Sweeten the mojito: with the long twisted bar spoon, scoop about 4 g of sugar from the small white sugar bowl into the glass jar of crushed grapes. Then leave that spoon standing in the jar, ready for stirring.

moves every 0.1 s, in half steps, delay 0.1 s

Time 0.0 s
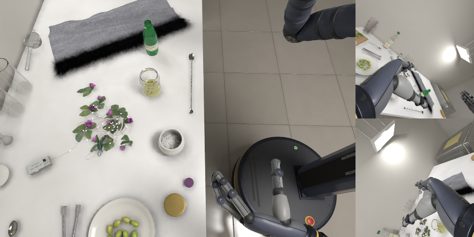C567 R519581386410504457457505590096t515488623i521606624m504606625r487607622l472604602e601652405 L530609270477502597597502523096t515512623i521394624m504394625r487393622l472396602e620668217

hold
Rm500498500
Ri498500500m500481499r500489501l500498501
Ri496500500m500456485r500458494l502476507
Ri495500500m502446462r502437467l506446496
Rm502460457r503451448l507440468
Ri498500500m502484470l505463455
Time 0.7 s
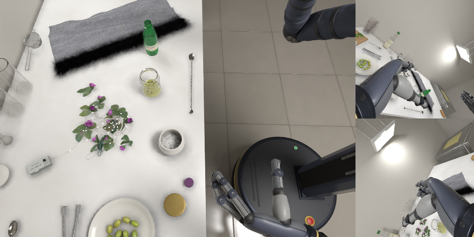C567 R519581386410504457457505590080t515488623i517606624m504560608r488561612l474575609e601652405 L530609270477502597597502523096t515512623i521394624m504394625r487393622l472396602e620668217

Rl501490466
Rm500499494l500500486
Rt500501500i500499500m500500496r500500495l500501494
R498514499505498497500t500509501i500491501m500500497
R494536498510494495500t500514501i500488501
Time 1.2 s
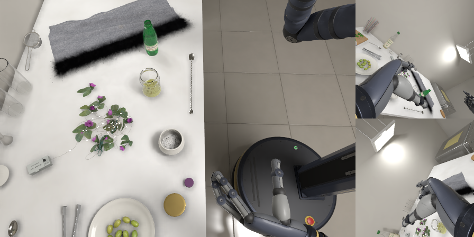C567 R519581386410504457457505590071t515488623i515605624m506544576r490540569l478538562e601652405 L530609270477502597597502523096t515512623i521394624m504394625r487393622l472396602e620668217

R492562498515488490500t500514499i500485495
R488582497523484486500t500512493i500486489
R487594496527482485500t500513485i500487483e579508516
R487596496527482485500t501510485i501489488e576498520
R487594496528482483500t501511489i501490494e562490522
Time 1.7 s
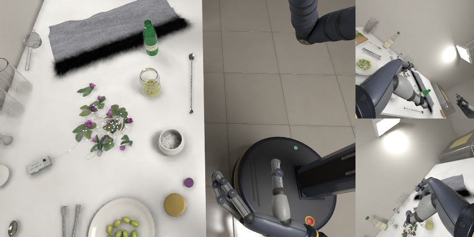C567 R517600385417522449446495584037t516510617i516581613m506544575r490540566l479539560e616655406 L530609270477502597597502523096t515512623i521394624m504394625r487393622l472396602e620668217

R485592494528482483500t501511495i501490499e547484524
R485590494528482483500t501510498i501495500
R487588496528482483500t501508500i501495500
R487586494528482483500t500499500i501497499m500500499l500500499
R487584494528482483500t500505497i502489495m500500497r500500498l501500498
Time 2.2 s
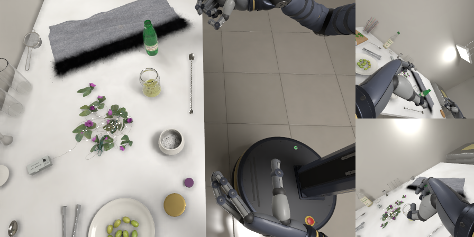C567 R513626383432548445431484571015t517526606i517568608m506544575r490540566l479539560e629651413 L530609270477502597597502523096t515512623i521394624m504394625r487393622l472396602e620668217

R487582494528482483500t500501500i500499500m500499500r500501500l501500500
R487580494528482483500i499501501m500500501l500500501e492468529
R487576494528482483500i499504502r500500501l500500501
R487574494528482483500i499502501
R488572492528482483500
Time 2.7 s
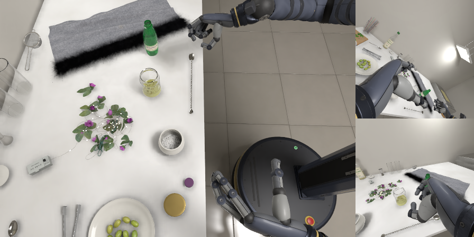C567 R510650382451572451417480552011t517528606i518565607m506544574r490540566l479539560e627643420 L530609270477502597597502523096t515512623i521394624m504394625r487393622l472396602e620668217

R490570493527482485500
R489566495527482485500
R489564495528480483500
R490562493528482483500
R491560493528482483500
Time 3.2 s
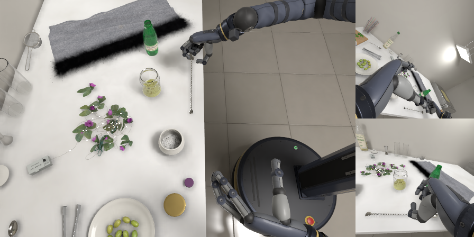C567 R508670381472589465407483531012t517527607i517566608m506544574r490540566l479539560e619640422 L530609270477502597597502523096t515512623i521394624m504394625r487393622l472396602e620668217

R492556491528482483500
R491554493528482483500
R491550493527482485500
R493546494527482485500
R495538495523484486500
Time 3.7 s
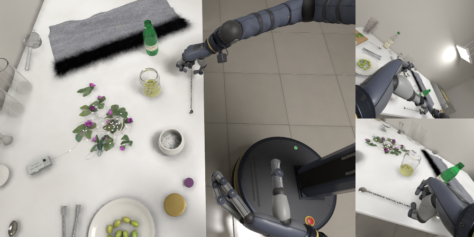C567 R506686380491599487401493511012t517527607i517566608m506544574r490540566l479539560e608641418 L530609270477502597597502523096t515512623i521394624m504394625r487393622l472396602e620668217

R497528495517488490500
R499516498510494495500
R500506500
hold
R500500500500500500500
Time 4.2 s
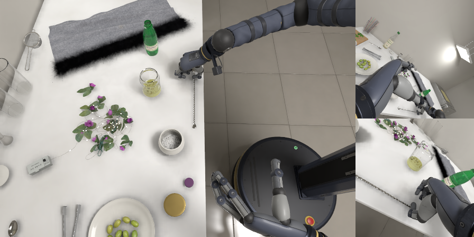C567 R506693379500600500400500502012t517527607i517566608m506544574r490540566l479539560e603642415 L530609270477502597597502523096t515512623i521394624m504394625r487393622l472396602e620668217

hold
R503498490
R507498475
R512498458
R516496444
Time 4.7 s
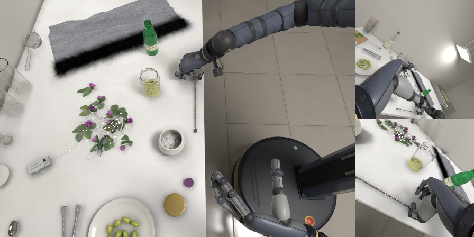C567 R507692377500600500400500502012t517527607i517566608m506544574r490540566l479539560e603643414 L530609270477502597597502523096t515512623i521394624m504394625r487393622l472396602e620668217

R516496438
R516498438500498500500
R515500448
R511504462
R507506477
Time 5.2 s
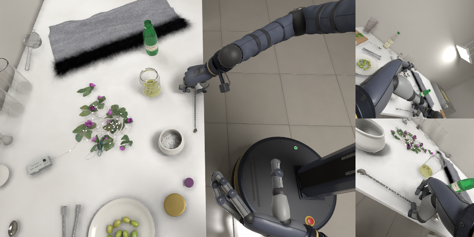C567 R511692362500600500400500501012t517527607i517566608m506544574r490540566l479539560e601648408 L530609270477502597597502523096t515512623i521394624m504394625r487393622l472396602e620668217

hold
hold
hold
R500502500
R500506500
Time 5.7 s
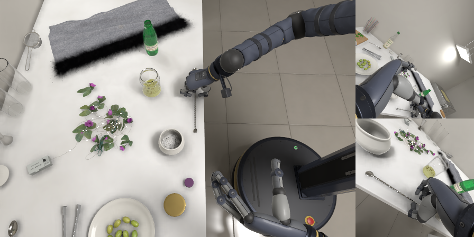C567 R511693359500600500400500501012t517527607i517566608m506544574r490540566l479539560e601650407 L530609270477502597597502523096t515512623i521394624m504394625r487393622l472396602e620668217

R502508501
R501508502
R499508502
R500508500
R500508500
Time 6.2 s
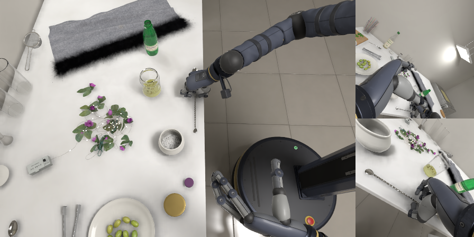C567 R512695359500600500400500501012t517527607i517566608m506544574r490540566l479539560e601650407 L530609270477502597597502523096t515512623i521394624m504394625r487393622l472396602e620668217

R500508500
R500508500
R500508500
R500508500
R502510501e499498502
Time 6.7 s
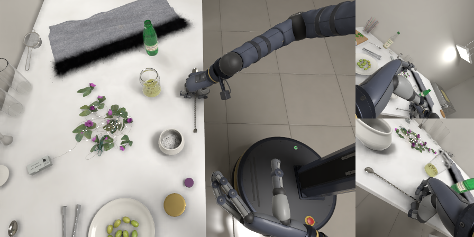C567 R511696359500600500400500501012t517527606i517566607m506544574r490540566l479539560e602651406 L530609270477502597597502523096t515512623i521394624m504394625r487393622l472396602e620668217

R500500500
hold
Ri500500501
hold
hold
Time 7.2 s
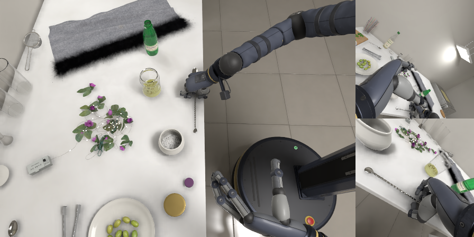C567 R511696359500600500400500501012t517528606i517566607m506544574r490540566l479539560e601650407 L530610270477502597597502523096t515512623i521394624m504394625r487393622l472396602e620668217

hold
Rt500505500i500495500
hold
Ri500495500
Rt500502500i500495500
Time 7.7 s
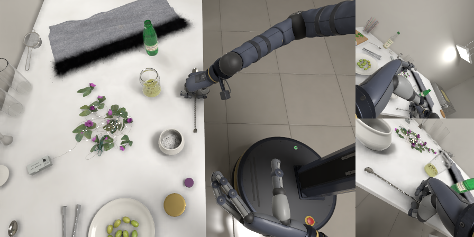C567 R511696359500600500400500501007t517531607i518562608m506544574r490540566l479539560e601650407 L530609270477502597597502523096t515512623i521394624m504394625r487393622l472396602e620668217

hold
Rt500502500i500495500
Rt500503500i500495500
Rt500503500
Rt500503500i500495500
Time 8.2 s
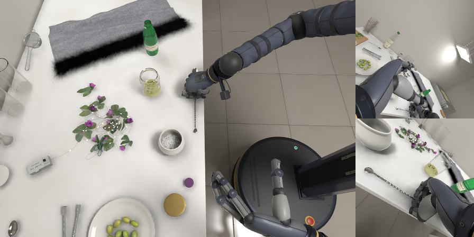C567 R511696359500600500400500501001t517534607i519556608m506544574r490540566l479539560e601650407 L530609270477502597597502523096t515512623i521394624m504394625r487393622l472396602e620668217

Rt500503500
R502502501t500503500i500497500
Rt500499499i500499500
Rt501501498i501497498m500500499r500500498l500500499
Rt501502498m500500497r500500497l500500497
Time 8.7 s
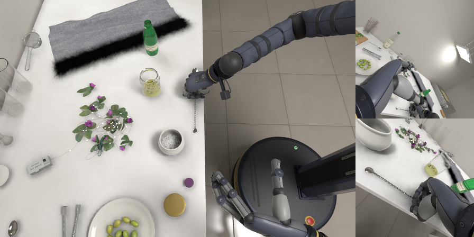C567 R511696359500600500400500501000t517537607i519553608m506544574r490540566l479539560e602650407 L530609270477502597597502523096t515512623i521394624m504394625r487393622l472396602e620668217

Rt501504498i501496498m500500497r500500497l501500497
Rt500503499m500500497r500500497
Rm500500497r500500497l501501498
Rm500500497r500500497l500500498
R500502500m500500497r500500497l500500498
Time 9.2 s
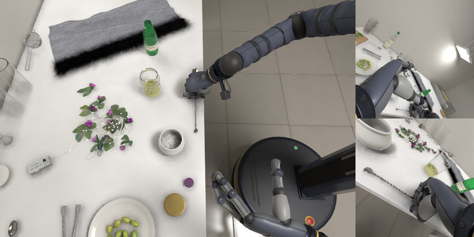C567 R512696359500600500400500501000t518537606i520552607m506544570r490540562l479539556e602650407 L530609270477502597597502523096t515512623i521394624m504394625r487393622l472396602e620668217

Rm500500497l500500498
hold
Rm500501498r499501499l500501499
hold
hold
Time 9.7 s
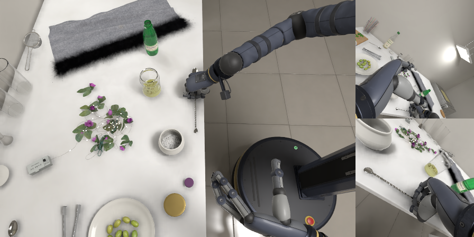C567 R512696359500600500400500501000t518537606i520552607m506544566r491540559l479540553e602650407 L530609270477502597597502523096t515512623i521394624m504394625r487393622l472396602e620668217

R501494498r500501499l500501499
R501486498
R498480499
R499476502i500496498r500501499
R499462502
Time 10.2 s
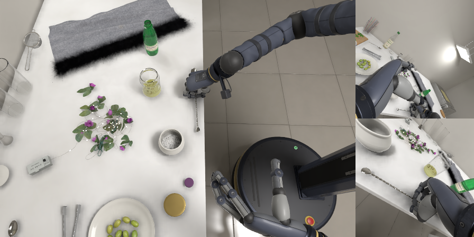C567 R512694359500600500400500501000t518537606i520552608m506545565r490541558l478541552e601650407 L530609270477502597597502523096t515512623i521394624m504394625r487393622l472396602e620668217

R500446500
R498424493
R493410481499498502500
R483426451499494504500
R475452420501492504500
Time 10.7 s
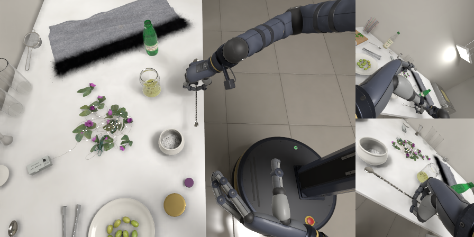C567 R511677357499600500400499500000t517537606i519552608m506545565r490542557l478541552e596646408 L530609270477502597597502523096t515512623i521394624m504394625r487393622l472396602e620668217

R469478404501490504500
R465494398499488504500
R465500396498488506500
R466500399498490508500e453504430
R466500399498490508500e455498431
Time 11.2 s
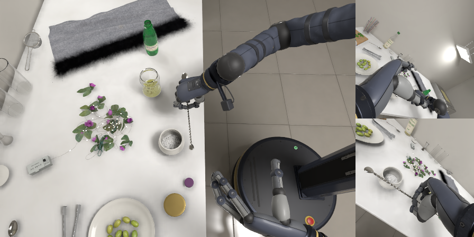C567 R502671332495600499401495491000t517537606i519552608m506545565r490542557l478541552e582649391 L530609270477502597597502523096t515512623i521394624m504394625r487393622l472396602e620668217

R466500399498490506500
R466502399498492506500
R470508408499494504500
R479522436
R489532466499498502500
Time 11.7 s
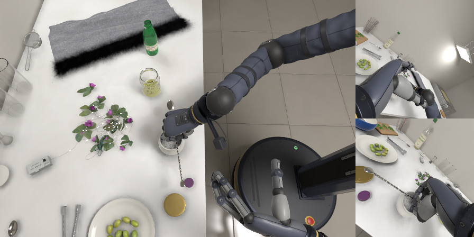C567 R493672305491600497402490483000t517537606i519552608m506545565r490542557l478541552e571648371 L530609270477502597597502523096t515512623i521394624m504394625r487393622l472396602e620668217

R496524486
hold
hold
hold
R501504502498502499500
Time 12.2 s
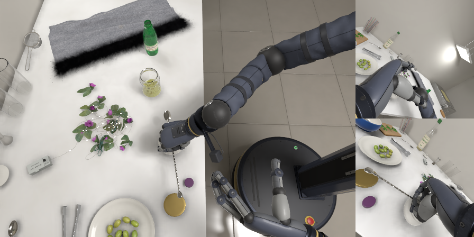C567 R491676300490599497402490482000t517537606i519552608m506545565r490542557l478541552e571649367 L530609270477502597597502523096t515512623i521394624m504394625r487393622l472396602e620668217

R501508502498504499500
R501512502498504501500
R502514501
R502512501498502499500
R500510500
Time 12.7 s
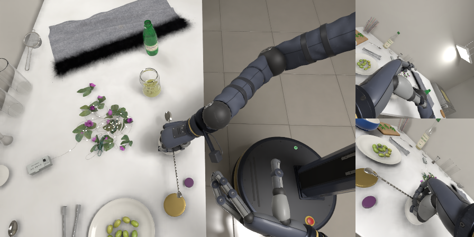C567 R491679300489599496402489484000t517537606i519552608m506545565r490542557l478541552e572650367 L530609270477502597597502523096t515512623i521394624m504394625r487393622l472396602e620668217

hold
Rt501503500i501496497
hold
hold
Rt500501499i500498498
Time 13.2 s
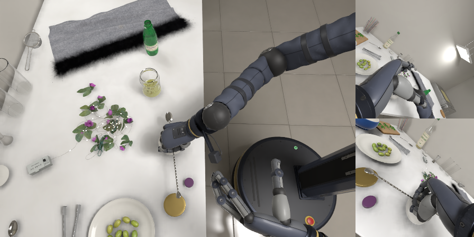C567 R491680300490599495402489485000t518537606i519552608m506545565r490542557l478541552e572650367 L530609270477502597597502523096t515512623i521394624m504394625r487393622l472396602e620668217

Rt500500499i499500500
Rt500498500i500501500
Rt500497500i500503500
Rt500495501i499504500
Rt500492501i499510500m500500502r500500502l500500502
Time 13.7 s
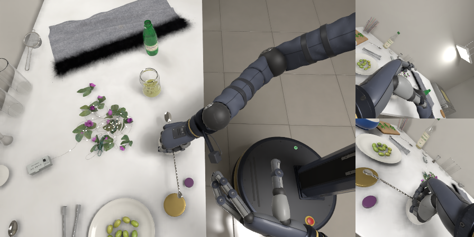C567 R491680300490599495402489485000t517536606i519553608m506545565r490542557l478541552e572650367 L530609270477502597597502523096t515512623i521394624m504394625r487393622l472396602e620668217

Rt500491502l500499504
Rt500492502m500498505r500499506
Rt500494501m500499507r500500504l500500503
Rt500501500r500500503l501499503
Rt500505499m500501504r500500502l501499503
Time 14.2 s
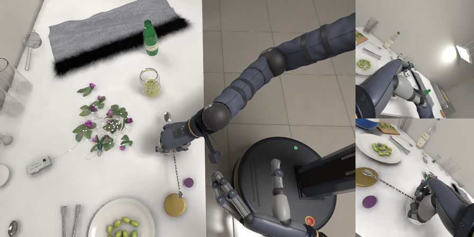C567 R491680300490599495402489485012t517526607i518563608m506543569r490541562l478540556e572650366 L530609270477502597597502523096t515512623i521394624m504394625r487393622l472396602e620668217

Rm500500502r500500502
R501500498499500502500t500503499r500500502
R502500494498498506500r500499501
R503500488496496513500t500501500r500499501
R506500487495496524500
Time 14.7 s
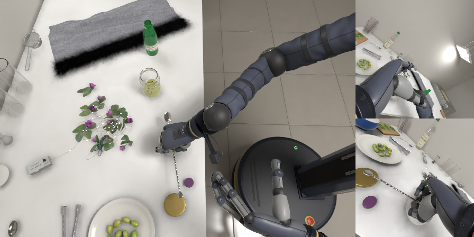C567 R491680300488599495402487484008t518531606i518563608m506543574r490541565l479539559e573651367 L530609270477502597597502523096t515512623i521394624m504394625r487393622l472396602e620668217

R506502487493496531500
R506502487490496535500
R505500491490494535500e534522518
R503500497491494533500
R502500501491494533500
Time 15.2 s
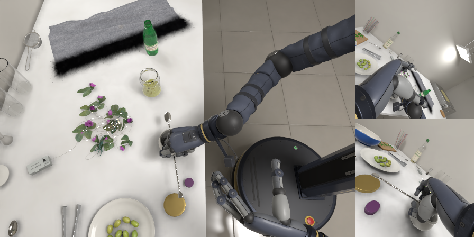C567 R492680296464593488409463482007t518531607i518563608m506543574r490540566l479539559e581657370 L530609270477502597597502523096t515512623i521394624m504394625r487393622l472396602e620668217

R502502501491496533500
R502502501493496531500
R502502501495496526500
R502500501496498515500
hold
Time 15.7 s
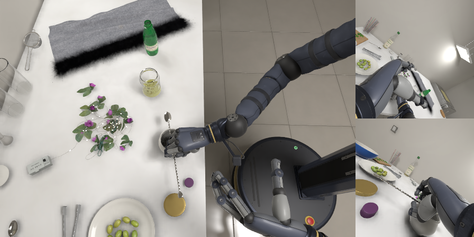C567 R491680296438576479426435482007t518531607i518563608m506543574r490540566l479539559e592663371 L530609270477502597597502523096t515512623i521394624m504394625r487393622l472396602e620668217

R500500500499500502500
hold
hold
Rt500504500i500495500
hold
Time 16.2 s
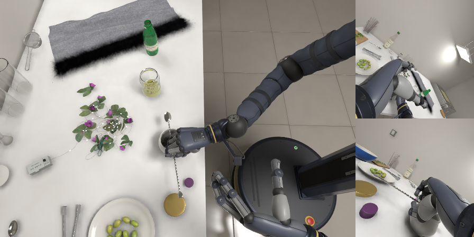C567 R491680296436574478428433482007t518531607i518563608m506543574r490540566l479539559e594664370 L530609270477502597597502523096t515512623i521394624m504394625r487393622l472396602e620668217

Rt500504500i501495500
R500500500i501495500
Rt500502500i501495500
Rt500502500i500495500
Rt500502500i500496500
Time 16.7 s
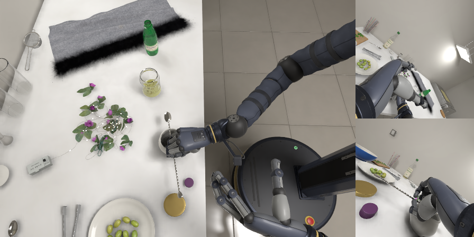C567 R491680296436574478428433482000t518536607i519555608m506543574r490540566l479539559e594664370 L530609270477502597597502523096t515512623i521394624m504394625r487393622l472396602e620668217

Rt500503500
Rt500504499i500499499
Rt500500499i500499499
Rt501505496i502493495m500500499r500500499l500500499
Rt502511493i503487492m500500497r500500497l500500497
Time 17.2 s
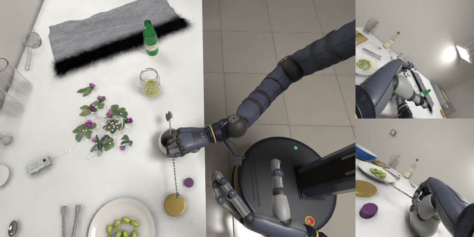C567 R491680296436574478428433482000t518539607i519553608m506543574r490540566l479539559e594664370 L530609270477502597597502523096t515512623i521394624m504394625r487393622l472396602e620668217

Rt502517490i503484489
Rm500500497r500500497l501501497
Rm500500497r500500497
Rt502516489i504484488m500500497l501501498
R501488498498500499500m500500497r500500497l500500498
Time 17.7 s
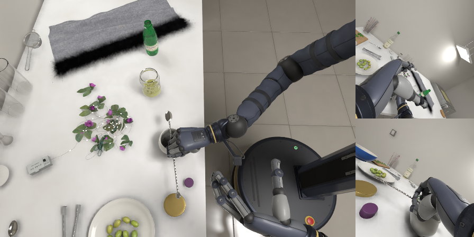C567 R491680296436574478428433482000t518538607i519552608m506543570r490540561l479540555e594664370 L530609270477502597597502523096t515512623i521394624m504394625r487393622l472396602e620668217

R501468496494500498500
R500448492484500498500m500500497r500501497l500500498e485490508
R501434484474500497500e485492500
R502432478468500495500m500500497l500501498e493498490
R503438476464500494500m500501498r499501499e498502485
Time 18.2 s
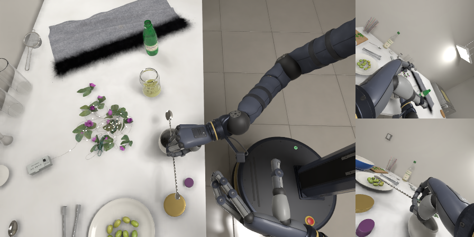C567 R491669293438572469427432490000t518538606i519552608m507543566r490541558l479540552e592663371 L530609270477502597597502523096t515512623i521394624m504394625r487393622l472396602e620668217

R504444480462500493500
R502448486464500494500
R503452488464500494500m500501499r500501499
R502456492464500494500
R501458498462500495500
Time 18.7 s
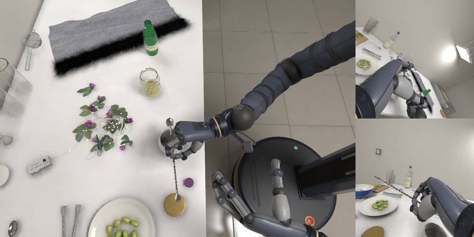C567 R492654287442561446423437513000t518538606i519552608m507545563r490542556l478541551e592664367 L530609270477502597597502523096t515512623i521394624m504394625r487393622l472396602e620668217

R499462502462500495500
R501468504464500494500
R500470506464500494500e512508487
R497472510464500494500e512508487
R497478512464500494500e515508485
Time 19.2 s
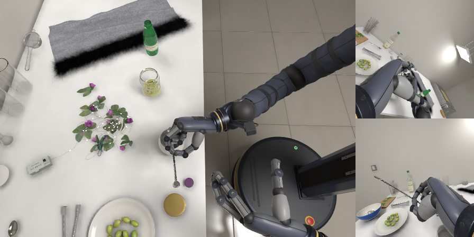C567 R492644287444544430420448531000t518538606i519552608m507545563r490542556l478541551e596666362 L530609270477502597597502523096t515512623i521394624m504394625r487393622l472396602e620668217

R499484510468500495500e516506486
R499488510476502497500
R500492508486502498500
hold
hold
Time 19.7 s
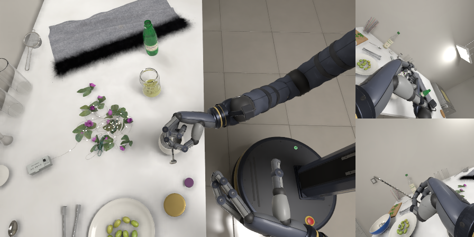C567 R492638289445525420419462544000t518538606i519552608m507545563r490542556l478541551e599668358 L530609270477502597597502523096t515512623i521394624m504394625r487393622l472396602e620668217

R500500500500500500500
hold
R499502504496498499500
R498506508488498499500
R498512514482500499500
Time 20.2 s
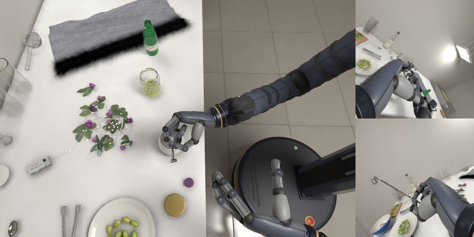C567 R492638290446523419418464545000t518538606i519552608m507545563r490542556l478541551e599668359 L530609270477502597597502523096t515512623i521394624m504394625r487393622l472396602e620668217

R500516515479500500500
R498520516479502500500
R498526516480502498500
R498532514482502499500
R498538514484502498500
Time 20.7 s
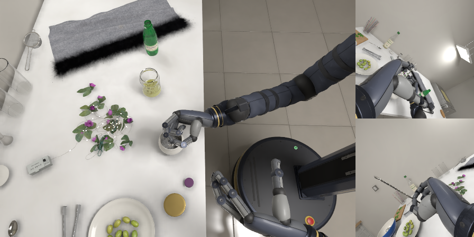C567 R491642294445508417418473551000t518538606i519552608m507545563r490542556l478541551e606670355 L530609270477502597597502523096t515512623i521394624m504394625r487393622l472396602e620668217

R499540510488500499500
R500542506
R499536502500500500500
R501526498504500499500
R500520492512500501500
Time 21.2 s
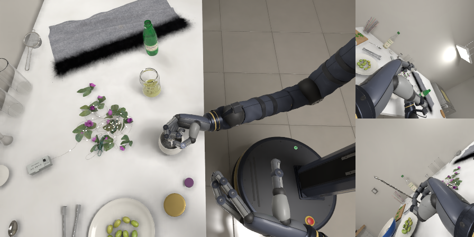C567 R491653296445502416418478553000t518538606i519552608m507545563r490542556l478541551e610671352 L530609270477502597597502523096t515512623i521394624m504394625r487393622l472396602e620668217

R503516482526500505500
R505516476534500505500
R505520474538500507500e490498512
R504520478538500507500e488498513
R502520484534500505500
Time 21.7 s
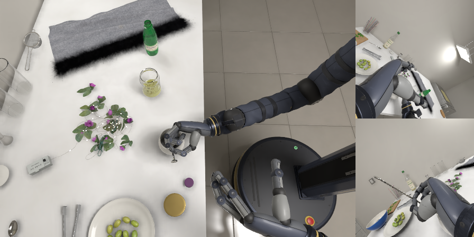C567 R492659291445519419419463546000t518538606i519552608m507545563r490542556l478541551e609670352 L530609270477502597597502523096t515512623i521394624m504394625r487393622l472396602e620668217

R501522488532500505500
R503522488530500504500
R502522486540500505500
R504526478555500510500
R505526474561500511500
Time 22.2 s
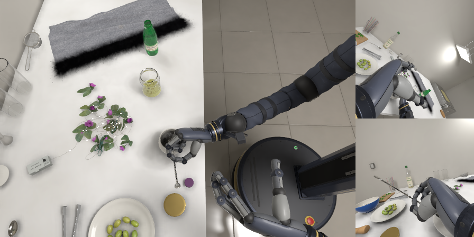C567 R492666287443542429422446531000t518538606i519552608m507545563r490542556l478541551e606670355 L530609270477502597597502523096t515512623i521394624m504394625r487393622l472396602e620668217

R507526469558500508500e467490513
R506522464554498509500e465488507
R507522462554498509500e469488493
R506518464548500507500e471490485
R504508470536500506500e475490485
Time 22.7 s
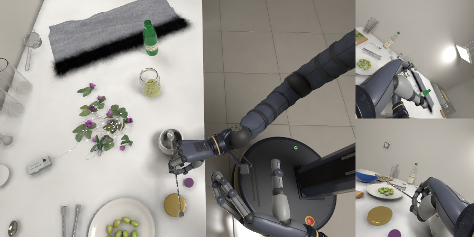C567 R493673281439566456427432500000t518538606i519552608m507545563r490542556l478541551e598667356 L530609270477502597597502523096t515512623i521394624m504394625r487393622l472396602e620668217

R504500480522500504500e484492489
R502498492510500501500
hold
hold
hold
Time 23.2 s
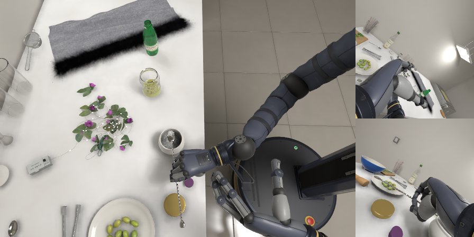C567 R494675276436572473429431483000t518538606i519552608m507545563r490542556l478541551e595666354 L530609270477502597597502523096t515512623i521394624m504394625r487393622l472396602e620668217

hold
hold
hold
R500492521500494500500
R498482543500488500500
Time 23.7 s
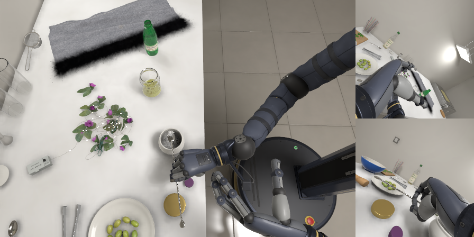C567 R494675276436572473429431483000t518538606i519552608m507545563r490542556l478541551e595666354 L530609270477502597597502523096t515512623i521394624m504394625r487393622l472396602e620668217

R497472570500482500500
R496466588500478500500
R494470602500476500500e470446643
R493476606500474500500e473428644
R491484610500472500500e482416634
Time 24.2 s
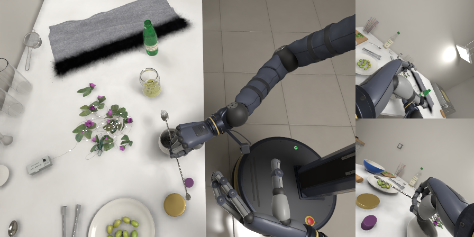C567 R494669292440572464433431473000t518538606i519552608m507545563r490542556l478541551e589658382 L530609270477502597597502523096t515512623i521394624m504394625r487393622l472396602e620668217

R491490610500472500500e491410618
R491496610498474499500e494408600
R491498605498476499500
R490496593497478497500
R493488575493482494500
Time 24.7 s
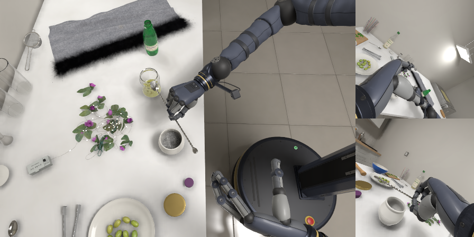C567 R492666324452572450442431457000t518538606i519552608m507545563r490542556l478541551e586635412 L530609270477502597597502523096t515512623i521394624m504394625r487393622l472396602e620668217

R495480555488488490500
R496476536487492488500
R496474520483494487500
R495470511482498484500
R493460509475500478500
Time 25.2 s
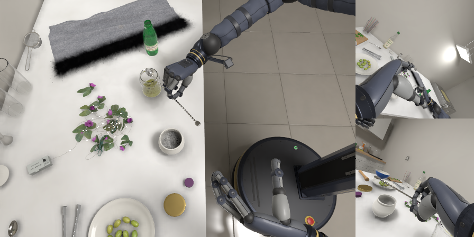C567 R491660338464569437441431458000t518538606i519552608m507545563r490542556l478541551e585622419 L530609270477502597597502523096t515512623i521394624m504394625r487393622l472396602e620668217

R490450512466500472500
R487448517461500468500
R481448522461500468500
R478452525463500471500
R478458525465500471500
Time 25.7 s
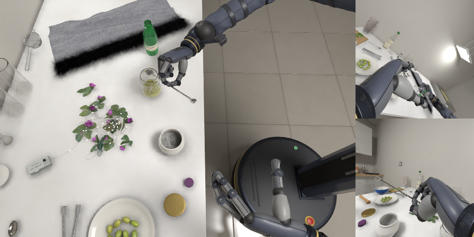C567 R488647341480553417424439479000t518538606i519552608m507545563r490542556l478541551e582615420 L530609270477502597597502523096t515512623i521394624m504394625r487393622l472396602e620668217

R481468522471500477500
R487480517480500484500
R493490509490500491500
R497496503497500497500
hold
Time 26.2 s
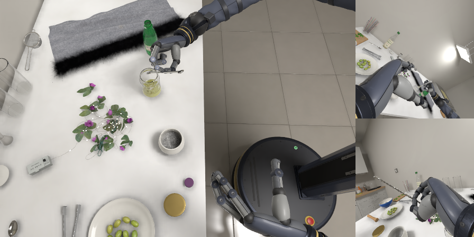C567 R484639346488535407414450492000t518538606i519552608m507545563r490542556l478541551e580613419 L530609270477502597597502523096t515512623i521394624m504394625r487393622l472396602e620668217

hold
hold
hold
hold
hold
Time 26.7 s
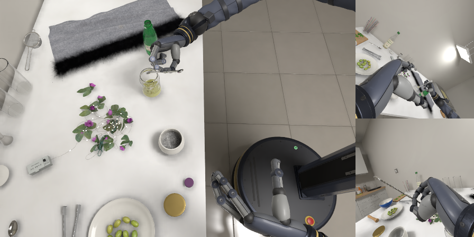C567 R484639346489535407413451492000t518538606i519552608m507545563r490542556l478541551e580613419 L530609270477502597597502523096t515512623i521394624m504394625r487393622l472396602e620668217

hold
hold
hold
hold
hold
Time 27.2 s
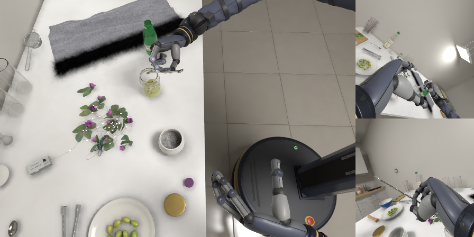C567 R484639346489535407413451492000t518538606i519552608m507545563r490542556l478541551e580613419 L530609270477502597597502523096t515512623i521394624m504394625r487393622l472396602e620668217

hold
hold
hold
hold
hold
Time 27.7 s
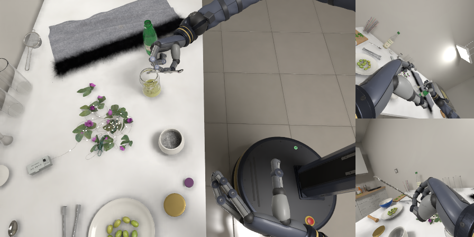C567 R484639346489535407413451492000t518538606i519552608m507545563r490542556l478541551e580613419 L530609270477502597597502523096t515512623i521394624m504394625r487393622l472396602e620668217

hold
hold
hold
hold
hold
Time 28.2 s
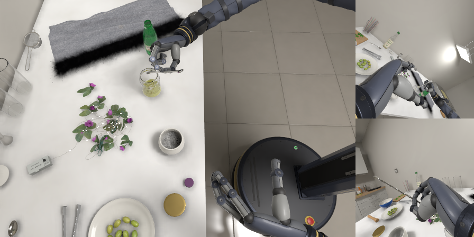C567 R484639346489535407413451492000t518538606i519552608m507545563r490542556l478541551e580613419 L530609270477502597597502523096t515512623i521394624m504394625r487393622l472396602e620668217

hold
hold
hold
hold
hold
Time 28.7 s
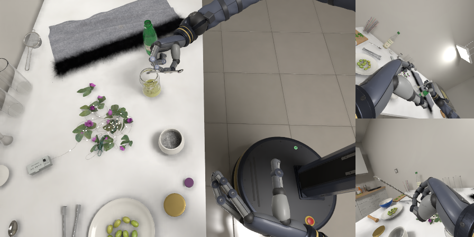C567 R484639346489535407413451492000t518538606i519552608m507545563r490542556l478541551e580613419 L530609270477502597597502523096t515512623i521394624m504394625r487393622l472396602e620668217

hold
R508488479497500497500
R515476454493500494500t502516490i504484487r500501500
R524474430490500493500
R529480413488500490500
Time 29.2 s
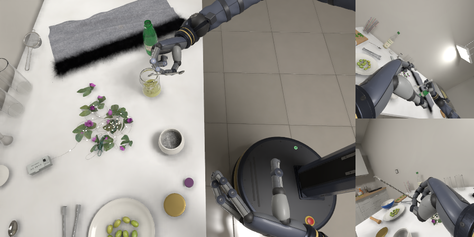C567 R486636341489533406412452493000t518538606i519552608m507545563r490543556l478541551e580613420 L530609270477502597597502523096t515512623i521394624m504394625r487393622l472396602e620668217

R531486405487500488500
R532490403487500488500
R532494401485500487500
R532496403485500487500
R531498407486500490500
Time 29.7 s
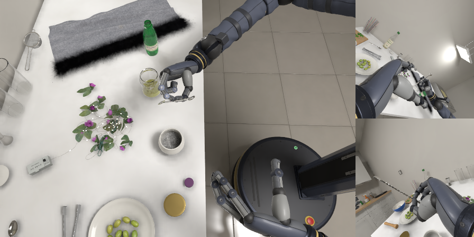C567 R494632316493521403408462499000t518538606i519552608m507545563r490543556l478541551e579623414 L530609270477502597597502523096t515512623i521394624m504394625r487393622l472396602e620668217

R526504416486502490500
R516526442485502487500
R507548469485500487500
R498556491486500490500
R495554505490500493500
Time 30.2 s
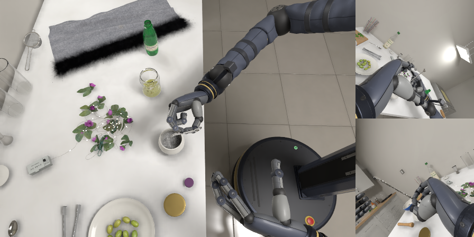C567 R499635297494510401404471503000t518538606i519552608m507545563r490543556l478541551e580641401 L530609270477502597597502523096t515512623i521394624m504394625r487393622l472396602e620668217

R495550509491500493500
R496546507493500494500
R497544503
R499542502
R500532500
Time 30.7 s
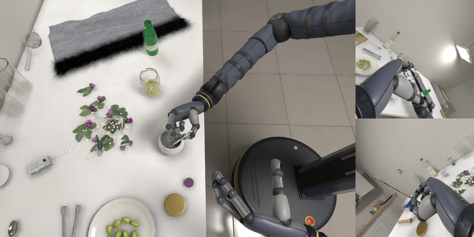C567 R498650298494502400403478506000t518538606i519552608m507545563r490543556l478541551e582645398 L530609270477502597597502523096t515512623i521394624m504394625r487393622l472396602e620668217

R501522498503500503500
R507518490515500513500
R515516484526500520500
R518516480529500523500
R516520482529500523500
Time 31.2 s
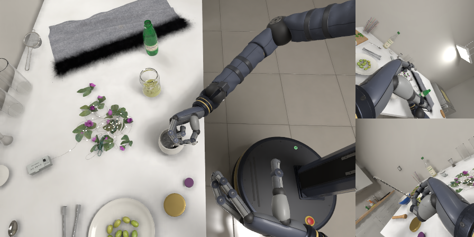C567 R500657296494511401405470503000t518538606i519552608m507545563r490543556l478541551e582646396 L530610270477502597597502523096t515512623i521394624m504394625r487393622l472396602e620668217

R513522485527500522500
R510522488525500522500
R507520490526500520500
R507520491527500522500
R512524487537500531500
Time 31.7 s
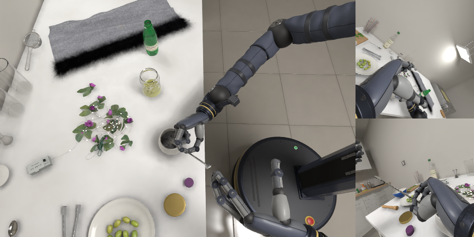C567 R503664292489535407413452493000t518538606i519552608m507545563r490543556l478541551e583648395 L530609270477502597597502523096t515512623i521394624m504394625r487393622l472396602e620668217

R516528480547500538500
R519526476547500538500
R522522475542500535500
R525522472541500532500
R525522472541500532500
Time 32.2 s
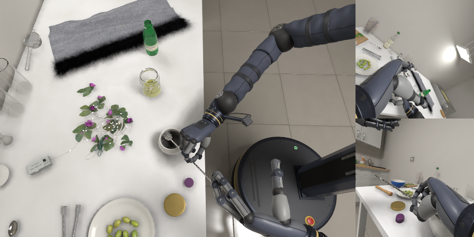C567 R506672288473562426432433469000t518538606i519552608m507545563r490543556l478541551e585651392 L530609270477502597597502523096t515512623i521394624m504394625r487393622l472396602e620668217

R522512475534500528500
R516504480524500519500
R509500490514500510500
R503498497
hold
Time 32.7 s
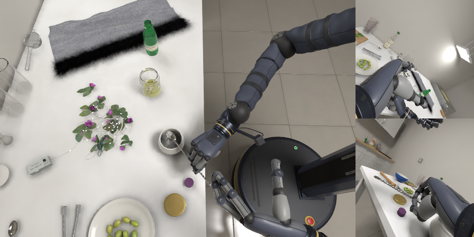C567 R511675283458572445447431451000t518538606i519552608m507545563r490543556l478541551e587654388 L530609270477502597597502523096t515512623i521394624m504394625r487393622l472396602e620668217

R500500500
hold
hold
hold
hold
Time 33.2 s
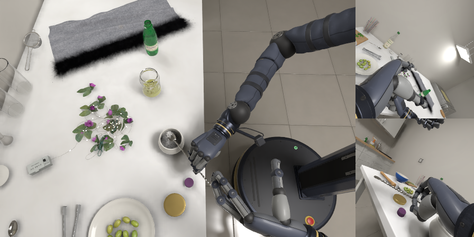C567 R511675283458572445447431451000t518538606i519552608m507545563r490543556l478541551e587654388 L530609270477502597597502523096t515512623i521394624m504394625r487393622l472396602e620668217

hold
hold
hold
hold
hold
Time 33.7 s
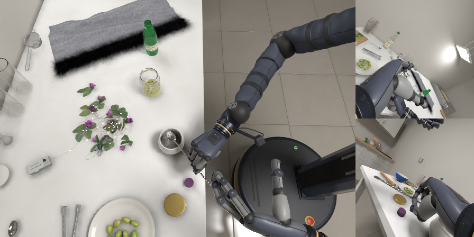C567 R511675283458572445447431451000t518538606i519552608m507545563r490543556l478541551e587654388 L530609270477502597597502523096t515512623i521394624m504394625r487393622l472396602e620668217

hold
hold
hold
hold
hold
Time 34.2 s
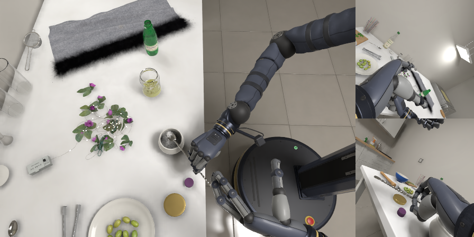C567 R511675283458572445447431451000t518538606i519552608m507545563r490543556l478541551e587654388 L530609270477502597597502523096t515512623i521394624m504394625r487393622l472396602e620668217

hold
hold
hold
hold
hold
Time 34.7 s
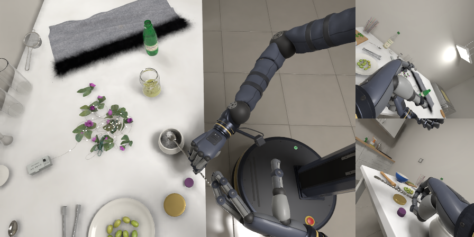C567 R511675283458572445447431451000t518538606i519552608m507545563r490543556l478541551e587654388 L530609270477502597597502523096t515512623i521394624m504394625r487393622l472396602e620668217

hold
hold
hold
hold
R493490517
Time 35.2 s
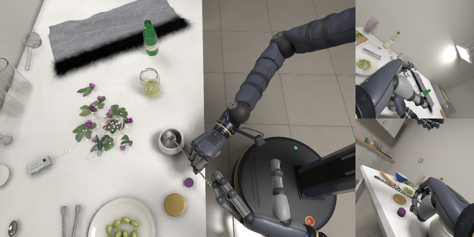C567 R511675283458572445447431451000t518538606i519552608m507545563r490543556l478541551e587654388 L530609270477502597597502523096t515512623i521394624m504394625r487393622l472396602e620668217

R487482540
R477474564
R471470579
R466470590
R465476594
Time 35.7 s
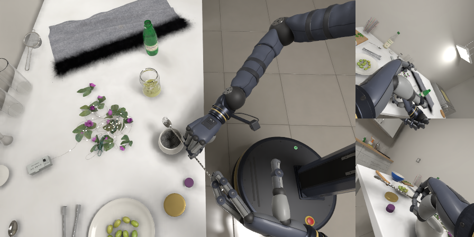C567 R506670295458572445447431451000t518538606i519552608m507545563r490543556l478541551e585646399 L530609270477502597597502523096t515512623i521394624m504394625r487393622l472396602e620668217

R464482596
R464488598
R464494598498498499500
R465498594
R469494580495500496500e502464523
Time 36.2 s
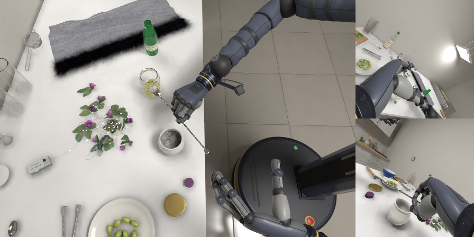C567 R497666322458572444447431451000t518538606i519552608m507545563r490543556l478541551e584630414 L530609270477502597597502523096t515512623i521394624m504394625r487393622l472396602e620668217

R476486564492500491500e501472517
R484480543491500489500e498474514
R490476528487500488500e495474511
R493472517483500487500
R493468509480500484500
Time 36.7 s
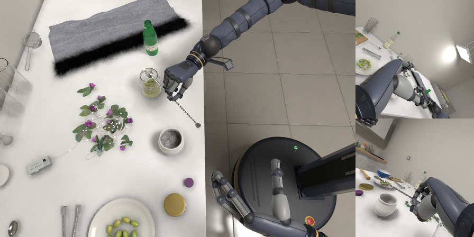C567 R491662337464570438442431457000t518538606i519552608m507545563r490543556l478541551e584622419 L530610270477502597597502523096t515512623i521394624m504394625r487393622l472396602e620668217

R491460508473500478500
R490450512466500472500
R487448517463500469500
R481450522461500468500
R478454525463500471500
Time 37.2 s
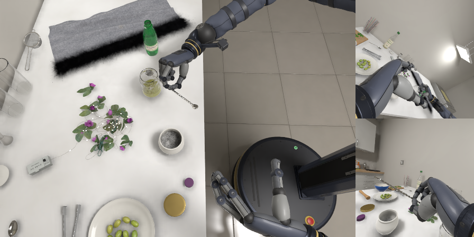C567 R489650340478556420427437475000t518538606i519552608m507545563r490543556l478541551e582615420 L530609270477502597597502523096t515512623i521394624m504394625r487393622l472396602e620668217

R478460525466500472500
R483470522473500478500
R487480517482500484500
R493492509490500491500
R498496501
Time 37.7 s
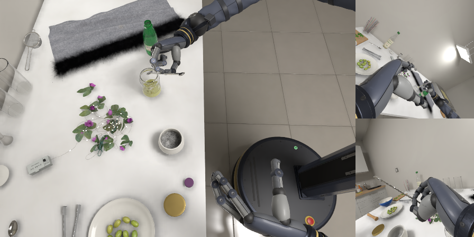C567 R484639346489536407414450491000t518538606i519552608m507545563r490543556l478541551e579612419 L530609270477502597597502523096t515512623i521394624m504394625r487393622l472396602e620668217

hold
hold
hold
hold
hold
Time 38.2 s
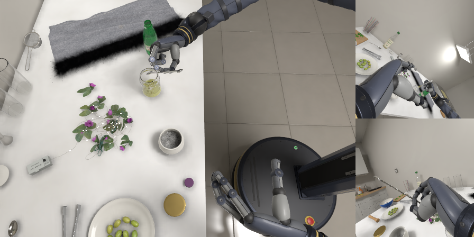C567 R484639346490534407413452492000t518538606i519552608m507545563r490543556l478541551e579612419 L530609270477502597597502523096t515512623i521394624m504394625r487393622l472396602e620668217

hold
hold
hold
hold
hold
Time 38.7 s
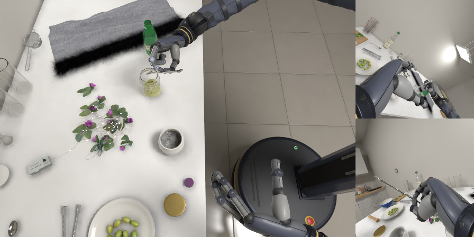C567 R484639346490534407413451492000t518538606i519552608m507545563r490543556l478541551e579612419 L530609270477502597597502523096t515512623i521394624m504394625r487393622l472396602e620668217

hold
hold
hold
hold
hold
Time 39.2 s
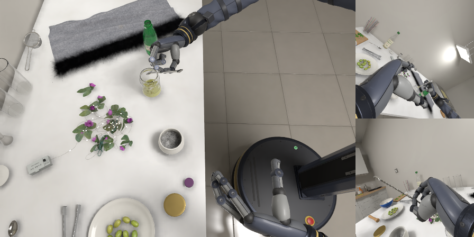C567 R484639346490534407413451492000t518538606i519552608m507545563r490543556l478541551e579612419 L530609270477502597597502523096t515512623i521394624m504394625r487393622l472396602e620668217

hold
hold
hold
hold
hold
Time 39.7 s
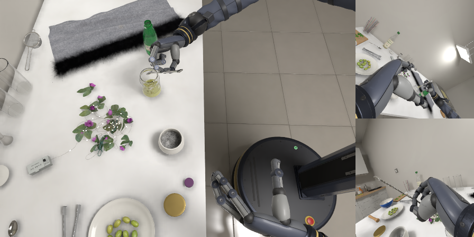C567 R484639346490534407413451492000t518538606i519552608m507545563r490543556l478541551e579612419 L530609270477502597597502523096t515512623i521394624m504394625r487393622l472396602e620668217

hold
hold
hold
hold
hold
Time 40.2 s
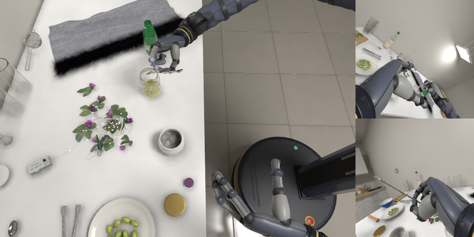C567 R484639346490534407413451492000t518538606i519552608m507545563r490543556l478541551e579612419 L530609270477502597597502523096t515512623i521394624m504394625r487393622l472396602e620668217

hold
R511486484496494499500
R523474465493488496500
R535472443492482491500
R542478427491476489500
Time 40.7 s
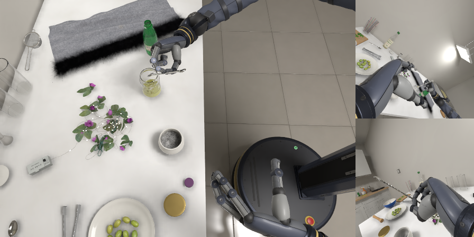C567 R486636342494532405413452490000t518538606i519552608m507545563r490543556l478541551e579611419 L530609270477502597597502523096t515512623i521394624m504394625r487393622l472396602e620668217

R544486419489472487500
R543492416487470486500
R539494415488470484500
R537496415490470485500
R532500416492472485500
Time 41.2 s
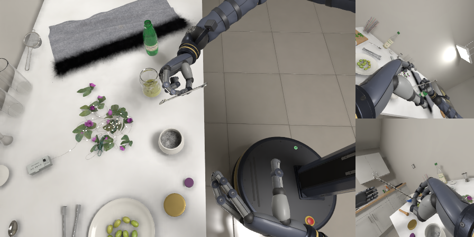C567 R498632323519522404412460473000t518538606i519552608m507545563r490543556l478541551e572610413 L530609270477502597597502523096t515512623i521394624m504394625r487393622l472396602e620668217

R526506422492474483500
R515528446492480483500
R502548470494488484500
R495556488494496486500
R492552500495500488500
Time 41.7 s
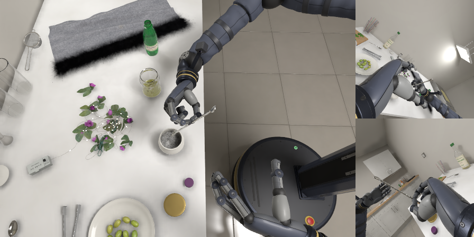C567 R505637303544508411415472456000t518538606i519552608m507545563r490543556l478541551e563614401 L530610270477502597597502523096t515512623i521394624m504394625r487393622l472396602e620668217

R491548504497500489500
R491546504496500491500
R494544500
R498542501
R502532501
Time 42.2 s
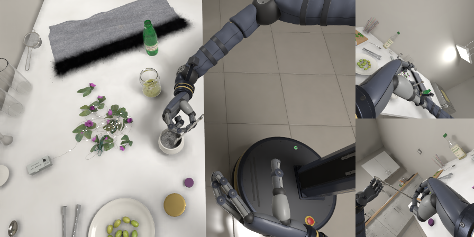C567 R503649304545501411413478456000t518538606i519552608m507545563r490543556l478541551e562623394 L530609270477502597597502523096t515512623i521394624m504394625r487393622l472396602e620668217

R502522499503500505500
R512516495507500519500
R521516491512500530500
R523518492515500535500t502515491i504483486e504492514
R523520492515500535500e506494514
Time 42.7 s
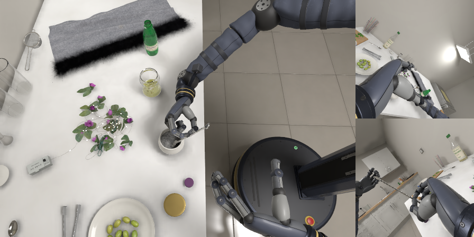C567 R505657303544511411416470455000t518538606i519552608m507545563r490543556l478541551e563625393 L530610270477502597597502523096t515512623i521394624m504394625r487393622l472396602e620668217

R519520493512500532500e505500510
R514522496510500530500
R511520497512500530500
R511520497512500532500
R517524492516500544500
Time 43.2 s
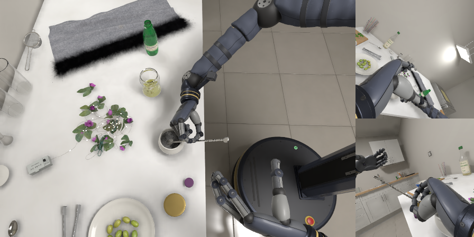C567 R509664301537534414428451450000t518538607i519552608m507545563r490543556l478541551e564625395 L530610270477502597597502523096t515512623i521394624m504394625r487393622l472396602e620668217

R524528490521500556500
R527526491523500557500
R530524490521500552500
R535524487519500551500
R537522486517500549500
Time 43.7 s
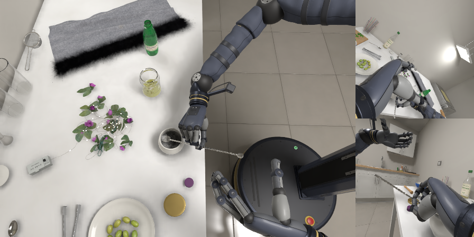C567 R514671299516560422453435440000t518538607i519552608m507545563r490543556l478541551e568626400 L530609270477502597597502523096t515512623i521394624m504394625r487393622l472396602e620668217

R532512488516500540500
R524502490511500528500
R512500495506500516500
R504500499
hold
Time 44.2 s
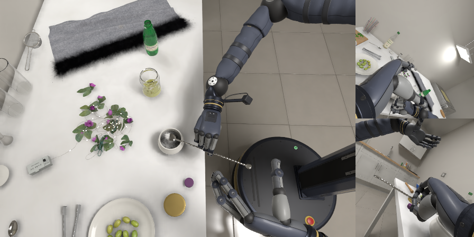C567 R521675296492572431478431431000t518538607i519552608m507545563r490543556l478541551e573629404 L530609270477502597597502523096t515512623i521394624m504394625r487393622l472396602e620668217

hold
hold
hold
hold
hold
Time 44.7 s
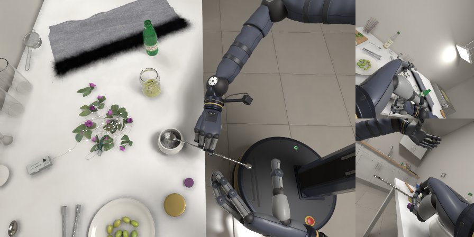C567 R521675297491572431479431431000t518538607i519552608m507545563r490543556l478541551e573629404 L530609270477502597597502523096t515512623i521394624m504394625r487393622l472396602e620668217

hold
hold
hold
hold
hold
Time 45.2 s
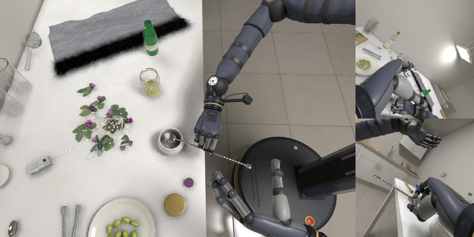C567 R521675297491572431478431431000t518538607i519552608m507545563r490543556l478541551e573629404 L530609270477502597597502523096t515512623i521394624m504394625r487393622l472396602e620668217

hold
hold
hold
hold
hold
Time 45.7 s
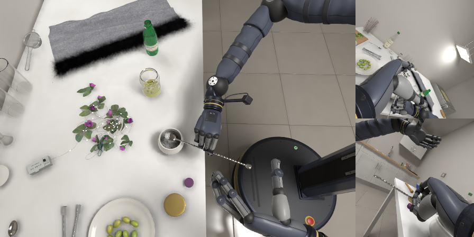C567 R521675296491572431478431431000t518538607i519552608m507545563r490543556l478541551e573629404 L530609270477502597597502523096t515512623i521394624m504394625r487393622l472396602e620668217

hold
hold
hold
hold
hold
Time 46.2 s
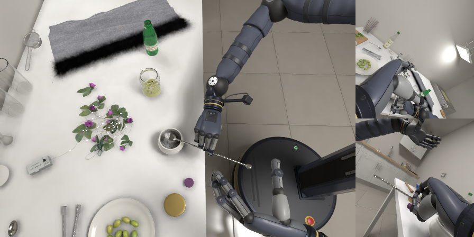C567 R521675296491572431478431431000t518538607i519552608m507545563r490543556l478541551e573629404 L530609270477502597597502523096t515512623i521394624m504394625r487393622l472396602e620668217

hold
hold
hold
hold
hold
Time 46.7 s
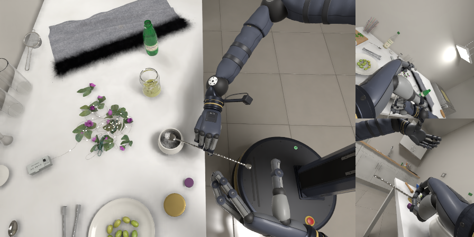C567 R521675296491572431478431431000t518538607i519552608m507545563r490543556l478541551e573629404 L530609270477502597597502523096t515512623i521394624m504394625r487393622l472396602e620668217

R492490512500504500500
R482480526500510500500
R471472544500516500500
R464468554500520500500
R457470563500524500500
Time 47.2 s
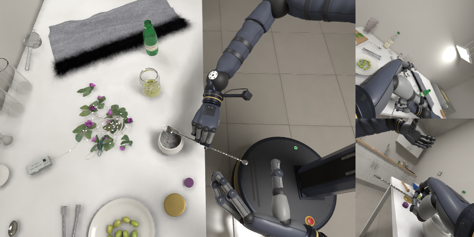C567 R517672302486572432474431432000t518538607i519552608m507545563r490543556l478541551e575626408 L530609270477502597597502523096t515512623i521394624m504394625r487393622l472396602e620668217

R452474567500526500500
R449482569500526500500
R448490573500526500500
R446496574500526500500
R447498570500526500500
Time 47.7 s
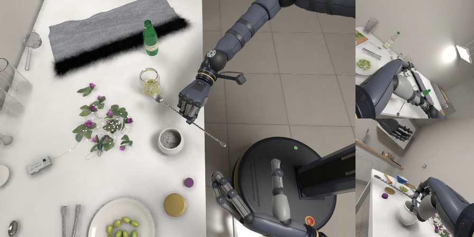C567 R504666321471572437458431441000t518538607i519552608m507545563r490543556l478541551e582623416 L530609270477502597597502523096t515512623i521394624m504394625r487393622l472396602e620668217

R453494562497522497500
R461486549493516494500
R471480535490512491500
R481476524486508490500
R490472514483504487500
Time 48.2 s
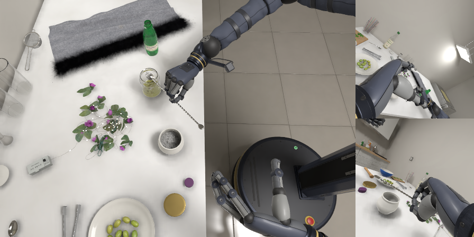C567 R492663336463571440445431452000t518538607i519552608m507545563r490543556l478541551e584622419 L530609270477502597597502523096t515512623i521394624m504394625r487393622l472396602e620668217

R495470509480502484500
R493460509473502478500
R490450512466500472500
R485448516463500469500
R481450522461500468500
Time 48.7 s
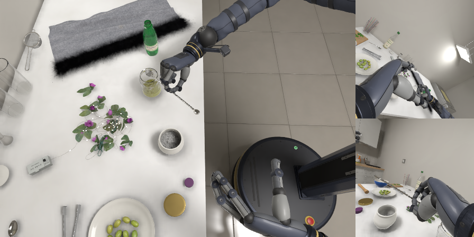C567 R490652339474561425431434470000t518538607i519552608m507545563r490543556l478541551e583617420 L530609270477502597597502523096t515512623i521394624m504394625r487393622l472396602e620668217

R480454526463500471500
R480460526466500472500
R481470522473500478500
R485480516480500484500
R493492509
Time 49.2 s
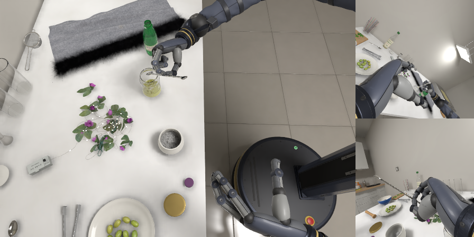C567 R485640345487539409415448490000t518538607i519552608m507545563r490543556l478541551e580613419 L530609270477502597597502523096t515512623i521394624m504394625r487393622l472396602e620668217

R498496501497500497500
R500498500
hold
hold
hold
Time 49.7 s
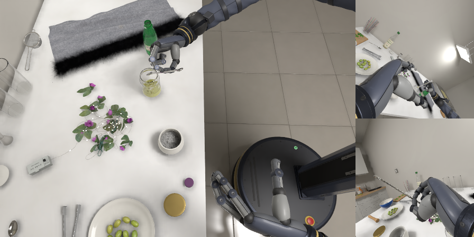C567 R484639346489534407413451492000t518538607i519552608m507545563r490543556l478541551e579612419 L530609270477502597597502523096t515512623i521394624m504394625r487393622l472396602e620668217

hold
hold
hold
hold
hold
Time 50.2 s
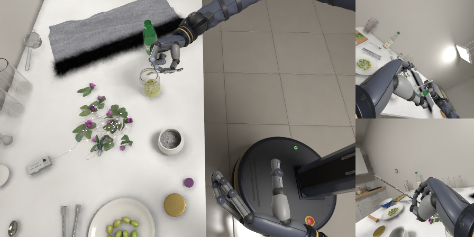C567 R484639346489535407413451492000t518538607i519552608m507545563r490543556l478541551e579612419 L530609270477502597597502523096t515512623i521394624m504394625r487393622l472396602e620668217

hold
hold
hold
hold
hold
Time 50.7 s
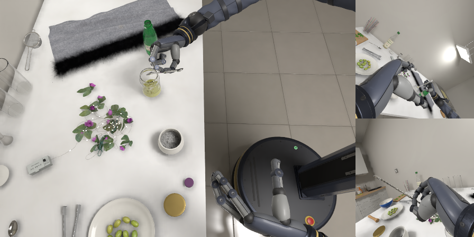C567 R484639346489535407413451492000t518538607i519552608m507545563r490543556l478541551e579612419 L530609270477502597597502523096t515512623i521394624m504394625r487393622l472396602e620668217

hold
hold
hold
hold
hold
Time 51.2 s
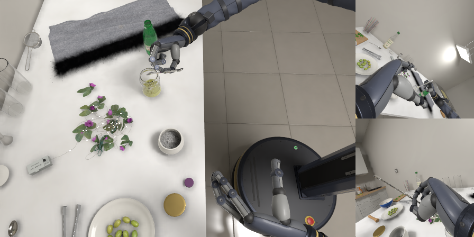C567 R484639346489535407413451492000t518538607i519552608m507545563r490543556l478541551e579612419 L530609270477502597597502523096t515512623i521394624m504394625r487393622l472396602e620668217

hold
hold
hold
hold
hold
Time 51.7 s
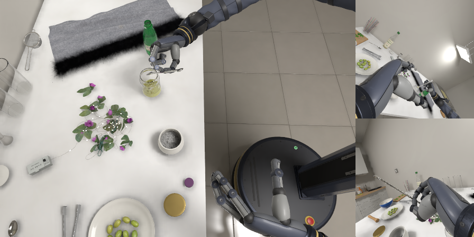C567 R484639346489535407413451492000t518538607i519552608m507545563r490543556l478541551e579612419 L530609270477502597597502523096t515512623i521394624m504394625r487393622l472396602e620668217

hold
hold
hold
hold
hold
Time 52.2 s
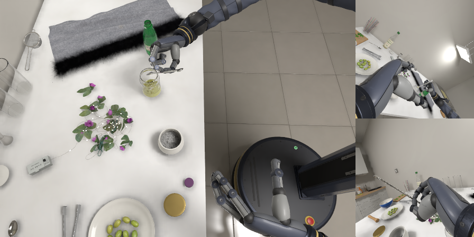C567 R484639346489535407413451492000t518538607i519552608m507545563r490543556l478541551e579612419 L530609270477502597597502523096t515512623i521394624m504394625r487393622l472396602e620668217

hold
hold
hold
R509486482498496499500
R518474459495494496500
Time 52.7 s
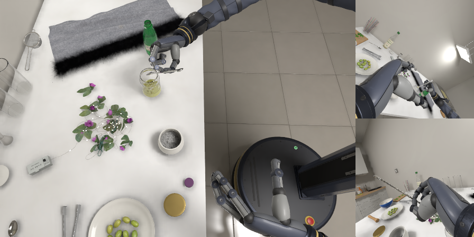C567 R484639346489535407413451492000t518538607i519552608m507545563r490543556l478541551e579612419 L530609270477502597597502523096t515512623i521394624m504394625r487393622l472396602e620668217

R528472437490490491500
R535478421489488488500
R538486411487486488500
R538494409487484488500
R537496409487484486500
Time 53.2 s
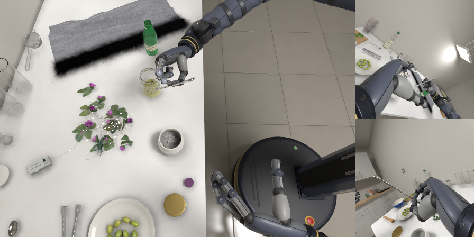C567 R492632328501526404411457488000t518538607i519552608m507545563r490543556l478541551e577613417 L530609270477502597597502523096t515512623i521394624m504394625r487393622l472396602e620668217

R537496409487486486500
R534500410489486487500
R527506418489488487500
R516528444490492485500
R504548470490494485500
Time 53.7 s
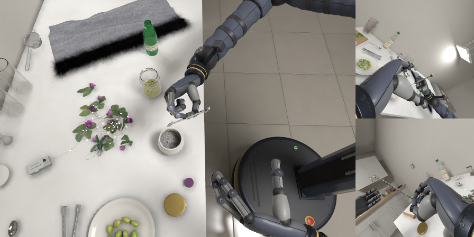C567 R502632304517514402408467480000t518538607i519552608m507545563r490543556l478541551e571618409 L530609270477502597597502523096t515512623i521394624m504394625r487393622l472396602e620668217

R496554491491496487500
R493552502493500490500
R492550506492500491500
R493546504494500492500
R495544503
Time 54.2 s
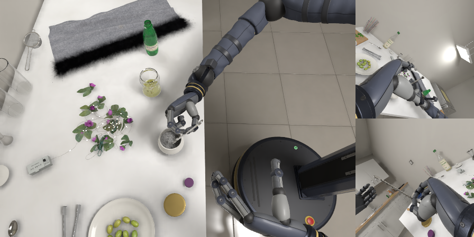C567 R501645300520503402405476479000t518538607i519552608m507545563r490543556l478541551e569626402 L530609270477502597597502523096t515512623i521394624m504394625r487393622l472396602e620668217

R499542502
R500534500501500502500
R502522499503500505500
R510516493510500515500
R518516488520500526500
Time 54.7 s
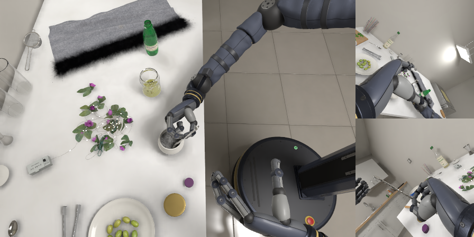C567 R501655300520503402405476479000t518538607i519552608m507545563r490543556l478541551e569631398 L530609270477502597597502523096t515512623i521394624m504394625r487393622l472396602e620668217

R520518487523500529500
R520520487522500531500
R516522488521500529500
R513520491518500526500
R510520495518500526500
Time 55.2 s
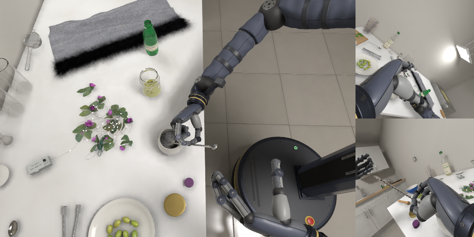C567 R505661297516527405414457473000t518538607i519552608m507545563r490543556l478541551e571632399 L530609270477502597597502523096t515512623i521394624m504394625r487393622l472396602e620668217

R510522495519500528500
R513524489528500539500
R519528485536500550500
R524526482536500550500
R528524481533500545500
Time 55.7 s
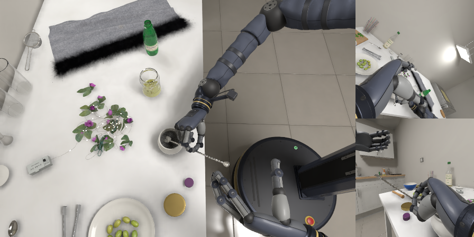C567 R509669295503552415432438460000t518538607i519552608m507545563r490543556l478541551e573634400 L530609270477502597597502523096t515512623i521394624m504394625r487393622l472396602e620668217

R531522480531500544500
R531522478530500542500
R528512481524500534500
R521502485518500526500
R510500493511500513500
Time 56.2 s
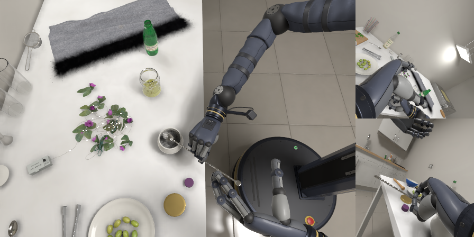C567 R515675290478571433458431441000t518538607i519552608m507545563r490543556l478541551e577638400 L530609270477502597597502523096t515512623i521394624m504394625r487393622l472396602e620668217

hold
hold
hold
hold
hold
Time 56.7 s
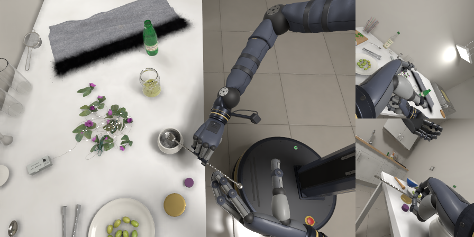C567 R517675289474572436462431438000t518538607i519552608m507545563r490543556l478541551e578639400 L530609270477502597597502523096t515512623i521394624m504394625r487393622l472396602e620668217

hold
hold
hold
hold
hold
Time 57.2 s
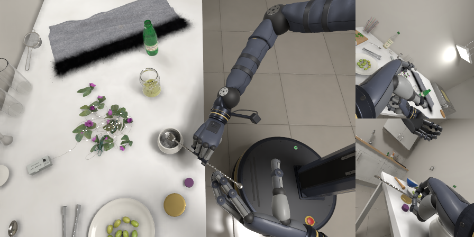C567 R517675289474572436462431438000t518538607i519552608m507545563r490543556l478541551e578639400 L530609270477502597597502523096t515512623i521394624m504394625r487393622l472396602e620668217

hold
hold
hold
hold
hold
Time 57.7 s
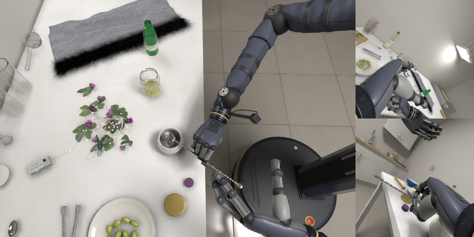C567 R517675289474572436462431438000t518538607i519552608m507545563r490543556l478541551e578639400 L530609270477502597597502523096t515512623i521394624m504394625r487393622l472396602e620668217

hold
hold
hold
hold
hold
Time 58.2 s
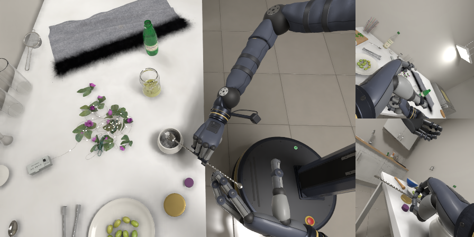C567 R517675289474572436462431438000t518538607i519552608m507545563r490543556l478541551e578639400 L530609270477502597597502523096t515512623i521394624m504394625r487393622l472396602e620668217

hold
hold
hold
hold
hold
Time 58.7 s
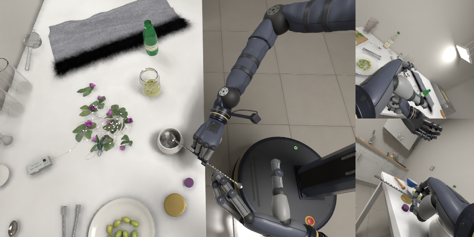C567 R517675289474572436462431438000t518538607i519552608m507545563r490543556l478541551e578639400 L530609270477502597597502523096t515512623i521394624m504394625r487393622l472396602e620668217

R494490515500502500500
R484480535500506500500
R472472554500508500500
R466468567500510500500
R460470576498512499500
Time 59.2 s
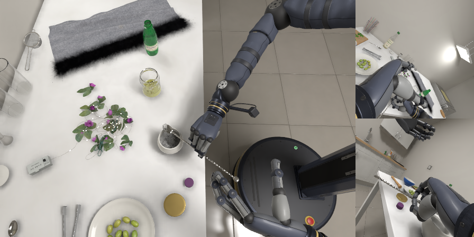C567 R514673294472572437461431439000t518538607i519552608m507545563r490543556l478541551e579635405 L530609270477502597597502523096t515512623i521394624m504394625r487393622l472396602e620668217

R456476581500512500500
R455482585500514500500
R454488587500514500500
R455496585500512500500
R455498583498512499500
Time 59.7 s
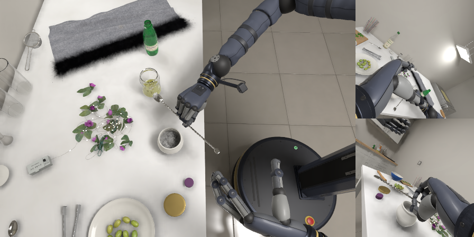C567 R501666319464572441453431445000t518538607i519552608m507545563r490543556l478541551e583627415 L530609270477502597597502523096t515512623i521394624m504394625r487393622l472396602e620668217

R461494570495512496500
R469488558493510494500
R478478541490506491500
R486476527487504488500
R492472514484502485500
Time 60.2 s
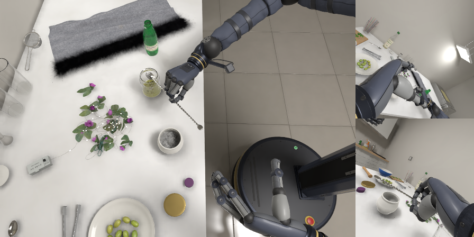C567 R492663336462571440445431453000t518538607i519552608m507545563r490543556l478541551e585623418 L530609270477502597597502523096t515512623i521394624m504394625r487393622l472396602e620668217

R494468507480500484500
R491460508473500478500
R490452512466500472500
R487446517463500471500
R483448522461500468500
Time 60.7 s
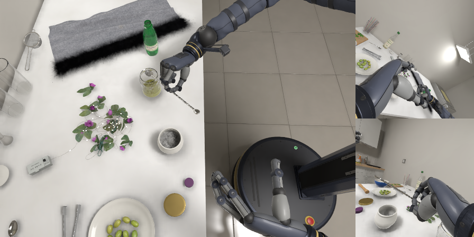C567 R490652339474561425431434470000t518538607i519552608m507545563r490543556l478541551e583617420 L530609270477502597597502523096t515512623i521394624m504394625r487393622l472396602e620668217

R480454526463500469500
R478460527466500472500
R481472522473500478500
R485482516480500484500
R493492509
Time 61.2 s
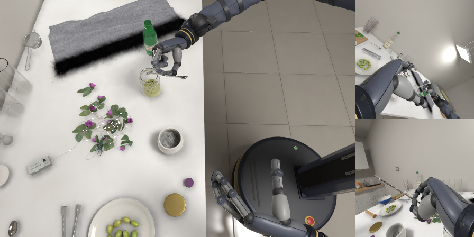C567 R485640345488539409415448489000t518538607i519552608m507545563r490543556l478541551e580613420 L530609270477502597597502523096t515512623i521394624m504394625r487393622l472396602e620668217

hold
hold
hold
hold
hold
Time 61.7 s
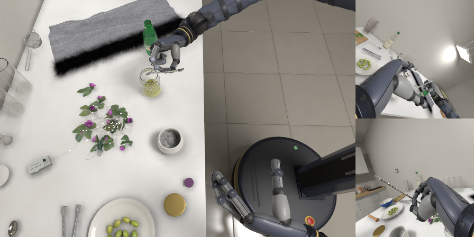C567 R484639346489535407414450491000t518538607i519552608m507545563r490543556l478541551e580613419 L530609270477502597597502523096t515512623i521394624m504394625r487393622l472396602e620668217

hold
hold
hold
hold
hold
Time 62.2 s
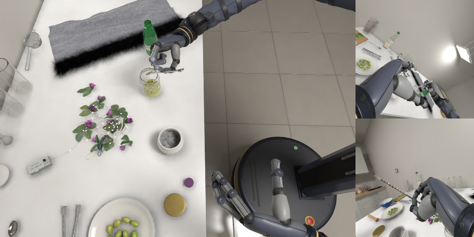C567 R484639346489535407414450491000t518538607i519552608m507545563r490543556l478541551e580613419 L530609270477502597597502523096t515512623i521394624m504394625r487393622l472396602e620668217

hold
hold
hold
hold
hold
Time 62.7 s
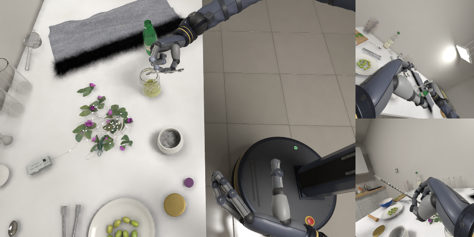C567 R484639346489535407414450491000t518538607i519552608m507545563r490543556l478541551e580613419 L530609270477502597597502523096t515512623i521394624m504394625r487393622l472396602e620668217

hold
hold
hold
hold
hold
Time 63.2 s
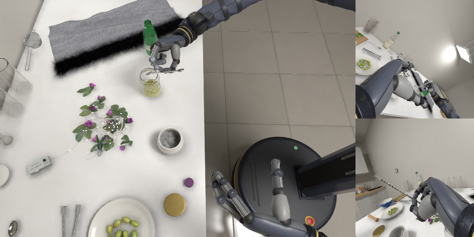C567 R484639346489535407414450491000t518538607i519552608m507545563r490543556l478541551e580613419 L530609270477502597597502523096t515512623i521394624m504394625r487393622l472396602e620668217

hold
hold
hold
hold
hold
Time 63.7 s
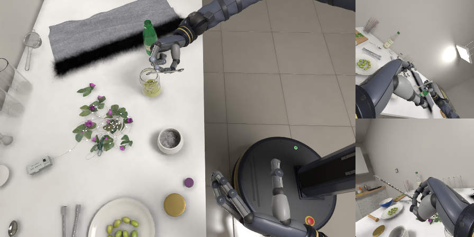C567 R484639346489535407414450491000t518538607i519552608m507545563r490543556l478541551e580613419 L530609270477502597597502523096t515512623i521394624m504394625r487393622l472396602e620668217

hold
R504486478497504497500
R509474453493508494500
R515472425490510493500
R519478405486512490500
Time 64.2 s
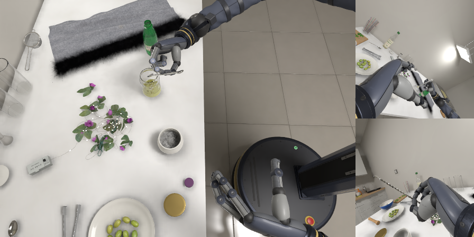C567 R485636341487533406412452495000t518538607i519552608m507545563r490543556l478541551e580613420 L530609270477502597597502523096t515512623i521394624m504394625r487393622l472396602e620668217

R521486396484514489500
R524490395484516489500
R525494397484516489500
R524496401484516491500
R523498407484516491500
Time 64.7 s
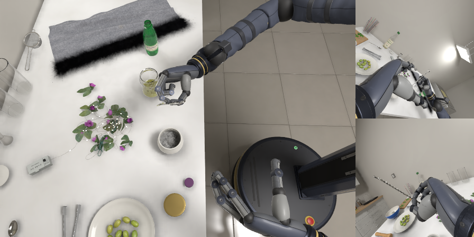C567 R490632313478521405409461513000t518538607i519552608m507545563r490543556l478541551e583637408 L530609270477502597597502523096t515512623i521394624m504394625r487393622l472396602e620668217

R521504419484514491500
R513526446483512493500
R506546471483508493500
R500556492485504494500
R496554505487500494500
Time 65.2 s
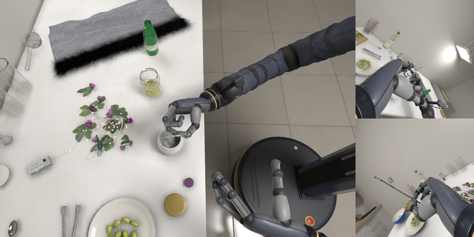C567 R494636295468509406408472528000t518538607i519552608m507545563r490543556l478541551e594662379 L530609270477502597597502523096t515512623i521394624m504394625r487393622l472396602e620668217

R495550511489500495500
R497546510490500497500
R499544504494500498500
R499542502
R500532500502500501500
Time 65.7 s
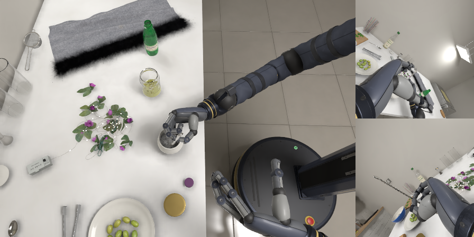C567 R494649297468501405408478531000t518538607i519552608m507545563r490543556l478541551e597664378 L530609270477502597597502523096t515512623i521394624m504394625r487393622l472396602e620668217

R501522496506500502500
R505516489517500507500
R510516480530500513500
R511518476535500516500
R511520476535500516500
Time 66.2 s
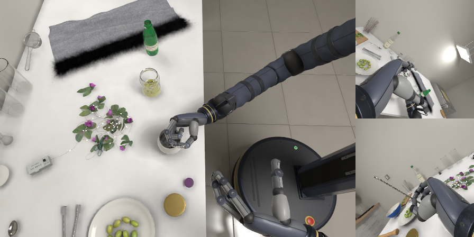C567 R494657295468511406409470528000t518538607i519552608m507545563r490543556l478541551e597664377 L530609270477502597597502523096t515512623i521394624m504394625r487393622l472396602e620668217

R509520482532500513500
R506520487530500513500
R505520489530500513500
R505520489532500513500
R507524483543500518500
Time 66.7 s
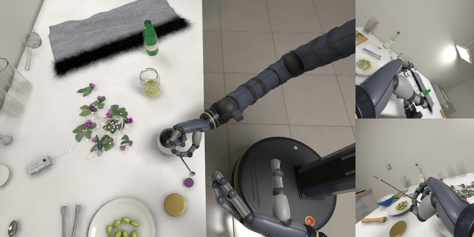C567 R496663290465535413414451516000t518538607i519552608m507545563r490543556l478541551e597664376 L530609270477502597597502523096t515512623i521394624m504394625r487393622l472396602e620668217

R510528478555500524500
R512526472555500526500
R513522470552500523500e493498488
R516522465550500523500
R516520465548500522500
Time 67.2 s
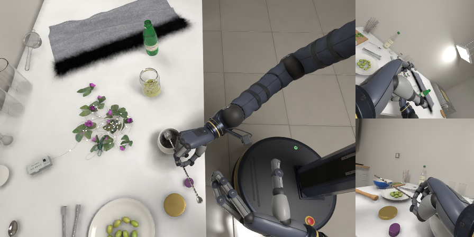C567 R499672285454562436426434488000t518538607i519552608m507545563r490543556l478541551e596665373 L530609270477502597597502523096t515512623i521394624m504394625r487393622l472396602e620668217

R515514471539500517500
R511502476528498512500
R506498487515498506500
hold
hold
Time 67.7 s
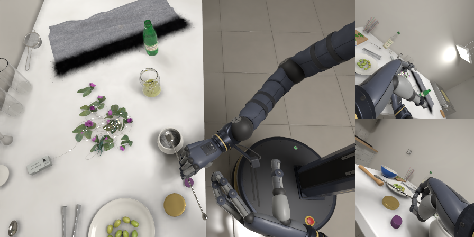C567 R502675278445572457436431466000t518538607i519552608m507545563r490543556l478541551e595665369 L530609270477502597597502523096t515512623i521394624m504394625r487393622l472396602e620668217

hold
hold
hold
hold
hold
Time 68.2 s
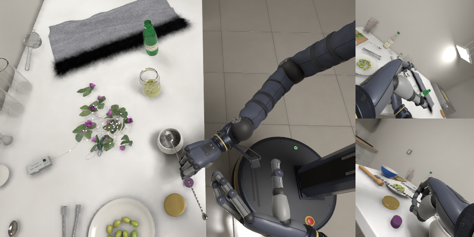C567 R502675278445572457436431466000t518538607i519552608m507545563r490543556l478541551e595665369 L530609270477502597597502523096t515512623i521394624m504394625r487393622l472396602e620668217

hold
hold
hold
hold
hold
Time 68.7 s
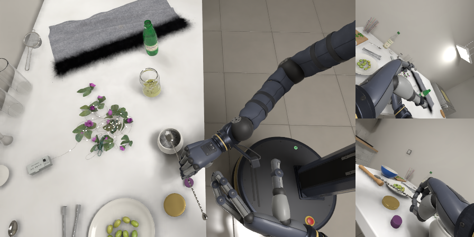C567 R502675278445572457436431466000t518538607i519552608m507545563r490543556l478541551e595665369 L530609270477502597597502523096t515512623i521394624m504394625r487393622l472396602e620668217

hold
hold
hold
hold
hold
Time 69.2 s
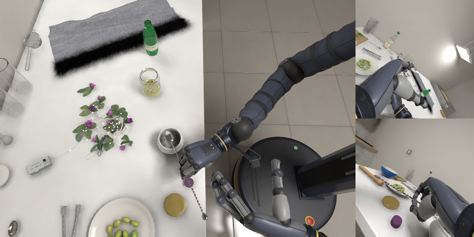C567 R502675278445572457436431466000t518538607i519552608m507545563r490543556l478541551e595665369 L530609270477502597597502523096t515512623i521394624m504394625r487393622l472396602e620668217

hold
hold
hold
hold
hold
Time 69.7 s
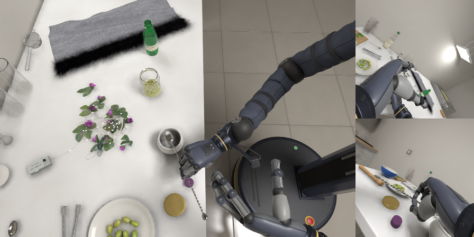C567 R502675278445572457436431466000t518538607i519552608m507545563r490543556l478541551e595665369 L530609270477502597597502523096t515512623i521394624m504394625r487393622l472396602e620668217

hold
hold
hold
hold
R496490520500498500500
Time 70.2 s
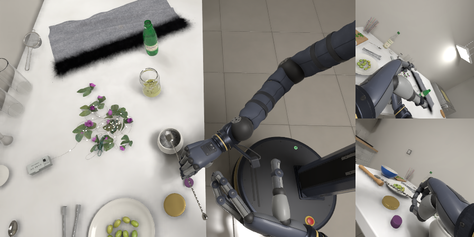C567 R502675278445572457436431466000t518538607i519552608m507545563r490543556l478541551e595665369 L530609270477502597597502523096t515512623i521394624m504394625r487393622l472396602e620668217

R492480543500496500500
R487474569500492500500
R486470585500488500500
R483470597500488500500
R481476603500486500500
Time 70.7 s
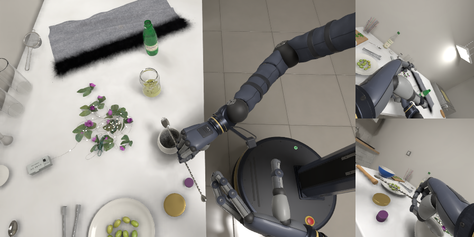C567 R499669292447572454438431462000t518538607i519552608m507545563r490543556l478541551e590657385 L530609270477502597597502523096t515512623i521394624m504394625r487393622l472396602e620668217

R479484604502486499500
R478490606502486499500
R479496604500486500500
R480498600498488499500
R483494589497490497500
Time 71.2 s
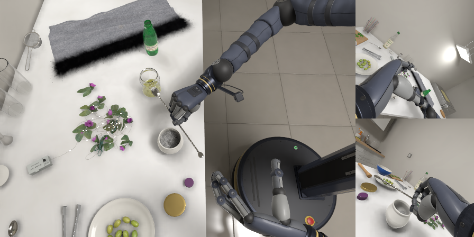C567 R494665320454572449444431454000t518538607i519552608m507545563r490543556l478541551e585635411 L530609270477502597597502523096t515512623i521394624m504394625r487393622l472396602e620668217

R486488571493490494500
R490482549490492491500
R493476533487496488500e497472512
R495472519483498487500e498482508
R495468509480500484500t501516490i504484487
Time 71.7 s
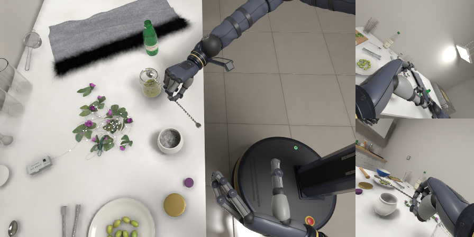C567 R491661337462570440443431456000t518538607i519552608m507545563r490543556l478541551e584620419 L530609270477502597597502523096t515512623i521394624m504394625r487393622l472396602e620668217

R494460507473500478500
R490452512466500472500
R484448518463500469500
R481448522461500468500
R479452523461500470500
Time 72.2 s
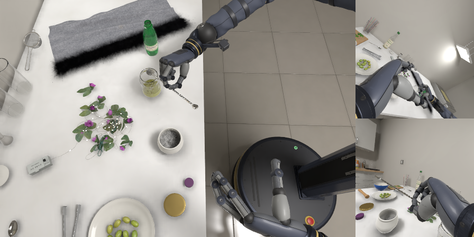C567 R490651340475560424429435472000t518538607i519552608m507545563r490543556l478541551e582613421 L530609270477502597597502523096t515512623i521394624m504394625r487393622l472396602e620668217

R478460525465500471500
R481470522473500478500
R487480517482500484500
R493492509490500491500
hold
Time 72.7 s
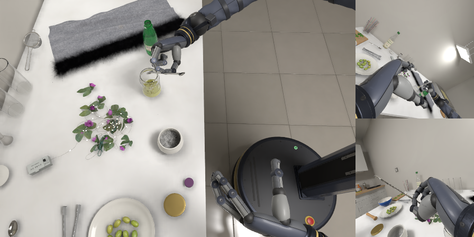C567 R485639346488537408414450491000t518538607i519552608m507545563r490543556l478541551e579610420 L530609270477502597597502523096t515512623i521394624m504394625r487393622l472396602e620668217

R500498500
hold
hold
hold
hold
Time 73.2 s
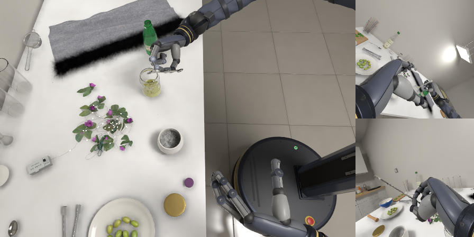C567 R484639346489535407413451492000t518538607i519552608m507545563r490543556l478541551e579610420 L530609270477502597597502523096t515512623i521394624m504394625r487393622l472396602e620668217

hold
hold
hold
hold
hold
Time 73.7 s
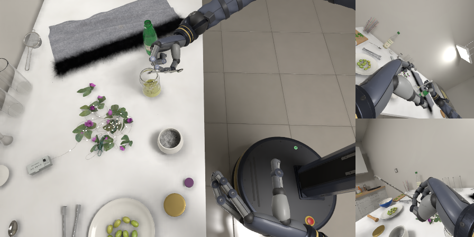C567 R484639346489536407413451492000t518538607i519552608m507545563r490543556l478541551e579610420 L530609270477502597597502523096t515512623i521394624m504394625r487393622l472396602e620668217

hold
hold
hold
hold
hold
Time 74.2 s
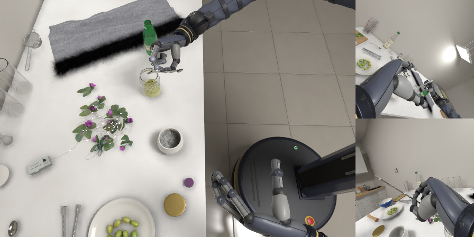C567 R484639346489536407413451492000t518538607i519552608m507545563r490543556l478541551e579610420 L530609270477502597597502523096t515512623i521394624m504394625r487393622l472396602e620668217

hold
hold
hold
hold
hold
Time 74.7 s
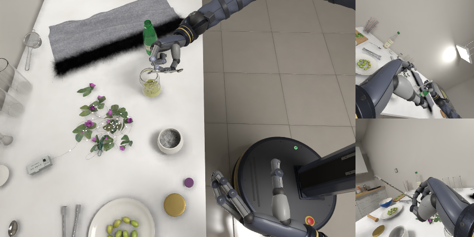C567 R484639346489536407413451492000t518538607i519552608m507545563r490543556l478541551e579610420 L530609270477502597597502523096t515512623i521394624m504394625r487393622l472396602e620668217

hold
hold
hold
hold
hold
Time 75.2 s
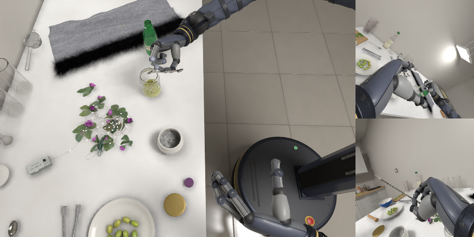C567 R484639346489536407413451492000t518538607i519552608m507545563r490543556l478541551e579610420 L530609270477502597597502523096t515512623i521394624m504394625r487393622l472396602e620668217

hold
hold
hold
hold
hold
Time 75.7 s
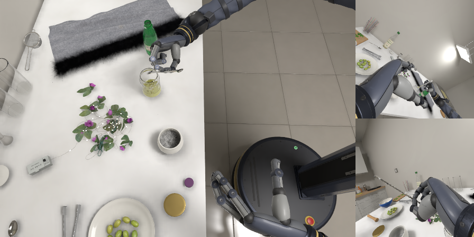C567 R484639346489536407413451492000t518538607i519552608m507545563r490543556l478541551e579610420 L530609270477502597597502523096t515512623i521394624m504394625r487393622l472396602e620668217

R503488476496506499500
R506476450493514496500
R509476424490520493500
R510478407488524492500
R512486408488522492500
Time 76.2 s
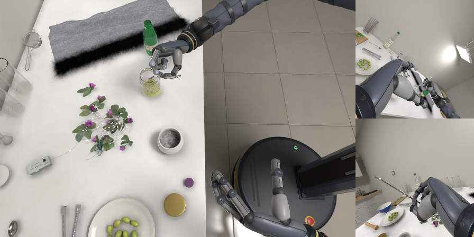C567 R485634336481531407412453502000t518538607i519552608m507545563r490543556l478541551e581614419 L530609270477502597597502523096t515512623i521394624m504394625r487393622l472396602e620668217

R512494422489520495500
R509496434488520497500
R511496426487524496500e543646365
R515494413483528493500e548636326
R516496409481530495500e557612302
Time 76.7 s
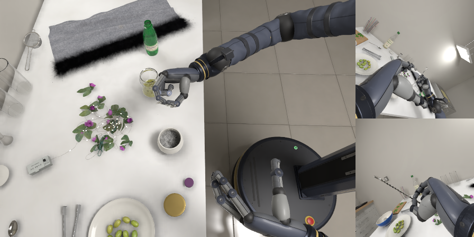C567 R487632314465522409412459524000t518538607i519552608m507545563r490543556l478541551e588650397 L530609270477502597597502523096t515512623i521394624m504394625r487393622l472396602e620668217

R517502411481530495500e565578296
R512520435483524495500e564544335
R509540463482514497500e554522397
R504552487482508499500e538512455
R501552502484504498500
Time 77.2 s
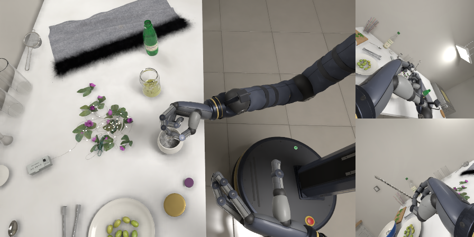C567 R490636295446510417418470550000t518538607i519552608m507545563r490543556l478541551e604669353 L530609269477502597597502523096t515512623i521394624m504394625r487393622l472396602e620668217

R500550508488500499500
R497546510490498499500
R498546506
R499544502498500499500
R500534500
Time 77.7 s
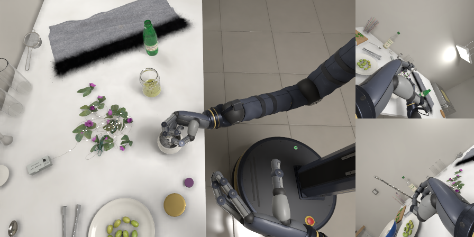C567 R490649296445502417419477553000t518538607i519552608m507545563r490543556l478541551e609671351 L530609270477502597597502523096t515512623i521394624m504394625r487393622l472396602e620668217

R501524498504500501500
R503518490516500502500
R503516482528500504500e493498509
R503516476536500506500e491498510
R503520476538500507500e491498508
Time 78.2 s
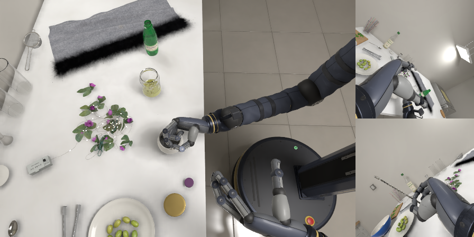C567 R490657294445510417419470550000t518538607i519552608m507545563r490543556l478541551e609671351 L530609270477502597597502523096t515512623i521394624m504394625r487393622l472396602e620668217

R504520478536500506500e491498508
R504520485534500505500
R503520488530500504500
R501520490530500504500
R502522484542500506500
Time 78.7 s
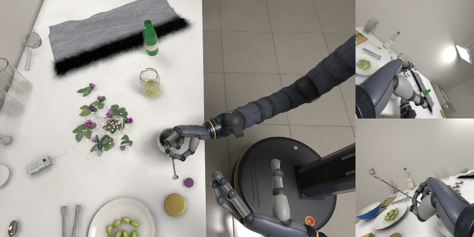C567 R491663289443533424421451537000t518538607i519552608m507545563r490543556l478541551e607670354 L530609270477502597597502523096t515512623i521394624m504394625r487393622l472396602e620668217

R504528478558500508500
R506528473562500509500
R505524468557500510500e469490508
R506522464554500509500e469490499
R507522462554500509500e470488489
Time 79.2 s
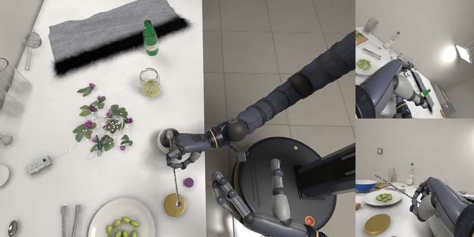C567 R492671285440559445425435512000t518538607i519552608m507545563r490543556l478541551e601668357 L530609270477502597597502523096t515512623i521394624m504394625r487393622l472396602e620668217

R506516464546500507500e473488486
R504504470534500505500
R503500482520500504500
hold
hold
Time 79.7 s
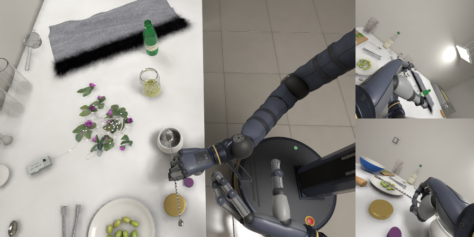C567 R493675277435571473430430484000t518538607i519552608m507545563r490543556l478541551e595666353 L530609270477502597597502523096t515512623i521394624m504394625r487393622l472396602e620668217

hold
hold
hold
hold
hold
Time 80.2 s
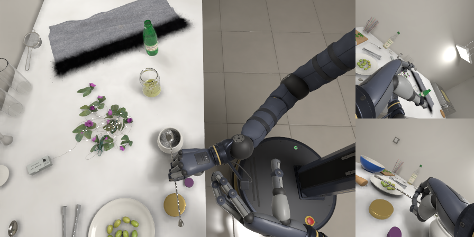C567 R493675277435572473430431483000t518538607i519552608m507545563r490543556l478541551e595666353 L530609270477502597597502523096t515512623i521394624m504394625r487393622l472396602e620668217

hold
hold
hold
hold
hold
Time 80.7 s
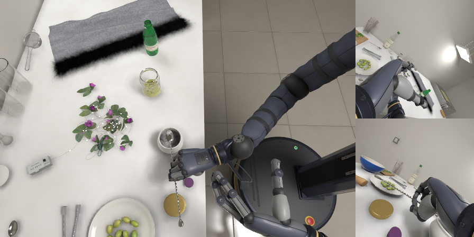C567 R493675277435572473430431483000t518538607i519552608m507545563r490543556l478541551e595666353 L530609270477502597597502523096t515512623i521394624m504394625r487393622l472396602e620668217

hold
hold
hold
hold
hold
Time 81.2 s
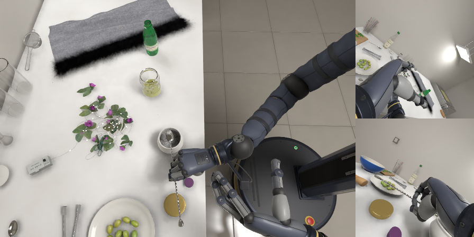C567 R493675277435572473430431483000t518538607i519552608m507545563r490543556l478541551e595666353 L530609270477502597597502523096t515512623i521394624m504394625r487393622l472396602e620668217

hold
hold
hold
hold
hold
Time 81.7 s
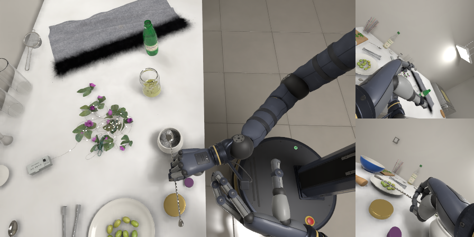C567 R493675277435572473430431483000t518538607i519552608m507545563r490543556l478541551e595666353 L530609270477502597597502523096t515512623i521394624m504394625r487393622l472396602e620668217

hold
hold
hold
hold
R500490521500494500500
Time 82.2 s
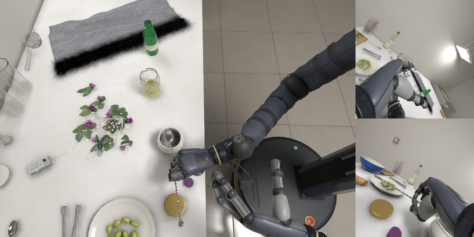C567 R493675277435572473430431483000t518538607i519552608m507545563r490543556l478541551e595666353 L530609270477502597597502523096t515512623i521394624m504394625r487393622l472396602e620668217

R498480543500488500500
R497472570501482498500
R498466589501478498500
R496468601500474500500e466442646
R495474607500472500500e470424648
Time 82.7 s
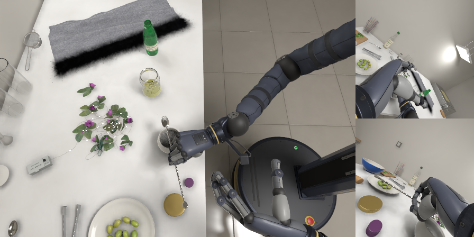C567 R493669290440572466432431475000t518538607i519552608m507545563r490543556l478541551e590661374 L530609270477502597597502523096t515512623i521394624m504394625r487393622l472396602e620668217

R493484610501472498500e480412636
R493490610501472498500e489406620
R493496610500474500500e492404602
R493498606498476499500
R492496593497478497500
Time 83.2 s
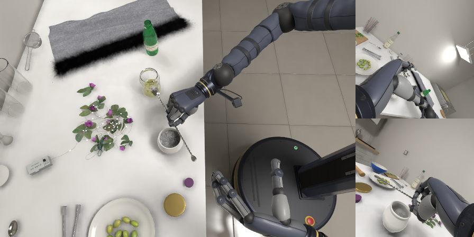C567 R492665319450572452441431458000t518538607i519552608m507545563r490543556l478541551e586639408 L530610270477502597597502523096t515512623i521394624m504394625r487393622l472396602e620668217

R493488575493482494500
R495482553488488490500
R496476536487492488500
R496474520485494487500
R495470511480498484500
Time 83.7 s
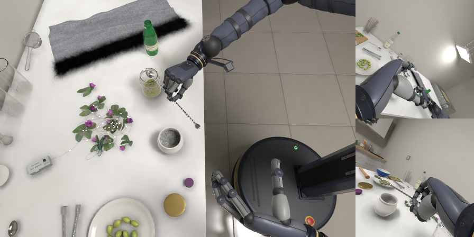C567 R491662337462570440443431455000t518538607i519552608m507545563r490543556l478541551e584622419 L530609270477502597597502523096t515512623i521394624m504394625r487393622l472396602e620668217

R493460509473500478500
R490450512466500472500
R485446516463500469500
R481448522461500468500
R478452525463500471500
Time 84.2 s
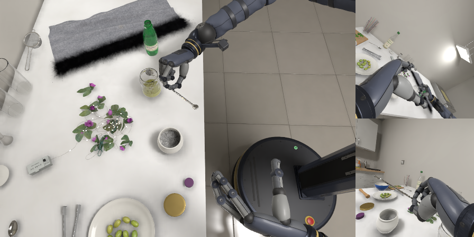C567 R489649340477558422428436473000t518538607i519552608m507545563r490543556l478541551e582615420 L530609270477502597597502523096t515512623i521394624m504394625r487393622l472396602e620668217

R478460525465500471500
R481470522471500477500
R487480517480500484500
R493490510490500491500
R497496503
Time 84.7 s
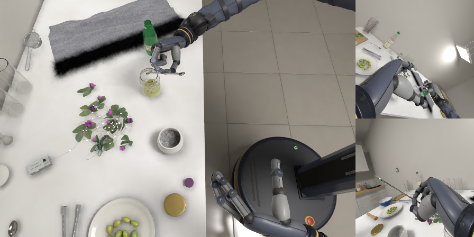C567 R484639346489536407414449490000t518538607i519552608m507545563r490543556l478541551e579612419 L530609270477502597597502523096t515512623i521394624m504394625r487393622l472396602e620668217

hold
hold
hold
hold
hold
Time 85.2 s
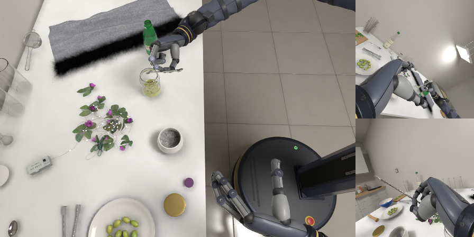C567 R484638346489535407414450491000t518538607i519552608m507545563r490543556l478541551e579612419 L530609270477502597597502523096t515512623i521394624m504394625r487393622l472396602e620668217

hold
hold
hold
hold
hold
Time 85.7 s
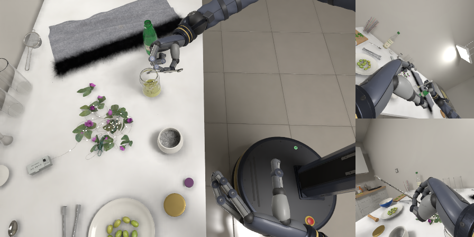C567 R484638346489535407414450491000t518538607i519552608m507545563r490543556l478541551e579612419 L530609270477502597597502523096t515512623i521394624m504394625r487393622l472396602e620668217

hold
hold
hold
hold
hold
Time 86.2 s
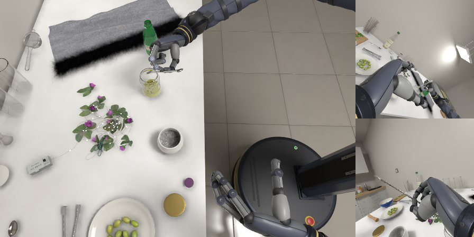C567 R484638346489535407414450491000t518538607i519552608m507545563r490543556l478541551e579612419 L530609270477502597597502523096t515512623i521394624m504394625r487393622l472396602e620668217

hold
hold
hold
hold
hold
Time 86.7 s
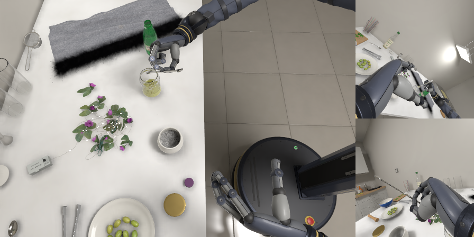C567 R484638346489535407414450491000t518538607i519552608m507545563r490543556l478541551e579612419 L530609270477502597597502523096t515512623i521394624m504394625r487393622l472396602e620668217

hold
hold
hold
hold
hold
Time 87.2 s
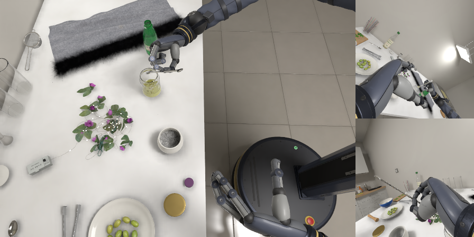C567 R484638346489535407414450491000t518538607i519552608m507545563r490543556l478541551e579612419 L530609270477502597597502523096t515512623i521394624m504394625r487393622l472396602e620668217

hold
hold
hold
hold
hold
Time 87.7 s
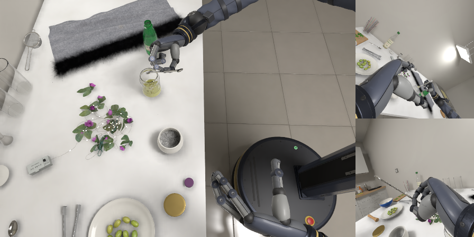C567 R484638346489535407414450491000t518538607i519552608m507545563r490543556l478541551e579612419 L530609270477502597597502523096t515512623i521394624m504394625r487393622l472396602e620668217

hold
hold
hold
hold
hold
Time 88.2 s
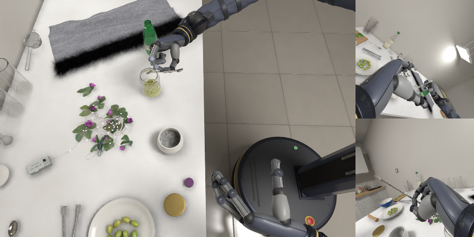C567 R484638346489535407414450491000t518538607i519552608m507545563r490543556l478541551e579612419 L530609270477502597597502523096t515512623i521394624m504394625r487393622l472396602e620668217

R511488482497494497500
R523476463493488494500
R533474443490480491500
R539480428489476488500
R542486418489472487500
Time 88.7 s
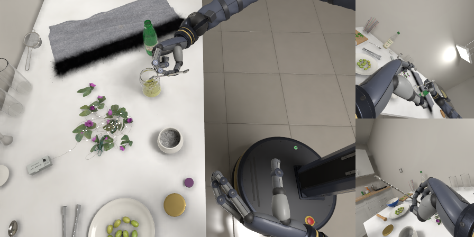C567 R488635339499531405413453486000t518538607i519552608m507545563r490543556l478541551e578610419 L530609270477502597597502523096t515512623i521394624m504394625r487393622l472396602e620668217

R540492418487470486500
R539494415488470484500
R536496417490472483500
R532498418492472483500
R526506424492474485500
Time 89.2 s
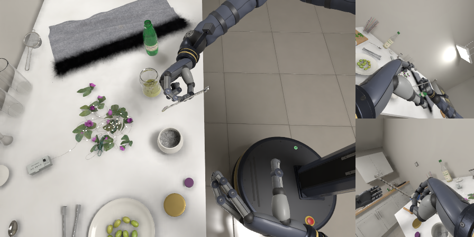C567 R500632316528519406413463467000t518538607i519552608m507545563r490543556l478541551e570611411 L530609270477502597597502523096t515512623i521394624m504394625r487393622l472396602e620668217

R513528446492482483500
R501548469492490483500
R495554490494494486500
R492552500495498488500
R491548504496500491500
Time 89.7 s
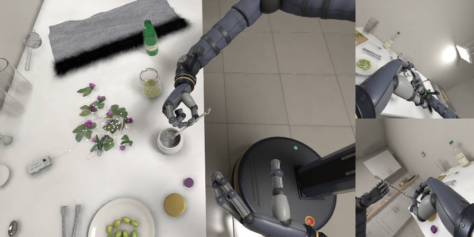C567 R504640304544507411414473456000t518538607i519552608m507545563r490543556l478541551e562617399 L530610270477502597597502523096t515512623i521394624m504394625r487393622l472396602e620668217

R493546504496502491500
R495546503
R498542499
R501532498501500502500e495510482
R502522499503500505500
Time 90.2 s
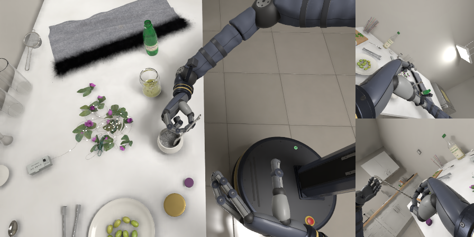C567 R502652304544501410413478457000t518538607i519552608m507545563r490543556l478541551e562624393 L530609270477502597597502523096t515512623i521394624m504394625r487393622l472396602e620668217

R511516497508500517500
R523516494512500530500
R525516493513500535500
R523520492513500535500
R519522493513500533500
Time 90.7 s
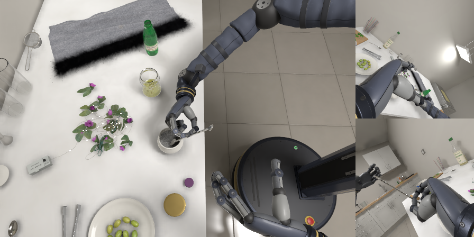C567 R506658303542517411418465455000t518538607i519552608m507545563r490543556l478541551e563625393 L530609270477502597597502523096t515512623i521394624m504394625r487393622l472396602e620668217

R514522494512500530500
R510520495510500530500
R509520496512498530500
R516524494518500545500
R524528490523500559500
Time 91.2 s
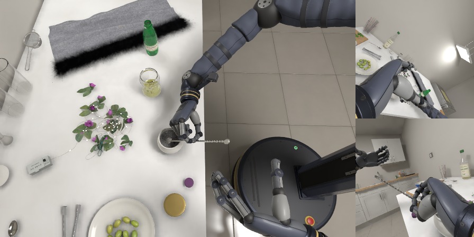C567 R509665302534539414432448449000t518538607i519552608m507545563r490543556l478541551e564626395 L530609270477502597597502523096t515512623i521394624m504394625r487393622l472396602e620668217

R530526490521500556500
R532522490519500551500
R534522489519500551500
R535522485519500549500
R530512488516500540500
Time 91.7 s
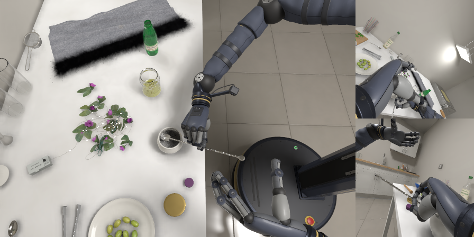C567 R516673299507566425463432437000t518538607i519552608m507545563r490543556l478541551e570627401 L530609270477502597597502523096t515512623i521394624m504394625r487393622l472396602e620668217

R526502491511500528500
R514498496506500514500
hold
hold
hold
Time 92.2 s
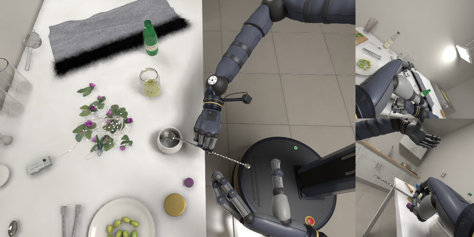C567 R521675297491572431479431430000t518538607i519552608m507545563r490543556l478541551e573628405 L530609270477502597597502523096t515512623i521394624m504394625r487393622l472396602e620668217

hold
hold
hold
hold
R500500500499500502500
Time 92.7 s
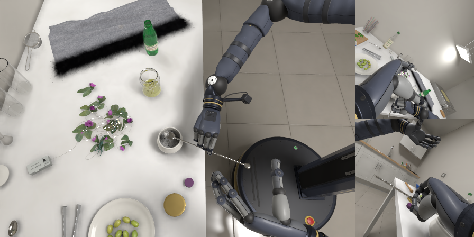C567 R521675297491572431479431431000t518538607i519552608m507545563r490543556l478541551e573628404 L530609270477502597597502523096t515512623i521394624m504394625r487393622l472396602e620668217

hold
hold
hold
hold
hold
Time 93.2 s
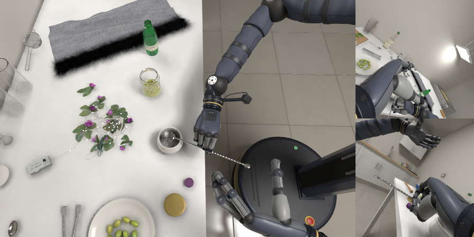C567 R521675297491572431479431431000t518538607i519552608m507545563r490543556l478541551e573629404 L530609270477502597597502523096t515512623i521394624m504394625r487393622l472396602e620668217

hold
hold
hold
hold
hold
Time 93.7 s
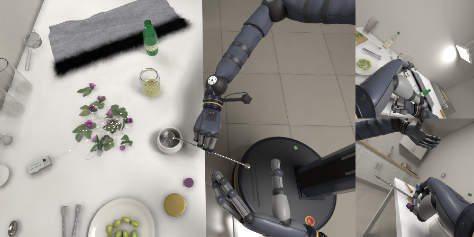C567 R521675297491572431479431431000t518538607i519552608m507545563r490543556l478541551e573629404 L530609270477502597597502523096t515512623i521394624m504394625r487393622l472396602e620668217

hold
hold
hold
hold
hold
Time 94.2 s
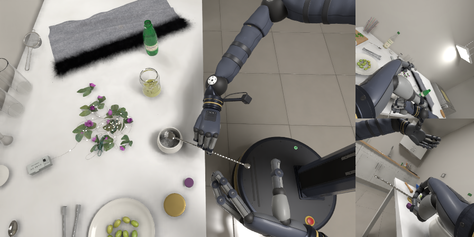C567 R521675297491572431479431431000t518538607i519552608m507545563r490543556l478541551e573629404 L530609270477502597597502523096t515512623i521394624m504394625r487393622l472396602e620668217

hold
hold
hold
R492492512500504500500
R482482526500510500500
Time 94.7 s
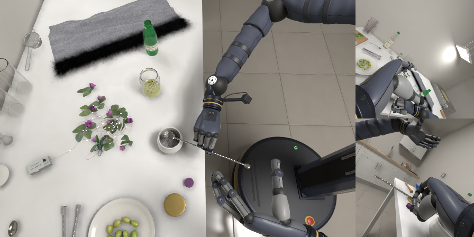C567 R521675297491572431479431431000t518538607i519552608m507545563r490543556l478541551e573629404 L530609270477502597597502523096t515512623i521394624m504394625r487393622l472396602e620668217

R471472544500516500500
R464468554500520500500
R457470563500524500500
R454476566500526500500
R451484569500526500500
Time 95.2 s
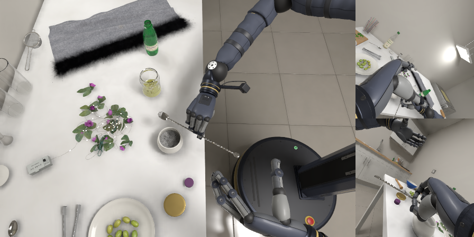C567 R512668309480572434468431435000t518538607i519552608m507545563r490543556l478541551e578625412 L530609270477502597597502523096t515512623i521394624m504394625r487393622l472396602e620668217

R449490571500526500500
R446494572500526500500
R447498570498526499500
R453494562497522497500
R463486548491518493500
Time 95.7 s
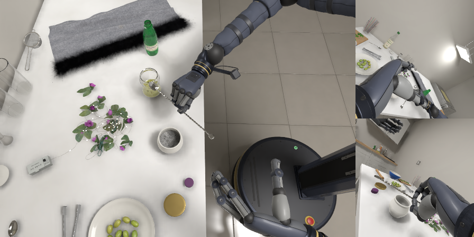C567 R497666329465572440453431445000t518538607i519552608m507545563r490543556l478541551e584624417 L530609270477502597597502523096t515512623i521394624m504394625r487393622l472396602e620668217

R474480534488512490500
R483478524487506488500
R490472514485504487500
R494468507482502484500
R494458507473500478500
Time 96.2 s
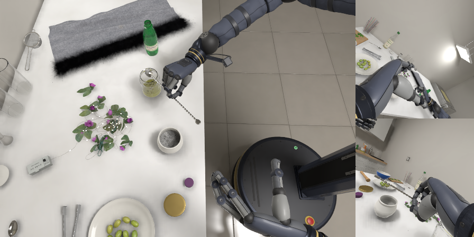C567 R491661338465569437442431457000t518538607i519552608m507545563r490543556l478541551e584621419 L530609270477502597597502523096t515512623i521394624m504394625r487393622l472396602e620668217

R490450512466500472500
R487448517463500469500
R481450522461500468500
R478454525463500471500
R478460525464500473500
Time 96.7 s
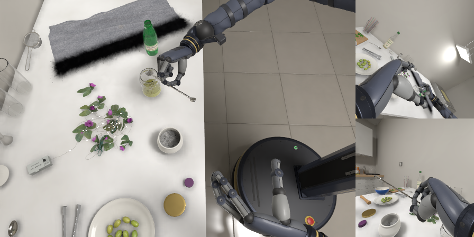C567 R488647341481552417424439479000t518538607i519552608m507545563r490543556l478541551e582615420 L530609270477502597597502523096t515512623i521394624m504394625r487393622l472396602e620668217

R483470522471500477500
R487480517482500484500
R491490508492500491500
R498498501497500497500
hold
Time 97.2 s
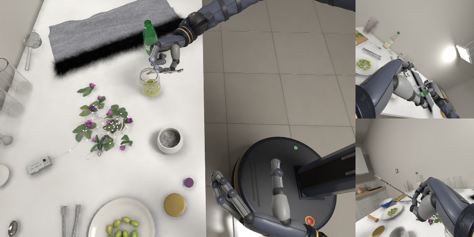C567 R484639346489535407414450491000t518538607i519552608m507545563r490543556l478541551e579613419 L530609270477502597597502523096t515512623i521394624m504394625r487393622l472396602e620668217

hold
hold
hold
hold
hold
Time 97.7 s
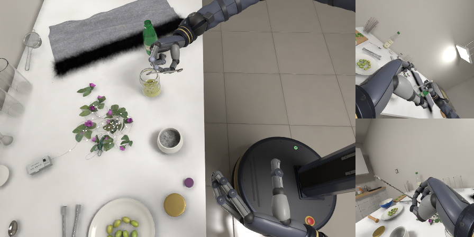C567 R484639346489534407414450492000t518538607i519552608m507545563r490543556l478541551e579613419 L530609270477502597597502523096t515512623i521394624m504394625r487393622l472396602e620668217

hold
hold
hold
hold
hold
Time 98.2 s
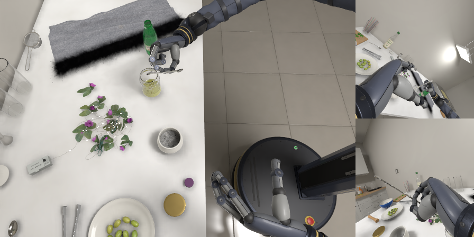C567 R484639346489534407414450492000t518538607i519552608m507545563r490543556l478541551e579613419 L530609270477502597597502523096t515512623i521394624m504394625r487393622l472396602e620668217

hold
hold
hold
hold
hold
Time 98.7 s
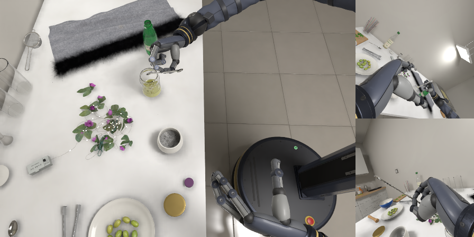C567 R484639346489534407414450492000t518538607i519552608m507545563r490543556l478541551e579613419 L530609270477502597597502523096t515512623i521394624m504394625r487393622l472396602e620668217

hold
hold
hold
hold
hold
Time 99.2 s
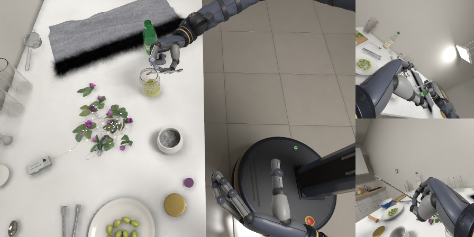C567 R484639346489534407414450492000t518538607i519552608m507545563r490543556l478541551e579613419 L530609270477502597597502523096t515512623i521394624m504394625r487393622l472396602e620668217

hold
hold
hold
hold
hold
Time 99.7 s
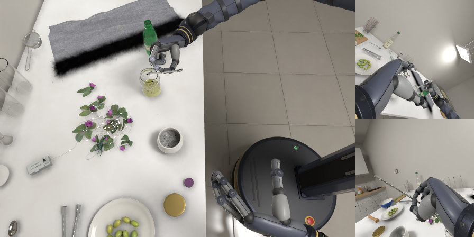C567 R484639346489534407414450492000t518538607i519552608m507545563r490543556l478541551e579613419 L530609270477502597597502523096t515512623i521394624m504394625r487393622l472396602e620668217

hold
hold
hold
hold
hold
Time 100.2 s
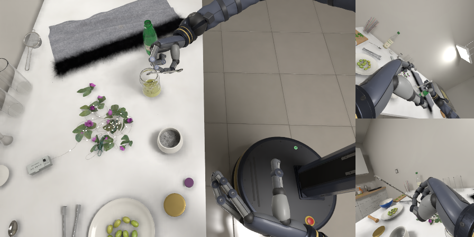C567 R484639346489534407414450492000t518538607i519552608m507545563r490543556l478541551e579613419 L530609270477502597597502523096t515512623i521394624m504394625r487393622l472396602e620668217

hold
R508486479497500497500
R515474456493500494500
R522472431491500493500
R529478415488500490500
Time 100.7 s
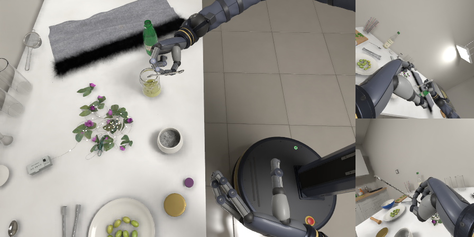C567 R485636341490532406413452493000t518538607i519552608m507545563r490543556l478541551e580613419 L530609270477502597597502523096t515512623i521394624m504394625r487393622l472396602e620668217

R531486405487500488500
R529492404487500488500
R530494402485500487500
R531496405485500487500
R530500409486500490500
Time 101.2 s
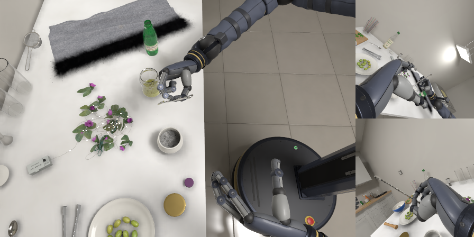C567 R492632319492523403408460498000t518538607i519552608m507545563r490543556l478541551e578623414 L530609270477502597597502523096t515512623i521394624m504394625r487393622l472396602e620668217

R526506418486500490500
R514526444485500487500
R504548470485502487500
R498556493488502490500
R496552505490500493500
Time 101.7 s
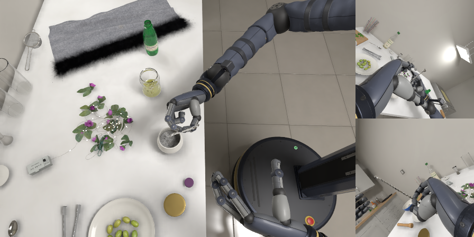C567 R498637298494509401404472503000t518538607i519552608m507545563r490543556l478541551e579640401 L530609270477502597597502523096t515512623i521394624m504394625r487393622l472396602e620668217

R493548509491500493500
R494548507493500494500
R497546503495500496500
R499540502
R500532500502500501500
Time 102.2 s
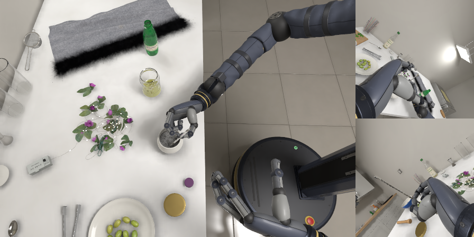C567 R497649299494502400403477505000t518538607i519552608m507545563r490543556l478541551e581644398 L530609270477502597597502523096t515512623i521394624m504394625r487393622l472396602e620668217

R502522499505500504500
R509516492515500513500
R513516483526500520500
R516518480529500523500
R516520482530500525500
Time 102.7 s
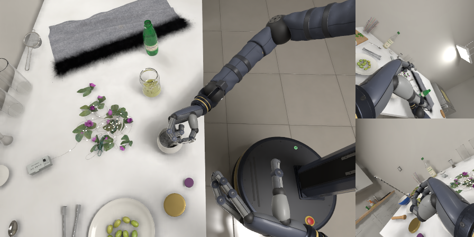C567 R499657297494511401405469503000t518538607i519552608m507545563r490543556l478541551e581645396 L530609270477502597597502523096t515512623i521394624m504394625r487393622l472396602e620668217

R513520485529500523500
R510522488526500520500
R509520490524500519500
R509520492525500522500
R512524487537500531500
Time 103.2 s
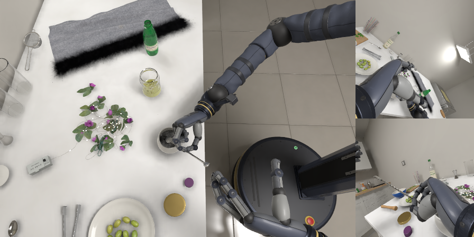C567 R501663294489533406412452493000t518538607i519552608m507545563r490543556l478541551e582647395 L530609270477502597597502523096t515512623i521394624m504394625r487393622l472396602e620668217

R516528482547500538500
R517526476547500538500
R520524474544500535500
R525522472542500535500
R525520472541500532500
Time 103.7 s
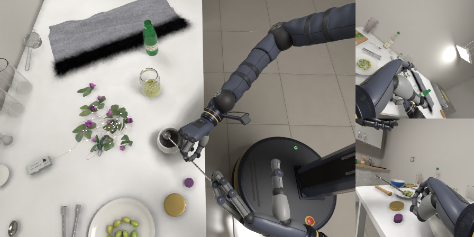C567 R505671289475560424431434471000t518538607i519552608m507545563r490543556l478541551e584650393 L530609270477502597597502523096t515512623i521394624m504394625r487393622l472396602e620668217

R522512475532500526500
R516504480524500519500
R510500488512500510500
R503500497503500503500
hold
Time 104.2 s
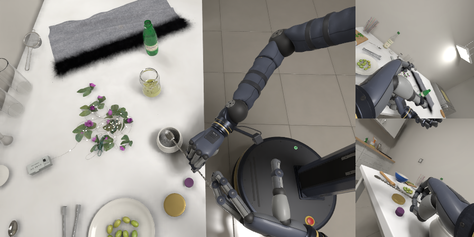C567 R509675284458572445447431450000t518538607i519552608m507545563r490543556l478541551e586653389 L530609270477502597597502523096t515512623i521394624m504394625r487393622l472396602e620668217

hold
hold
hold
hold
hold
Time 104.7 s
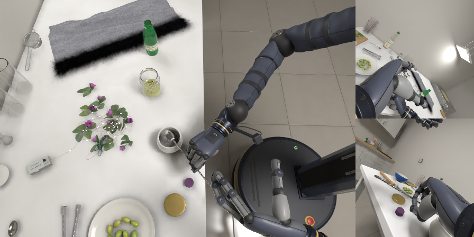C567 R509675284458572445448431450000t518538607i519552608m507545563r490543556l478541551e586653389 L530609270477502597597502523096t515512623i521394624m504394625r487393622l472396602e620668217

hold
hold
hold
hold
hold
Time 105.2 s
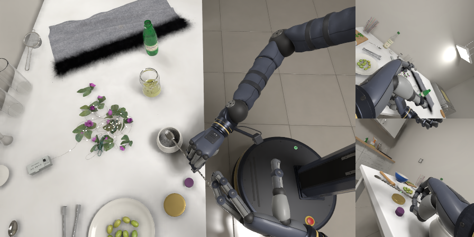C567 R509675284458572445448431450000t518538607i519552608m507545563r490543556l478541551e586653389 L530609270477502597597502523096t515512623i521394624m504394625r487393622l472396602e620668217

hold
hold
hold
hold
hold
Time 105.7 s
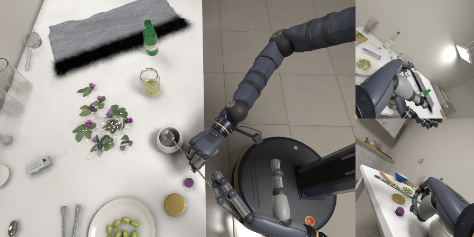C567 R509675284458572445448431450000t518538607i519552608m507545563r490543556l478541551e586653389 L530609270477502597597502523096t515512623i521394624m504394625r487393622l472396602e620668217

hold
hold
hold
hold
hold
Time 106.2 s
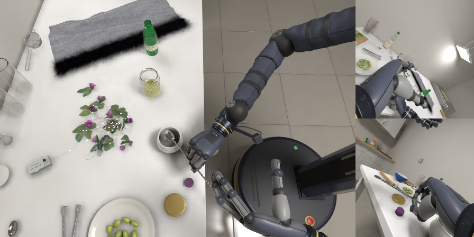C567 R509675284458572445448431450000t518538607i519552608m507545563r490543556l478541551e586653389 L530609270477502597597502523096t515512623i521394624m504394625r487393622l472396602e620668217

hold
hold
hold
hold
R495490517
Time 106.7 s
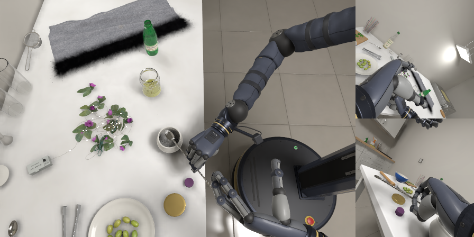C567 R509675284458572445448431450000t518538607i519552608m507545563r490543556l478541551e586653389 L530609270477502597597502523096t515512623i521394624m504394625r487393622l472396602e620668217

R487480538
R478472562
R471468579
R468470589500498500500
R467474593
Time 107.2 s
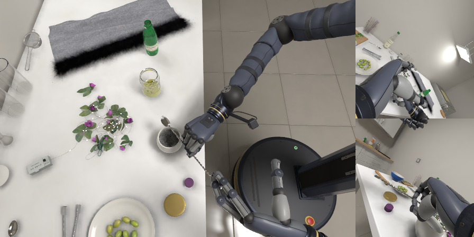C567 R505670296458572445448431450000t518538607i519552608m507545563r490543556l478541551e584645399 L530609270477502597597502523096t515512623i521394624m504394625r487393622l472396602e620668217

R466482596
R466488598
R466496596
R467498593
R472494577497500495500
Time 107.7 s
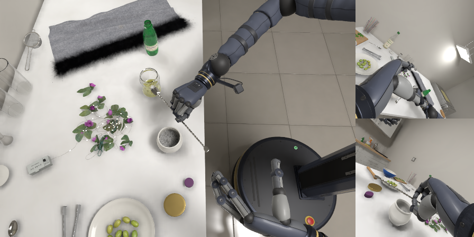C567 R496665322458572444448431450000t518538607i519552608m507545563r490543556l478541551e584629414 L530609270477502597597502523096t515512623i521394624m504394625r487393622l472396602e620668217

R477484560492500491500
R484478541488500490500
R490476528486500490500
R493474517483500487500
R496468507480500482500
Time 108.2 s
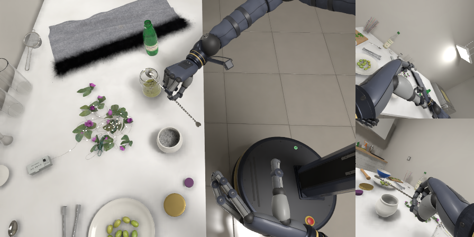C567 R491661338463570438443431456000t518538607i519552608m507545563r490543556l478541551e584620419 L530609270477502597597502523096t515512623i521394624m504394625r487393622l472396602e620668217

R492458506473500478500
R488452511466500472500
R486450519463500469500
R483448522461500468500
R481454524463500471500
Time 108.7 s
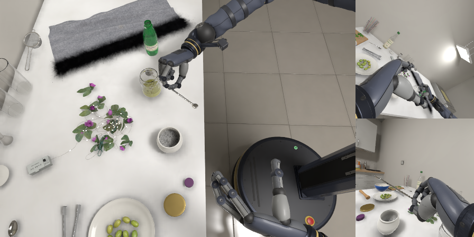C567 R489649340478557421428436474000t518538607i519552608m507545563r490543556l478541551e581614420 L530609270477502597597502523096t515512623i521394624m504394625r487393622l472396602e620668217

R478462525466500474500
R481470522473500478500
R487482517482500484500
R493490509490500493500
hold
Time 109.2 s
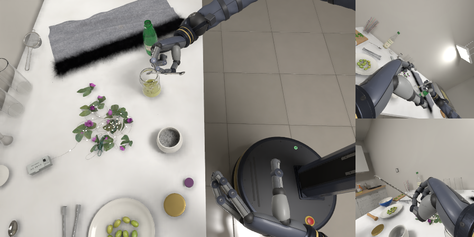C567 R484639346489536407414449491000t518538607i519552608m507545563r490543556l478541551e579610419 L530609270477502597597502523096t515512623i521394624m504394625r487393622l472396602e620668217

hold
hold
hold
hold
hold
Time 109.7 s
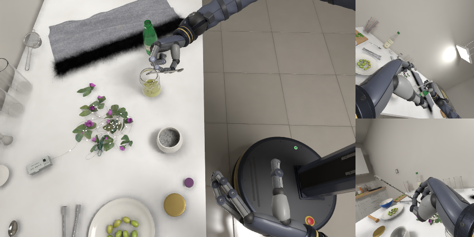C567 R484638346489534407414450492000t518538607i519552608m507545563r490543556l478541551e579611419 L530609270477502597597502523096t515512623i521394624m504394625r487393622l472396602e620668217

hold
hold
hold
hold
hold
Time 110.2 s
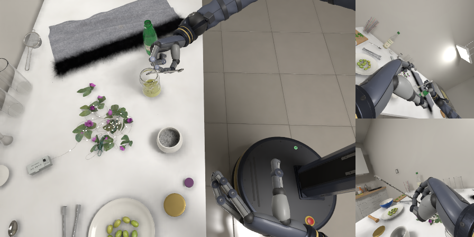C567 R484639346489534407414450492000t518538607i519552608m507545563r490543556l478541551e579611419 L530609270477502597597502523096t515512623i521394624m504394625r487393622l472396602e620668217

hold
hold
hold
hold
hold
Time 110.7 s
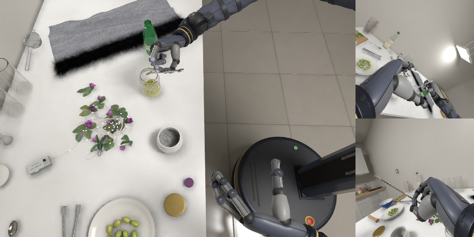C567 R484639346489534407414450492000t518538607i519552608m507545563r490543556l478541551e579611419 L530609270477502597597502523096t515512623i521394624m504394625r487393622l472396602e620668217

hold
hold
hold
hold
hold
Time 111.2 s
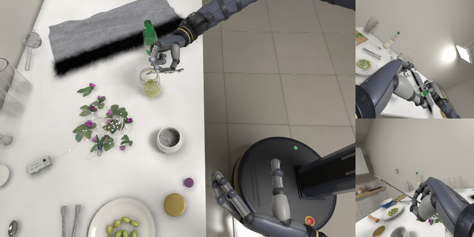C567 R484639346489534407414450492000t518538607i519552608m507545563r490543556l478541551e579611419 L530609270477502597597502523096t515512623i521394624m504394625r487393622l472396602e620668217

hold
hold
hold
hold
hold
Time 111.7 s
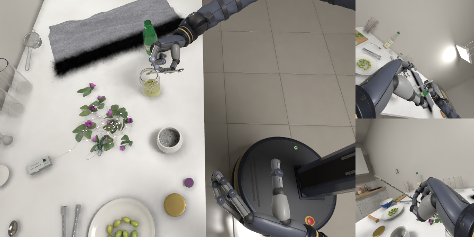C567 R484639346489534407414450492000t518538607i519552608m507545563r490543556l478541551e579611419 L530609270477502597597502523096t515512623i521394624m504394625r487393622l472396602e620668217

hold
hold
hold
hold
hold
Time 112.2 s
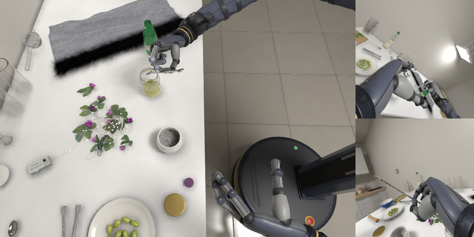C567 R484639346489534407414450492000t518538607i519552608m507545563r490543556l478541551e579611419 L530609270477502597597502523096t515512623i521394624m504394625r487393622l472396602e620668217

hold
hold
R494498507495500495500
R487498515489500488500
R481502522482502484500
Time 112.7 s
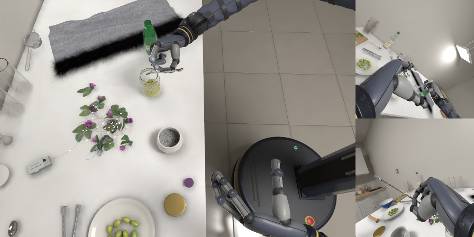C567 R484638346490533406413451492000t518538607i519552608m507545563r490543556l478541551e578611419 L530609270477502597597502523096t515512623i521394624m504394625r487393622l472396602e620668217

R478508527478502481500
R477522529478500481500
R480536526478500481500
R484546518485500487500
R490548512491500493500
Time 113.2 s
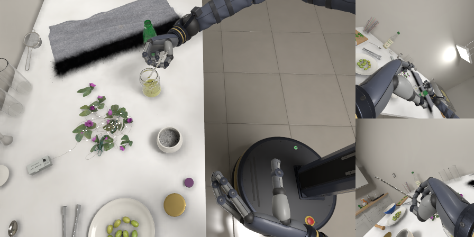C567 R478642353493516402406465501000t518538607i519552608m507545563r490543556l478541551e574614414 L530609270477502597597502523096t515512623i521394624m504394625r487393622l472396602e620668217

R494540507495500496500
R497528503497502497500
R499514502
hold
hold
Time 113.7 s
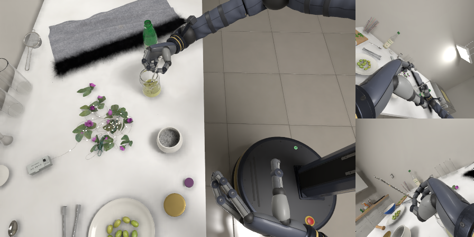C567 R477651355493511401405469503000t518538607i519552608m507545563r490543556l478541551e572620409 L530609270477502597597502523096t515512623i521394624m504394625r487393622l472396602e620668217

hold
hold
hold
hold
hold
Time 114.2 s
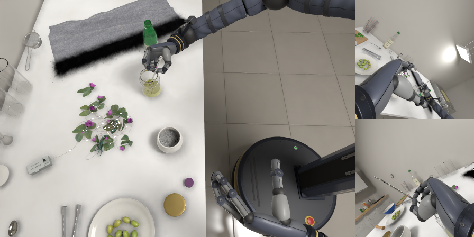C567 R477651355493511401405469503000t518538607i519552608m507545563r490543556l478541551e572620409 L530609270477502597597502523096t515512623i521394624m504394625r487393622l472396602e620668217

R500500500
R500504500500498500500
R498506501
R498508501
R498510501
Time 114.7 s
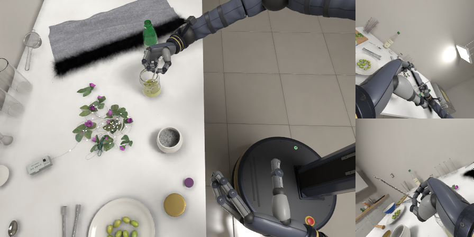C567 R476652356494511401405469502000t518538607i519552608m507545563r490543556l478541551e571621408 L530609270477502597597502523096t515512623i521394624m504394625r487393622l472396602e620668217

R497510503
R499508504
R499510502
R498510501
R498510501
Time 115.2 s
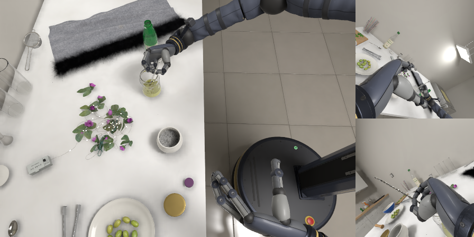C567 R476655356494511401405469502000t518538607i519552608m507545563r490543556l478541551e570622405 L530609270477502597597502523096t515512623i521394624m504394625r487393622l472396602e620668217

R499508504
hold
R499504502
hold
hold
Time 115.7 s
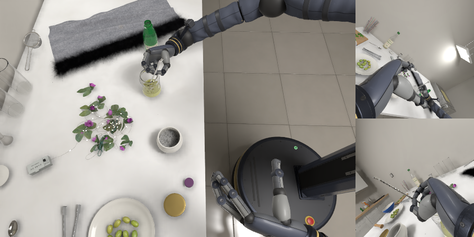C567 R475656357494511401405469502000t518538607i519552608m507545563r490543556l478541551e569623404 L530609270477502597597502523096t515512623i521394624m504394625r487393622l472396602e620668217

hold
hold
hold
hold
Rt501515491
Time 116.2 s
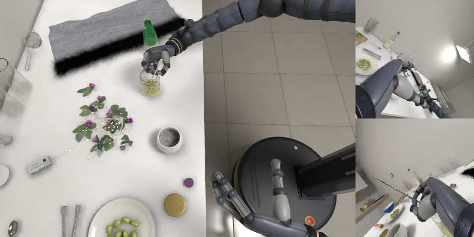C567 R475656357494511401405469502000t518538607i519552608m507545563r490543556l478541551e569623404 L530609270477502597597502523096t515512623i521394624m504394625r487393622l472396602e620668217

Rt500507496i502492494
Rt500499500i500500501
Rt500498500i500502500
Rt500497500i500503500
Rt500496500i499505500
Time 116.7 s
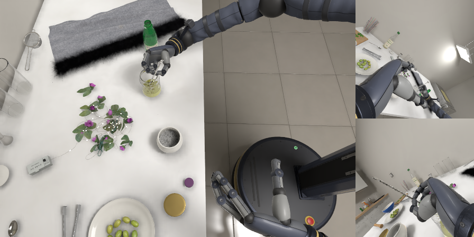C567 R475656357494512401405469502000t518537607i519552609m507545563r490543556l478541551e569623404 L530609270477502597597502523096t515512623i521394624m504394625r487393622l472396602e620668217

Rt500490500i498513499m500499505r500498503l500500503
Rt499484500i498519499m500499506r500499503l500499503
Rt498487499i498517499m500500506r500498506l501498506
Rt499492501m500500506r500500504
Rt500497500m500499505r500500504l500500503
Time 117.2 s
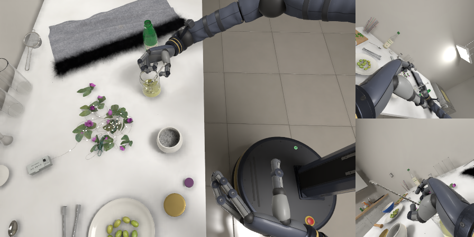C567 R475656357494511401405469502021t517522606i517572608m507544569r490542560l478540555e569623404 L530609270477502597597502523096t515512623i521394624m504394625r487393622l472396602e620668217

Rr500500502l500500502
Rr500500502l500500502
Rm500500501
Rr500499501
Rr500499501
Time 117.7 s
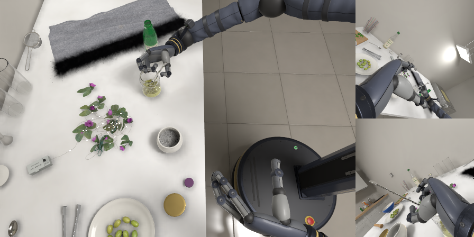C567 R475656357494511401405469502026t517519606i516576607m507543574r490541565l478539559e569623404 L530609270477502597597502523096t515512623i521394624m504394625r487393622l472396602e620668217

hold
hold
hold
hold
hold
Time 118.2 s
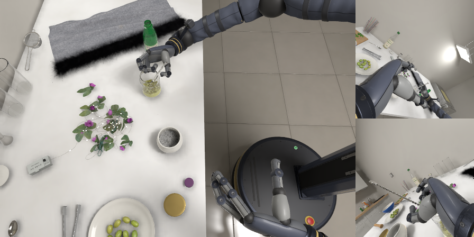C567 R475656357494511401405469502026t517519606i516576607m507543574r490540565l478539559e569623404 L530609270477502597597502523096t515512623i521394624m504394625r487393622l472396602e620668217

R502498509
R502498523
R503492540
R506486552
R513474556
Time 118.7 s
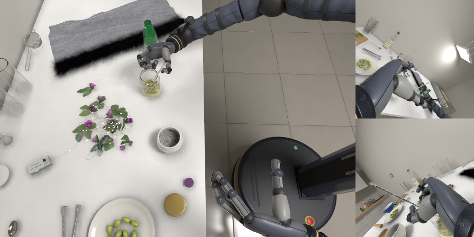C567 R476655361494511401405469502026t517519606i516576607m507543574r490540565l478539559e570623405 L530609270477502597597502523096t515512623i521394624m504394625r487393622l472396602e620668217

R518462553
R522454548
R521454541
R518462532
R514470525
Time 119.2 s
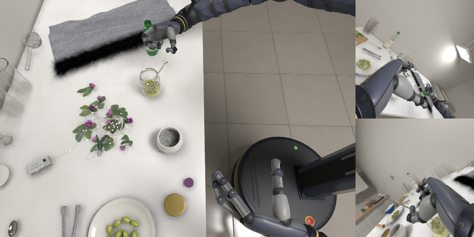C567 R481646375494511401405469502026t517519606i516576607m507543574r490540565l478539559e576616415 L530609270477502597597502523096t515512623i521394624m504394625r487393622l472396602e620668217

R508482515
hold
hold
hold
hold
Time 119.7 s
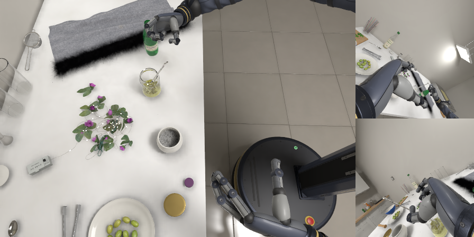C567 R482641379494512401405469502026t517519606i516576607m507543574r490540565l478539559e578613418 L530609270477502597597502523096t515512623i521394624m504394625r487393622l472396602e620668217

hold
hold
hold
hold
hold
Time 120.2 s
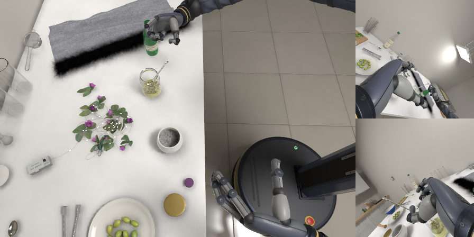C567 R482641379494511401405469502026t517519606i516576607m507543574r490540565l478539559e578613418 L530609270477502597597502523096t515512623i521394624m504394625r487393622l472396602e620668217

hold
hold
hold
hold
hold
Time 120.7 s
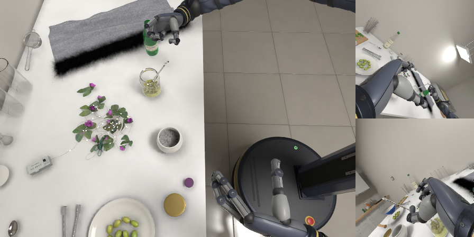C567 R482641379494511401405469502026t517519606i516576607m507543574r490540565l478539559e578613418 L530609270477502597597502523096t515512623i521394624m504394625r487393622l472396602e620668217

hold
hold
hold
hold
hold
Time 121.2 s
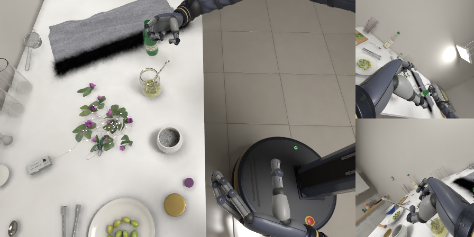C567 R482641379494511401405469502026t517519606i516576607m507543574r490540565l478539559e578613418 L530609270477502597597502523096t515512623i521394624m504394625r487393622l472396602e620668217

hold
hold
hold
hold
hold
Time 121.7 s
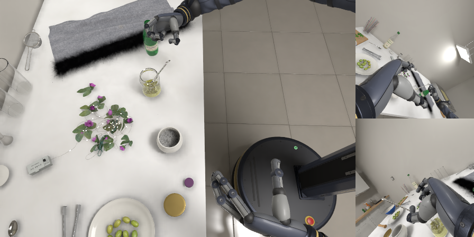C567 R482641379494511401405469502026t517519606i516576607m507543574r490540565l478539559e578613418 L530609270477502597597502523096t515512623i521394624m504394625r487393622l472396602e620668217

hold
hold
hold
hold
hold
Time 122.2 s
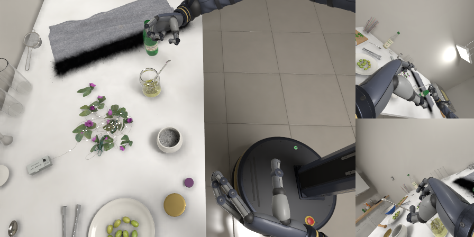C567 R482641379494511401405469502026t517519606i516576607m507543574r490540565l478539559e578613418 L530609270477502597597502523096t515512623i521394624m504394625r487393622l472396602e620668217

hold
hold
hold
hold
hold
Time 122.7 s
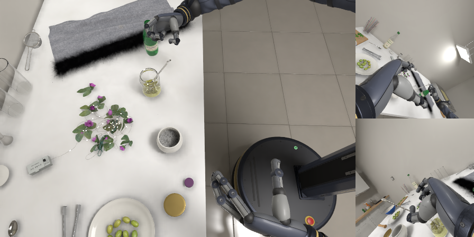C567 R482641379494511401405469502026t517519606i516576607m507543574r490540565l478539559e578613418 L530609270477502597597502523096t515512623i521394624m504394625r487393622l472396602e620668217

hold
hold
hold
hold
hold
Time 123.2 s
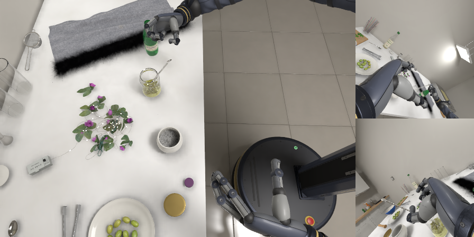C567 R482641379494511401405469502026t517519606i516576607m507543574r490540565l478539559e578613418 L530609270477502597597502523096t515512623i521394624m504394625r487393622l472396602e620668217

hold
hold
hold
hold
hold
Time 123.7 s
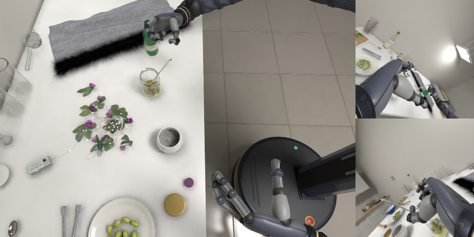C567 R482641379494511401405469502026t517519606i516576607m507543574r490540565l478539559e578613418 L530609270477502597597502523096t515512623i521394624m504394625r487393622l472396602e620668217

hold
hold
hold
hold
hold
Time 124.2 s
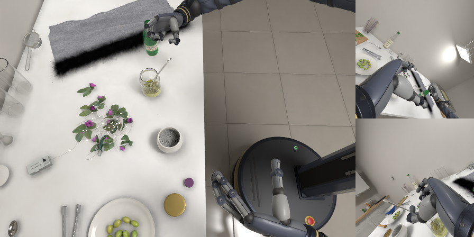C567 R482641379494511401405469502026t517519606i516576607m507543574r490540565l478539559e578613418 L530609270477502597597502523096t515512623i521394624m504394625r487393622l472396602e620668217

hold
hold
hold
hold
hold
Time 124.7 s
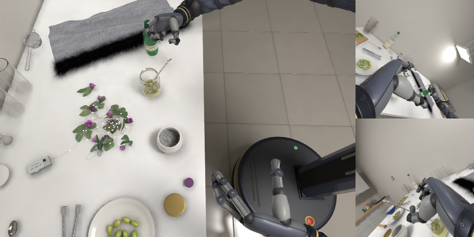C567 R482641379494511401405469502026t517519606i516576607m507543574r490540565l478539559e578613418 L530609270477502597597502523096t515512623i521394624m504394625r487393622l472396602e620668217

hold
hold
hold
hold
hold
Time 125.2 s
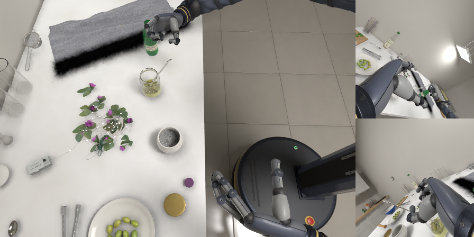C567 R482641379494511401405469502026t517519606i516576607m507543574r490540565l478539559e578613418 L530609270477502597597502523096t515512623i521394624m504394625r487393622l472396602e620668217

hold
hold
hold
hold
hold
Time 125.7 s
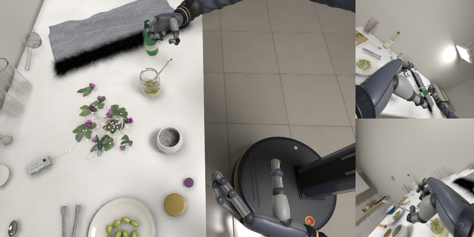C567 R482641379494511401405469502026t517519606i516576607m507543574r490540565l478539559e578613418 L530609270477502597597502523096t515512623i521394624m504394625r487393622l472396602e620668217

hold
hold
hold
hold
hold
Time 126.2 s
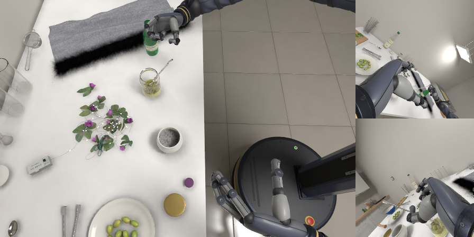C567 R482641379494511401405469502026t517519606i516576607m507543574r490540565l478539559e578613418 L530609270477502597597502523096t515512623i521394624m504394625r487393622l472396602e620668217

hold
hold
hold
hold
hold
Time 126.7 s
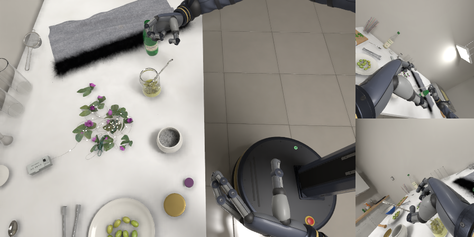C567 R482641379494511401405469502026t517519606i516576607m507543574r490540565l478539559e578613418 L530609270477502597597502523096t515512623i521394624m504394625r487393622l472396602e620668217

hold
hold
hold
hold
hold
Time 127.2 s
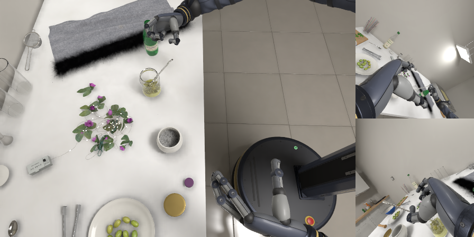C567 R482641379494511401405469502026t517519606i516576607m507543574r490540565l478539559e578613418 L530609270477502597597502523096t515512623i521394624m504394625r487393622l472396602e620668217

hold
hold
hold
hold
hold
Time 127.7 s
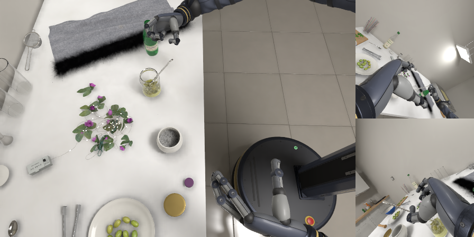C567 R482641379494511401405469502026t517519606i516576607m507543574r490540565l478539559e578613418 L530609270477502597597502523096t515512623i521394624m504394625r487393622l472396602e620668217

hold
hold
hold
hold
hold
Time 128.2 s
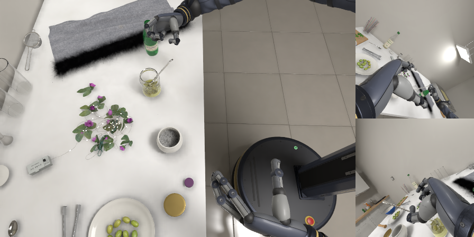C567 R482641379494511401405469502026t517519606i516576607m507543574r490540565l478539559e578613418 L530609270477502597597502523096t515512623i521394624m504394625r487393622l472396602e620668217

hold
hold
hold
hold
hold
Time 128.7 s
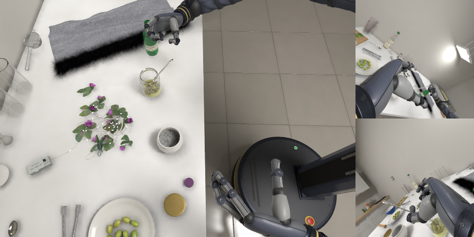C567 R482641379494511401405469502026t517519606i516576607m507543574r490540565l478539559e578613418 L530609270477502597597502523096t515512623i521394624m504394625r487393622l472396602e620668217

hold
hold
hold
hold
hold
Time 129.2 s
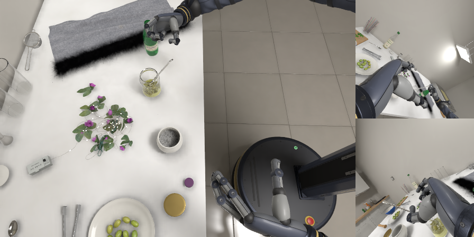C567 R482641379494511401405469502026t517519606i516576607m507543574r490540565l478539559e578613418 L530609270477502597597502523096t515512623i521394624m504394625r487393622l472396602e620668217

done
